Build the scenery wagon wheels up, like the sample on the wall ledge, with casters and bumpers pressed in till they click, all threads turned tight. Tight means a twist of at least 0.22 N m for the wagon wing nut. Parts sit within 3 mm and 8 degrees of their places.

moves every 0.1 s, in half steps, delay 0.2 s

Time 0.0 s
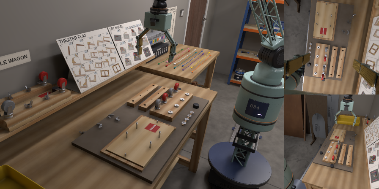C528 R523606560500600500413500550176e627471587

hold
B501500500
B504500500
B508500500
B512500500
B515500500
B519500500
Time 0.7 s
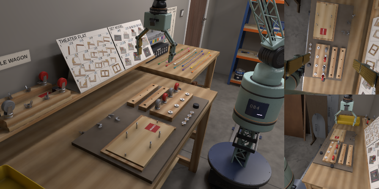C528 R522606558500600500413500550176e626471584

B523500500
B527500500
B531500500
B534500500
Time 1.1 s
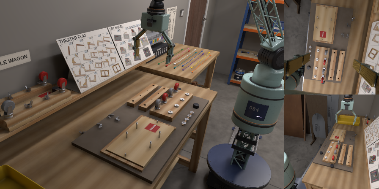C528 R518606551500600500413500550176e621471576

B537500500
B541500500
B544500500
B547500500
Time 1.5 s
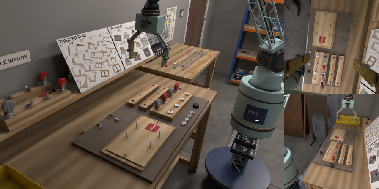C528 R510606537500600500413500550176e613471562

B549500499
B552500499
B555500500
B558500500
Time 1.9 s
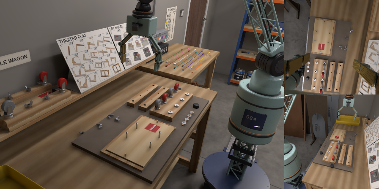C528 R500606520500600500414500550176e602471544

B560501500
B562501500
B564500500
B566500500
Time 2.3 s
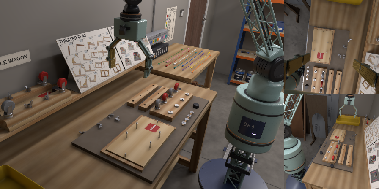C528 R487606498500600500414500550176e589471521

B567500500
B568500500
B569500499
B570500499
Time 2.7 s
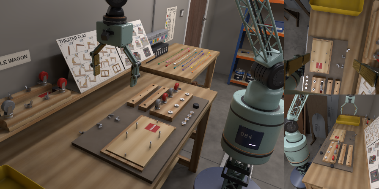C528 R473606473500600500414500550176e575471496

B572501500
B572501500
B573500500
B572500500
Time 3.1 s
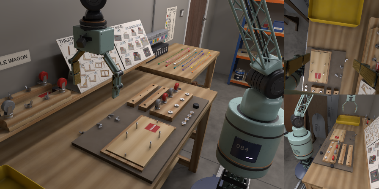C528 R458606446500600500414500550176e559471470

B572500500
B572500500
B571500500
B570501500
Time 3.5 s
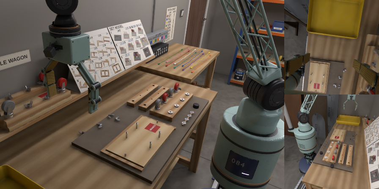C528 R442606419500600500414500550176e543471443

B570501499
B569500499
B567500500
B565500500
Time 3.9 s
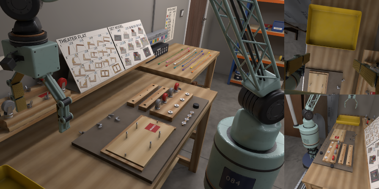C528 R426606393500600500414500550176e528471416

B564500500
B562501500
B560501500
B558500500
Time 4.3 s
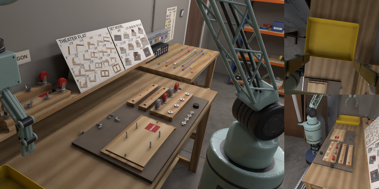C528 R412606369500600500414500551176e514471392

B555500500
B552500500
B550500500
B547501500
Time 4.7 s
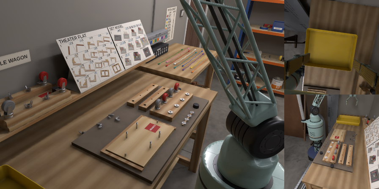C528 R400606347500600500414500551176e502471371

B544501500
B541500500
B537500499
B534500499
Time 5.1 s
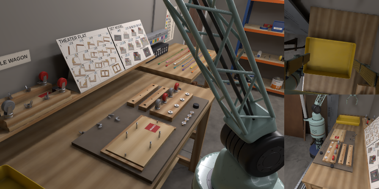C528 R390606330500600500414500551176e492471355

B530500500
B527500500
B523500500
B519500500
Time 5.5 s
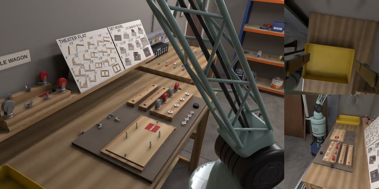C528 R383606318500600500414500551176e485471343

B515500500
B512500500
B508500500
B504500500
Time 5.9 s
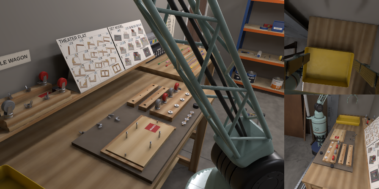C528 R379606311500600500414500551176e482471337

hold
hold
hold
hold
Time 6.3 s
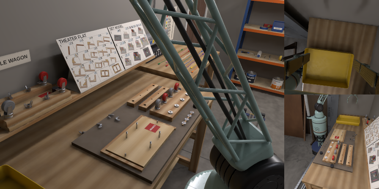C528 R378606310500600500414500551176e482471336

R500504500
R500514500e500516500
R500530500e500532500
R500544500e500542500
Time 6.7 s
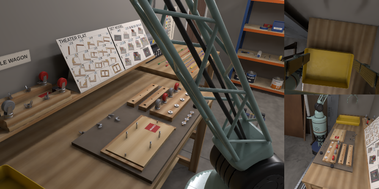C528 R378607310500600500414500551176e481472336

R500552500e498544499
R500550500e498544499
R500546500e498542499
R500538500e500540500
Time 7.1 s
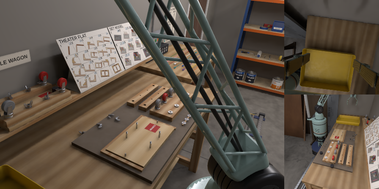C528 R378618310500600500414500551176e481482336

R500540500e500540500
R500540500e500540500
R500540500e500540500
R500538500e502540499
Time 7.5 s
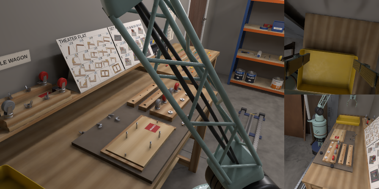C528 R378627310500600500414500551176e481491336

R500540500e502540499
R500536500e502540499
R500526500e504536501
hold
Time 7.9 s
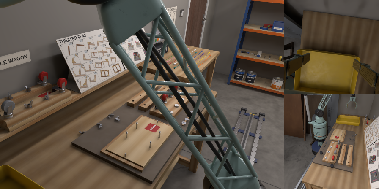C528 R378635310500600500414500551176e481499336

hold
hold
hold
hold
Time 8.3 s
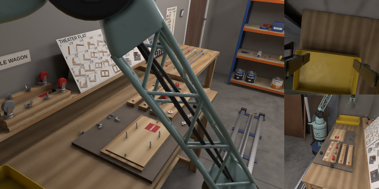C528 R378636310500600500414500551176e482502336

R523504525500500500460
R545508554500500500460
R566508580500500500460
R575512592
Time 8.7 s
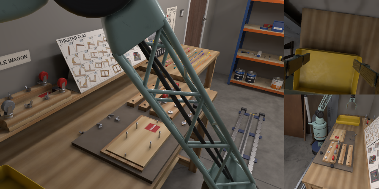C528 R382637315500600500414500551176e485499339

R584512600501500498460
R584512600501500498460
R582512601503500497460
R582512601503500497460
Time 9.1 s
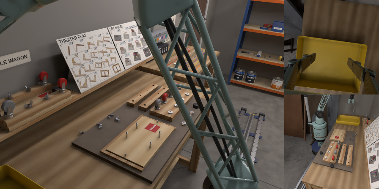C528 R400640336499600499414500550124e498490350

R582514603503500497460
R585512604503500497466
R584512602
R584512602
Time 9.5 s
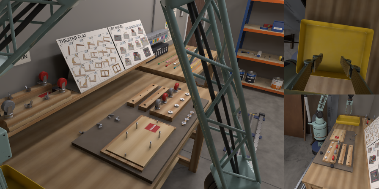C528 R417643358498600498414499550066e511484359

R582514601
R584514600
R582514601
R584512602
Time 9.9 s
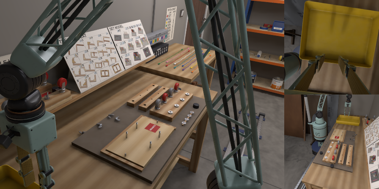C528 R436646380498600498414499550061e523481367

R582512603
R582512603
R582514601
R581514597
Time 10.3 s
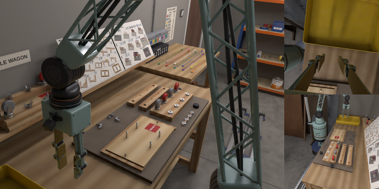C528 R453648401498600498414499550061e532478374

R578512593
R576512594
R576512594
R576512594507500494500
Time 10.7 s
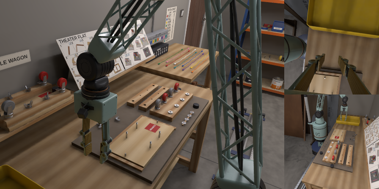C528 R471651422498600497414499550061e538478381

R576512594
R574512594
R576512596
R576512596
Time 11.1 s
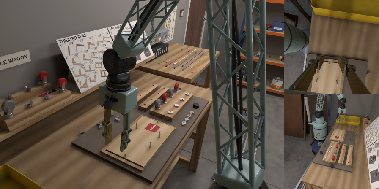C528 R487654441498600498413499550061e542478389

R579512597
R582514601
R585514604
R584514602
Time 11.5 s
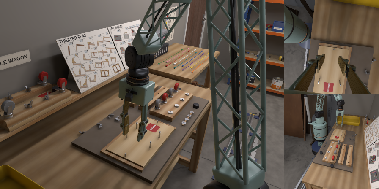C528 R504656462498600498413499550061e546480400

R583514605
R585514604
R585514604
R584512602
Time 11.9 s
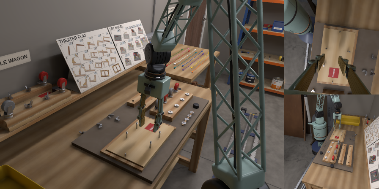C528 R522659484498600498413499550061e551484414

R583512605
R583514605
R585516606
R585514606
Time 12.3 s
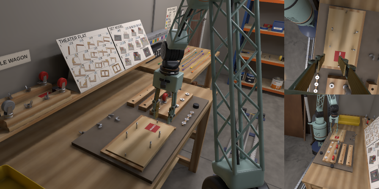C528 R540662505498600498413499550061e557489429

R585514604
R585514604
R585516604
R583514605
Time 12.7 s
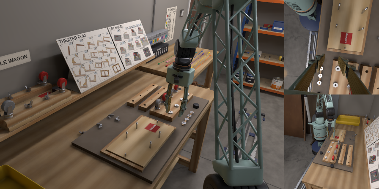C528 R558665527498600498413500550061e565497444

R583514605
R585514604
R585516604
R582518603
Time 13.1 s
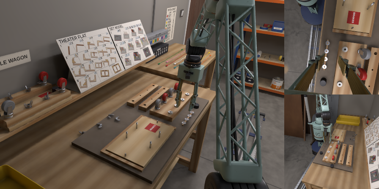C528 R576667549499600498413500550061e574508459

R573518589
R543512553
hold
hold
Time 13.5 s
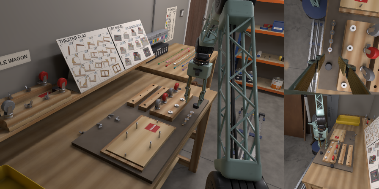C528 R590671566499600498414500550061e582518471

hold
hold
hold
R499500502
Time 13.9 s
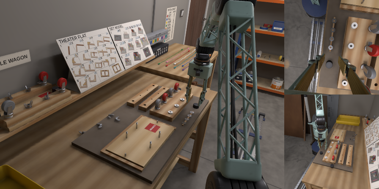C528 R590671566500600500414500550061e582517470

R499498502
hold
R501500502
hold
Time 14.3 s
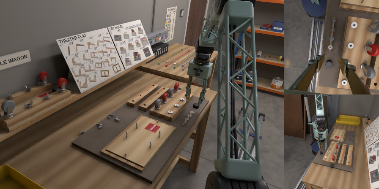C528 R590670566500600500414500550061e581517470

hold
R518506520
R539514546
R542522551
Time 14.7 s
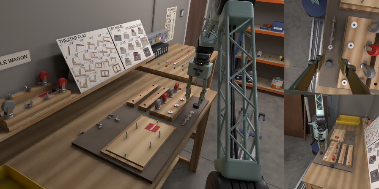C528 R591671568500600500413500550061e582518471

R530522536
R517514518
hold
R500500500
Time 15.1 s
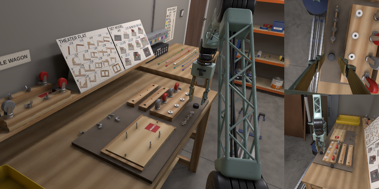C528 R598675576500600499414500550061e586526478

hold
hold
hold
hold
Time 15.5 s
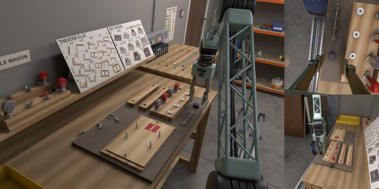C528 R598675576500600500414500550061e586526478

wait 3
R499502498
hold
R500500500
hold
hold
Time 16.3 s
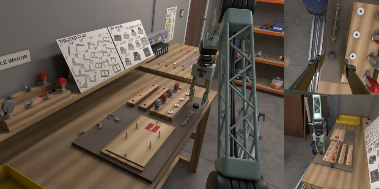C528 R598675576500600500414500550061e586525478

R499512498
R497528495
R497534495
R497524497
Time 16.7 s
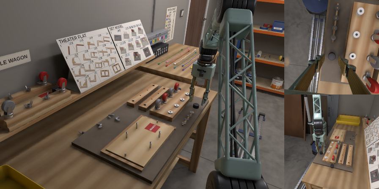C528 R598677576500600500414500550061e586526479

R500512500
hold
hold
R500500500500498500461
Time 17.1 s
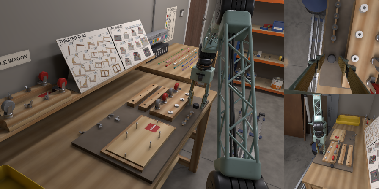C528 R598681575500600500414500550061e586528480

hold
R500500500500500500500
hold
hold
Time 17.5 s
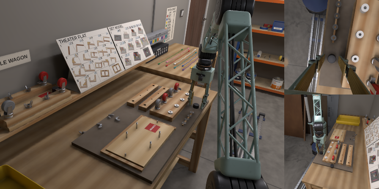C528 R598681575500600500413500549058e586528480

hold
hold
hold
hold
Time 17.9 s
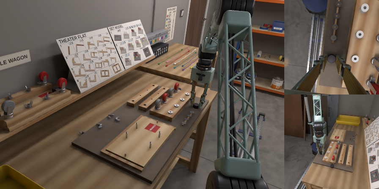C528 R598681575500600500413500550036e586528480

hold
hold
hold
R491472488
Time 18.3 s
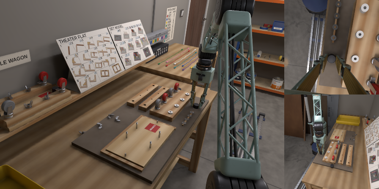C528 R598681575500600500413500550036e586528480

R479444474
R455432447
R435448424
R423464408
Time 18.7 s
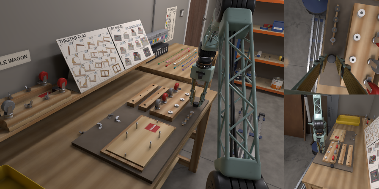C528 R595673571500600501413499550036e583519472

R420476405
R419488401
R419490401
R417492402
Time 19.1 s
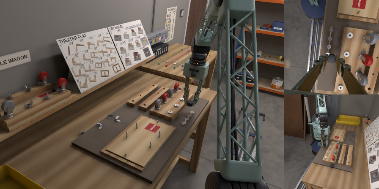C528 R578667552501600502413500550036e573505457

R417494402
R419494403
R419494403
R417492402
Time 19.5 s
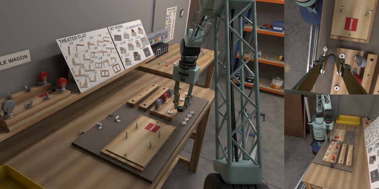C528 R560665531501600502413500550036e564496443

R417494402
R417494402
R417494402
R417492402
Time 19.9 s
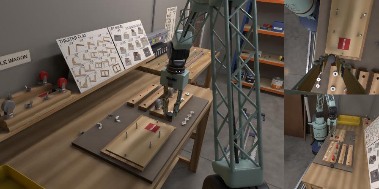C528 R542664509502600502413500550036e556490429

R417492402
R417494404
R417494404
R417496402
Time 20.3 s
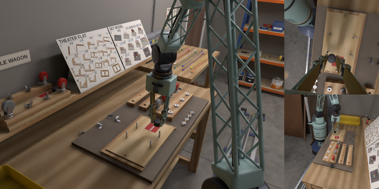C528 R525662488502600503413500550036e548485415

R416498400
R417506404
R420516407
R434530420
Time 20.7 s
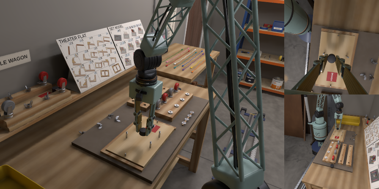C528 R507661467502600503413501550036e542482404

R449540439
R468544463
R483538484
R495522495
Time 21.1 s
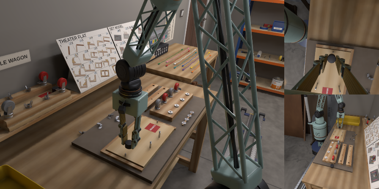C528 R494668452502600502413501550036e533484403

R498508499
R500500500
hold
hold
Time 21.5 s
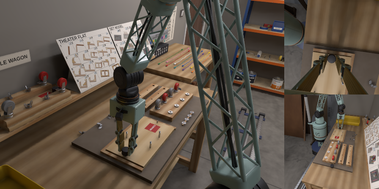C528 R493672450500600500413500550036e531485405

hold
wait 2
R499504502
R499508504
R501510502
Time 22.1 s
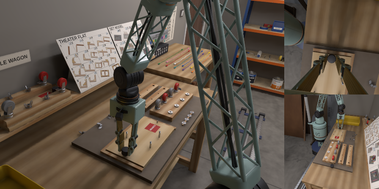C528 R493672450500600500413500550036e531485406

R500510500
R500512500
R500512500
R500510500
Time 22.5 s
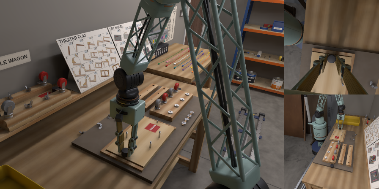C528 R492675451500600500413500550036e529486408

R500506500
hold
R500500500
hold
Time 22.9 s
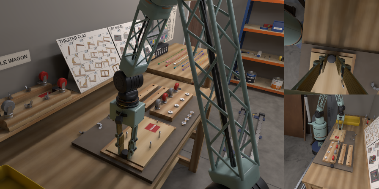C528 R493676451500600500413500550036e528487409

hold
R500506500
R500516500
R500522500
R501528502
R501530502
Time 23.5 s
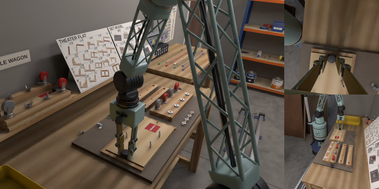C528 R492676451500600501413500550036e528487409

hold
hold
R500510500
R500500500500500500516
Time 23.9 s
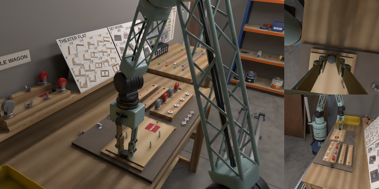C528 R492678451500600500413500550036e527488410

R500498500
hold
hold
hold
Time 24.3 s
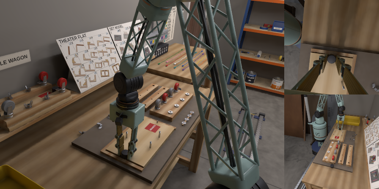C528 R492678451500600500413500550047e527488410

hold
R500494500
R503468503
R505436511
R517416535
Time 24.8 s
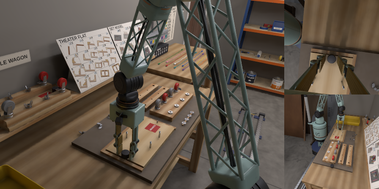C528 R493676451500600500413500550053e529486408

R528416561500500500497
R541432586
R547450603
R552470615
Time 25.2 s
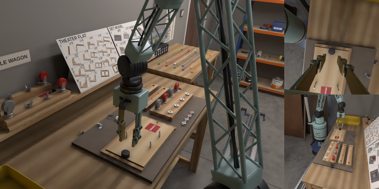C528 R497659460499600500413499549053e542481401

R555480616
R555490618
R555492618
R555492618
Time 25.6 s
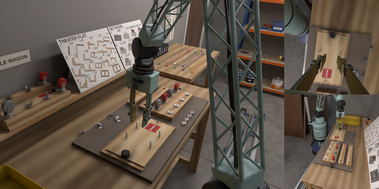C528 R508652484498600499413499549050e546484412

R555492618
R557494615
R555494618
R555494618
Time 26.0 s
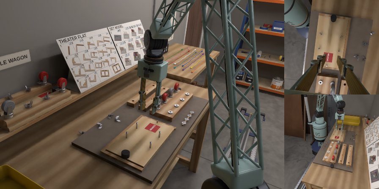C528 R520650509499600498413500549050e550489427

R555492618
R555492618
R555494618
R556494620
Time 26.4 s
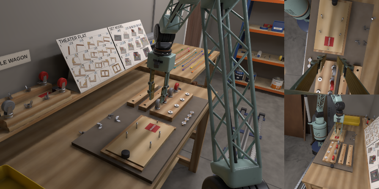C528 R532648534499600498413500550050e554497442

R555494618
R555494618
R558494619
R555494618
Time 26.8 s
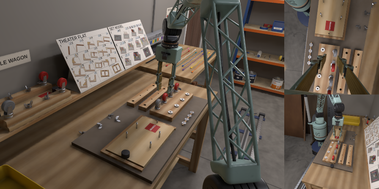C528 R543646559499600498413500550050e559508459

R555494618
R555496618
R558496619
R555500618
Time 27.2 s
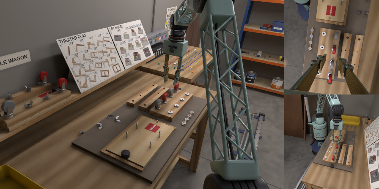C528 R555643584499600498413500550049e564523476

R552506613
R547520601
R542534590
R538546581
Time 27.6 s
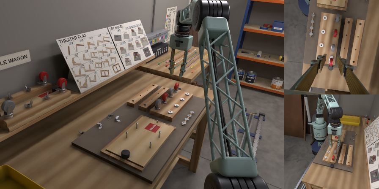C528 R567643608499600498413500550050e570545494

R533568572
R527588563
R520598546
R514598531
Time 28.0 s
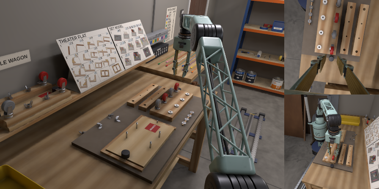C528 R574653624499600499413500550049e574571508

R506582517
R502566508
R501536502
hold
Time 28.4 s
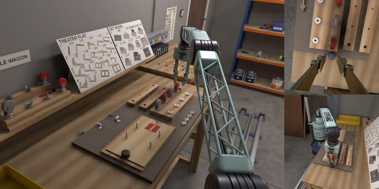C528 R577672629500600499413500550050e575581512

hold
hold
hold
hold
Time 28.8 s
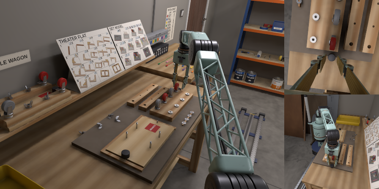C528 R577675630500600500413500550050e575580512

hold
R501518502
R501534504
R501536504
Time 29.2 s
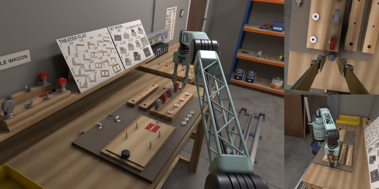C528 R577676630500600500413500550050e575580512

R501518502
R500506500
hold
hold
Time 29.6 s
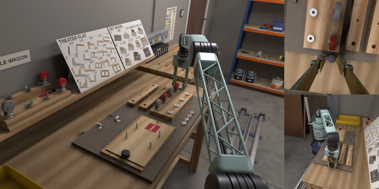C528 R577681630500600500413500550049e575582513

R500498500500500500473
hold
hold
hold
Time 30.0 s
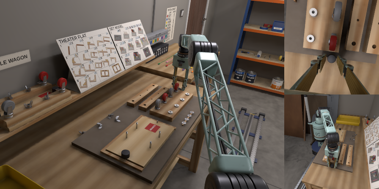C528 R577681630500600500413500550048e575582513

hold
hold
hold
hold
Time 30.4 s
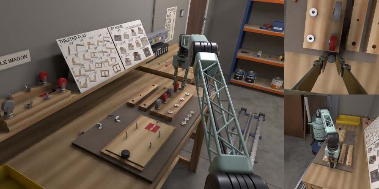C528 R577681630500600500413500550035e575582513

R500468500
R500430500
R499394498
R496384493
R490380476
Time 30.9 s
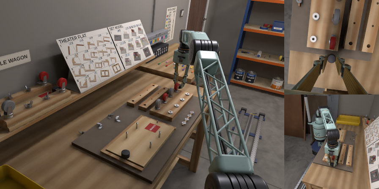C528 R577668630500600501413499550035e575578511

R484386461
R480416447
R476448440
R475464436
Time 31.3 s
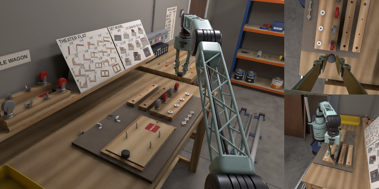C528 R574645623500600501413499550035e573561504

R471474427
R466488416
R462500409
R459512399
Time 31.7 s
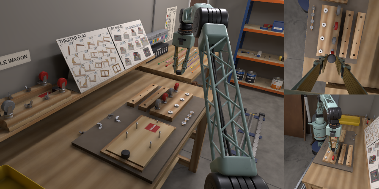C528 R568640607500600501413499550035e569538489

R455522390
R451524384
R453524382
R453524384
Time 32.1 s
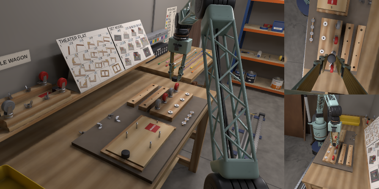C528 R558645584500600502413499550035e565518471

R453526384
R453526384
R451528384
R452530386
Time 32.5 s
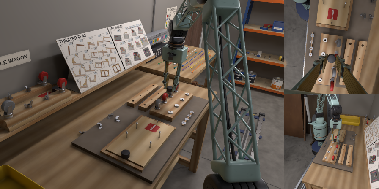C528 R548650559500600503413499550035e560505456

R454532388
R455540390
R457548399
R464554418
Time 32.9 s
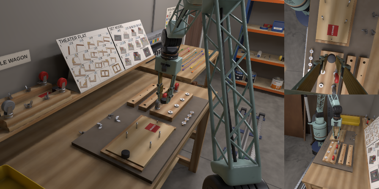C528 R538658534500600502413499550035e555497443

R476556438
R487552464
R494540485
R497520497
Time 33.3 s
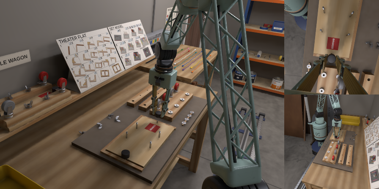C528 R532670520500600501413500550035e551497442

R498506501
hold
hold
hold
hold
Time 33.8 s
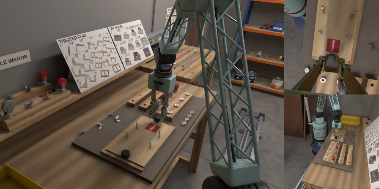C528 R532672519500600500413500550035e550498444

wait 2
R502504499
R502508499
R502510501
R501510502
R500510500
R500512500
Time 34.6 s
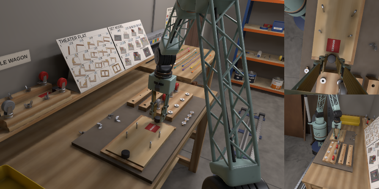C528 R532674519500600500413500550035e550499445

R500510500
R500508500
hold
hold
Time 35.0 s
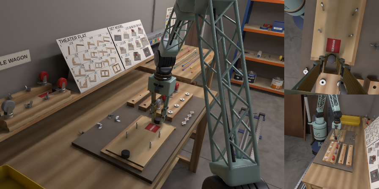C528 R532676519500600500413500550035e550500446

R500508500
R500518500
R501524502
R501528502
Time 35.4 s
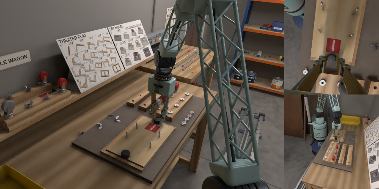C528 R532676519500600501413500550035e550500447

R501530502
hold
hold
R500516500
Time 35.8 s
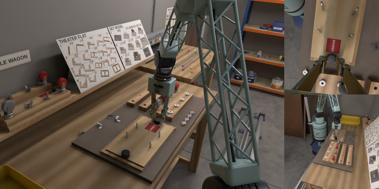C528 R532677519500600500413500550035e550500447

R500504500500500500517
R501502502
hold
hold
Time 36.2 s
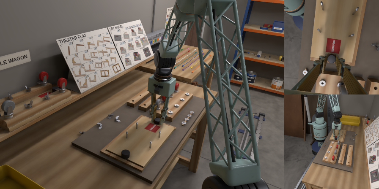C528 R532677519500600500413500550036e550500447

R500494500
R501468504
R500440515
R499422546
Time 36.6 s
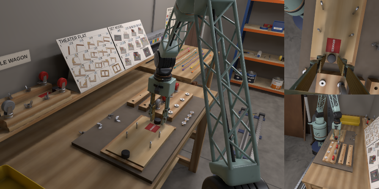C528 R532676519500600500413500550052e550499445

R499424577499500498521
R501434599
R501446609
R501456615
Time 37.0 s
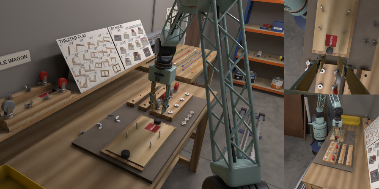C528 R532660531500600501413500550052e552499445

R500460620
R501466622502500501500
R501474622
R499490622
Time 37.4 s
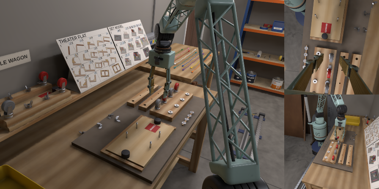C528 R532650556501600499413501550073e552508458

R498514620
R501550607
R502580586
R500594558
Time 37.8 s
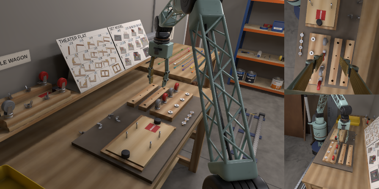C528 R532649581500600498413501550073e551525476

R500592533
R500576515
R499558504
R498532501
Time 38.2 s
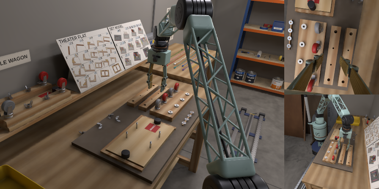C528 R533668592500600498413501550073e550537487

hold
hold
hold
hold
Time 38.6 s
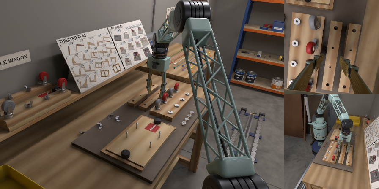C528 R532673592500600500413500550073e550538487

R501522502
R503542503
R503546503
R500528500
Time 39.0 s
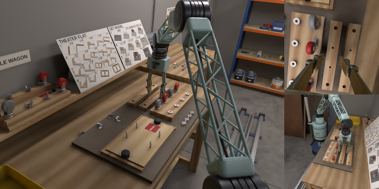C528 R532676593500600500413500550073e550540489

hold
R499508498500500500465
R502502499
hold
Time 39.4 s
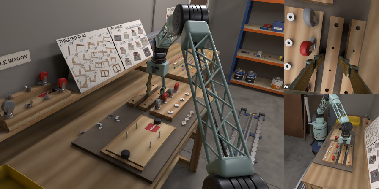C528 R533681593500600500413500550072e549542490

hold
hold
hold
hold
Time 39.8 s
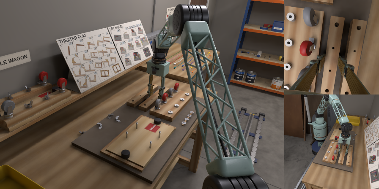C528 R533682593500600500413500550053e550542490

hold
R498462499
R496422493
R492390477
R488386462
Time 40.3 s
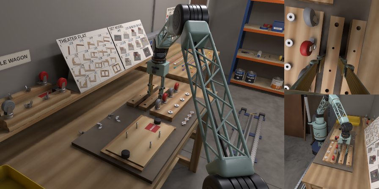C528 R532677593500600500413500550052e550538487

R480394437
R472408416
R463438398
R458458385
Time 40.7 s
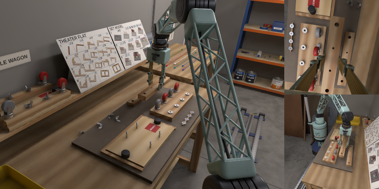C528 R529654582500600502413499550052e549520472

R458482379
R458494377
R458500377
R457502375
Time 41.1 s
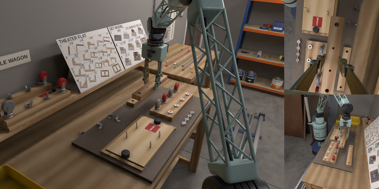C528 R520647558501600503413499550052e546505452

R457502375
R458502377
R458506377
R456514377494500502500
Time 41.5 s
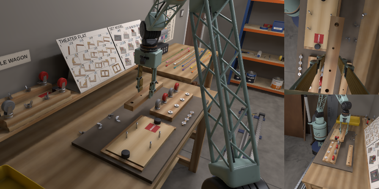C528 R511647531501600503413499550052e543494435

R457526381
R461540388
R471558411
R480568437
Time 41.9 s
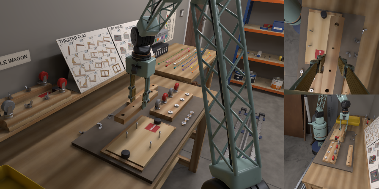C528 R502651505501600502413499550052e540489422

R489562466
R494548485
R499526496
hold
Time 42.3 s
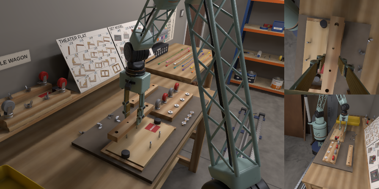C528 R498664494500600501413500550052e535491425

R500498500
hold
R500500500
hold
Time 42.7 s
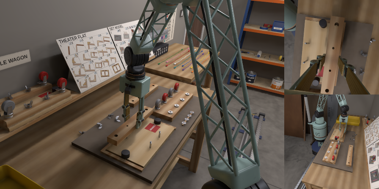C528 R498666493500600500413500550052e535492426

hold
R500500500
R500504500
R500508500
R500510500
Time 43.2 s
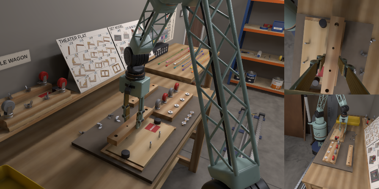C528 R498667493500600500413500550052e535492426

R500510500
R500510500
R500510500
R500508500
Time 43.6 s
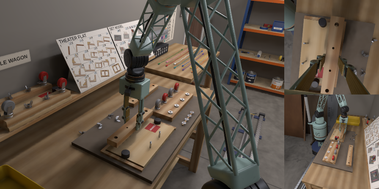C528 R498669493500600500413500550052e534493428

R500510500
R500514500
R500500500
hold
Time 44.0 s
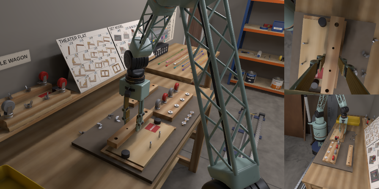C528 R498670493500600500413500550052e533493429

hold
hold
hold
hold
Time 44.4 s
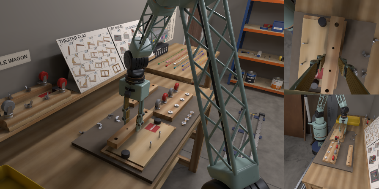C528 R498670493500600500413500550052e533494429

hold
R498498501
R496500499
R498500499
R501500498
hold
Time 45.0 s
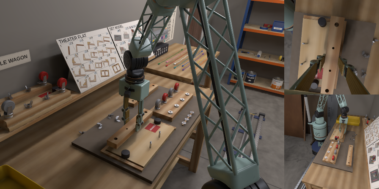C528 R498671493500600500413500550052e533494429

R504498499
R502498501
R503498503
R501498504
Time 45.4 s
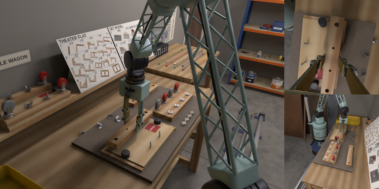C528 R498671493500600500413500550052e534493429

R499498504
hold
R497500503
R496500499
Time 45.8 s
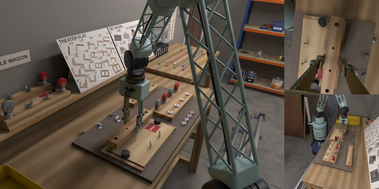C528 R498671494500600499413500550052e533494429

hold
R499500498
R502504499
R502508501
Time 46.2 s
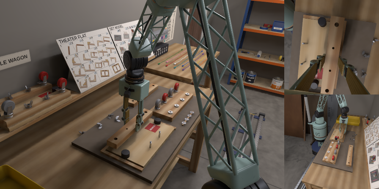C528 R498671493500600500413500550052e533494429

R502510501
R500510500
R499510498
R499510498
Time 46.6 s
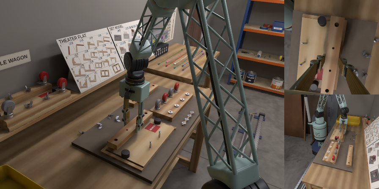C528 R498673494500600500413500550052e532495430

R500510500
R500510500
R500510500
R500510500
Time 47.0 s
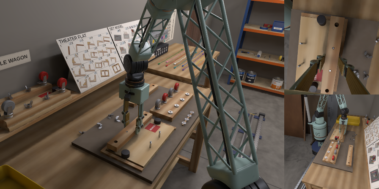C528 R498676493500600500413500550052e532496432

R502506499
hold
R500498500
hold
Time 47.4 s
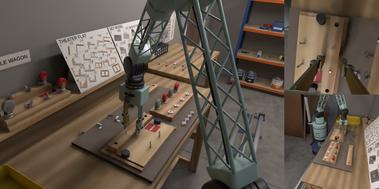C528 R498677493500600500413500550052e531496433

R500498500500500500516
R500500500
hold
hold
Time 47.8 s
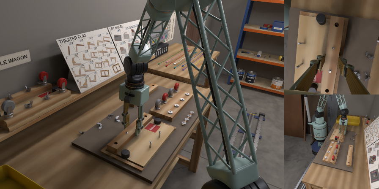C528 R498677494500600500413500550062e531496433

hold
R500482500
R501454502
R503428518
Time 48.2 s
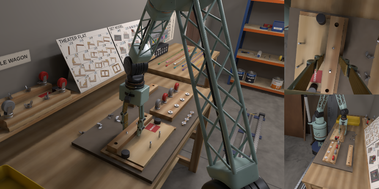C528 R498676494500600500413500550069e532496432

R506420548500500500505
R512432579
R517458605
R517486620
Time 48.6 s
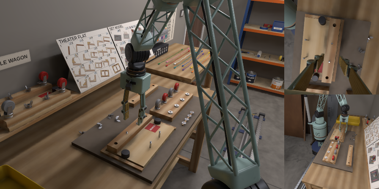C528 R500660503499600501413499550072e537492427

R518502624
R518512625
R518518625
R519520623
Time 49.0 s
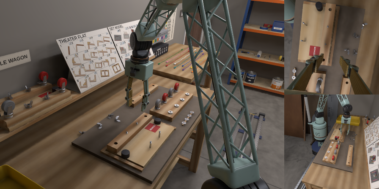C528 R503659528500600499413500550074e538501443

R519520623
R518522625
R518522625
R518522624
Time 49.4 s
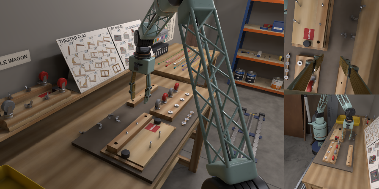C528 R507662555500600498413501550074e538514462

R519522623
R519524623
R517524622
R516528609
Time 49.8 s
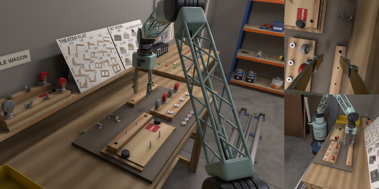C528 R511666581500600498413501550074e539531479

R513528592
R509526568
R508524546
R506518523
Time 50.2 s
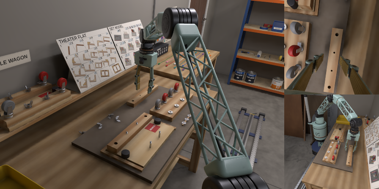C528 R513671600500600498413501550074e539548493

R503510510
hold
hold
hold
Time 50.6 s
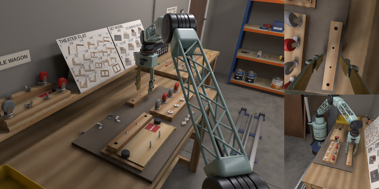C528 R514673603500600500413500550074e540551494

R499522504
R500542508
R500546506
R500528500
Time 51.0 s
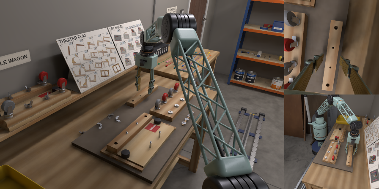C528 R514678604500600500413500550074e539553495

R500510500
hold
hold
R500498500500500500465
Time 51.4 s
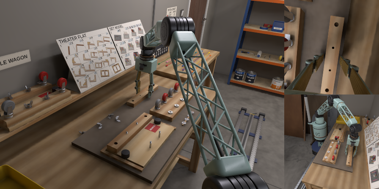C528 R514682604500600500413500550074e539555496

hold
hold
hold
hold
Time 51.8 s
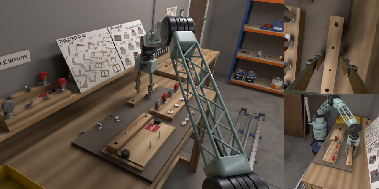C528 R514681604500600500413500550057e539555496

hold
hold
hold
R501466496
R501430489
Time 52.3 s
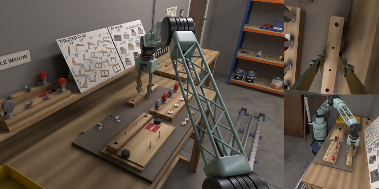C528 R514681604500600500413500550052e539555496

R503400470
R505400447
R508408419
R510424402
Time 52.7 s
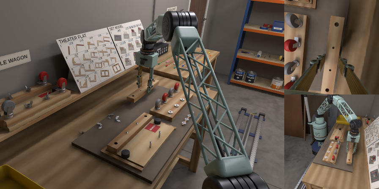C528 R514667600500600501413499550052e541541488

R513448389
R513462381
R513474375
R511480375
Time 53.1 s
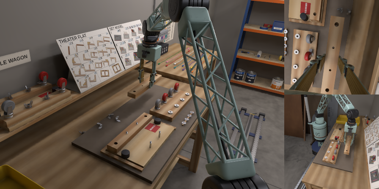C528 R517653578499600503413498550052e544518468

R511484375
R511484375
R513484375
R513484375
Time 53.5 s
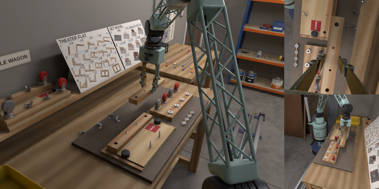C528 R519648551499600503413498550052e547502448

R513484375
R512484377
R511486375
R513488375
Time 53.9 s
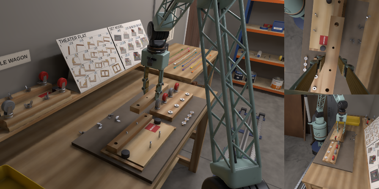C528 R522645525499600503413498550052e550490428

R514498377
R512510379
R512534385
R511556398
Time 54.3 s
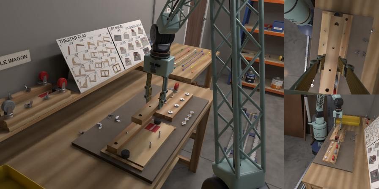C528 R525644498499600503413498550052e554482409

R506574428
R503578456
R503568479
R502550491
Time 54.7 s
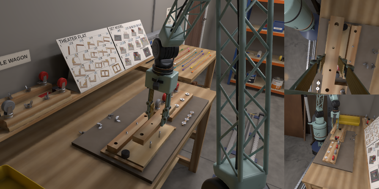C528 R527657479500600502413499550052e552482409

R501524498
hold
hold
hold
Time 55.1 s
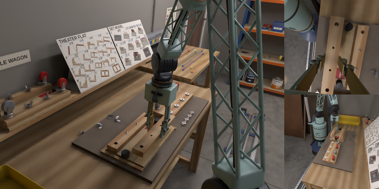C528 R527666477500600500413500550052e550484415

hold
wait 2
R500500500
R500504500
R500508500
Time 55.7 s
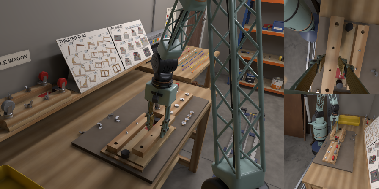C528 R527666477500600500413500550052e550484415

R500510500
R500510500
R500510500
R500508500
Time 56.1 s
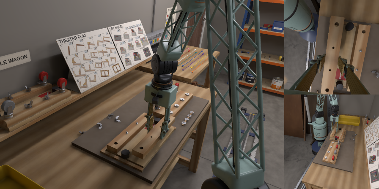C528 R527668477500600500413500550052e550485417

R500508500
R500510500
R500498500
hold
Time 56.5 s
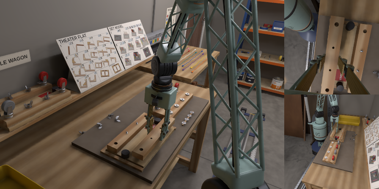C528 R527670477500600500413500550052e549485418

hold
hold
hold
hold
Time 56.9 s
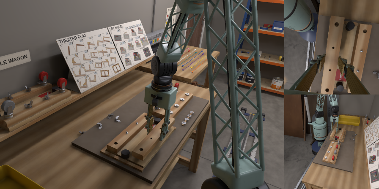C528 R527670477500600500413500550052e549485418

hold
R499500502
R499502504
R497500503
R498498501
R498498499
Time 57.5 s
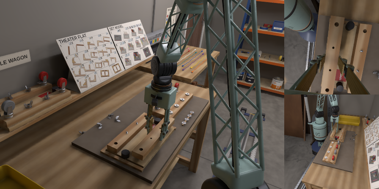C528 R527670477500600500413500550052e549486418

R499498496
hold
R503500497
R504500499
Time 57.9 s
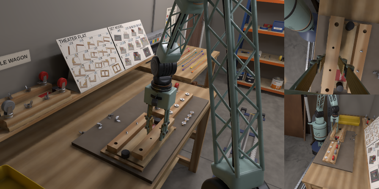C528 R527670477500600501413500550052e549485418

R504498501
R503498503
R501498504
hold
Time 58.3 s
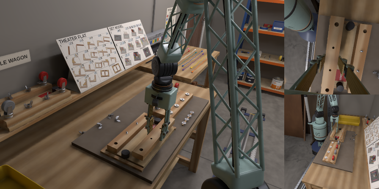C528 R527670477499600500413499550052e549486418

R497500503
R499502502
R500504500
R499508498
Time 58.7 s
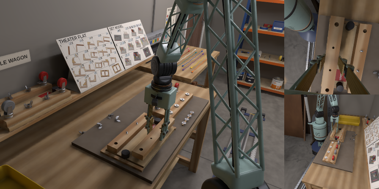C528 R527670477500600500413500550052e549486419

R499510498
R500510500
R500510500
R500510500
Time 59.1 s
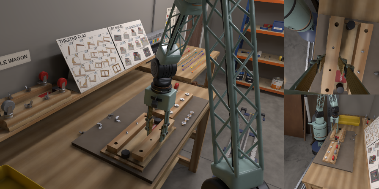C528 R527673477500600500413500550052e548487420

R502510499
R502508499
R500510500
R500510500
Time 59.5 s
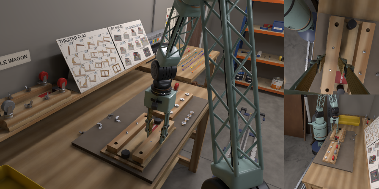C528 R527675477500600500413500550052e548488422

R500510500
hold
hold
R500502500500500500516
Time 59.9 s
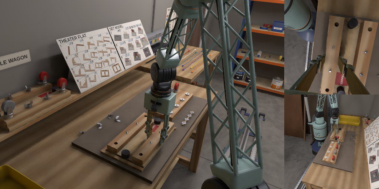C528 R527677477500600500413500550052e547489424

hold
hold
hold
hold
hold
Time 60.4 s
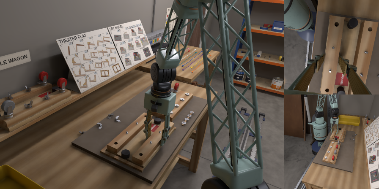C528 R527677477500600500413500550069e547489424

R500490500
R501466502
R509442512
R532436537
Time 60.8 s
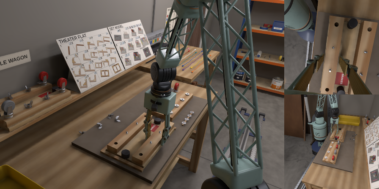C528 R527674477500600500413500550069e548487421

R555444562500500500473
R572464578
R578482585
R581496591
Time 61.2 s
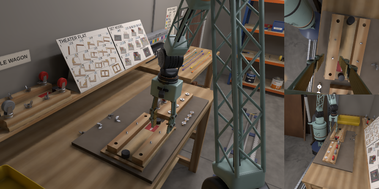C528 R537662489499600500413499550065e556485418

R583504590
R583514590
R580524587
R575540584
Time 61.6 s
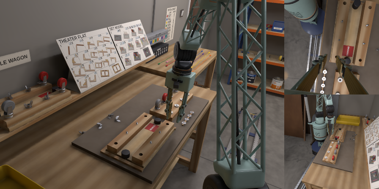C528 R555662508498600499413499550042e564490430

R564556572
R547566552
R529564532
R514554515
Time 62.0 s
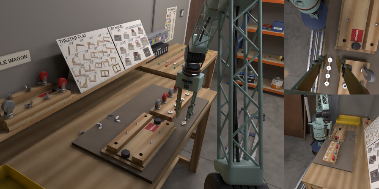C528 R568673523498600498413499550042e570499447

R505540505
R501520502503500497500
hold
hold
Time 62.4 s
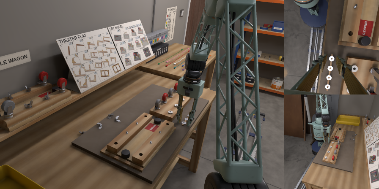C528 R570681525499600500413500550042e571503453

hold
R500500500500500500467
hold
hold
hold
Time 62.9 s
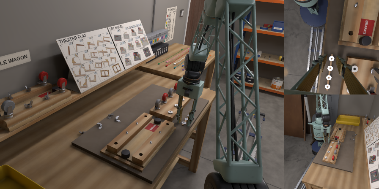C528 R570681525500600500413500550042e570503453

hold
hold
hold
R493480496
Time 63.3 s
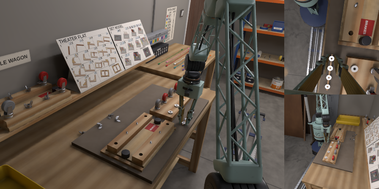C528 R570681525500600500413500550022e570503453

R483452490
R456436474
R426438461
R404450448
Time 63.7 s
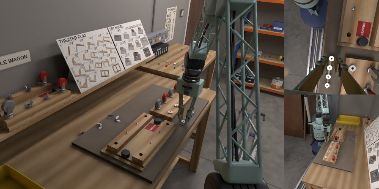C528 R567675523500600501413500550022e568498446

R397462444
R394474443
R392480441
R392482441
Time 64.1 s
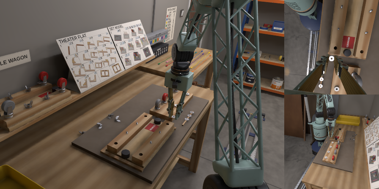C528 R547665512502600502413501550022e557491432

R392486441
R392486443
R392488441
R392494441
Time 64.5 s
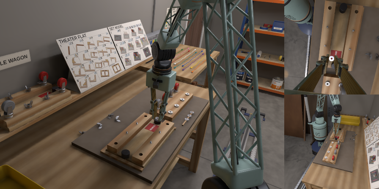C528 R524661500502600502413501550022e547488423

R394504443
R406518450
R425532459
R450538474
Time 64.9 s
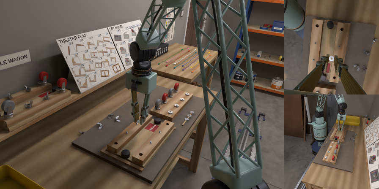C528 R501660488502600502413501550022e537488417

R474538486
R491526496
R498514501
hold
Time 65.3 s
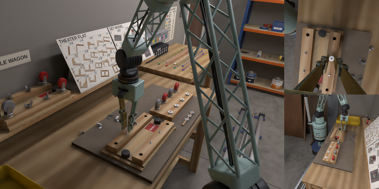C528 R492667482501600500413501550022e531491421

hold
hold
hold
hold
hold
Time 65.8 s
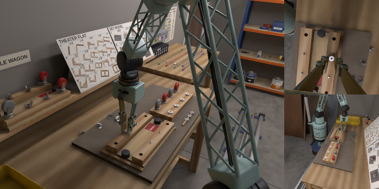C528 R492668483500600500413500550022e531491421

R502504501
R503508503
R501510502
R500510500
R500512500
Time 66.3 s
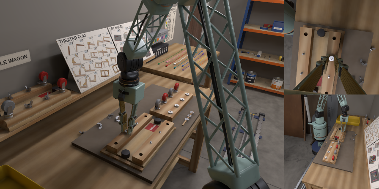C528 R492670483500600500413500550022e531491422

R500512500
hold
hold
hold
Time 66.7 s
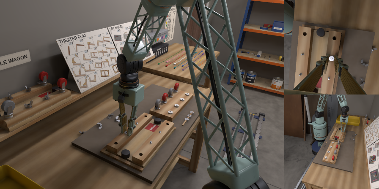C528 R492671483500600500413500550022e530492423

R501500502500500500516
hold
hold
hold
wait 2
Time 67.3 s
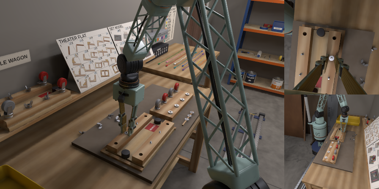C528 R492671483500600500413500550038e530492423

R502496499500500500503
R514474507
R530450519
R559448536
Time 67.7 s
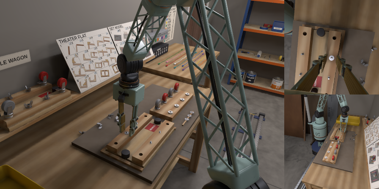C528 R493670483500600500413500550041e532491422

R586464554
R601480563
R605488564
R603498564
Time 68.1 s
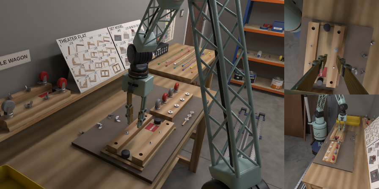C528 R507661492499600500413499550041e543488422

R606504566
R606506566
R608506565
R606506566
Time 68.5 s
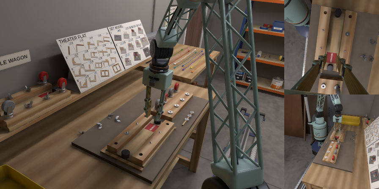C528 R529660506498600499413499550041e554490430

R606508566
R605514564
R603524564
R596538560
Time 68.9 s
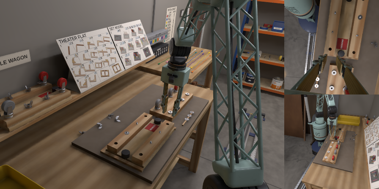C528 R552661520498600499413499550041e564494439

R588550554
R566562541
R544566528
R522558515
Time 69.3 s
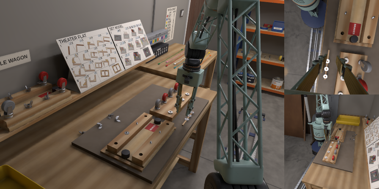C528 R571670532498600499413499550041e573502452

R510542506
R501522502
hold
hold
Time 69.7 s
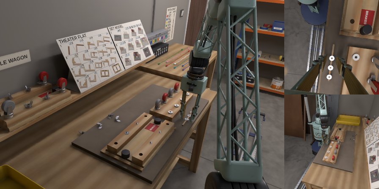C528 R576681534499600499413500550041e574507458

hold
hold
R500502500500500500468
hold
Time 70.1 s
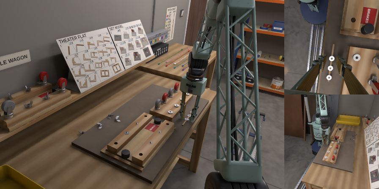C528 R576681535500600500413500550041e574507458

hold
hold
hold
hold
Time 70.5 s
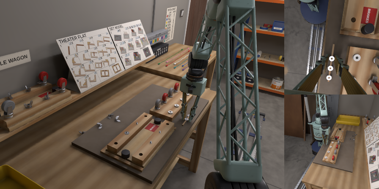C528 R576681535500600500413500550023e574507458

R499494496
R491468488
R476440473
R454434442
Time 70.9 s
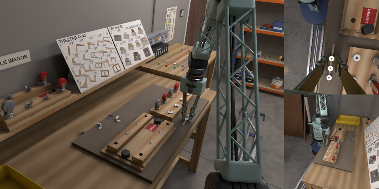C528 R575679534500600500413500550022e574505456

R433448416
R419462401
R418474397
R418484397
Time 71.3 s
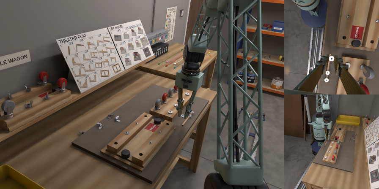C528 R562667518501600502413500550022e566493438

R415488394
R413490394
R415490394
R415494396
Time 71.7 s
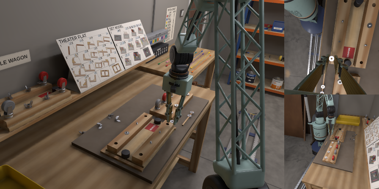C528 R544664495502600502413500550022e558486422

R418500397495500503500
R426508407
R439516423
R458524451
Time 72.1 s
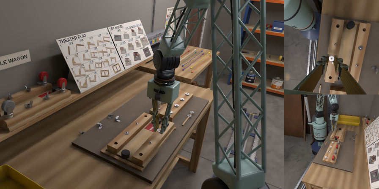C528 R527663474502600502413501550022e550482409

R476528473
R491520488
hold
hold
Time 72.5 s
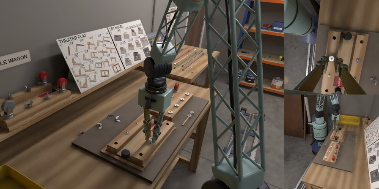C528 R520668466501600500413501550022e547483410

hold
hold
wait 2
R500502500
R500506500
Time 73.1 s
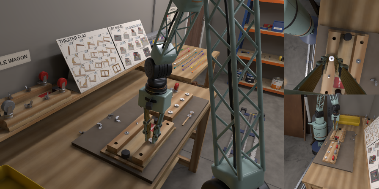C528 R520668466500600500413500550022e547483410

R501508502
R501510502
R500512500
R500512500
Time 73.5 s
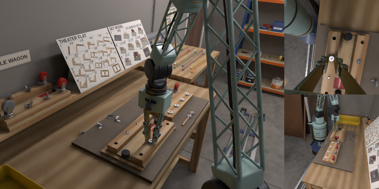C528 R521670467500600500413500550022e546484412

R500512500
hold
hold
hold
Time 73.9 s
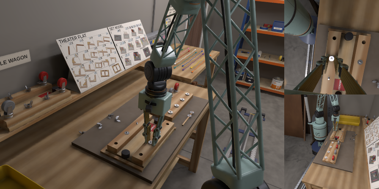C528 R521671466500600500413500550022e545484413

hold
hold
hold
hold
R500500500500500500516
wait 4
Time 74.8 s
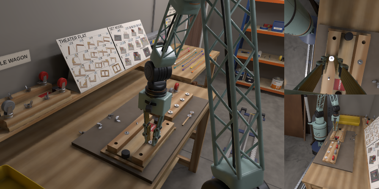C528 R521671466500600500413500550032e546484413

hold
R503494505500500500503
R515468519
R531450540
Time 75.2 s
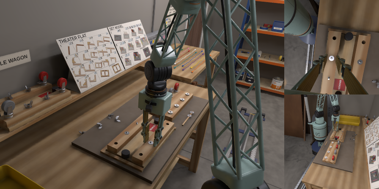C528 R521671467500600500413500550041e546484413

R555460568
R572482595
R581500605
R581510605
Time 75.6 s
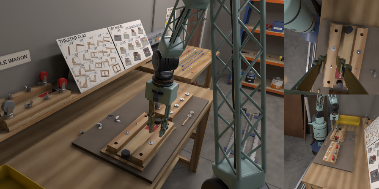C528 R531663480499600499413500550041e554483414

R583518605
R582520603
R582522603
R583522605
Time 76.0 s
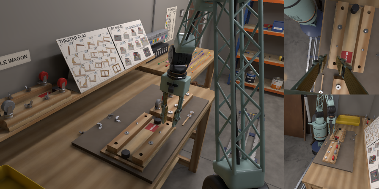C528 R549666503498600498413499550041e561490430

R583522605
R580524603
R577528600
R574532594
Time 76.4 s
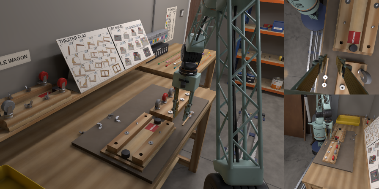C528 R566670525499600498413500550041e569498447

R564538580
R551540563
R531538540
R515530519
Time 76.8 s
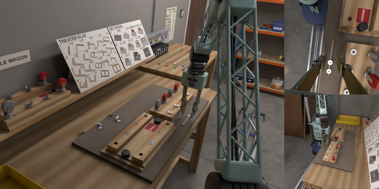C528 R579677542499600498413500550041e576509461

R506518507
hold
hold
hold
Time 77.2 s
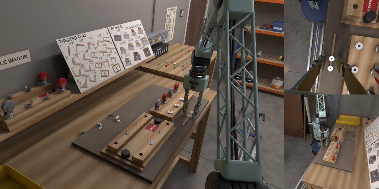C528 R582681545500600499413500550041e577511464

R500500500502500499468
hold
hold
hold
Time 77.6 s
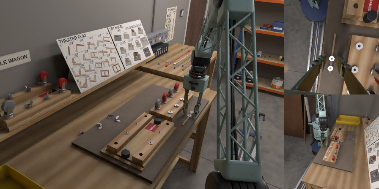C528 R582681545500600500413500550041e577511463

hold
hold
hold
hold
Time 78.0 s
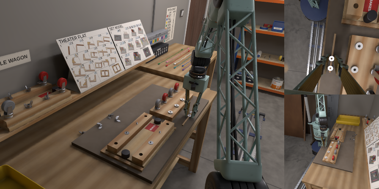C528 R582681545500600500413500550022e577511463

R496492499
R488466493
R471444485
R443440469
R416452456
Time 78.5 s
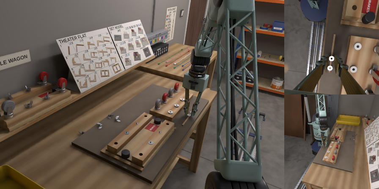C528 R580677544500600501413500550022e575507458

R400462447
R397474444
R395484445
R395488445
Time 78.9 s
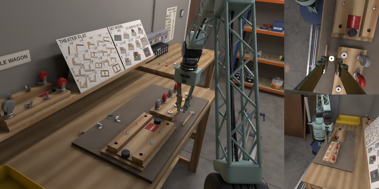C528 R561667534502600502413500550022e564499447

R395490445
R393492445
R393492445
R395494445
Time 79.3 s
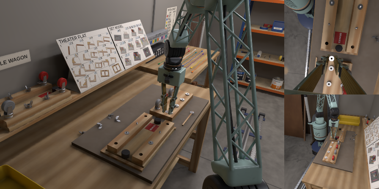C528 R539664522502600502413501550022e553495438

R397500444
R403504451
R417512458
R435520465
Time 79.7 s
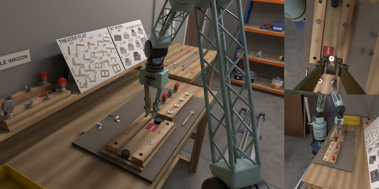C528 R516663510502600502413501550022e542493432

R459526478
R479524489
R491514498
hold
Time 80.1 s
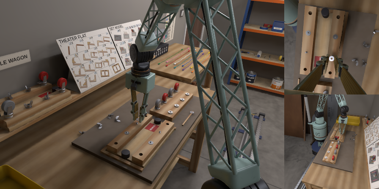C528 R504667503502600501413501550022e537494432

hold
hold
hold
hold
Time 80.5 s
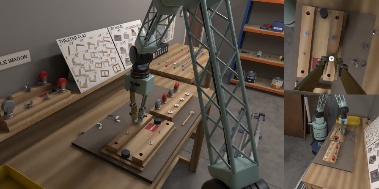C528 R504668503500600500413500550022e537495433

hold
R500502500
R502504501
R502508501
R502510501
R500512500
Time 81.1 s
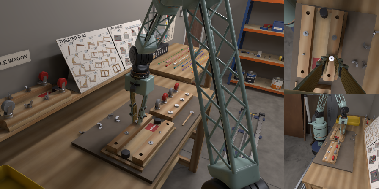C528 R504669504500600500413500550022e537495433

R500510500
R500508500
R500504500
hold
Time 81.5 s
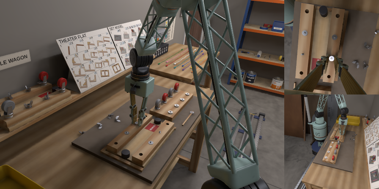C528 R504671504500600500413500550022e536496435

hold
R500500500500500500516
hold
hold
hold
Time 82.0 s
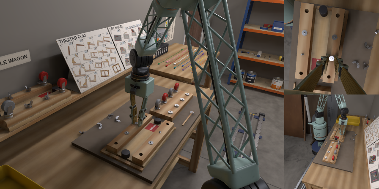C528 R504671504500600500413500550026e536496435

hold
hold
R502496501500500500504
R515474509
R530452519
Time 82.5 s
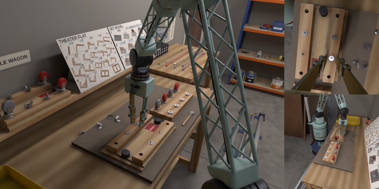C528 R504671504500600500413500550041e536496435

R559448536
R584464553
R600478561
R603490562
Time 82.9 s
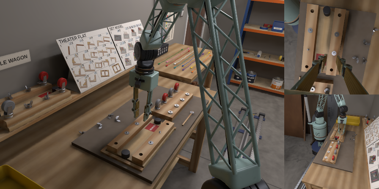C528 R513662509500600500413500550042e545493433

R605500564
R606504566
R605506564
R605506564
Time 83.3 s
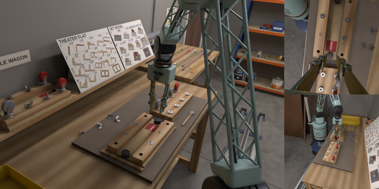C528 R535660523499600499413499550042e556495440

R603506564
R603508564
R603516564
R603524562
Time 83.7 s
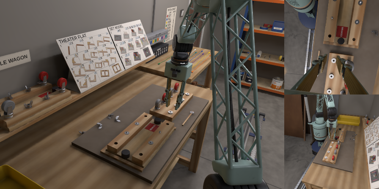C528 R558661536498600499413499550042e567500449

R596538560
R588552554
R566564541
R544566528
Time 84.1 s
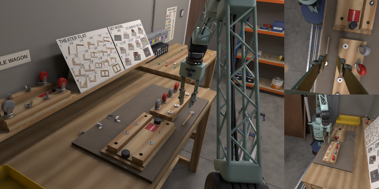C528 R579667549499600499413499550042e577509461

R520556513
R507544504
R502524501
hold
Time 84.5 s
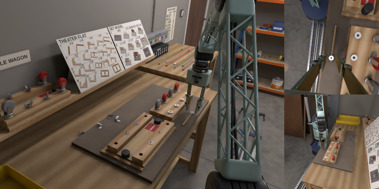C528 R587679555499600499413500550042e580516468

R500500500
hold
hold
R500500500500500500467
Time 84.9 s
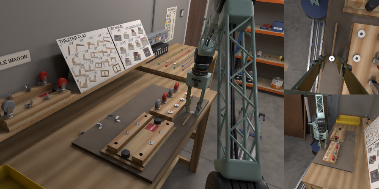C528 R587681555500600500413500550042e580516469

hold
hold
hold
hold
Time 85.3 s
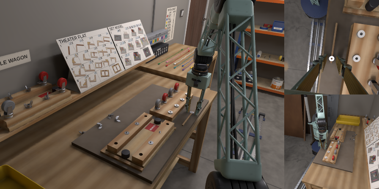C528 R587681555500600500413500550028e580516469

hold
R497496497
R485476483
R470454464
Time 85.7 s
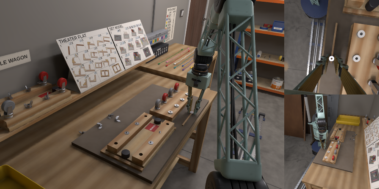C528 R587681554500600500413500550022e580515468

R449448437
R430458415
R421468403
R420474399
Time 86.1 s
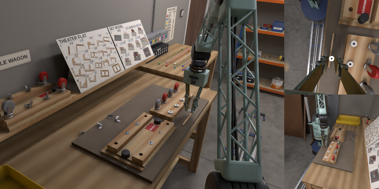C528 R577672542501600502413500550022e574505456

R419480401
R418482399
R418482399
R420484399
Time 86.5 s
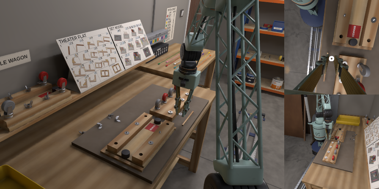C528 R559667520501600502413500550022e565494439

R418488399
R421492403
R430500415
R442510428
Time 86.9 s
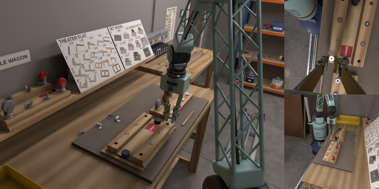C528 R542664499502600503413500550022e557487424

R461520452
R477526475
R491520490
hold
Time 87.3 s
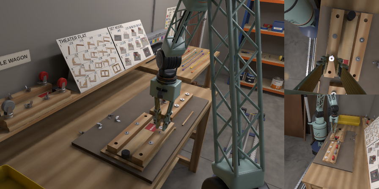C528 R533667487501600501413500550022e552486421

hold
hold
hold
hold
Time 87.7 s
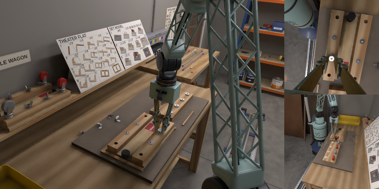C528 R533668487500600500413500550022e552487422

hold
R500502500
R498506501
R498508501
R500510500
R500512500
R500512500
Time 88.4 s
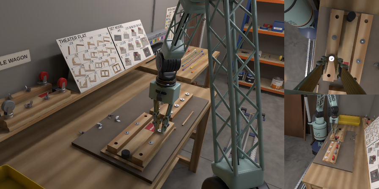C528 R532670487500600500413500550022e552487423

R500508500
hold
hold
R500500500500500500516
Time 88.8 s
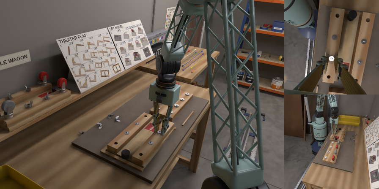C528 R532671487500600500413500550022e551488425

hold
hold
hold
hold
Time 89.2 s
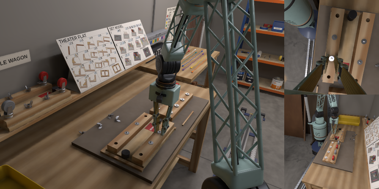C528 R532671487500600500413500550034e551488425

hold
R499490502499504504509
R490460509493514514500
R473436522490524523500
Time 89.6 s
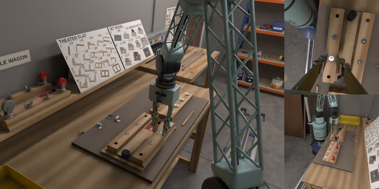C528 R532671487499600500414499551047e552488424

R441438544484532533500
R416460565479534538500
R400488577477534539500
R395508581477532537500
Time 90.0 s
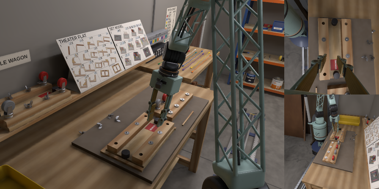C528 R521659496478597492428490569047e556488426

R393524581476528535500
R397530580478526535500
R399536580477528533500
R407538574477528533500
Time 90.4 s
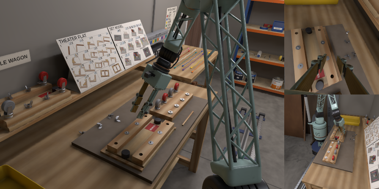C528 R499663513456588481447491584047e553502450

R419544562479524530500
R440542547482520525500
R460538531485516521500
R481530515492512517500
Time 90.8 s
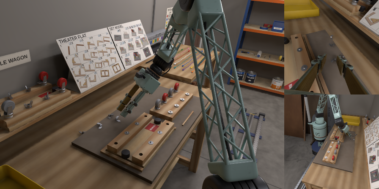C528 R482671526439575476462499592047e549519470

R493516506
hold
R498500501501502502500
R500500500
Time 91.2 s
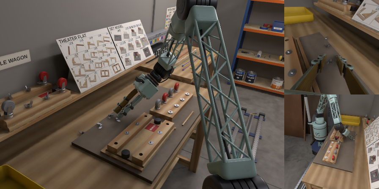C528 R479675528432570476466500594047e550524476

hold
hold
hold
R499520498500502500500
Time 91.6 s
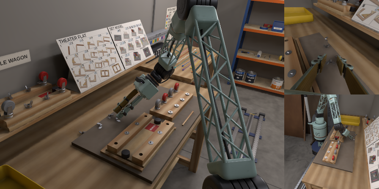C528 R479675528432569476467500594047e550524476

R501538496500504500500
R501538498
R501522498
R500512500
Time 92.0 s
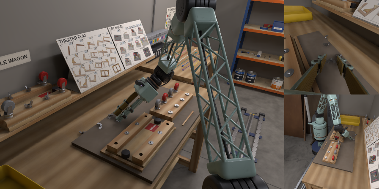C528 R479681528431569477469500595047e550527478

R500506500
R500506500501500498490
hold
hold
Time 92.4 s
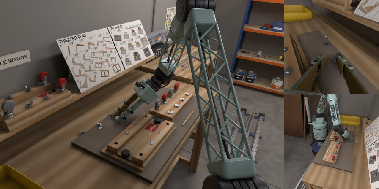C528 R479682527431569477469500595047e550527479

hold
hold
R499506502500500500495
hold
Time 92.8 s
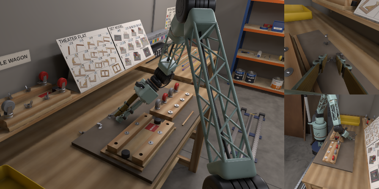C528 R479682527432569477469500595040e550527478

hold
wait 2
R498478501503500495500
R501450498504500491500
R515434486508500475500
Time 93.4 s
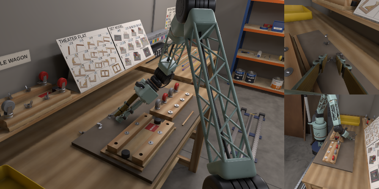C528 R479682527432569477469500595039e550526477

R527440476512500460500
R540448463516498448500
R552458453517498444500
R559466450517500446500
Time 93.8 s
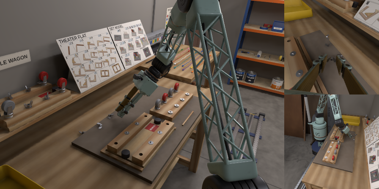C528 R483669524446583483469500595039e546509458

R563474447516500448500
R562480445514498449500
R564484442512498449500
R565486442512500449500
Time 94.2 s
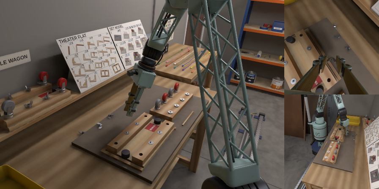C528 R496662513479598495470498595039e542495436

R566490444514500449500
R564496444514500449500
R563500447514500449500
R565506446515500445500
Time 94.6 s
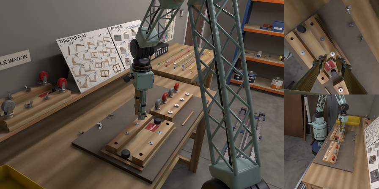C528 R510660500512599505469499595039e537490423

R563514447514500443500
R551524458515500445500
R536532470512502451500
R521534484509502463500
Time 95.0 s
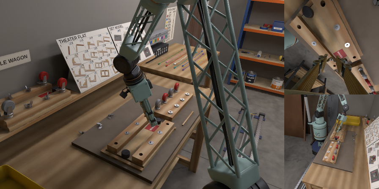C528 R524662489546587516468499595039e523493421

R511530493508500473500
R503518497
hold
hold
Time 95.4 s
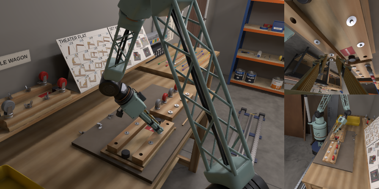C528 R527668486566572522469500595039e508502428

hold
hold
hold
hold
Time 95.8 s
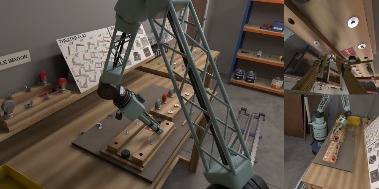C528 R527668486566572522468500595039e508502428

R500502500
R502506501
R502508501
R500510500
R499510498
R500506500
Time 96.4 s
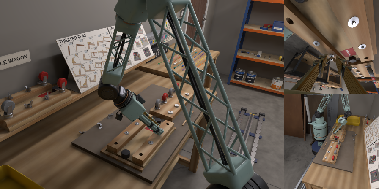C528 R528669486566572522469500595039e508503429

R500500500
hold
hold
hold
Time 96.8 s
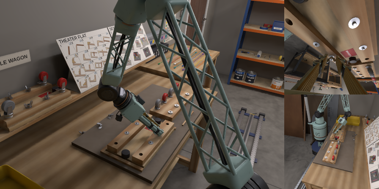C528 R528670486566572522469500595039e508503429

hold
hold
R500500500500500500517
hold
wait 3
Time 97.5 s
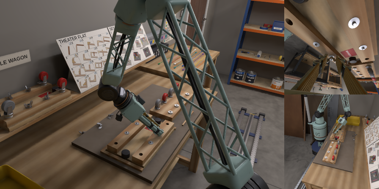C528 R528670486566572522469500595046e508503429

hold
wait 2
R496498499495500514500
R489494497491500527500
R488490495488502540500
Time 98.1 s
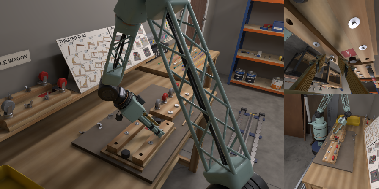C528 R528670486565573522468500595056e510502428

R482492494485500547500
R489492497482500550500
R489496499482500550500
R493500506485500547500
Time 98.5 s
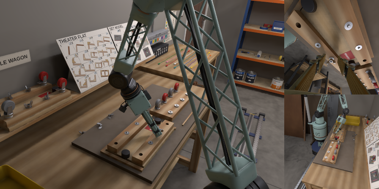C528 R525668484541590513469500595056e529491421

R495502512488500542484
R492506527489502536500
R491506537491502529500
R496504549494502518500
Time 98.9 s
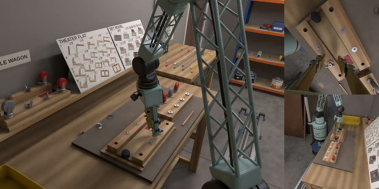C528 R523669486511599503468500595056e543488423

R507502552
R524502545501502502500
R541502531502504501500
R555500521
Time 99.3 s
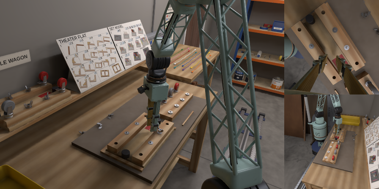C528 R523670496500600499470501595040e547491430

R557500514502502499500
R552500495501504498500
R542500472501504498500
R522498457
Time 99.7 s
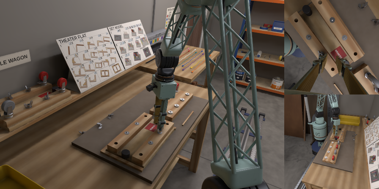C528 R535670500499600499472500596040e554491431

R504500451501502498500
R480500456499504496500
R458500467
R446500481498504499500
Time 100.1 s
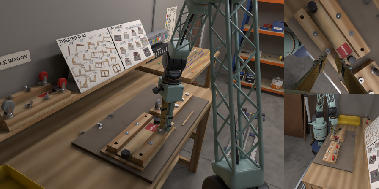C528 R538670492499600501475499597040e554488425

R444500490
R451500509499504502500
R459502527
R476500529499502502500
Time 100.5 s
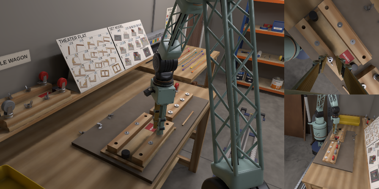C528 R527670488501600501477500597040e548488424

R489500515
hold
R500500500
hold
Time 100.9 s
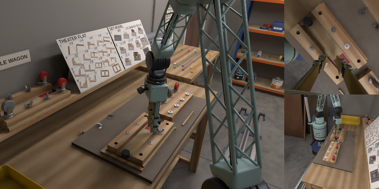C528 R523670492501600499478501598040e546490427

R504500515
R510500537500502500500
R525500541500504500500
R542500528500504500500
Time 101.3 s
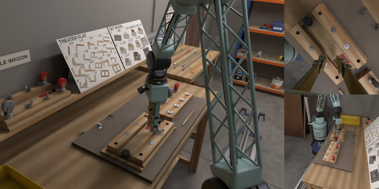C528 R523670494500600500479500598040e547491429

R555500515
R558500508502502499500
R551500491502504499500
R542500471
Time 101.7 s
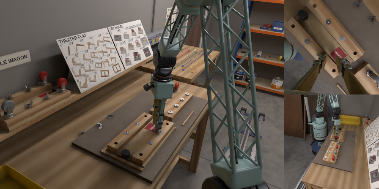C528 R532670500500600499481501598040e552491431

R520500456501504498500
R497500449
R474500457499502496500
R458498472498502499500
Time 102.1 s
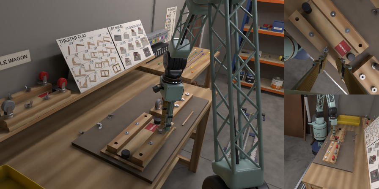C528 R539670494499600500484499599039e555488426

R445500487498504499500
R443500496498504501500
R450500513
R465500532499504502500
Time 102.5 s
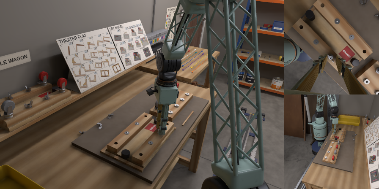C528 R530670488501600501487499599040e549488424

R483500548
R505500550499504502500
R529500540
R548502525502502501500
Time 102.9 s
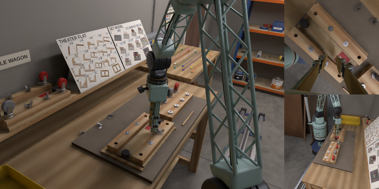C528 R524670495501600499489501599040e547491430

R556500510502504501500
R558500501502504501500
R550500485502502499500
R537500466501502498500
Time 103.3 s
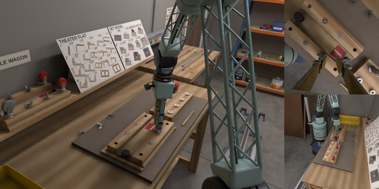C528 R534670500499600499492501600040e553491431

R513500455501504498500
R493500450
R471500460499502498500
R455498477498504499500
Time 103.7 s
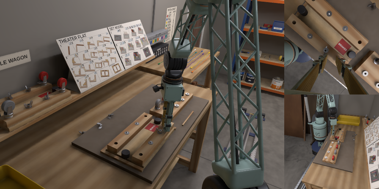C528 R540670493499600500494499600039e555488426

R445500494498504499500
R440500501
R453500516498502501500
R468500535499504502500
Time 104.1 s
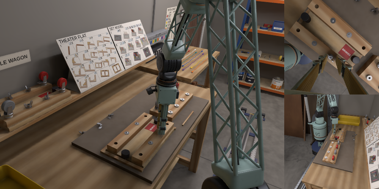C528 R530670489501600501497499600040e549488424

R490500548499504504500
R509500549
R532500537501504502500
R549500520
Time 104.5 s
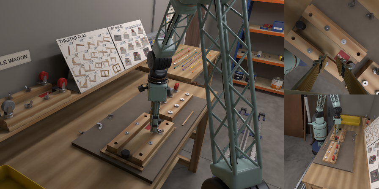C528 R525670496501600499499501600040e548491430

R557500506502504501500
R559500497
R548500479502502499500
R534500462501504498500
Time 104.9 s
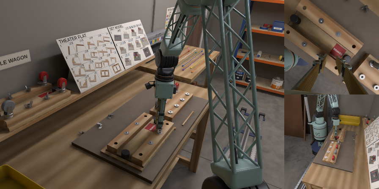C528 R535670500499600499502501600040e554491431

R508500452
R487500452
R468500465
R454500481
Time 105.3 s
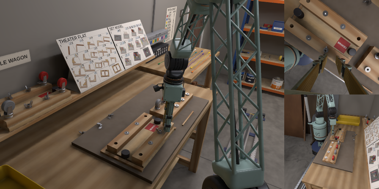C528 R540670492499600500504500600039e556488425

R461500492
R482500492
hold
hold
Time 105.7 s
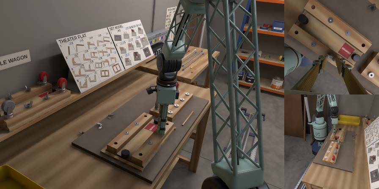C528 R533670488501600500504500600040e551488424

hold
R500500500500500500469
R500500500500500500500
hold
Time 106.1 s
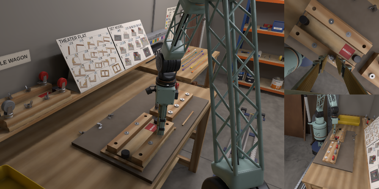C528 R533670488500600500504500600040e552488424

hold
hold
hold
hold
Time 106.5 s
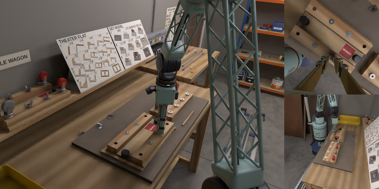C528 R533670487500600500503500600015e552488424

R499500502500500500493
hold
hold
hold
hold
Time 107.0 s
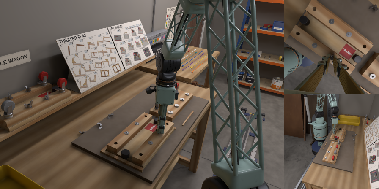C528 R533670487500600500503500600014e552488424

R499500502500534500500
R499500502500570500500
R499500502500584500500
R499500502502582499500
R499500502502582499500
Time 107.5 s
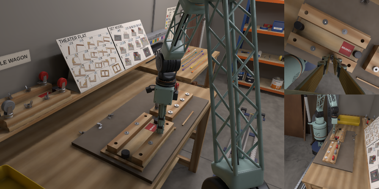C528 R533670487500600499536501593014e552488424

R499500504501584502500
R501500504501584502500
R501500504502584499500
R499500502502582499500
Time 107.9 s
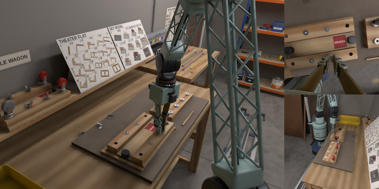C528 R533670487500600499583501555014e552488424

R501498502500584500500
R501498504500584500500
R501498504500584500500
R501498504501568498500
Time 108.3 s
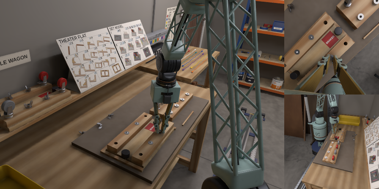C528 R532670487499600499600501497015e552488424

R501498504501538498500
hold
hold
R500500500500500500500
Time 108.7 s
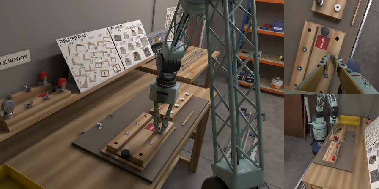C528 R532670487500600500593500463015e552488424

hold
hold
hold
R500500500500502500519
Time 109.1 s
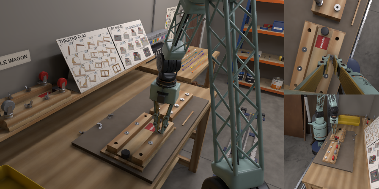C528 R532670487499600500593500464015e552488424

hold
hold
hold
hold
hold
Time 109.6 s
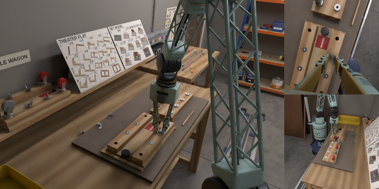C528 R532670487499600500593500463034e552488424

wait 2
R497466503500512500500
R487432507500520500526
R452424514500528500500
R412444527499536498500
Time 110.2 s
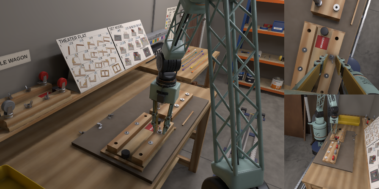C528 R532665488499600500591501457034e553485418

R385476534499536498500
R375504536498534501500
R373528537499530502500
R375536535501528504500
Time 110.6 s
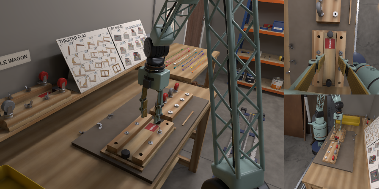C528 R513655493501600500577499436060e543487419

R375540535502526506500
R375542536502526506500
R377542534502526506500
R380544533503526505500
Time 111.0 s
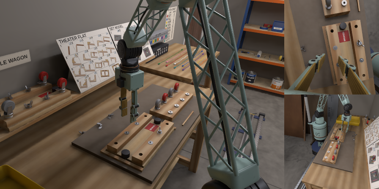C528 R486663501502600499562498422060e526497431

R396542529503524505500
R413540524502520506500
R440534516502516508500
R463528510503512505500
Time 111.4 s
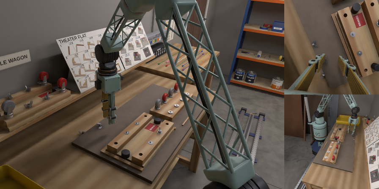C528 R463671508503600499546498411060e511508440

R485516504
hold
hold
hold
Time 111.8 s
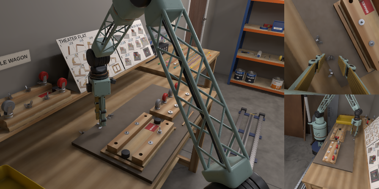C528 R456676510502600500540499408060e507511442

hold
hold
hold
R502520499499500502500
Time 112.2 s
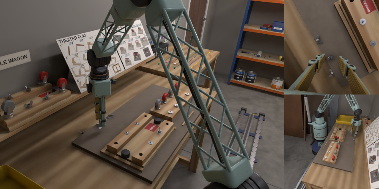C528 R456676510500600500540500408060e508510441

R504538501
R502540501
R500522500
R500510500
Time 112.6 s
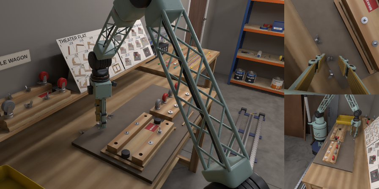C528 R456682510499600499540500408060e507513444

R501506502500502500490
R501506502500502500490
R500506500500500500490
R500506500500500500479
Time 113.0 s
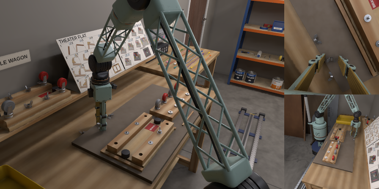C528 R456683510500600500540500408060e506513445

hold
hold
hold
hold
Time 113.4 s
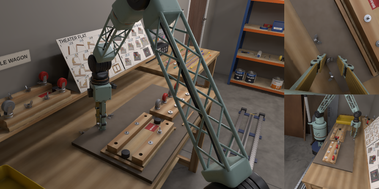C528 R456683510500600500540500408041e506513445

hold
R500506500501500502496
hold
hold
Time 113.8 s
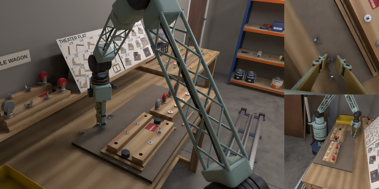C528 R456683510500600500540500408039e506513445

R500486500500490500500
R500466500500478500500
R502454499498466501500
R502462499498458501500
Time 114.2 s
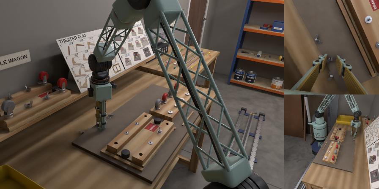C528 R456679510499600500547500412039e508512443

R504486501498458501500
R506514500498460501500
R507534502498466501500
R506536500501476502500
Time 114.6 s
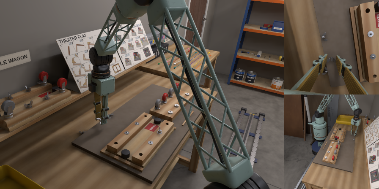C528 R457676510499600499572500430039e509510442

R504528501501486502500
R502520499
R500510500500498500500
hold
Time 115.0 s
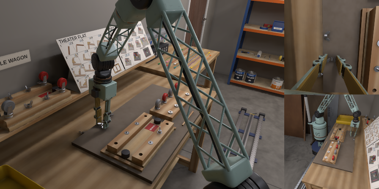C528 R458682510498600498580500440039e508513445

hold
R500502500500500500516
hold
hold
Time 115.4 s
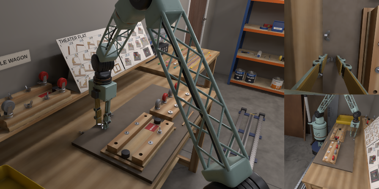C528 R458683510498600498580500440040e508513445

hold
hold
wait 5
R500482500507500494500
R502464499515500488500
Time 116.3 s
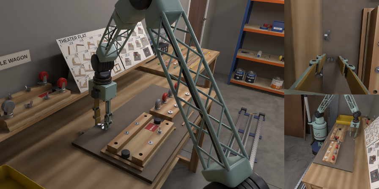C528 R458683510499600498580500440055e508513446

R501458496526500481500
R499466498533500475500
R498470499536500472504
R498476499538502472500
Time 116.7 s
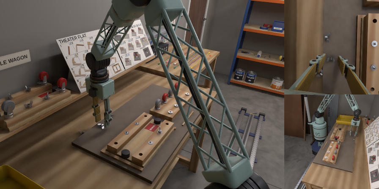C528 R459676510508599511580500440056e504508435

R497484497540502469500
R492496494541500467500
R492508492543500466500
R489522490545500466500
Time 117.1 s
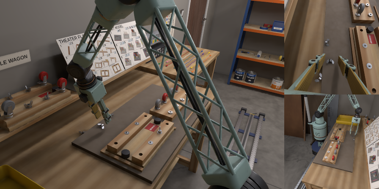C528 R458672509527589536580500440060e492510426

R487530489543500468500
R487530489536500472500
R491526490527500478500
R495524495517500487500
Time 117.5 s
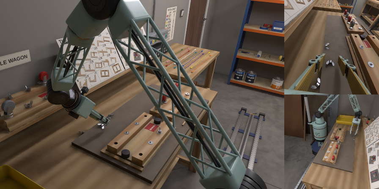C528 R456677507545567559580500440060e471524422

R499520498
R502512499
hold
R500502500
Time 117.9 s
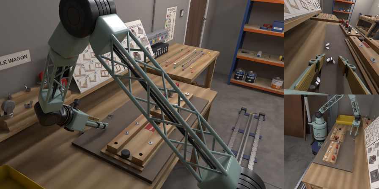C528 R455681506550557566580500439060e464531421

hold
hold
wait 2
R501504502
R501508504500498500476
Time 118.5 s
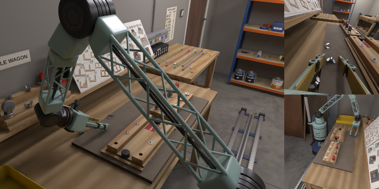C528 R455682506550557565580500440060e464531422

R501508504
hold
hold
hold
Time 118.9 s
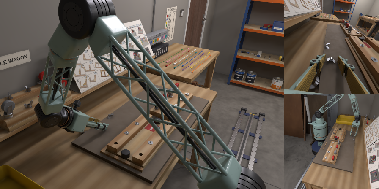C528 R455682506549557566580500440041e463531422

hold
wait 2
R501474502490500509500
R501440502479500516500
R504416499471500522500
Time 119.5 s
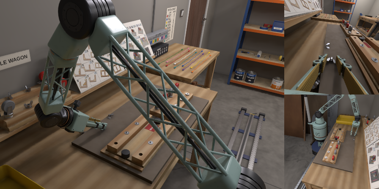C528 R455681507548558565580500440039e466529421

R502412499467500525500
R506412500465502526500
R513414501464502528500
R519420503460502529500
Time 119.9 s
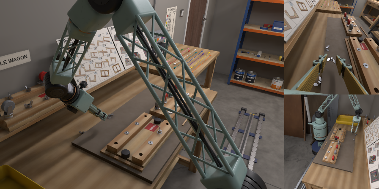C528 R456662506537578550580500440039e489508418

R532432502459500531500
R540448502459500531500
R550466502460500531500
R559484503462500528500
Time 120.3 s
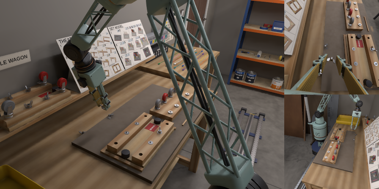C528 R462648506518595524580500440039e512496419

R566500506462500528500
R571516504464500528500
R578528505465500526500
R582540504465500524500
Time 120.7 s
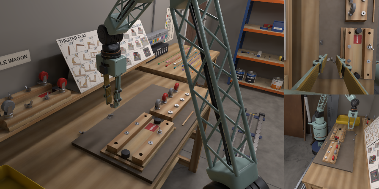C528 R476648507498600498580501440039e529494427

R586546505465500524500
R586548505465500524500
R582550504467500523500
R571550502468500521500
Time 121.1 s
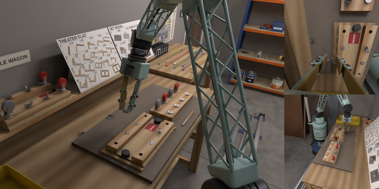C528 R494657507479594474580501440039e541501445

R556544502475500517500
R535536501483500513500
R518524499489500507500
hold
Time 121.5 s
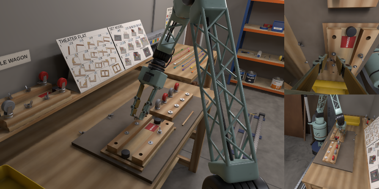C528 R506666508466583457580501439039e551512463

hold
hold
hold
hold
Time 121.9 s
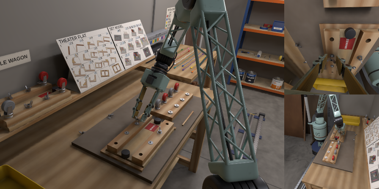C528 R507667508465582455580500440039e551513464

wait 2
R502504499
R501508498
R501510498
R500510500
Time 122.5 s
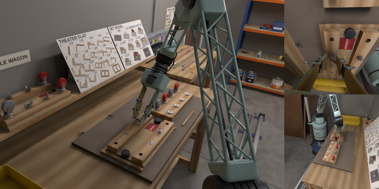C528 R507668508465582455580500440039e551514465

hold
hold
hold
hold
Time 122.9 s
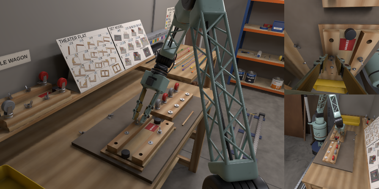C528 R507669508465582455580500440036e551514466

hold
hold
R500500500500500500520
hold
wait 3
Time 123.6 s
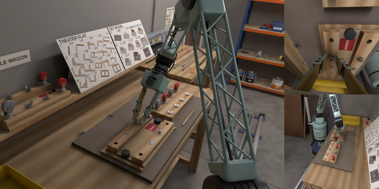C528 R507669508465582455580500440051e551514465

hold
R505496505512500491500
R509492512526500481500
R509488512536500472500
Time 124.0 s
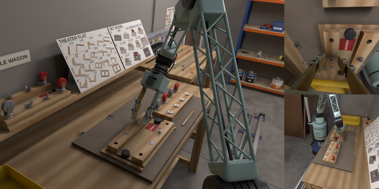C528 R508670508467584458580500439056e551513463

R510494516543500466500
R503498512543500466500
R495504512540500469484
R478508518531500475500
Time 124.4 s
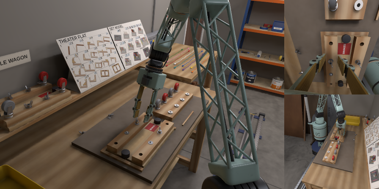C528 R509668511486598483579500439056e545501447

R468506519522498482500
R481504497513490488500
R499502465507484496500
R500498451502480501500
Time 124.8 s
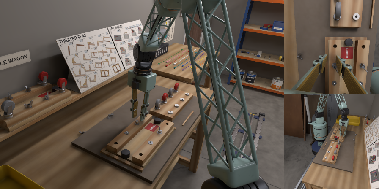C528 R505670513500600499581499442040e537499440

R483500449500480500500
R472500449500480500500
R471500452498480501500
R465500468498480501500
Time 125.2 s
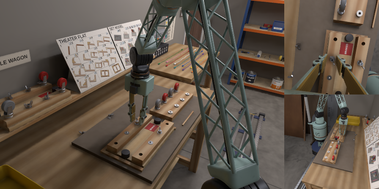C528 R502670502500600501589500455040e535495433

R455502487498480501500
R456500507498480501500
R467500523498482501500
R483502537498482501500
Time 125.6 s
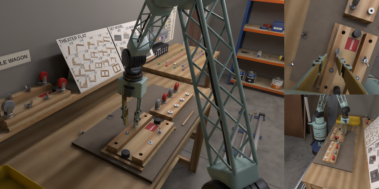C528 R494669499500600501595500469040e531495431

R499500546499480502500
R509500549501480502500
R513500544501480502500
R525500533501480502500
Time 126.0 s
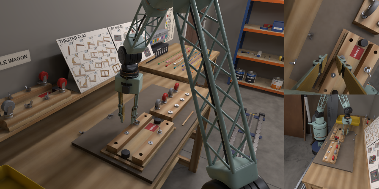C528 R492670508500600499598499483040e530499437

R538500519502480501500
R544500495502480499500
R542500479502480499500
R529500461502480499500
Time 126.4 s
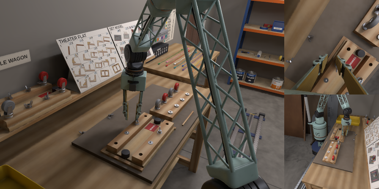C528 R499670512499600499600501498039e534499439

R516500448501480498500
R507500440499482498500
R501500442499482498500
R487498452498480499500
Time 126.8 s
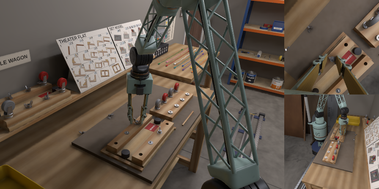C528 R503670502499600501599501513040e536495432

R472500464498482499500
R478500481498490499500
hold
hold
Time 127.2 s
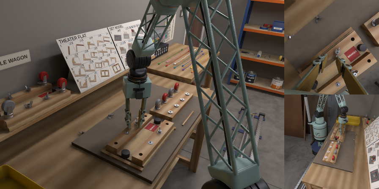C528 R500670494500600501597499525040e534493428

hold
R482500503498492501500
R465500507500482500500
R462500520500480500500
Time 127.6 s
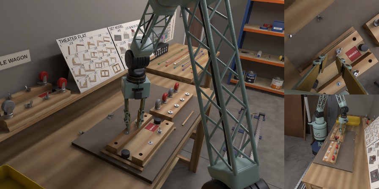C528 R499670494500600500596500527040e534493428

R474500534500480500500
R479500547501480502500
R485500545501480502500
R502500541501480502500
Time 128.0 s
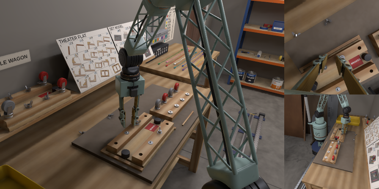C528 R492670500501600499591499541039e530496433

R521502534501480502500
R538502521502480501500
R545500507502480501500
R545498484502480499500
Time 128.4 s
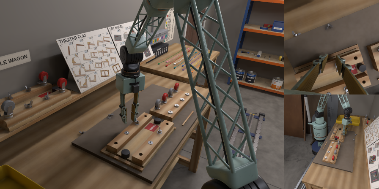C528 R495670507500600499584500555039e532498437

R543498466502480499500
R538500455502482499500
R533500452499482498500
R517500452499480498500
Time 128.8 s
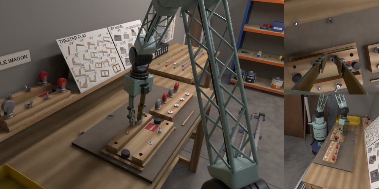C528 R504670502499600500575501566040e537494433

R497500455499480498500
R478500462499480496500
R464500474497480497500
R460500496498480499500
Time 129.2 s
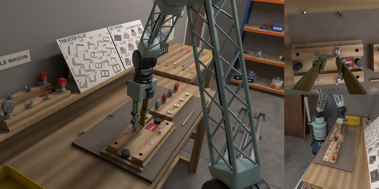C528 R505670493500600501564499577040e537492427

R458500515498480501500
R457500526499480502500
R460500531499480502500
R480500536499480502500
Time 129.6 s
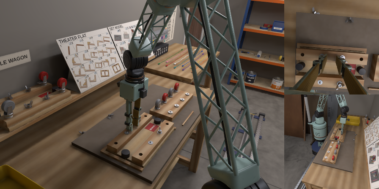C528 R496670494501600500551499586040e532494428

R498502542501482502500
R520500538501482502500
R533500531501480502500
R547500513502480501500
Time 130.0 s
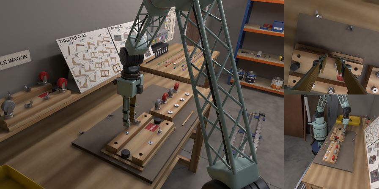C528 R495670502500600499538501592039e531497433

R553500497502480499500
R556498485502480499500
R555500480501482498500
R541500469501482498500
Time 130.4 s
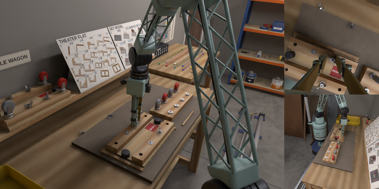C528 R505670502499600500524501597040e538495433

R523500461499480498500
R504498458499480498500
R485500458499480496500
R468500471499480498500
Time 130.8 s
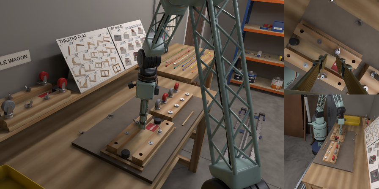C528 R511670495499600501509500600040e541491428

R456500489498480499500
R452500498498482499500
R452502504498482501500
R463500518499480502500
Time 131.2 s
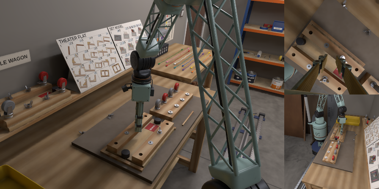C528 R503670491501600500495500600040e536492426

R476502533499480502500
R493500543
R508500547501496502500
R531500540
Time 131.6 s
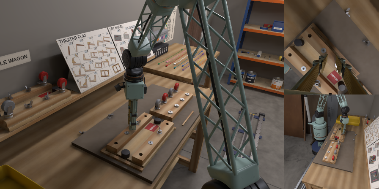C528 R497670497501600499482501598039e533495430

R543500524
R532498512
R513500509
hold
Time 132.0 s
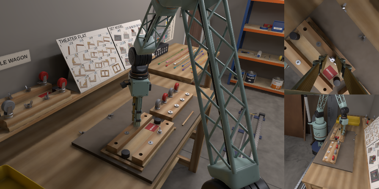C528 R504670503500600499482501598040e537495434

hold
hold
R498500501500500500469
hold
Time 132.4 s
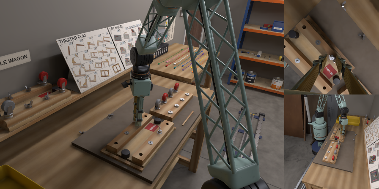C528 R504670504500600500482500598040e536495434

hold
hold
hold
hold
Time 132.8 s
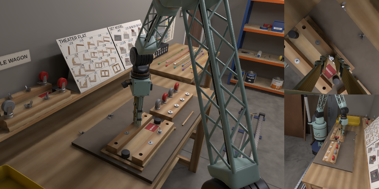C528 R504670504500600499482501598015e536496434

hold
R500498500500500500493
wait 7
R499498498
hold
hold
R499496498500534500500
R499496498500568500500
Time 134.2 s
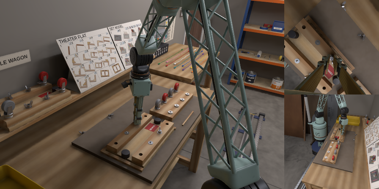C528 R504670504500600500482500598014e536496434

R499496498500580500500
R500496500500580500500
R500496500500580500500
R500496500500580500500
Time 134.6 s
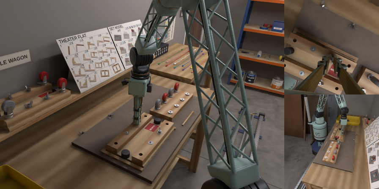C528 R504670504500600500535500594014e536495434

R500496500500580500500
R500496500500580500500
R500496500500578500500
R500496500500578500500
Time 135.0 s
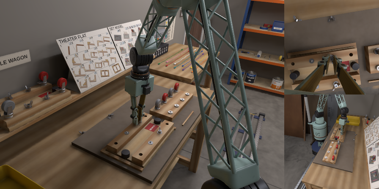C528 R504670504500600500583500557014e536495434

R500496500500580500500
R500496500500580500500
R500496500500580500500
R502496499500580500500
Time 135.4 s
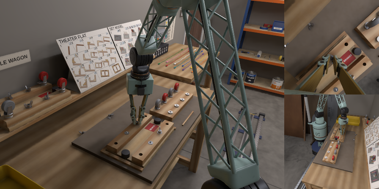C528 R504670504500600500600500501014e536495434

R502496499500562500500
R500496500500530500500
hold
R498496501500506500500
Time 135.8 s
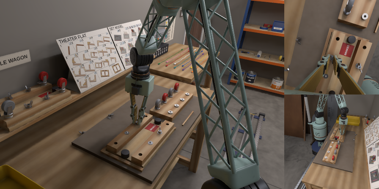C528 R504670504500600500592500462015e536495434

hold
R500500500500500500500
hold
hold
hold
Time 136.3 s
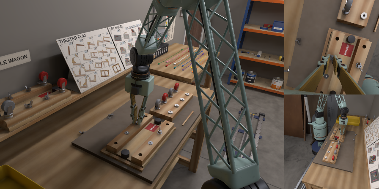C528 R504670504500600500592500462014e536495434

hold
R500500500500502500519
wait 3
R500500500500500500500
hold
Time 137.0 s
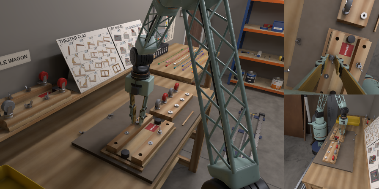C528 R504670504500600500592500461034e536495434

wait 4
R500502500500504500500
hold
hold
hold
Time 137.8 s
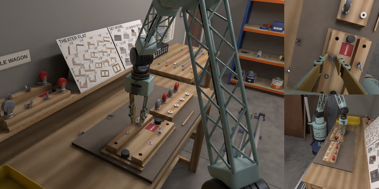C528 R504670504500600500592500460034e536496434

R498470501500490500500
R495442503500478500500
R486432510500462500500
R474448521500448500526
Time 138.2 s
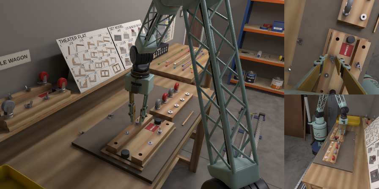C528 R504664504500600500594500467034e538493430

R460468531500442500500
R450486538500440500500
R442508546498440499500
R437522551500442500500
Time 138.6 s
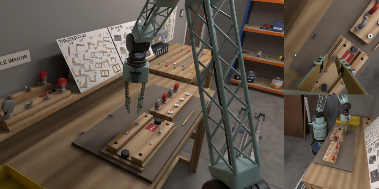C528 R496656510500600500600500508047e536494430

R427540560501442502500
R425546561501442502500
R423552561502442501500
R428552556503444503500
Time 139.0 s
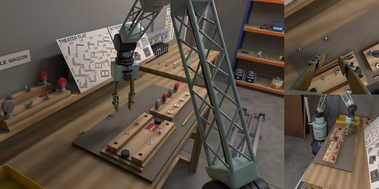C528 R481663522501600498587500550060e525504443

R439548551503450503500
R453544541503458503500
R467534525503470505500
R481526513503480505500
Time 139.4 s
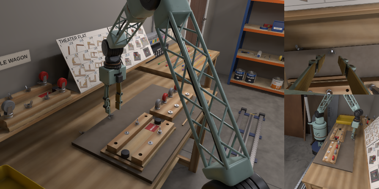C528 R468673533502600498562500579060e514516454

R493514506
hold
R502502499502500501500
hold
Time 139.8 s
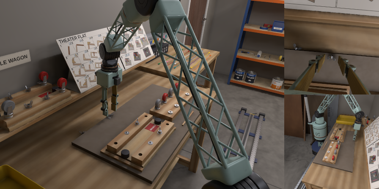C528 R465676535500600499554501584060e513519456

R500500500
hold
hold
hold
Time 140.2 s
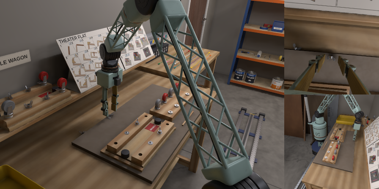C528 R465676535500600500554500584060e513518456

R498520499
R494538500
R494540502
R498524501
R500510500
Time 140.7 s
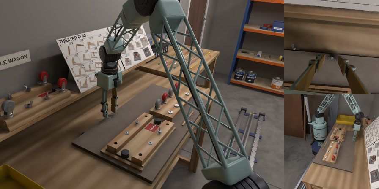C528 R464682535500600500554500584060e511521458

hold
hold
R500506500500500500490
R500506500500500500490
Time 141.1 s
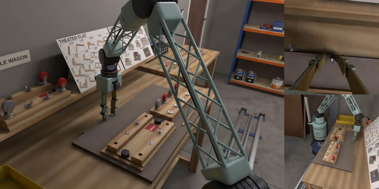C528 R464683535500600500554500584060e511522458

R500506500500500500490
R500506500500500500490
R500506500500500500486
hold
hold
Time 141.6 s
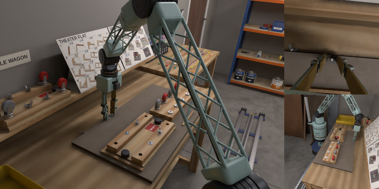C528 R464683535500600500554500584049e511522458

hold
hold
R499506498500500500496
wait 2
R499490498500490500500
R501474496500478500500
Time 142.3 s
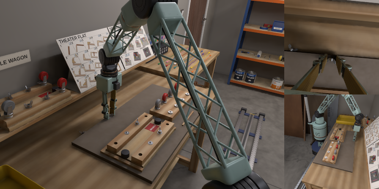C528 R464683535500600500554500584039e511522458

R508462490500466500500
R512466484499460498500
R514490482499458498500
R512512484499460498500
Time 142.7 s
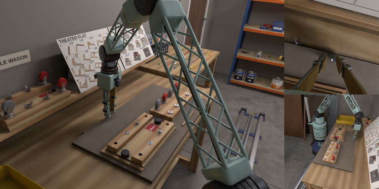C528 R466677533500600500533500594039e513517454

R508526490499466498500
R503526495498476499500
R502522499498486499500
R500518500500492500500
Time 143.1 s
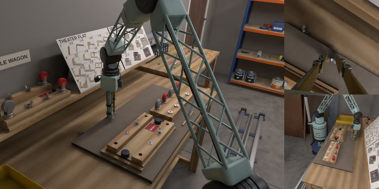C528 R467681530501600500508500600039e513518455

R500508500
hold
hold
hold
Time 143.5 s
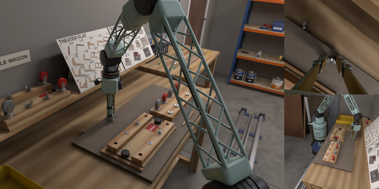C528 R468683530501600500505500600039e512519456

R500502500500500500516
hold
hold
hold
hold
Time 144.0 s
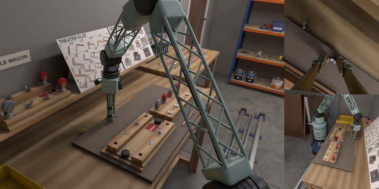C528 R468683531501600500505500600056e512519456

hold
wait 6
R500482500500500508500
R499464498501500520500
R504460499502500531500
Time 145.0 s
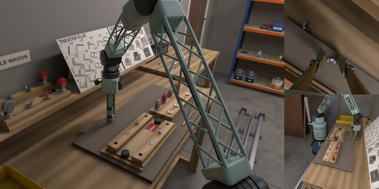C528 R467682530499600500505500600056e513518455

R502472499501500537500
R507478502500500539504
R511482501500500539500
R515490500502500539500
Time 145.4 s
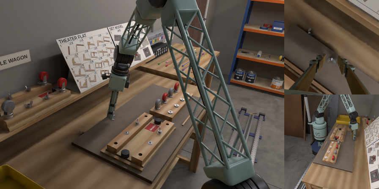C528 R468675530476597501505500600056e526511453

R516496500501500537500
R515500500499500537500
R511510501500500539500
R509516502502500539500
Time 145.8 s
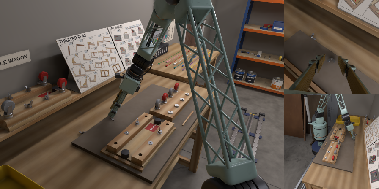C528 R471674530451587502504500600060e537510456

R507518502502500539500
R502518501502498539500
R501522504500500533500
R501522504501500518500
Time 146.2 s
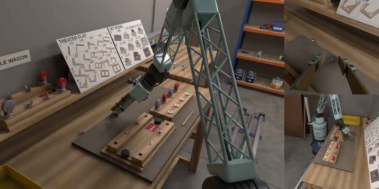C528 R472678530430571503504500600060e546517467

R500518500
R499510498
hold
hold
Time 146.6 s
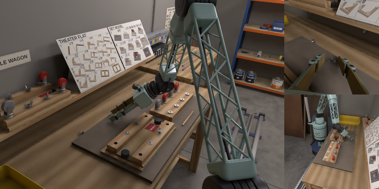C528 R472681530424565503504500600060e548522473

hold
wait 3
R498504501499500502500
R498508501499498502476
R498508501
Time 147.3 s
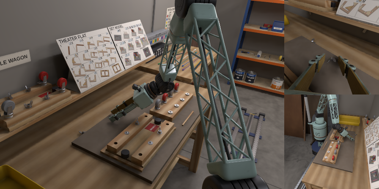C528 R472682530424565503504500600060e548522474

hold
hold
hold
hold
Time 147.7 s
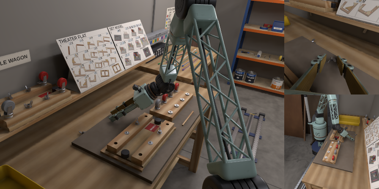C528 R472682530423564502503500600040e548523474

hold
hold
R498474501505498486500
R499440498508498473500
R501418496507498465500
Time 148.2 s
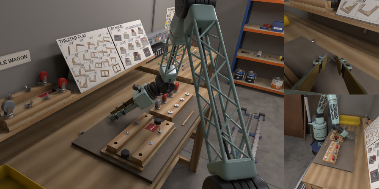C528 R472681530425566502503499600039e547521472

R499418498509496463500
R499420498509496463500
R502428493509496465500
R503438489507496465500
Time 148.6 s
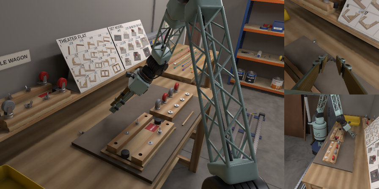C528 R472663529443582505499493600039e543504451

R503446487507496465500
R504450483507494465500
R506460476507494463500
R509468473507496463500
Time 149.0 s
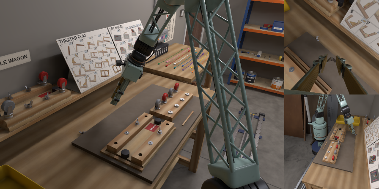C528 R473651526465593509493488599039e538496436

R509474465506496461500
R515486453505494457500
R516498442506492451500
R522520424505492447500
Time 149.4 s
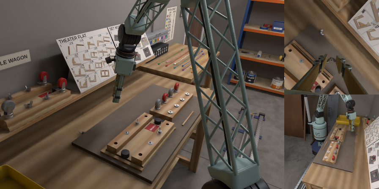C528 R476646518490599512486487598039e532493426

R525542407506492443500
R530558399505492441500
R527562398503494441500
R526560409499496447500
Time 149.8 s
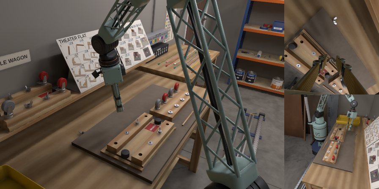C528 R481654500527595518475489596039e517495419

R522556424498496453500
R517546446497498464500
R508536467498498476500
R504520484498500486500
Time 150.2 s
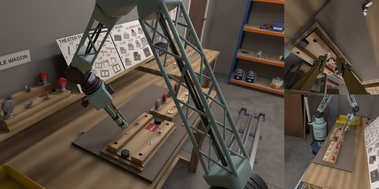C528 R486666484556580521469497595039e496505420

R503508495
hold
R500500500499500502500
hold
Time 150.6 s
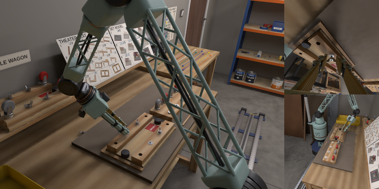C528 R487668482561577520469500595039e491508421

hold
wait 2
R502504499
R502506499
R502510499
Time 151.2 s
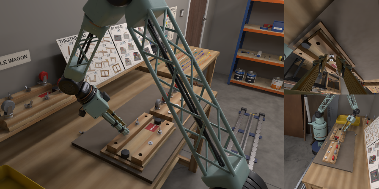C528 R487668482560577520469500595039e491508421

R500510500
hold
hold
hold
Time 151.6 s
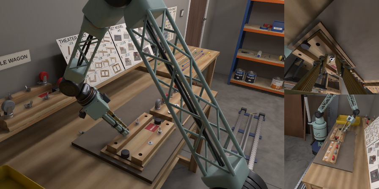C528 R487670482560577520469500595036e491509422

hold
hold
R500500500500500500520
hold
hold
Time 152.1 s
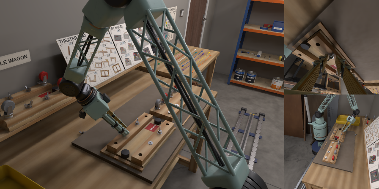C528 R487670482560577520469500595036e491509422

hold
hold
hold
hold
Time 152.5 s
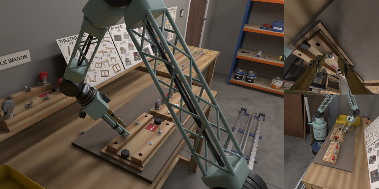C528 R487670482560577520469500595056e491509422

hold
R502496493
R505492486500498500500
R502480485501492498500
R497474490505482495504
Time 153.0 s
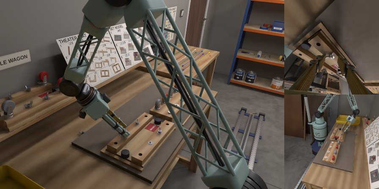C528 R487669480560577520468500595056e491508421

R494478491508470490500
R492488492511462485500
R489496490510464483500
R492498492508470483500
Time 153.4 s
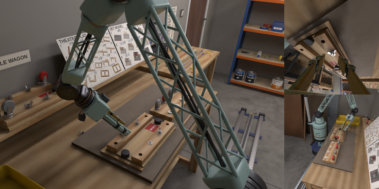C528 R486665478559572536450498586060e490505412

R495498495505480488500
R498500499502490493500
R500500500501496496500
hold
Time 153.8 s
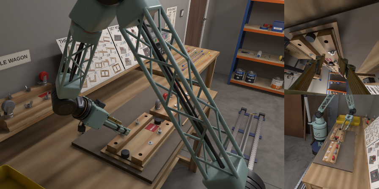C528 R485664477558565549436500577060e485506408

hold
hold
hold
hold
hold
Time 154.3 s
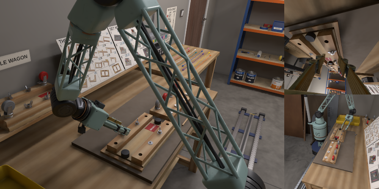C528 R485665477559564549436500577060e485507408

R498504501494498491496
R494508502485496483500
R490512503480494478500
R492510502479494476500
R493514504482494480500
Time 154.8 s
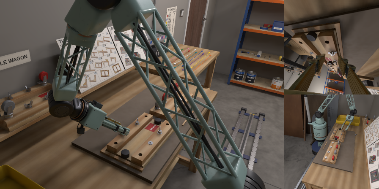C528 R484666477564562545435514574056e481510410

R496516501485496483500
R499516498491498490500
R501516498497500495500
hold
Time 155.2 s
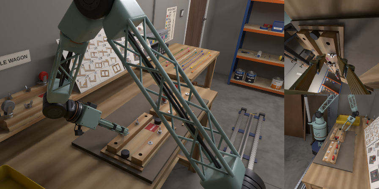C528 R483669477571559540435530570056e475517414

hold
hold
R500500500498498501480
R500500500
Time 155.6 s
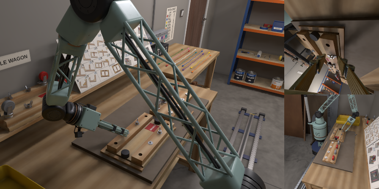C528 R483670477571558540436531570056e474518415

R500500500500500500500
hold
hold
hold
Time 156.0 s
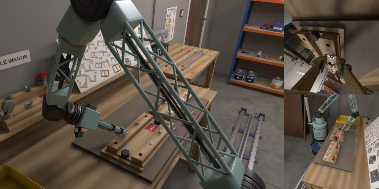C528 R483670477571558540435532569041e474518415

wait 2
R500482500487500507500
R500462500475498515500
R504446501463498524500
R503446505456498528500
R509446510450496530500
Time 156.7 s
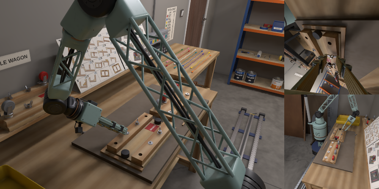C528 R483665477566567533432535564041e486508414

R510450514450494530500
R517456518452494531500
R521466526455494532500
R527482532455494532500
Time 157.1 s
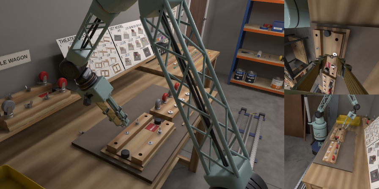C528 R485654479549587508422540548041e509497417

R528498536457494532500
R525516531459494533500
R521528524460492535500
R515540517460492537500
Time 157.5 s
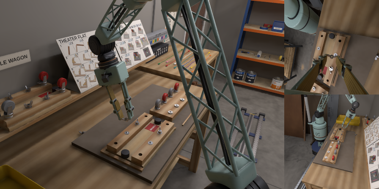C528 R490651486527594479411532531041e522498431

R509546512460494537500
R506550507463494534500
R503546503469494531500
R500538500475496525500
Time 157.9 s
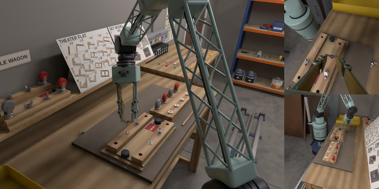C528 R493659489504588453403515519041e529509451

R500530500482498519500
R500518500490500511500
hold
hold
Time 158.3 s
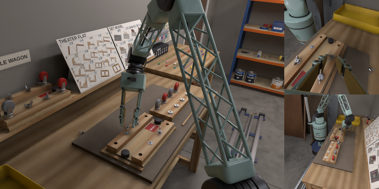C528 R493667489492578438401501514041e531518464

R501498498502500499500
hold
R500500500
hold
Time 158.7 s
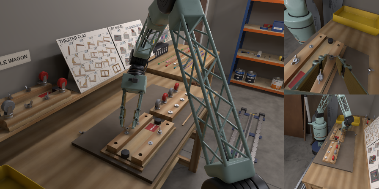C528 R493667489491578438401500515041e531517463

hold
hold
R499500498
R499502496
R499504496
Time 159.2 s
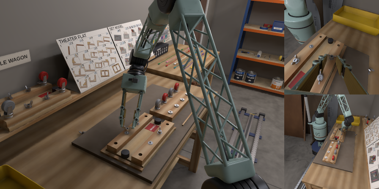C528 R493667489491578438401500515041e531517463

R499506498
R499506498
R498508501
R498508501
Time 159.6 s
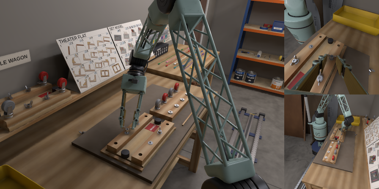C528 R493668489491578438401500515041e531518464

R500506500
hold
R500500500
hold
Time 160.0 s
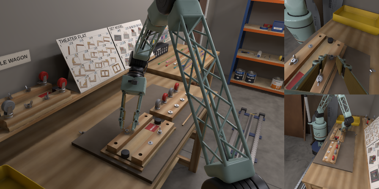C528 R493669488491578438401500515041e530518464

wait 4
R501500502500500500515
hold
hold
hold
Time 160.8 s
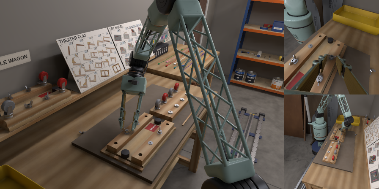C528 R493669489491578438401500515047e530518464

hold
hold
R502496506518500497500
R502492514536500495500
R502486514550500493500
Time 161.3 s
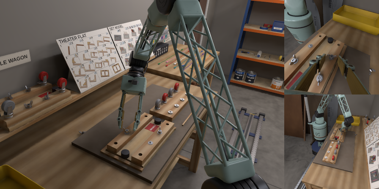C528 R493670489491579439401500515056e531516462

R503494518558500491500
R507498511560500491500
R512504505555500490484
R526508497546500492500
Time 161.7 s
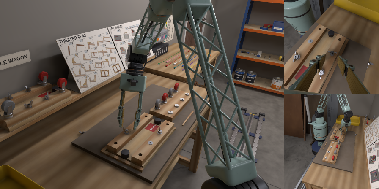C528 R494668492495595470401500515056e532500440

R541506491534500495500
R546502478518502497500
R540500465505504497500
R525500452501506498500
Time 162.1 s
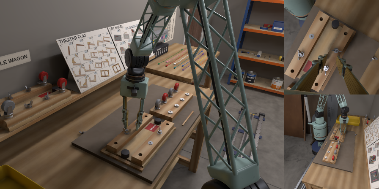C528 R500670491499600499401499515040e536492426

R504500445499506498500
R491500440499506498500
R482500445498506499500
R467498461498506499500
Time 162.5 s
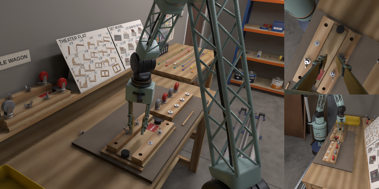C528 R504670481499600501402499520040e537488419

R452500481498506499500
R451500509498506501500
R459502527496506501500
R479502545497508503500
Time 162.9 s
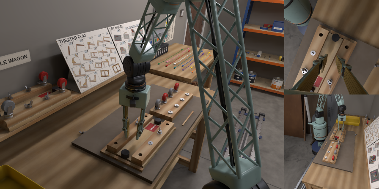C528 R496669474501600501403500524039e533488417

R497500552499508502500
R515500558501506502500
R524500552502506501500
R538500534502508501500
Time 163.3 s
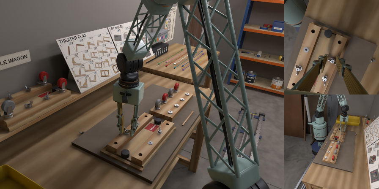C528 R493669483500600499404500530040e532492424

R543500514502506499500
R532500504502504499500
hold
R502500499
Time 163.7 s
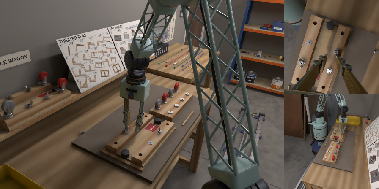C528 R501670489499600499406500534040e536491426

hold
R503500497
R516500483499502498500
R526500466500504500500
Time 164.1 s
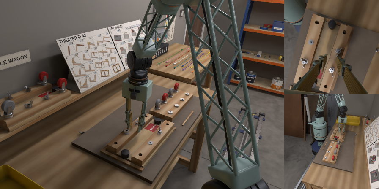C528 R501670489499600500406499534040e536491425

R514500451500506500500
R494500446500508500500
R477500444499506498500
R472500447498506499500
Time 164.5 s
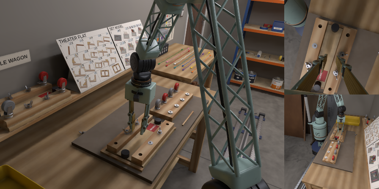C528 R504670482499600501407499538040e538488420

R458500467498506499500
R452500492498506501500
R453500518498506501500
R466502536496506501500
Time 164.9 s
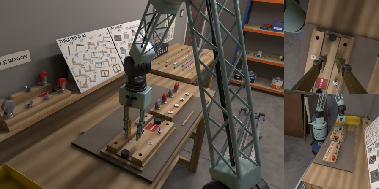C528 R497669472500600501409500543040e533488416

R484502550499506502500
R508500554499506502500
R526500553501506502500
R535500547502506501500
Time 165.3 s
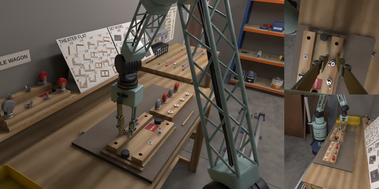C528 R492670480501600500412501547040e531491422

R543500524502508501500
R546500503502508501500
R542500479502506499500
R531498459501506498500
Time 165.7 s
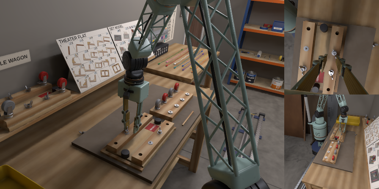C528 R500670488499600499414500551040e536491425

R508500450501506498500
R484500446499506498500
R467500451499506498500
R462500456498506499500
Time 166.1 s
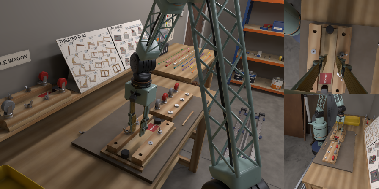C528 R504670479499600501417499556040e537488419

R455500477498506499500
R449500501498506501500
R455500526496506501500
R474502542497506503500
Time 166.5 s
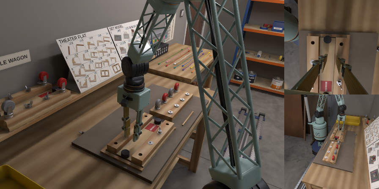C528 R495670472501600501420500560039e532488415

R497500550499506502500
R519500551501506502500
R533500547501506502500
R543500538502508501500
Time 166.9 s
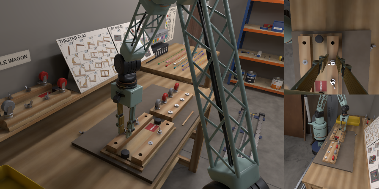C528 R491670480501600499422501563039e531491422

R547498515502508501500
R546500492502506499500
R538500470501506498500
R521500455501506498500
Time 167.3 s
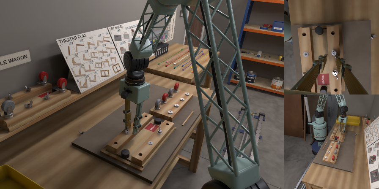C528 R500670486499600499426500567040e536490424

R497500449501506498500
R473500451501506498500
R458500457499506498500
R454500464498506499500
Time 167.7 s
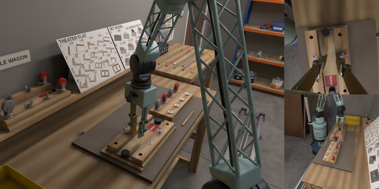C528 R503670477499600501429499571040e536488417

R449500488498506501500
R449500511496506501500
R465500532
R481500546
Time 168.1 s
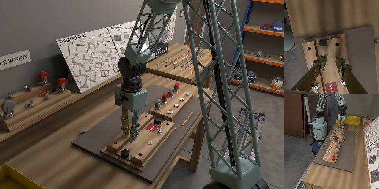C528 R492669472501600501433499574040e530489416

R506500548
R524502543
R522500529
R506500515
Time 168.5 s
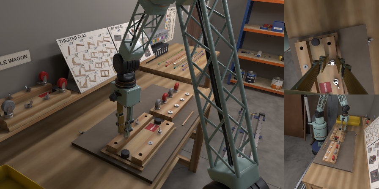C528 R490670480501600499434501575039e530491422

hold
hold
R499500498502500499500
R500500500502500499469
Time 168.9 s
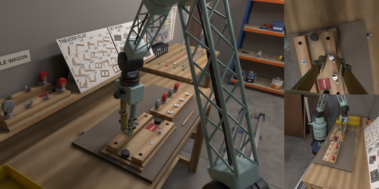C528 R492670484500600499434500575040e531492423

R500500500
hold
hold
hold
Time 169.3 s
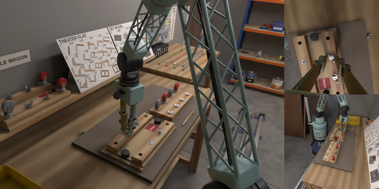C528 R492670483500600500434500575026e531491422

hold
hold
R498500501500500500493
hold
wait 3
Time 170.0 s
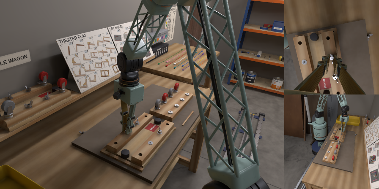C528 R492670483500600500434500575014e531491423

R500500500500534500500
R500500500500568500500
R498500501501580502500
R498500501501582502500
R498500501500582500500
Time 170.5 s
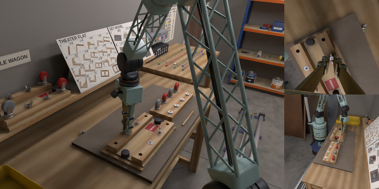C528 R492670483500600500468500595014e531491422

R499500502500580500500
R499500502501580502500
R499500502501582502500
R499500502500582500500
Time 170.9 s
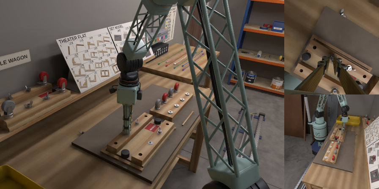C528 R492670483500600500528500596014e531491422

R499500504500582500500
R499500504500582500500
R499500504502582499500
R499500504502566499500
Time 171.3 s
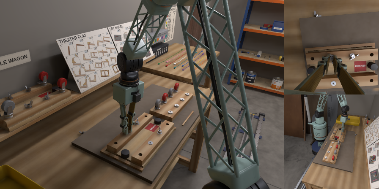C528 R492670483500600499578501563015e531492423

R499500504502536499500
hold
hold
R500500500500500500500
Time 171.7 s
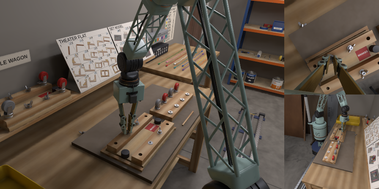C528 R492670483500600499592500539015e531492423

hold
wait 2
R500500500500502500519
hold
hold
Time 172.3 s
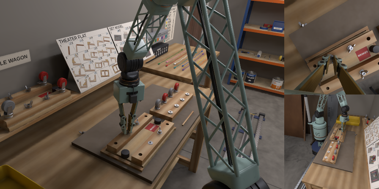C528 R492670483500600499592501540015e531491423

hold
hold
hold
R497468503502500499500
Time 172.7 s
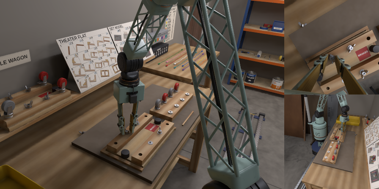C528 R492670483500600499592501540034e531491423

R487436507504492499522
R452430514502474499500
R413456524500462500500
R390494531498460499500
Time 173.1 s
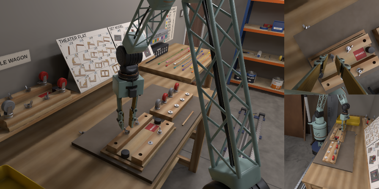C528 R488659484500600501588500547042e533488417

R386524532500464500500
R382550533501468502500
R388554529501470504500
R390558531501472504500
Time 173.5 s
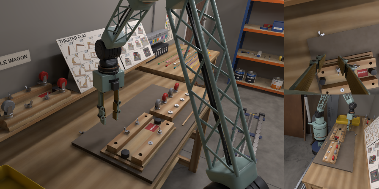C528 R464662491502600500572499569056e517497424

R396560529501472504500
R407556524502476506500
R426552519502480506500
R452540513502484506500
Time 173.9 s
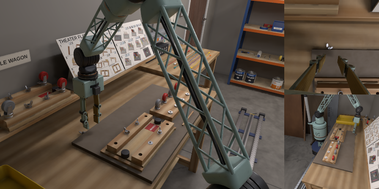C528 R442674497503600499557499582056e500510434

R469532508502488506500
R487518505
R496508501
hold
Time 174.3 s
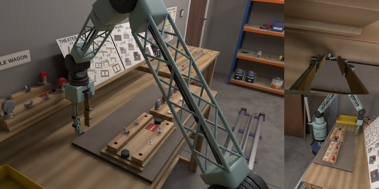C528 R434680499501600499550500587056e494516437

hold
hold
hold
hold
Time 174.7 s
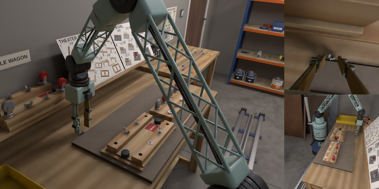C528 R434681499500600500550500587056e495515437

R501518504
R500536506502500499500
R499540504
R500524500
R500510500
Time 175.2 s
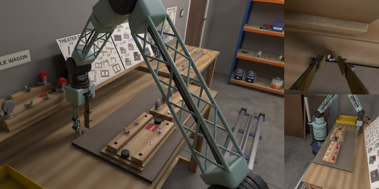C528 R434686500500600500550500587056e493518440

hold
hold
R500506500500500500490
R500506500500500500490
R500506500500500500490
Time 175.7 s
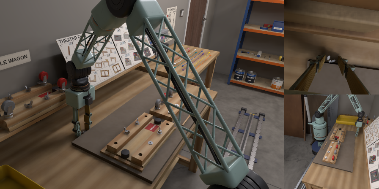C528 R434687500500600500550500587056e492519440

hold
R500506500500500500484
hold
hold
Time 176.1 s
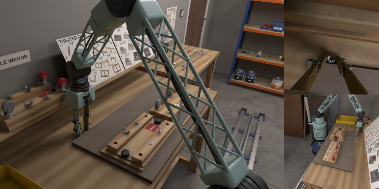C528 R434687499500600500550500587046e492519440

hold
hold
hold
hold
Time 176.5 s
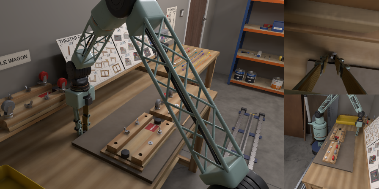C528 R434687500500600500550500587030e492519440

hold
R503502503500510500500
R504498507500518500500
R497498511500518500500
R490498509500512500500
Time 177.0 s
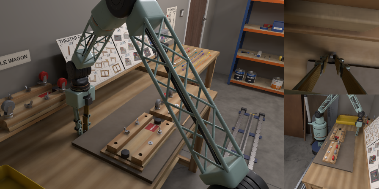C528 R435687500500600500555500583030e493519440

R491500506502506499500
hold
hold
hold
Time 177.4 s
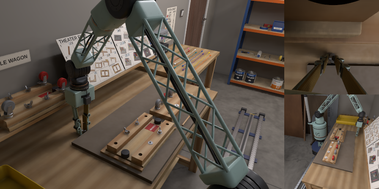C528 R433687502500600501560499580031e492520441

hold
R500500500500500500485
hold
hold
hold
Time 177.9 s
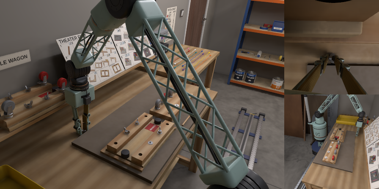C528 R433687502500600501560499580024e492519441

hold
hold
R500500500500500500493
R500500500500500500504
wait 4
R503468497
R513440495
R544440485502500499500
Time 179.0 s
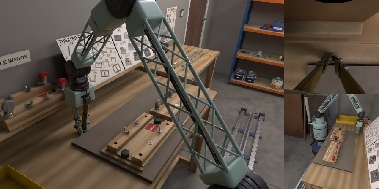C528 R433687502500600501560499580021e493518440

R570470476501500498500
R575500472
R558520477499500496500
R532532488
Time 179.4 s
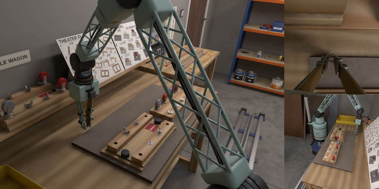C528 R444677498500600503560498580021e502508434

R511526495
R502516499
hold
hold
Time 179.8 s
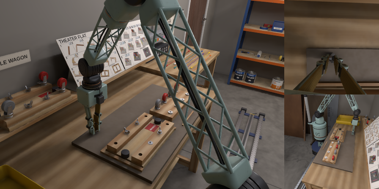C528 R450682495501600502560498580021e502510435

hold
R502500499502500499516
hold
R500500500500500500500
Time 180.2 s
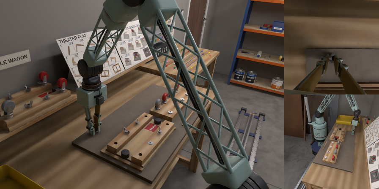C528 R450683495502600502560497580021e502510435

hold
hold
hold
hold
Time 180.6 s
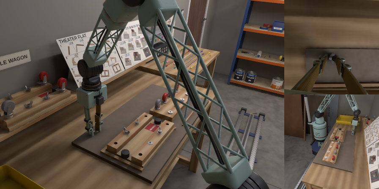C528 R450682495502600502560497580037e502510435

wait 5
R499480498497508503500
R499462498489518507500
R500454500483532513500
R499460502477542514500
R500460500472546513500
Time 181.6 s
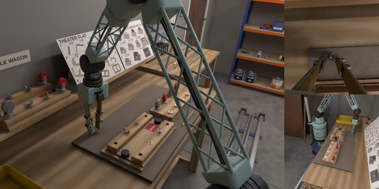C528 R450676495497600496570505571037e506507435

R498464501468546512500
R499470502468546510500
R501474502465546509523
R501478502465546509500
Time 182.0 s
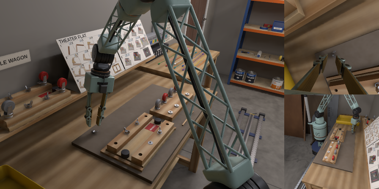C528 R450668495485597479589523540037e514507441

R499484502463544508500
R499492502462542504500
R502500506459542500500
R503510505458540498500
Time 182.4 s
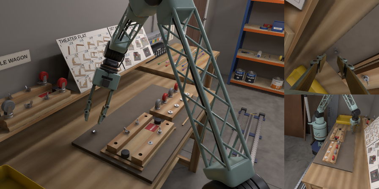C528 R450665496472588463595531502060e518512450

R504522507458538498500
R502534506456536497500
R504542507455536495500
R504546507457532495500
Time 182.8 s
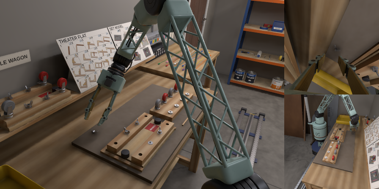C528 R451668497461576448591523466060e521522464

R504542507459528494500
R504534507466524494500
R503528503474518494500
R502524501485510498500
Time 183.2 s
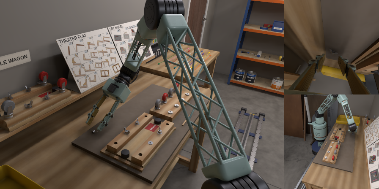C528 R452677498452561437582505443060e522537479

R500524500
R499512498
hold
hold
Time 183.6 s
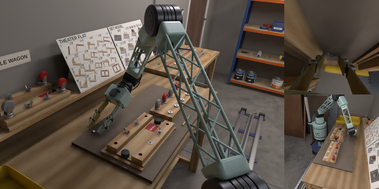C528 R452682498450557435579500439060e522543483

hold
hold
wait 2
R500506500
R499510498500502500476
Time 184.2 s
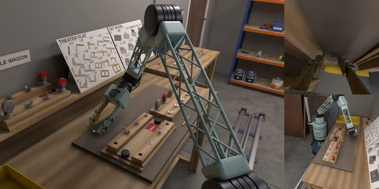C528 R452682498450557435579500439060e522542483

R499508498
hold
R498506499502500499500
hold
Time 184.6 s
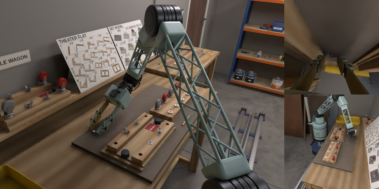C528 R452682498450557435579500439040e522543483

hold
R498506499500500500496
hold
hold
hold
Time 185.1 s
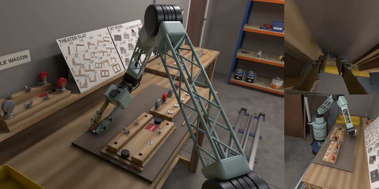C528 R452682498450557435579500439039e522543483

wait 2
R498480499510494508500
R498450499521486515500
R501420498530480521500
R502408499536476526500
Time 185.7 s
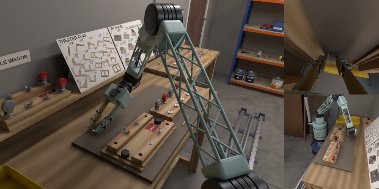C528 R451677498449559437582509443039e523538480

R508408498539472529500
R512416497537470530500
R518428491536468528500
R524438490538468525500
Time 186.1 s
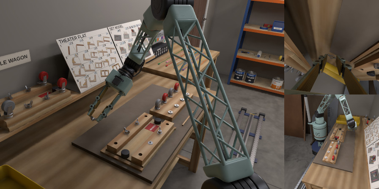C528 R453658498448565445585540467039e528520466

R531450486538468525500
R537458484538468525500
R545470482539466523500
R553480480538466521500
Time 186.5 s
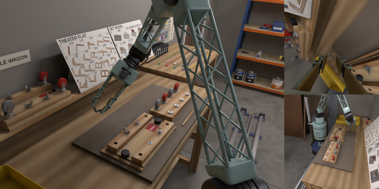C528 R459647495446570453578562502039e536508453

R560490476540466519500
R565500473540464519500
R571510469539464517500
R576520468539464515500
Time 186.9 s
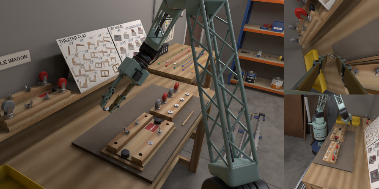C528 R472644490444574461562568540039e545499443

R582528464540464512500
R586532463540462512500
R587536463540462510500
R588536465539462508500
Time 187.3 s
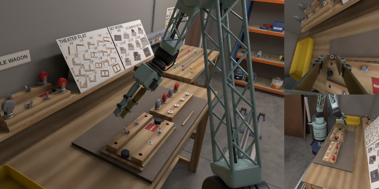C528 R489650482443576470538557573039e554493435

R586534465541462508500
R582534466539462506500
R576534468538464503500
R573536469535464501500
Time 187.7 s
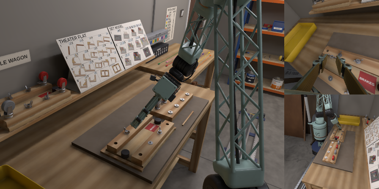C528 R508657475442579479511533594039e564490431

R565534471533466502500
R554532478529470501500
R540528486520478499500
R525524492514484498500
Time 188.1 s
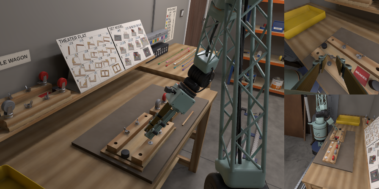C528 R522664468442581486486507599039e571489430

R512516497508490498500
hold
hold
hold
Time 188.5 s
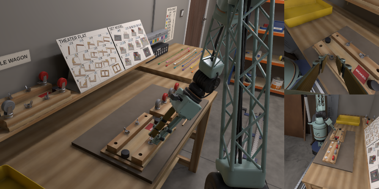C528 R525668467443582488479500598039e572490431

R500500500
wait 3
R498502499
R496504499
R496506501
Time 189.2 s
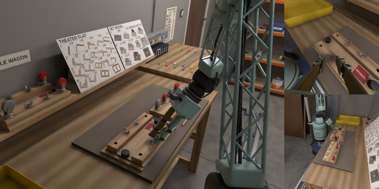C528 R525668467444582488479500598039e572490431

R500506500
R500508500
R500508500
R500506500
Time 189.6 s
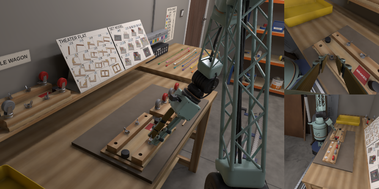C528 R525669467444582488479500598039e572491433

hold
hold
R500500500500500500500
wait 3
R500500500500500500516
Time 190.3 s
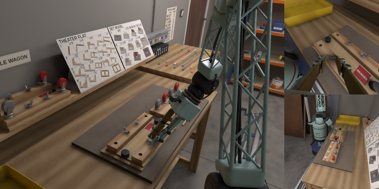C528 R525670467443581488479500598039e572491434

hold
hold
hold
hold
hold
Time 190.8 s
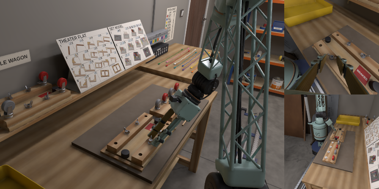C528 R525670467443581488479500598055e572491434

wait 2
R508496500504500484500
R515494502507500469500
R515490500508500461500
R514494507508500461500
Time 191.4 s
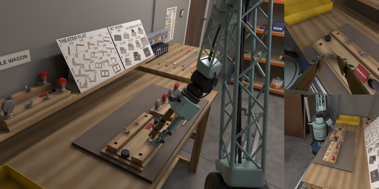C528 R526669467452587489479500598056e569488427

R511494503509498463500
R508500500509500465500
R505502495508500467500
R502506493507500469484
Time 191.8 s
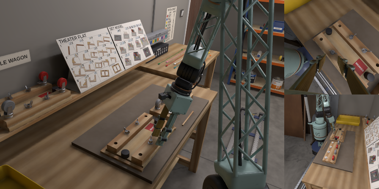C528 R529668468477597495479500598056e560483415

R503506481507500471500
R507506463506500476500
R500504451504502484500
R486504448500504494500
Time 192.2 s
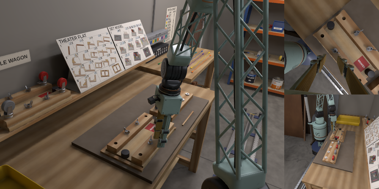C528 R530669463497600500479500598039e553482409

R467500459499506498500
R452500473498506501500
R443500486496506501500
R441500497497508503500
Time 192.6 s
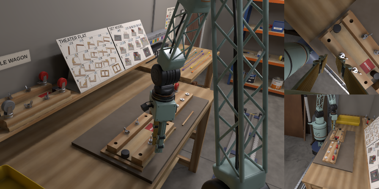C528 R524670454501600502483499598039e548481404

R448500515499508502500
R463502532499506502500
R485500545497506505500
R507500550499506504500
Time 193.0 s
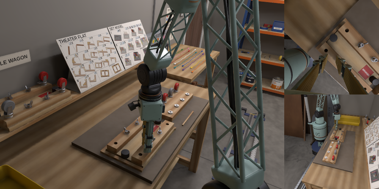C528 R513670457502600501488499599039e543482406

R529500540501506502500
R545500523501506502500
R556500508502508501500
R557500498502508499500
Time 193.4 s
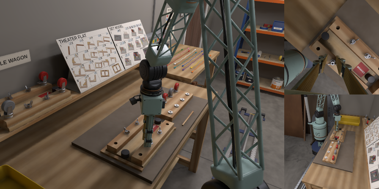C528 R518670465499600499493501600040e546484411

R544500480501506498500
R532500463501506498500
R516500467
hold
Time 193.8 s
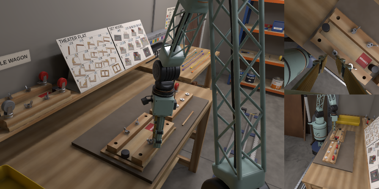C528 R528670462498600500498500600040e551482408

R499500498499500496500
hold
hold
R491500480500502500500
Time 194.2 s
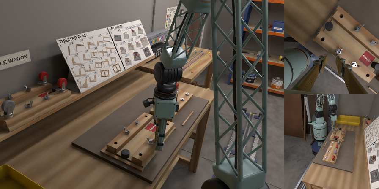C528 R529670460500600501499499600040e551481407

R478500462500506500500
R460500467500506500500
R447500487498506501500
R440500501498506501500
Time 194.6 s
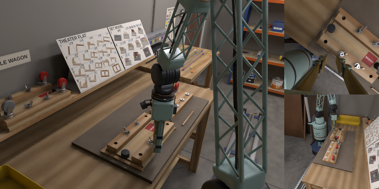C528 R524670454500600501502499600040e549481404

R440500509499506502500
R455500526499506504500
R474500544499506504500
R500500549499506504500
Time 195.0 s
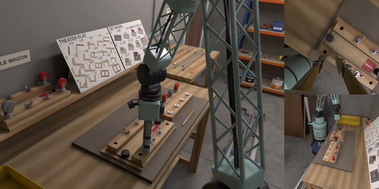C528 R512670456501600501507499600039e542482406

R520500544499506502500
R538500527501506502500
R550502510502506501500
R558500493502506499500
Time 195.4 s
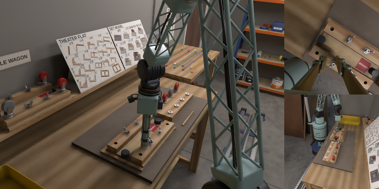C528 R516670465500600499512501599039e544484411

R554500484501508498500
R537500468501508498500
R517500454501506498500
R494500452501506498500
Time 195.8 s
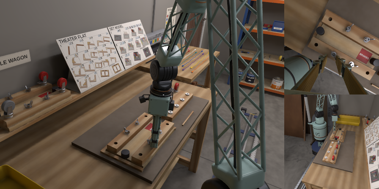C528 R526670462498600500517500599040e550482409

R474500457499506498500
R457500476498506499500
R446500498498506499500
R441500513498506501500
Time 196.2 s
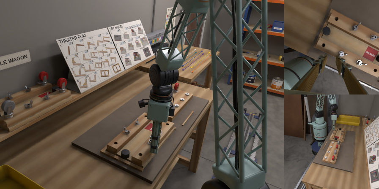C528 R522670454500600501522499598040e548481404

R443500521499506502500
R461500535499506502500
R483502546499506502500
R511500549499506504500
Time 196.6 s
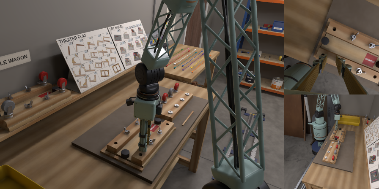C528 R511670458501600501527499596040e541483407

R528500542501506504500
R544500520501506502500
R551500499502506499500
R556498484502506499500
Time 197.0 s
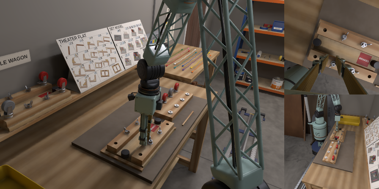C528 R515670466499600499531501595039e544484412

R549500473501508498500
R531500461501508498500
R508500452501506498500
R486500452499506496500
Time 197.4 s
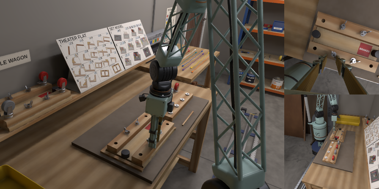C528 R525670461498600500536500593040e550482408

R466500463499506498500
R451500486498506499500
R446500508498506501500
R442502525496506501500
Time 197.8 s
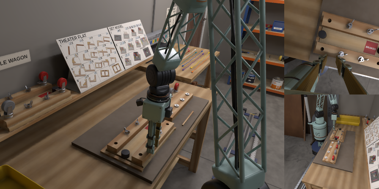C528 R519670453500600501541499591040e546481403

R450500531499506502500
R470500545499506502500
R494500549499506504500
R518500545
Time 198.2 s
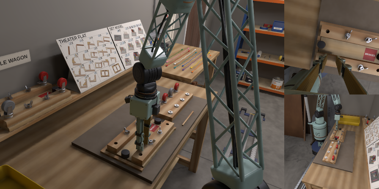C528 R509670460502600500545499589039e540484408

R535500532
R546500511
R548500494
R533498491
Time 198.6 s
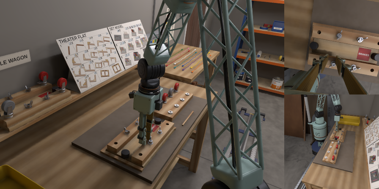C528 R516670467499600499547501588039e544484412

R516500500
R503500503501500496500
hold
hold
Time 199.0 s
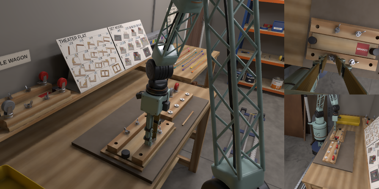C528 R520670466499600500547500588040e547483411

R500502500499500498469
hold
R500500500500500500500
hold
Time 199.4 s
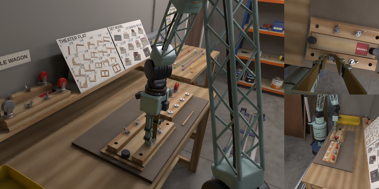C528 R520670466500600500547500588038e546484412

hold
hold
hold
R500500500500500500493
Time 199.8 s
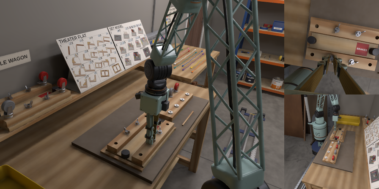C528 R520670466500600500547500588014e546484411

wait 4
R500500500500534500500
R500500500500568500500
R499500498500580500500
R499500498500580500500
R499500498500580500500
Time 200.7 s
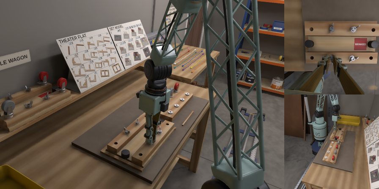C528 R520670466500600500573500569014e546484411

R499500498499580502500
R498500499501580502500
R498500499500580500500
R498500499498580501500
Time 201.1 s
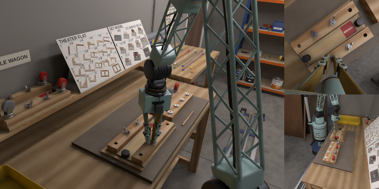C528 R520670466500600500599500515014e546484411

R499500498499580502500
R499500498501580502500
R498500499500580500500
R498500499501580502500
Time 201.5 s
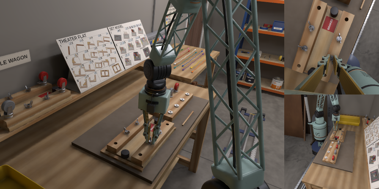C528 R520670466501600500590499456014e546484412

R498500501501582502500
R498500501501562502500
R498500501500530500500
hold
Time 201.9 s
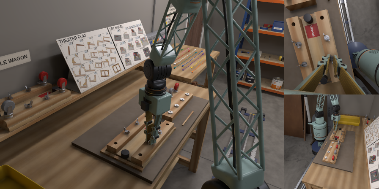C528 R520670466501600500552500414015e546484412

R498500501501506502500
hold
R498500501501506502519
hold
R498500501501504502500
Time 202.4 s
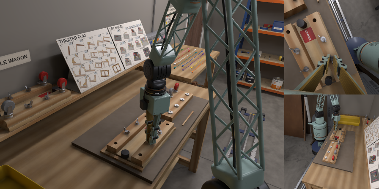C528 R520670466501600500547499411015e546484412

hold
hold
hold
R500470500
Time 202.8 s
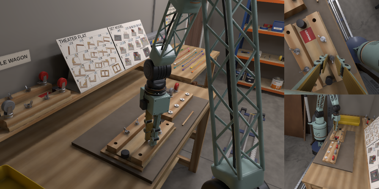C528 R520670466500600500545500411034e546484412

R502444506
R515446535500496500500
R530472575500494500512
R543492602498492499500
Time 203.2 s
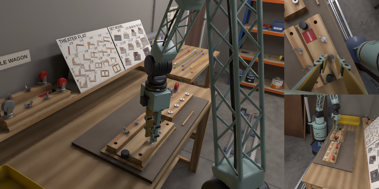C528 R521662467500600500545500411034e550481405

R550502613499492498500
R552510621501492498500
R552512621504492499500
R552514621504492499500
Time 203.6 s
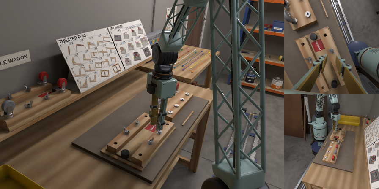C528 R530660489500600498550499413046e553486420

R552514621503492497500
R552514621505492497500
R550518619505490497500
R550520613506490498500
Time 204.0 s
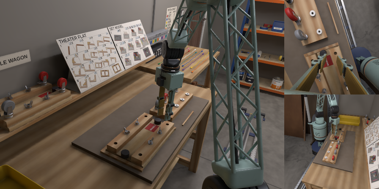C528 R541663515499600498555499417046e557494438

R545526602506492498500
R533536572
R517548541505496497500
R506542517
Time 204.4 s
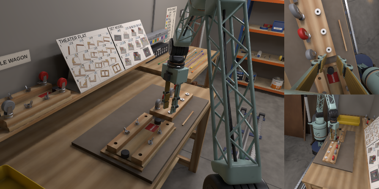C528 R550667537499600498560499420046e561504454

R502528506
R500514500
hold
hold
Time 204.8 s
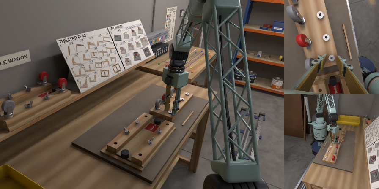C528 R552675541500600499561499421046e560507458

R500500500500500500464
hold
hold
hold
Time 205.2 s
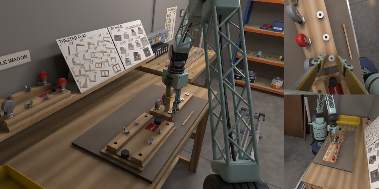C528 R552675541500600500561500421044e560507458

hold
hold
R500496500
R500472500
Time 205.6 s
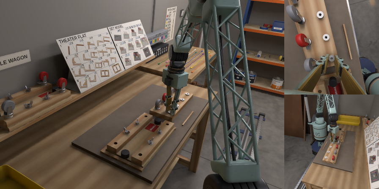C528 R552675541500600500561500421024e560507458

R499442498
R494414491
R482402480
R460406459
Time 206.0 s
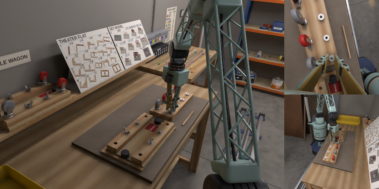C528 R552667540500600500561500421024e561502451

R440424437498502501500
R424452421
R417478410
R412502409
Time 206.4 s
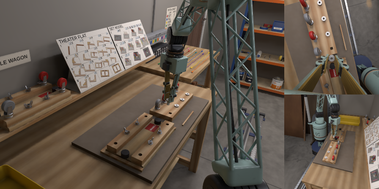C528 R542648530501600501560501420024e557492434

R414512407
R414518407
R414518407
R414520407
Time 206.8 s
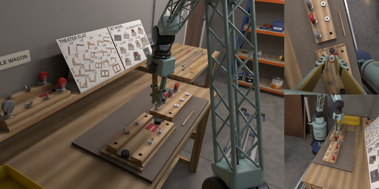C528 R524648511502600502560500420024e549487422

R414520407
R414520407497502503500
R412520407
R414522409
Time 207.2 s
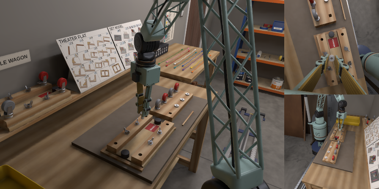C528 R505652491502600502560500420024e542485413

R419524411
R429524423
R442524436
R460522457
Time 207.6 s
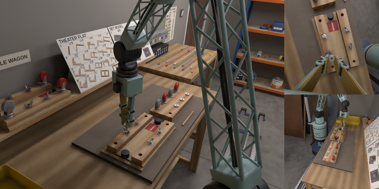C528 R488657472503600502560500420024e533485407

R474522472
R488514487
hold
R500500500
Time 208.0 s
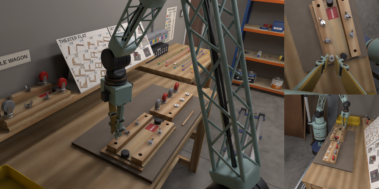C528 R480661463501600501560500420024e529486406

hold
hold
hold
hold
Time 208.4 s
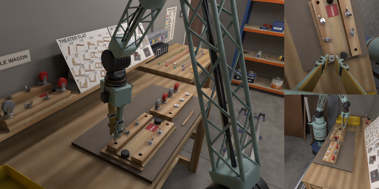C528 R480661463500600500560500420024e529486407

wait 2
R500504500
R500508500
R499510498
R501510498
R501510498
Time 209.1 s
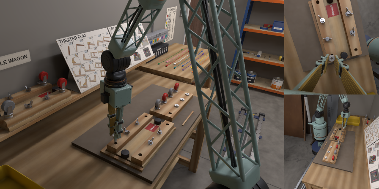C528 R480662463501600500560500420024e528486407

R500512500
R500512500
R500512500
R499510498
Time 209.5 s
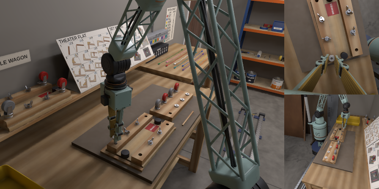C528 R480665463501600500560500420024e527487409

R499510498
R500516500
R500500500
hold
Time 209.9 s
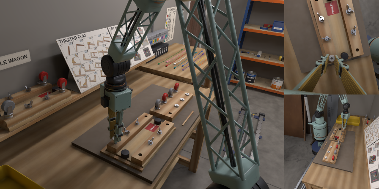C528 R480666463501600501560501420024e527487409

hold
hold
hold
hold
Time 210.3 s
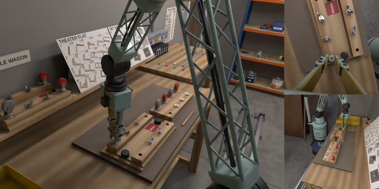C528 R480666463501600500560500420024e527487409

hold
R502502499
R504502501
R502502501
R499502502
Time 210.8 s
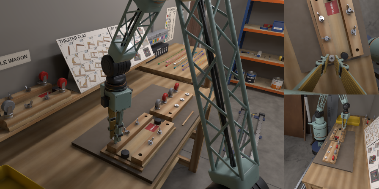C528 R480666463500600500560500420024e527487409

R497502503
R496500501
R496500499
R497500497501500502500
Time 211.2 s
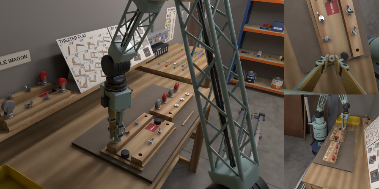C528 R480666463501600500560499420024e526488410

hold
R499498498
R501498498
R504500499
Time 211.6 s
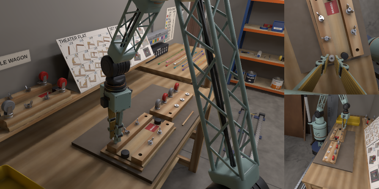C528 R480666463501600500559500420024e526487409

hold
R501502502
R499504502
R498506501
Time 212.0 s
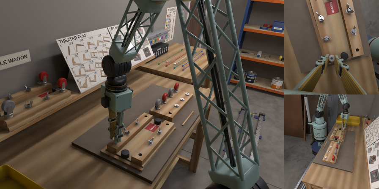C528 R480666463500600500560500420024e527487409

R498508499
R500510500
R500512500
R500512500
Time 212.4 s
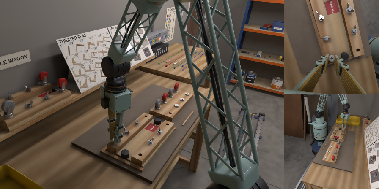C528 R480668463500600500560500420024e526488410

R500512500
R500512500
hold
hold
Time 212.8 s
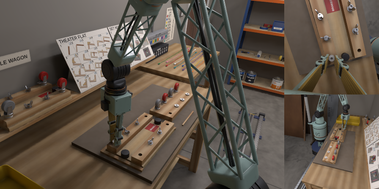C528 R480671463500600500560500420024e524489412

R500502500
hold
R500500500
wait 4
R500500500500500500516
hold
hold
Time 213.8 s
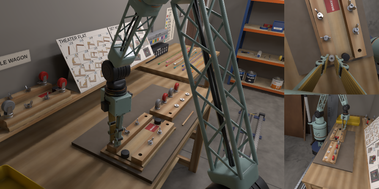C528 R480671463500600500560500420024e524489412

hold
R501488502
R503462505
R515448525500496500505
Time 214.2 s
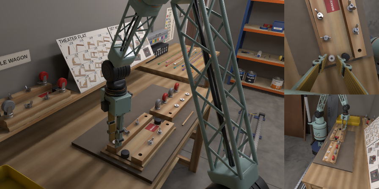C528 R480671463500600500560500420041e525489412

R536456559500490500500
R555474591498486501500
R564480605500486500500
R566486611501486498500
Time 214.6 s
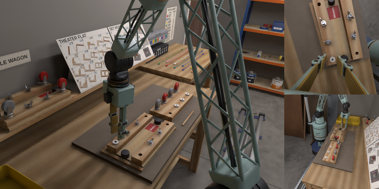C528 R485662472500600500564500423046e532487412

R568488611501486498500
R568490611503488497500
R568490611503488497500
R565492609503486497500
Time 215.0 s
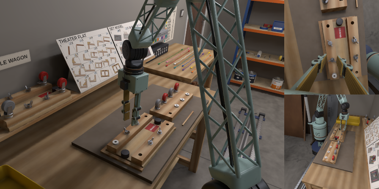C528 R499658495499600498571500430046e539490424

R568492611505486497500
R568490611505486497500
R568492611505488497500
R568496611503488497500
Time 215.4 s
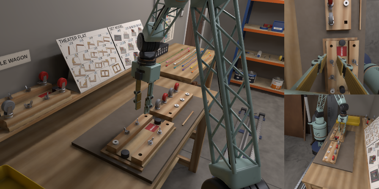C528 R513656518499600498578500438046e545495437

R567496609503486497500
R561504600503486497500
R548516581505488497500
R533534556506492498500
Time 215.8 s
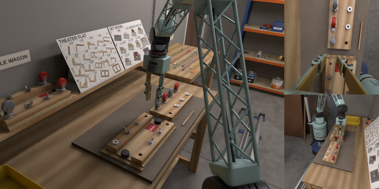C528 R528654542499600498584500446046e551503451

R517554527
R506564507
R498564501
R498554501
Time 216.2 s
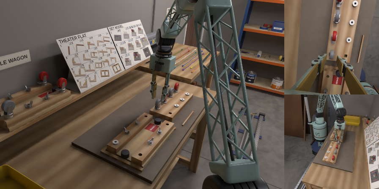C528 R534662551499600498587500450046e552509459

R499540498
R499522498
R500508500
hold
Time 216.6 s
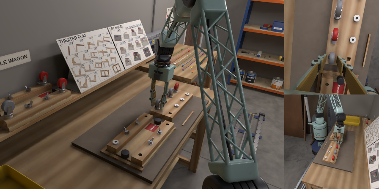C528 R533673551500600500587500450046e551512463

hold
R500500500500500500464
hold
hold
hold
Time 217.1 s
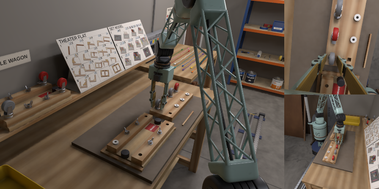C528 R533673551500600500587500450045e551512463

hold
hold
hold
hold
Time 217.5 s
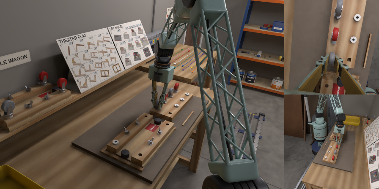C528 R533673551500600500587500450022e551512463

R500488500
R500462500
R499436498
R497422495
R486426479
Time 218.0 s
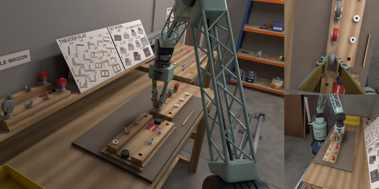C528 R533668551500600500587500450022e552509459

R468434446
R450450418
R441466402
R436484397
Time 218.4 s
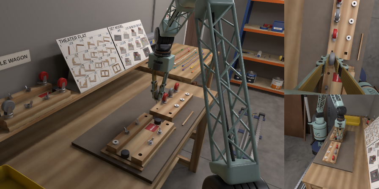C528 R529653544500600501587501450022e550500446

R435496393
R435500393
R435502393
R435504393
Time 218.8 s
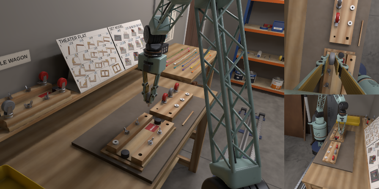C528 R515650521501600502587500450022e545491430

R435504393
R435504391
R435506391
R435508393
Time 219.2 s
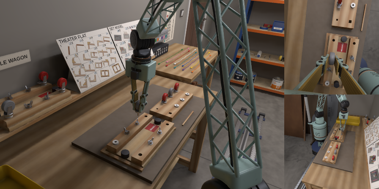C528 R501650498501600502587500450022e540486416

R438512394494500502500
R442518403
R450524418
R462528440
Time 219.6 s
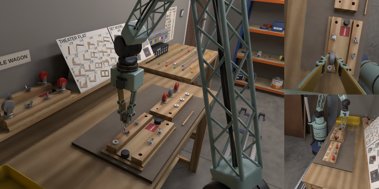C528 R487652475502600502586500450022e535484405

R478530462
R489526482
hold
hold
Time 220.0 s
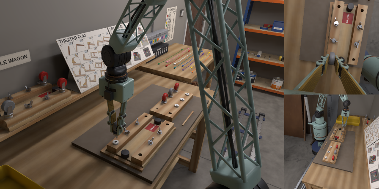C528 R480658463501600501587499450022e531485405

hold
hold
hold
hold
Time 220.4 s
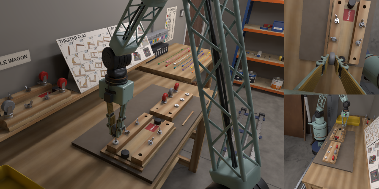C528 R480659463500600500587500450022e531485405

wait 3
R500502500
R498506499
R497508497
R499510498
R500510500
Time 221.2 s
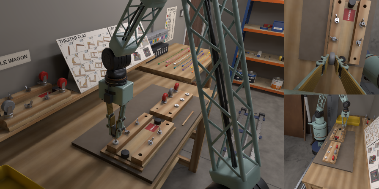C528 R480660463500600500587499450022e530485406

R500510500
R500510500
R500512500
R500512500
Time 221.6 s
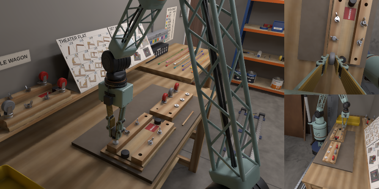C528 R480663463500600500587500450022e529486407

R500510500
R500510500
R500510500
R500510500
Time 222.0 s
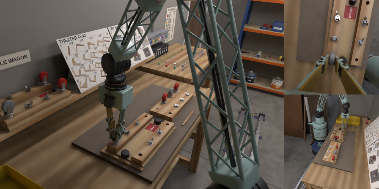C528 R480665463500600500587500450022e527487409

hold
hold
hold
R500508500
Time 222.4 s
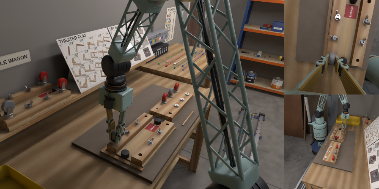C528 R480666463500600500587500450022e527487410

R500514500
R500522500
R500528500
R500532500
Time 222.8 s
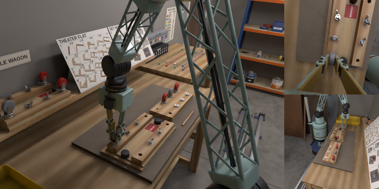C528 R480667463500600500587500450022e526488410

R500538500
hold
hold
R500520500
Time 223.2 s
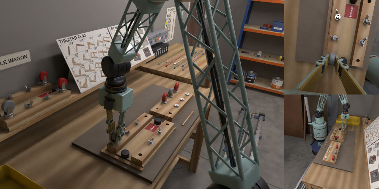C528 R480667463500600500587500450022e526488410

R500506500500500500516
R500502500
hold
hold
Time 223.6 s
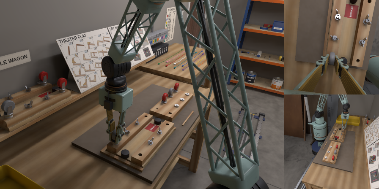C528 R480667463500600500587500450034e526488410

R500496500
R500472500
R500444500
R501428498
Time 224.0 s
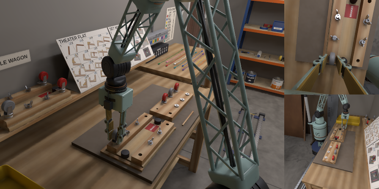C528 R480665463500600500587500450039e527487409

R503428503500502500500
R516436521498504501500
R534448543498506499500
R557472570499510498500
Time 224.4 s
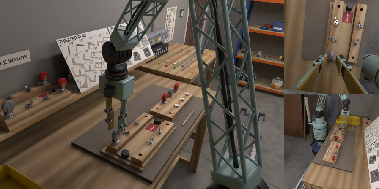C528 R481650464500600500586501449039e536482400

R574496588499512498500
R583512598500512500500
R583520598501510498500
R583520598503510497500
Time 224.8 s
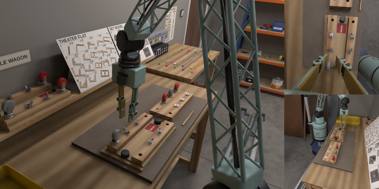C528 R496647481499600499582500442039e542483408

R583524598503510497500
R583524598503510497500
R583524596505512495500
R585524596505512495500
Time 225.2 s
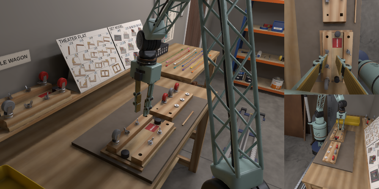C528 R513652502498600498577500436039e547488422

R583524598505510497500
R584524600505510497500
R583524598505510497500
R583524596505510497500
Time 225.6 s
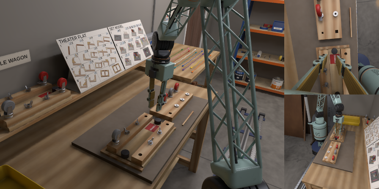C528 R531656523498600498572500430039e553494437

R583524598503510497500
R583526596503510497500
R583528596505510497500
R577532592505510497500
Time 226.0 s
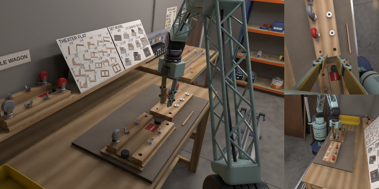C528 R548661543498600498567500425039e560503453

R569534581505510497500
R550544557503508497500
R529548532
R512544513505502497500
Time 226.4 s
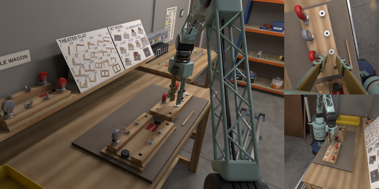C528 R562668560499600498561499421039e567513466

R503530503
R500514500
hold
hold
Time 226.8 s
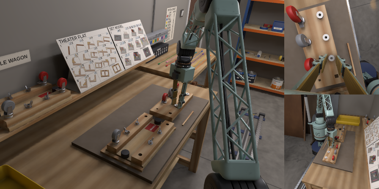C528 R564675561500600500561500421039e567516470

hold
hold
R500500500500500500472
hold
hold
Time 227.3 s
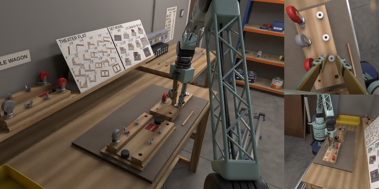C528 R564675561500600500561500421039e567516469

hold
hold
hold
R500486500
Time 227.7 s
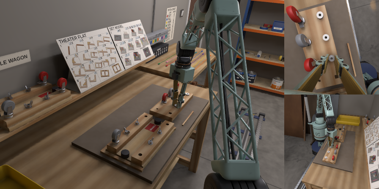C528 R564675561500600500561500421025e567516469

R500458500
R495426489
R486408471
R472414441
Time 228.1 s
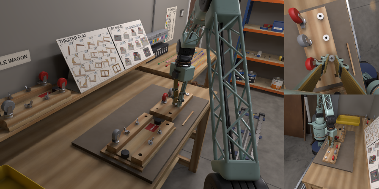C528 R564669561500600501561500421024e567512465

R459436414
R448460394
R443478385
R443492385
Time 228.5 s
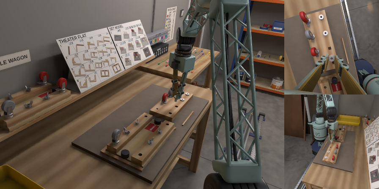C528 R557653547500600502561502421024e563498446

R445500382
R445504382
R445506382
R444506380
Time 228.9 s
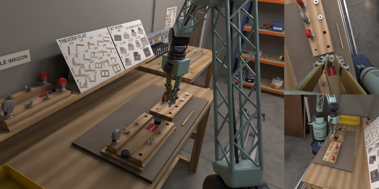C528 R545651522501600503561502421024e558489429

R444504380495502503500
R443504383
R443504385
R443506383
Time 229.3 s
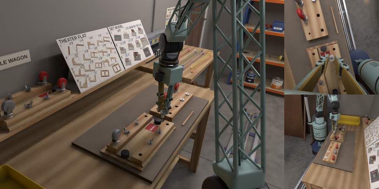C528 R532652496501600503560502420024e555483412

R444506380
R445508382
R445512384
R450520393
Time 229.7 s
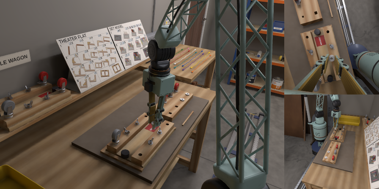C528 R520653471501600503560502420024e552479397

R456524408
R468530432
R481532459
R491526482
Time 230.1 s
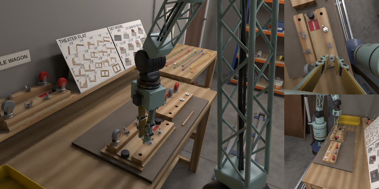C528 R510657450501600503560502420024e549477390

hold
hold
hold
hold
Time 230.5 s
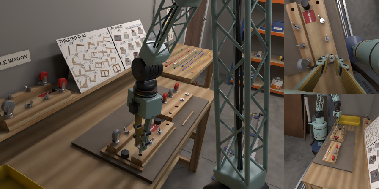C528 R508661446499600500560501420024e547478393

hold
hold
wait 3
R500504500
R500508500
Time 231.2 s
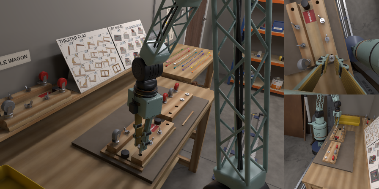C528 R508661446499600500560501420024e547478393

R500510500
R500510500
R500512500
R499512498
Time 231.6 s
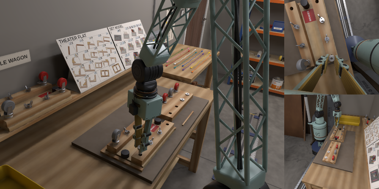C528 R508663446499600500560501420024e546479394

R500512500
R500512500
R500512500
R499510498
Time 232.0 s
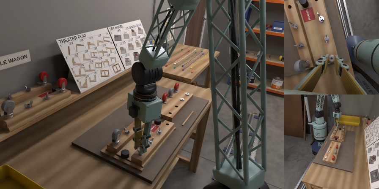C528 R508666446499600500560501420024e544480397

R500510500
R500512500
R500512500
R500512500
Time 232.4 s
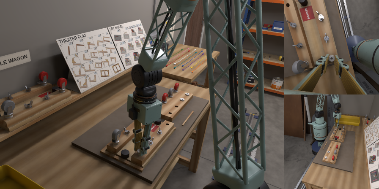C528 R508668446499600500560501420024e542481399

R500510500
R500510500
R500506500
hold
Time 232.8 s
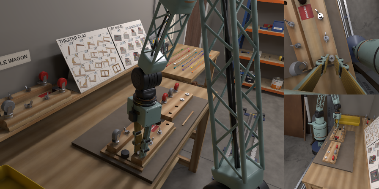C528 R508671446500600500560501420024e541481401

R500500500
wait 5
R500500500500500500516
hold
hold
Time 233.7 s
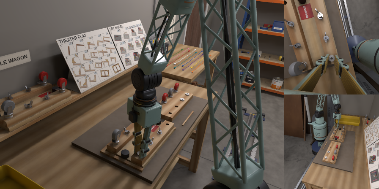C528 R508671446499600500560501420024e541482401

hold
hold
hold
R501490504
R503464510
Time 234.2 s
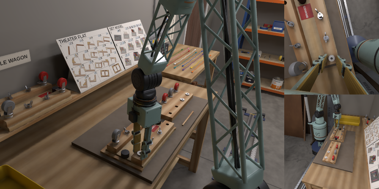C528 R508671446499600500560501420041e541482401

R509448529500496500505
R524456568499494498500
R534476607499492498500
R540486624499490498500
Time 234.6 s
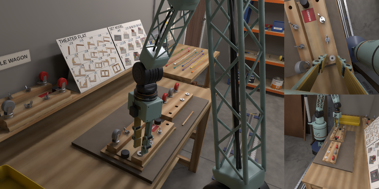C528 R510663450499600501562501421041e546479398

R544488629501490498500
R544492629503492497500
R544494629503492497500
R544494629505490497500
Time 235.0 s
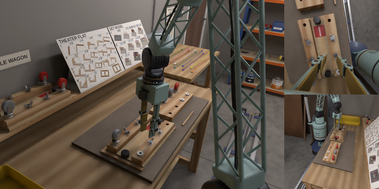C528 R518659477499600498567500426046e549483412

R544494629505490497500
R543494627505490497500
R544496629506492498500
R544496629506492498500
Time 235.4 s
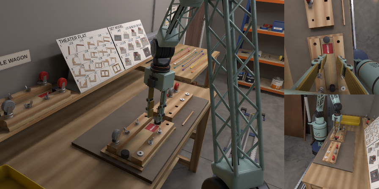C528 R527658504499600498572499431046e552490428

R544494629506490498500
R542494630505490497500
R544494629505490497500
R544496629506490498500
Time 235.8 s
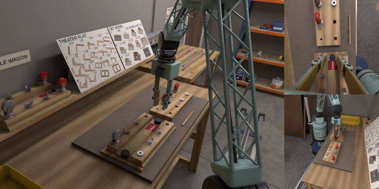C528 R536656531499600498577500436046e555498445

R544496629504492499500
R544496629504492499500
R544500629506490498500
R544500629506490498500
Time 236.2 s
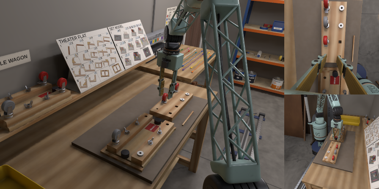C528 R546654559499600497581499442046e559510462

R540506624506490498500
R536516608506490498500
R527530580
R513552542506498500500
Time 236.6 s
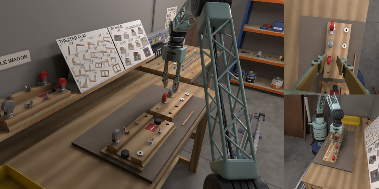C528 R554654585500600497585499448046e563527480

R504566514
R501568502
R500562500
R500544500
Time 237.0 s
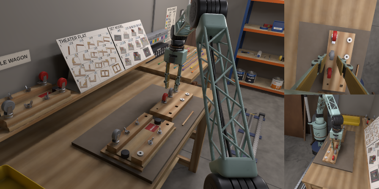C528 R557665593500600499586500450046e564534486

R500526500
R500510500
hold
hold
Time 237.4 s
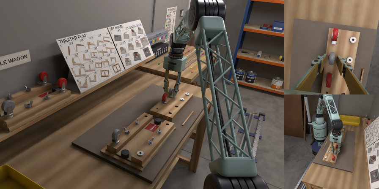C528 R557673593500600500586500450046e564536487

R499500498500500500463
hold
hold
hold
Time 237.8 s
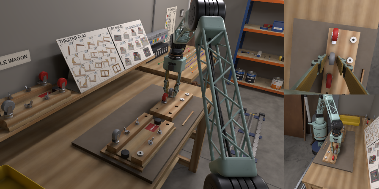C528 R557673593500600500586500450045e564535487

hold
hold
R500490500
R500462500
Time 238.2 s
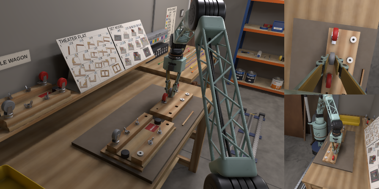C528 R557673593500600500586500450022e564535487

R499428496
R495402487
R487394466
R477404434
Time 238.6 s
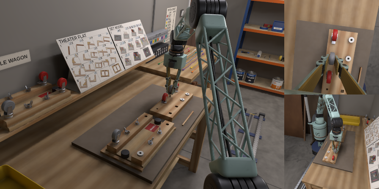C528 R557663592500600501586501450022e564529482

R470426407
R463452388
R460476378
R459496374
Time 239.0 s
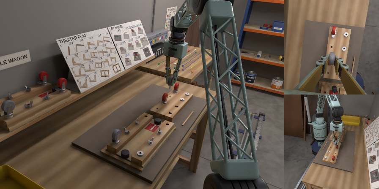C528 R552644576500600502586501450022e561511463

R459506374
R457510373
R457510373
R459510372
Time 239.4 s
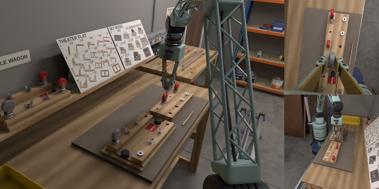C528 R543643550500600503586501450022e558498444

R459510374
R459510374
R459510372
R459510372
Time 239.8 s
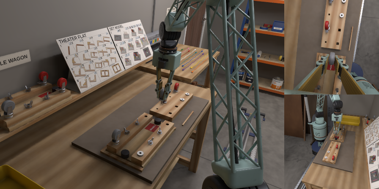C528 R534645522500600503586501449022e555488426

R457510375
R457512375
R459512374
R459510372
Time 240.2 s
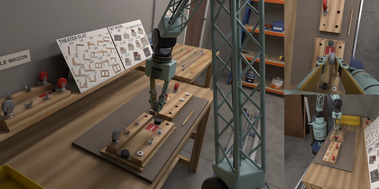C528 R524648495501600503586501449022e553482409

R457512375494502502500
R457516375
R460522384
R468528399
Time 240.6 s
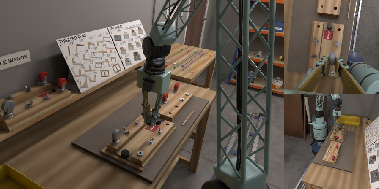C528 R516650468501600503586500449022e552478394

R476534422
R483534451
R492528475
hold
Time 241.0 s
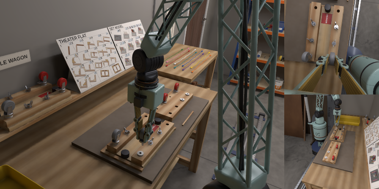C528 R509656448501600502586500449022e549477389

R499504498
hold
hold
hold
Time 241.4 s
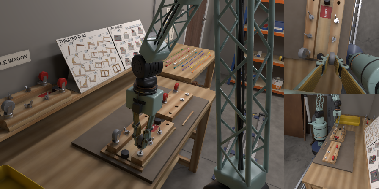C528 R509659446500600500586500449022e548478391

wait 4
R500502500
R498504499
R497508497
R499510498
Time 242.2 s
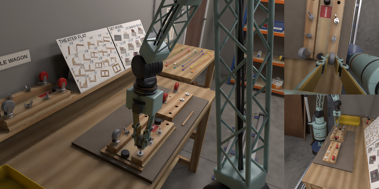C528 R508660446500600500586500449022e548478392

R500510500
R502510499
R500510500
R500510500
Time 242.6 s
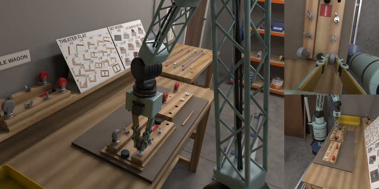C528 R508662446500600500586500449022e546479393

R500510500
R500512500
R500512500
R500510500
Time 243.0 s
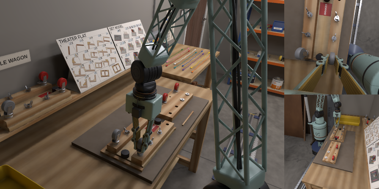C528 R508665446500600500586500449022e545479396

R500508500
R500506500
hold
R500500500
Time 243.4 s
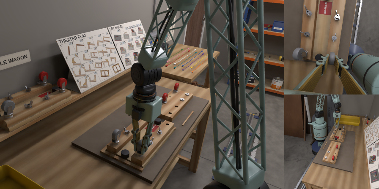C528 R508666446500600500586500449022e543480397

hold
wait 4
R500508500
R500516500
R500522500
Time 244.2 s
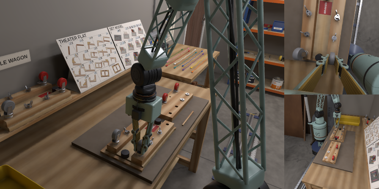C528 R508666446500600500586500449022e543480397

R500530500
R500534500
R500540500
hold
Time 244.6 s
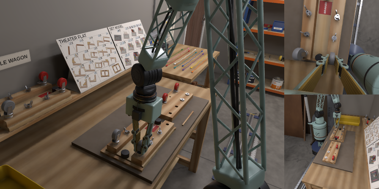C528 R508667446500600500586500449022e543480398

hold
R500518500
R500502500500500500516
R500500500
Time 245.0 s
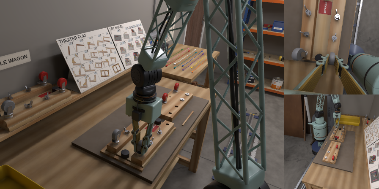C528 R508667446500600500586500449022e543480398

R500498500
hold
R499494498
R500470500
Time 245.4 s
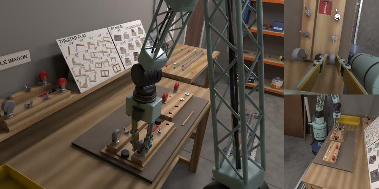C528 R508667446500600500586500449039e543480398

R500444500
R500428500
R502430506
R517448535499502498500
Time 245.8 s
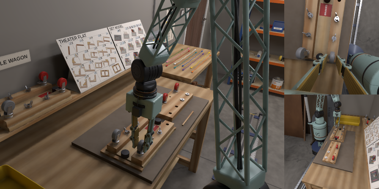C528 R508659446500600501586501449039e550477388

R533470570498506499507
R546492600498508501500
R558504611499510498500
R559514617501510498500
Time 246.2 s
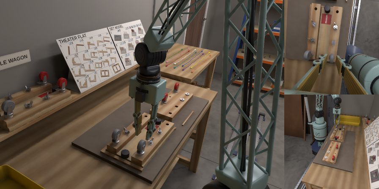C528 R513649456499600500585500447043e554477390

R558518619503510497500
R560518619505510497500
R560518621505510495500
R562518618505510495500
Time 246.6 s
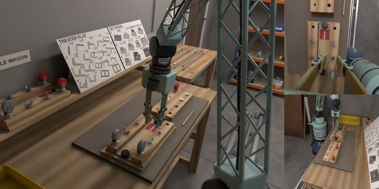C528 R525651480498600498581500441046e555481408

R560518619505510497500
R560518619505510497500
R560518619505510497500
R560520619505508497500
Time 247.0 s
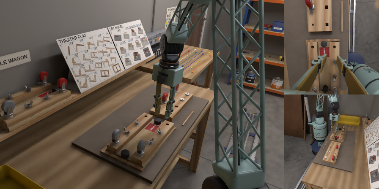C528 R538654506498600498576500435046e557488427

R560520619505508497500
R560520619505510497500
R560518619506510498500
R560518619506510498500
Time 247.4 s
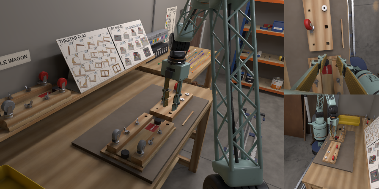C528 R550658531499600498572499431046e562498446

R560520619505510497500
R560522619505510497500
R560524619506510498500
R558526613506508498500
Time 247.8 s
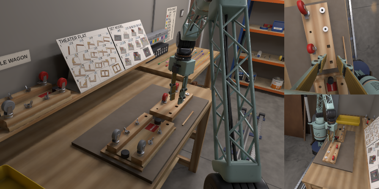C528 R562662556499600498567499425046e568511463

R551530602506508498500
R538542575506506498500
R521550542
R511544518
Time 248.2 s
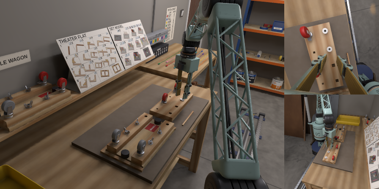C528 R574667578499600498562499421046e573526479

R505530505
R502514501
hold
R500500500
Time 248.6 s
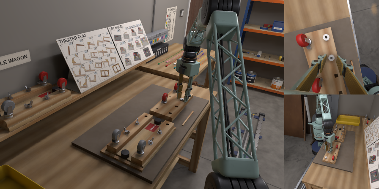C528 R576675582500600499562500421046e574529482

hold
hold
R500500500500502500465
hold
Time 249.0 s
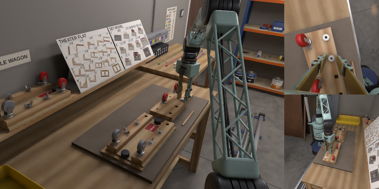C528 R576675582500600500562500421046e574528481

hold
hold
hold
hold
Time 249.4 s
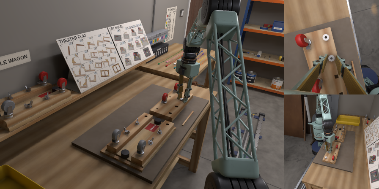C528 R576675582500600500561500421025e574528481

R500496500
R500472500
R498444499
R486420485
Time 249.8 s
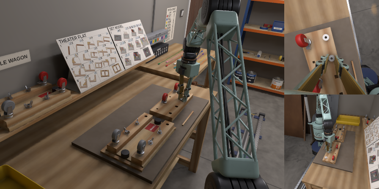C528 R576674582500600500561500421024e574527480

R467414469
R444426444
R425452426
R412478415
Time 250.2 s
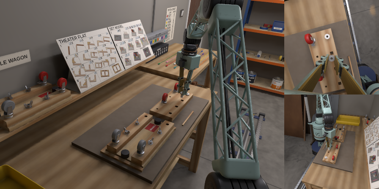C528 R571657577500600501561501421024e570516470

R409492412
R409504410496500501500
R409510410
R409514412
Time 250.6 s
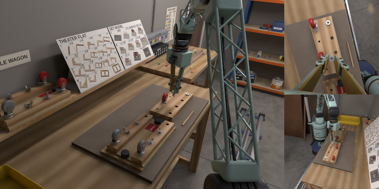C528 R552653559501600502561501421024e560505456

R409514412
R411516411
R414516415497502503500
R425520426
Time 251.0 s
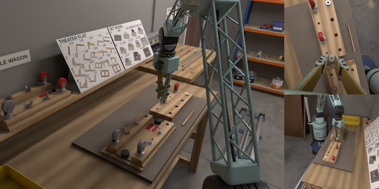C528 R533655540501600502561501420024e551499445

R439518439
R456522460
R473520474
R487514489
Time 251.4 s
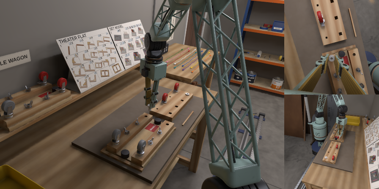C528 R518659525501600502560501420024e544497439

hold
hold
hold
hold
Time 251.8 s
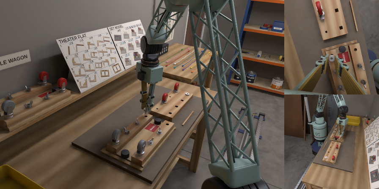C528 R515661523500600500560500420024e544497440

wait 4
R500502500
R502508499
R502512499
R500512500
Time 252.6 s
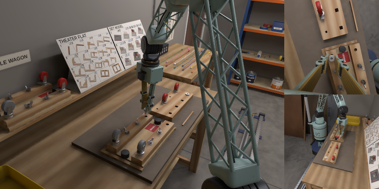C528 R516662523500600500560500420024e544498441

R499510498
R501510498
R502510499
R500512500
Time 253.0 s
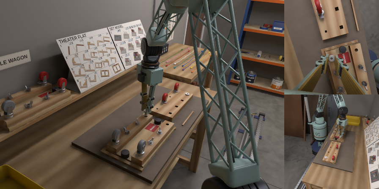C528 R516664523500600500560500420024e543498442

R498512501
R500500500
hold
hold
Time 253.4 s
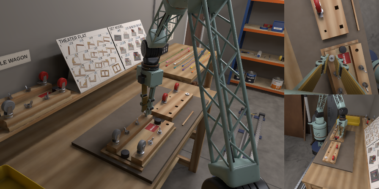C528 R516666523500600500560500420024e543499442

hold
hold
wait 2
R498500501
R498502501
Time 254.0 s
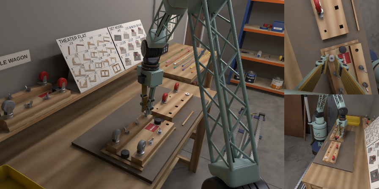C528 R516666523500600500560500420024e543499442

R499502502
hold
R500502500
R501506498
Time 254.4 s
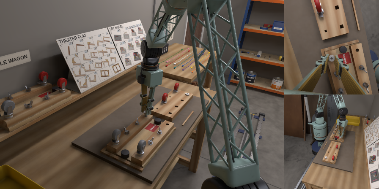C528 R516666523500600500560500420024e543499443

R502508499
R500510500
R500512500
R500512500
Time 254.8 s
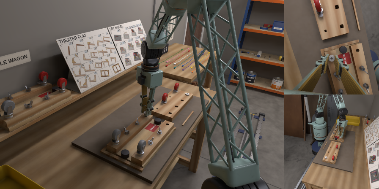C528 R516668523500600500560500420024e543500444

R500510500
R500512500
R500512500
hold
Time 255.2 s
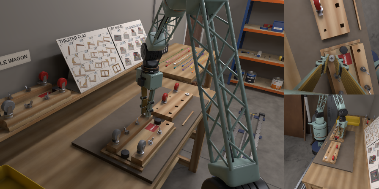C528 R516670523500600500560500420024e542501445

hold
R499500498500500500516
hold
R500500500
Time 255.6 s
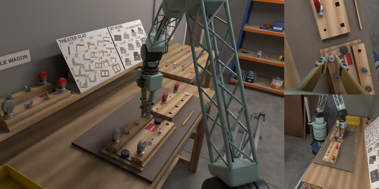C528 R516671523500600500560500420026e542501445

hold
R502498499
R502476501
R504452509500496500505
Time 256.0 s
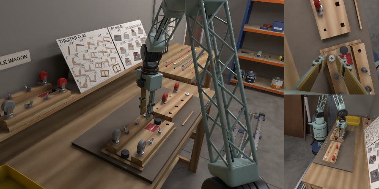C528 R516671523500600500560500420041e542501445

R522446538500488500500
R543458571500482500500
R557470593498480501500
R561474602498478499500
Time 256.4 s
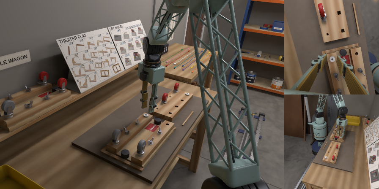C528 R521661531500600501566501425046e546499444

R563482608499476498500
R563484608502478499500
R564488603504478499500
R563492599504478499500
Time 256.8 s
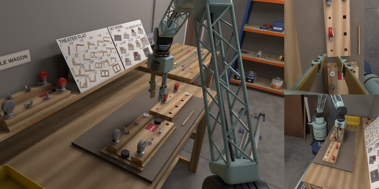C528 R534656553499600498578499437046e553507457

R550506582503480497500
R536524561503484497500
R519546534506490498500
R509560512
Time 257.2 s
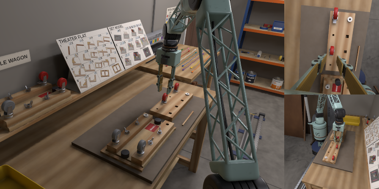C528 R544657570500600498586499449046e558516469

R500562500
R499558498
R500544500
R500530500
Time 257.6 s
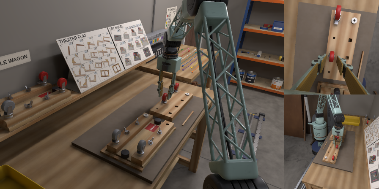C528 R545669572500600500587500450046e558521473

R498512501
R500504500500500500500
R500500500
hold
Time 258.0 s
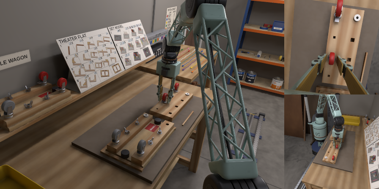C528 R545673572500600500587500450046e557522475

hold
hold
R500500500500500500464
hold
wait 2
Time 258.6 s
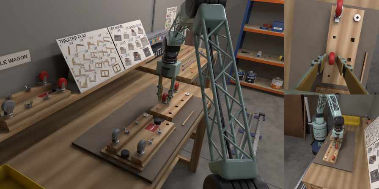C528 R545673572500600500587500450038e557522475

hold
hold
R500488500
R500464500
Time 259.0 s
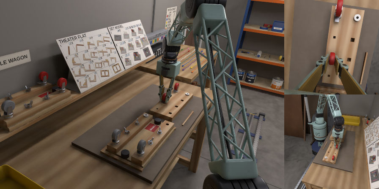C528 R545673572500600500587500450022e557522475

R499440498
R499430498
R492430484
R472434456
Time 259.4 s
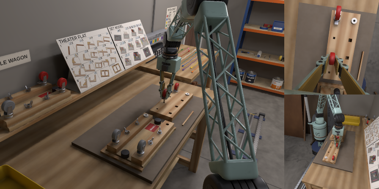C528 R545662572500600500587500450022e558518470

R454448427
R445472409499502498500
R441494402
R439504398
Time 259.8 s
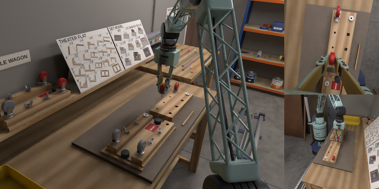C528 R537652558500600502586501450022e554507457

R440512402
R442516403
R448518412
R456518427
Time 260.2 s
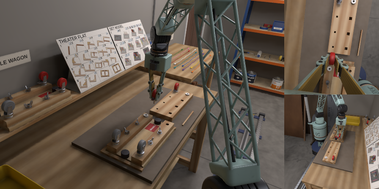C528 R524654536501600502586500449022e548498443

R465520445
R478520464
R489516480
hold
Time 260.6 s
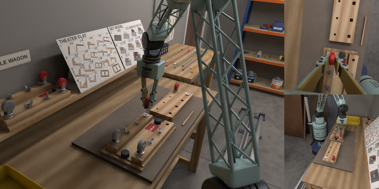C528 R516658524501600501586500450022e544496438

hold
hold
R500500500
hold
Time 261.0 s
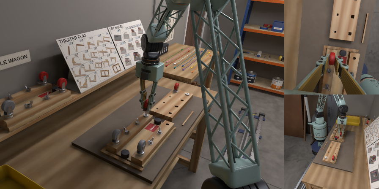C528 R516659523500600500586500449022e544496439

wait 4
R500502500
R498504501
R499508502
R501510502
R500512500
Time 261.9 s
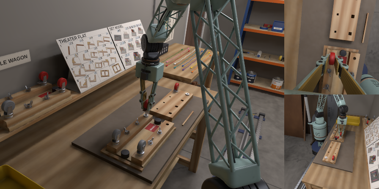C528 R516660523500600500586500449022e544497439

R499510498
R500510500
R500512500
R500512500
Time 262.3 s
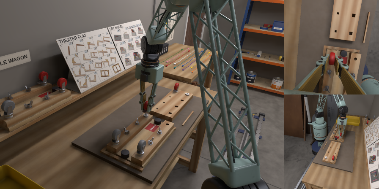C528 R516662523500600500586500449022e543498441

R500510500
R500510500
R500512500
R500510500
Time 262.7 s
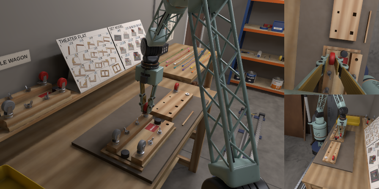C528 R516665523500600500586500449022e543499442

hold
hold
hold
R500508500
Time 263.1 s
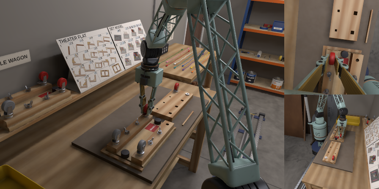C528 R516666523500600500586500449022e543499443

R500514500
R500522500
R500528500
R500534500
R500536500
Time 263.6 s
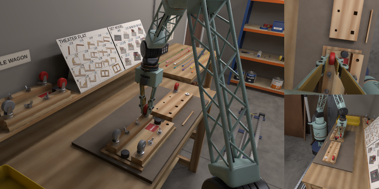C528 R516667523500600500586500449022e542499443

R500538500
hold
hold
hold
R500520500
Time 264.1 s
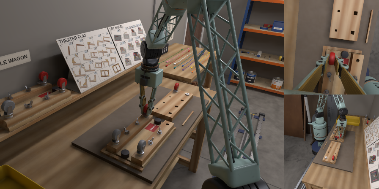C528 R516667523500600501586500449022e542499443

R500508500498500501516
R500504500
hold
hold
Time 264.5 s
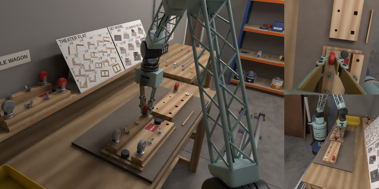C528 R516667523500600501586500449023e543499443

hold
hold
R500496500
R500470500
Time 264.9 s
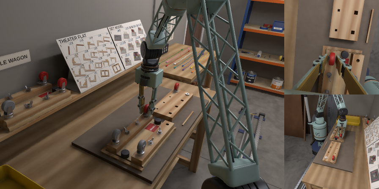C528 R516668523500600500586500449039e542500444

R500442500
R502426499
R505428503500502500500
R520436522500506500500
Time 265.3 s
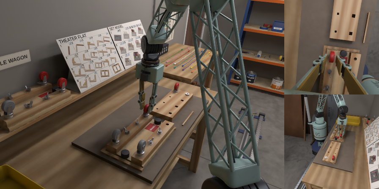C528 R516657523500600500586500449039e545496438

R541452545498510501507
R564482572498512499500
R581504591498512499500
R588520599500512500500
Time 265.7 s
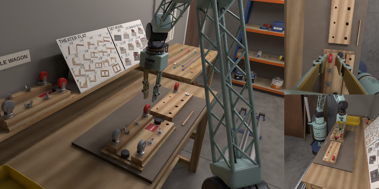C528 R524646532500600500583500444040e550495438

R590526599502514499500
R589528597501514498500
R588532599503512497500
R587532597503512497500
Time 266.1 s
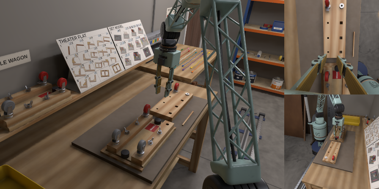C528 R542651553499600498577500436046e558504454

R589530597504512499500
R590532599504512499500
R589532597505512497500
R587534597505512497500
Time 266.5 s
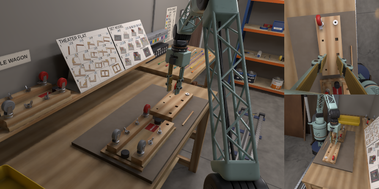C528 R561657574498600498571499430046e567517471

R587536595505512497500
R584538592504512499500
R575540584504512499500
R555550562505510497500
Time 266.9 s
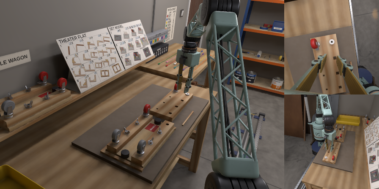C528 R579663594499600498565499424046e576534486

R530556536505506497500
R512546515
R503532505
R500514500
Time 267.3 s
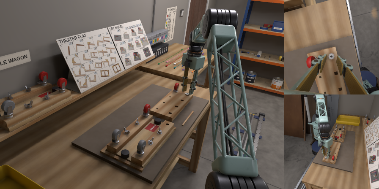C528 R587673603499600498561499421046e581546494

hold
hold
hold
hold
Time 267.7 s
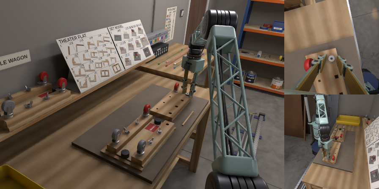C528 R588675603500600500561500421046e580545494

R500500500500500500465
hold
hold
hold
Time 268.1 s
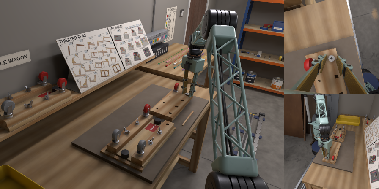C528 R588675603500600500561500421033e580545494

hold
hold
R500496500
R500470500
R497438497
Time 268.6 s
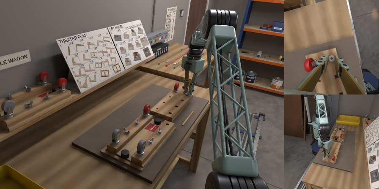C528 R588675603500600500561500421024e580545494

R488412476
R477410450
R464426418
R454454394
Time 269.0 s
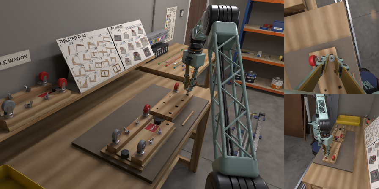C528 R586661599500600501561501421024e579534486

R447480382496502501500
R446492378
R446504378
R445508376
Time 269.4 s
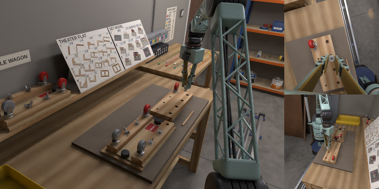C528 R576652577500600503560502420024e573513466

R444510378
R444510378
R446510378
R446512378
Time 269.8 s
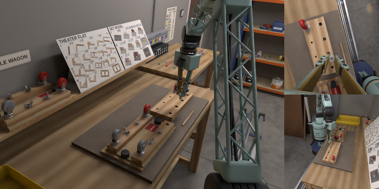C528 R564654550500600502560502420024e567500449

R446512380
R447514384
R453516397494502502500
R461520413
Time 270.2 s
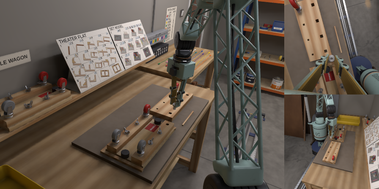C528 R552656524500600502560502420024e562491434

R474520441
R482520463
R492514484
hold
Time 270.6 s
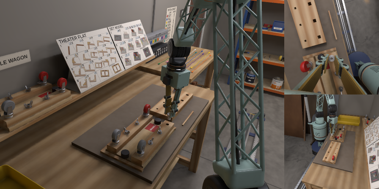C528 R545660508500600501560501420024e559489428

hold
hold
hold
hold
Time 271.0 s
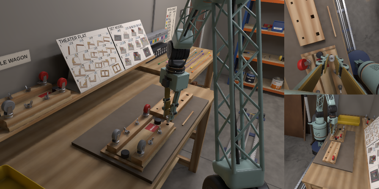C528 R544661506499600500559500420024e559489429

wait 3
R500502500
R500506500
R500510500
R498512501
R498512501
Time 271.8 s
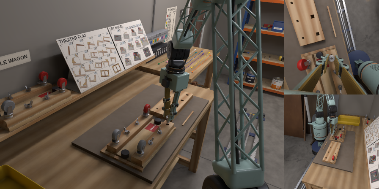C528 R544662506500600500559500420024e558490429

R500512500
R500512500
R500512500
R500512500
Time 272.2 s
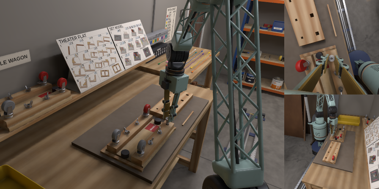C528 R544665506500600500559500420024e558491431

R500510500
R500510500
R500512500
R500512500
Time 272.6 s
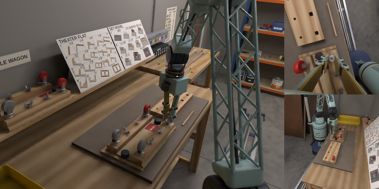C528 R544667506500600500559500420024e558491433

R500512500
R500512500
R500512500
hold
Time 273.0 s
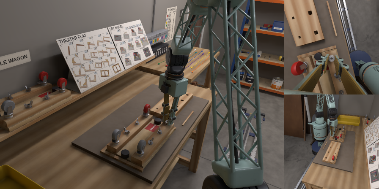C528 R544670506500600500559500420024e557492435

hold
hold
R500500500500500500516
hold
hold
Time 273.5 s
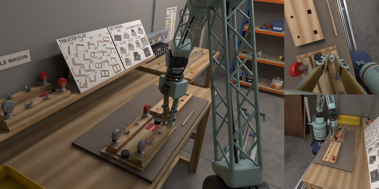C528 R544671506500600500559500420024e557493436

hold
hold
hold
R501490502
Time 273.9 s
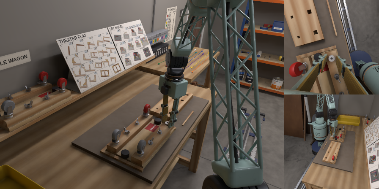C528 R544671506500600500559500420041e557493436

R502464506500498500500
R507448527500496500505
R516454568500492500500
R524472607500488500500
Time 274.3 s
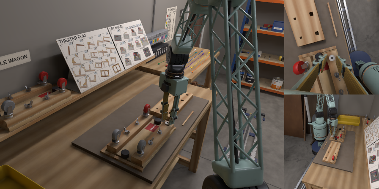C528 R544664509500600500561500421042e558491432

R530482624499486498500
R531486628499486498500
R532490630502486499500
R530492633504488501500
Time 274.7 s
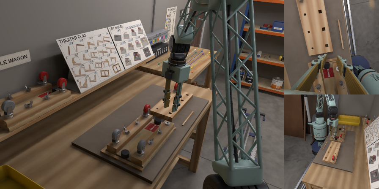C528 R550659533500600498568499427046e561498445

R530492633504488499500
R530492633506486498500
R532492632506486498500
R532492632506488500500
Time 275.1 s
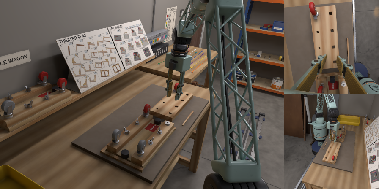C528 R556657561500600498575499434046e564510463

R530494633506488500500
R531494628506486498500
R531496628506486498500
R528504623506488500500
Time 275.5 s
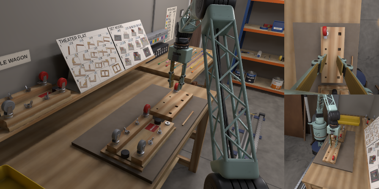C528 R563654589500600498581499442046e567527480

R524514607506488500500
R520526584506490500500
R510548547
R505566517504498499500
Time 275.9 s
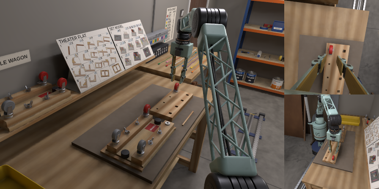C528 R568656611500600498586499449046e570549497

R499568502
R500564500504500499500
R500542500
R500526500
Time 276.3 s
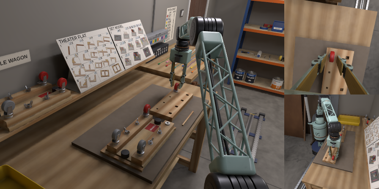C528 R569670613500600499587499450046e570554500

R500512500
hold
hold
R500500500500500500464
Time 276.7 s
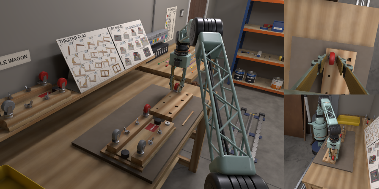C528 R569673613500600500587500450046e570554500

hold
hold
hold
hold
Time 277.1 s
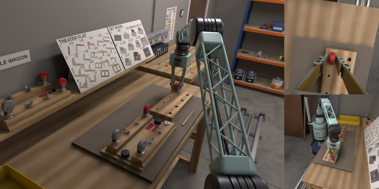C528 R569673613500600500587500450023e570554500

hold
R500492500
R500464500
R499432496
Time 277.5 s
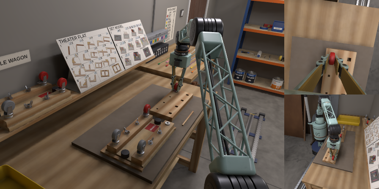C528 R569673613500600500587500450022e570554500

R496406486
R492398471
R486408439
R479428412
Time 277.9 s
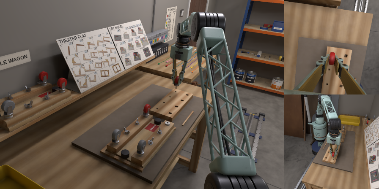C528 R568655610500600501587500450022e570545494

R474454393
R472478383
R470500378
R470510376
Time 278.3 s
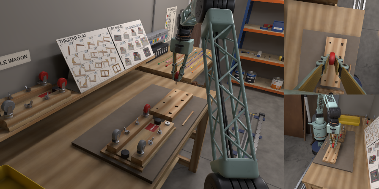C528 R563645589500600502587501450022e567521475

R472516375
R472518375494502502500
R469518374
R469516374
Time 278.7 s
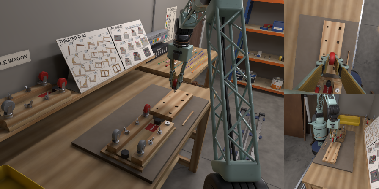C528 R557648561500600502586501449022e564505456

R469518374
R470518376
R470520378
R473522381
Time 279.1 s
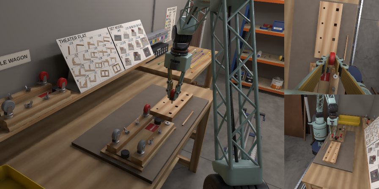C528 R550652534500600502586501449022e562494439

R475522397
R480522414
R485522442
R491522465
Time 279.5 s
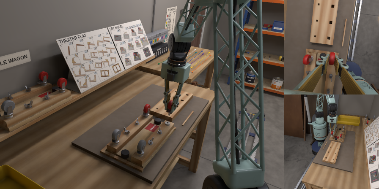C528 R545656511500600502586501449022e559488427

R496514486
R497506497
hold
hold
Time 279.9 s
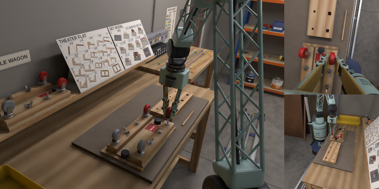C528 R544659506500600500586500449022e559488427

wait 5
R499502498
R499504496
R499508496
R500510500
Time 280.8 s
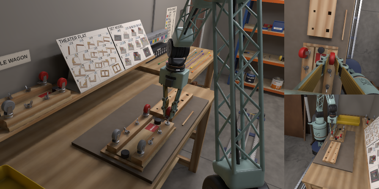C528 R544660506500600500586500449022e559488427

R501510502
R500510500
R500510500
R500510500
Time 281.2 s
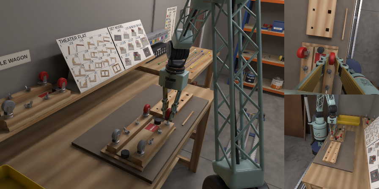C528 R544662506500600500586500449022e558489429

R500510500
R500512500
R500512500
R500510500
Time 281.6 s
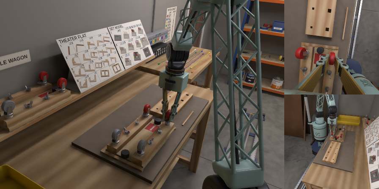C528 R544664506500600500586500449022e558490431

R500510500
hold
hold
hold
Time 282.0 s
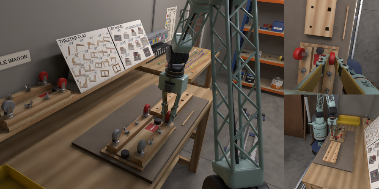C528 R544667506500600500586500449022e558491432

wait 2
R500506500
R500514500
R500522500
R499528498
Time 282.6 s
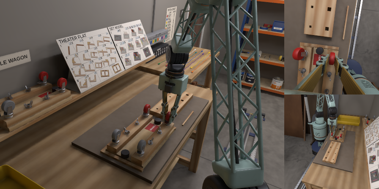C528 R544667506500600500586500449022e558491432

R499532498
R499538498
hold
hold
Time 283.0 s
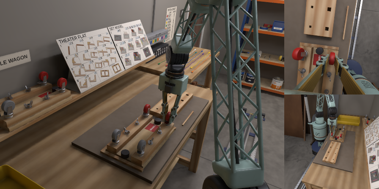C528 R544667506500600501586500449023e558491432

hold
R500520500
R500506500498500501516
R499502498
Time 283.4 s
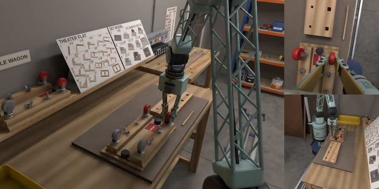C528 R544667506500600501586500449022e558491432

hold
R500502500
R501496502
R500474500
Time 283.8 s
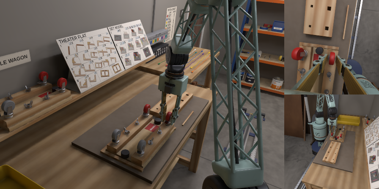C528 R544668506500600500586500449039e558491433

R500450500
R500434500
R500432500500500500540
R500420500500500500540
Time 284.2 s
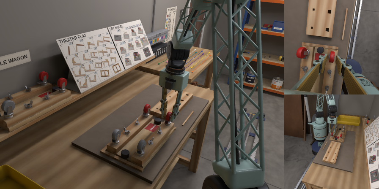C528 R544658506500600500586500449039e559488426

R500412500499500498540
R500418500498500499540
R498432501498500501534
R499450502
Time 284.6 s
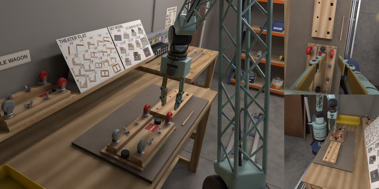C528 R544640506500600501586500449070e561483414

R500466500
R500486500
R500496500
hold
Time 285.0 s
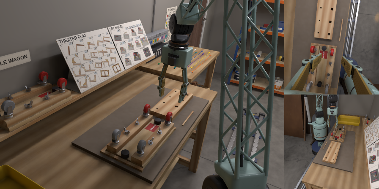C528 R544632506500600501586501449090e562481409

hold
hold
hold
hold
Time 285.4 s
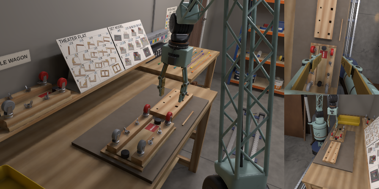C528 R544632506500600500586500449090e562481410

hold
hold
hold
hold
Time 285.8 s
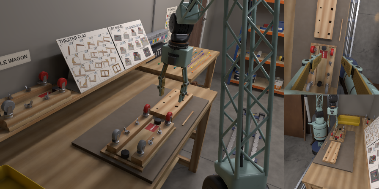C528 R544632506500600500586500449090e562481410

hold
hold
hold
hold
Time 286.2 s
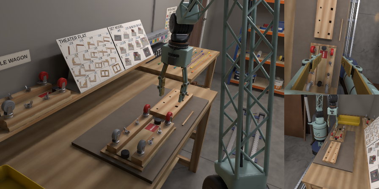C528 R544632506500600500586500449090e562481410

done
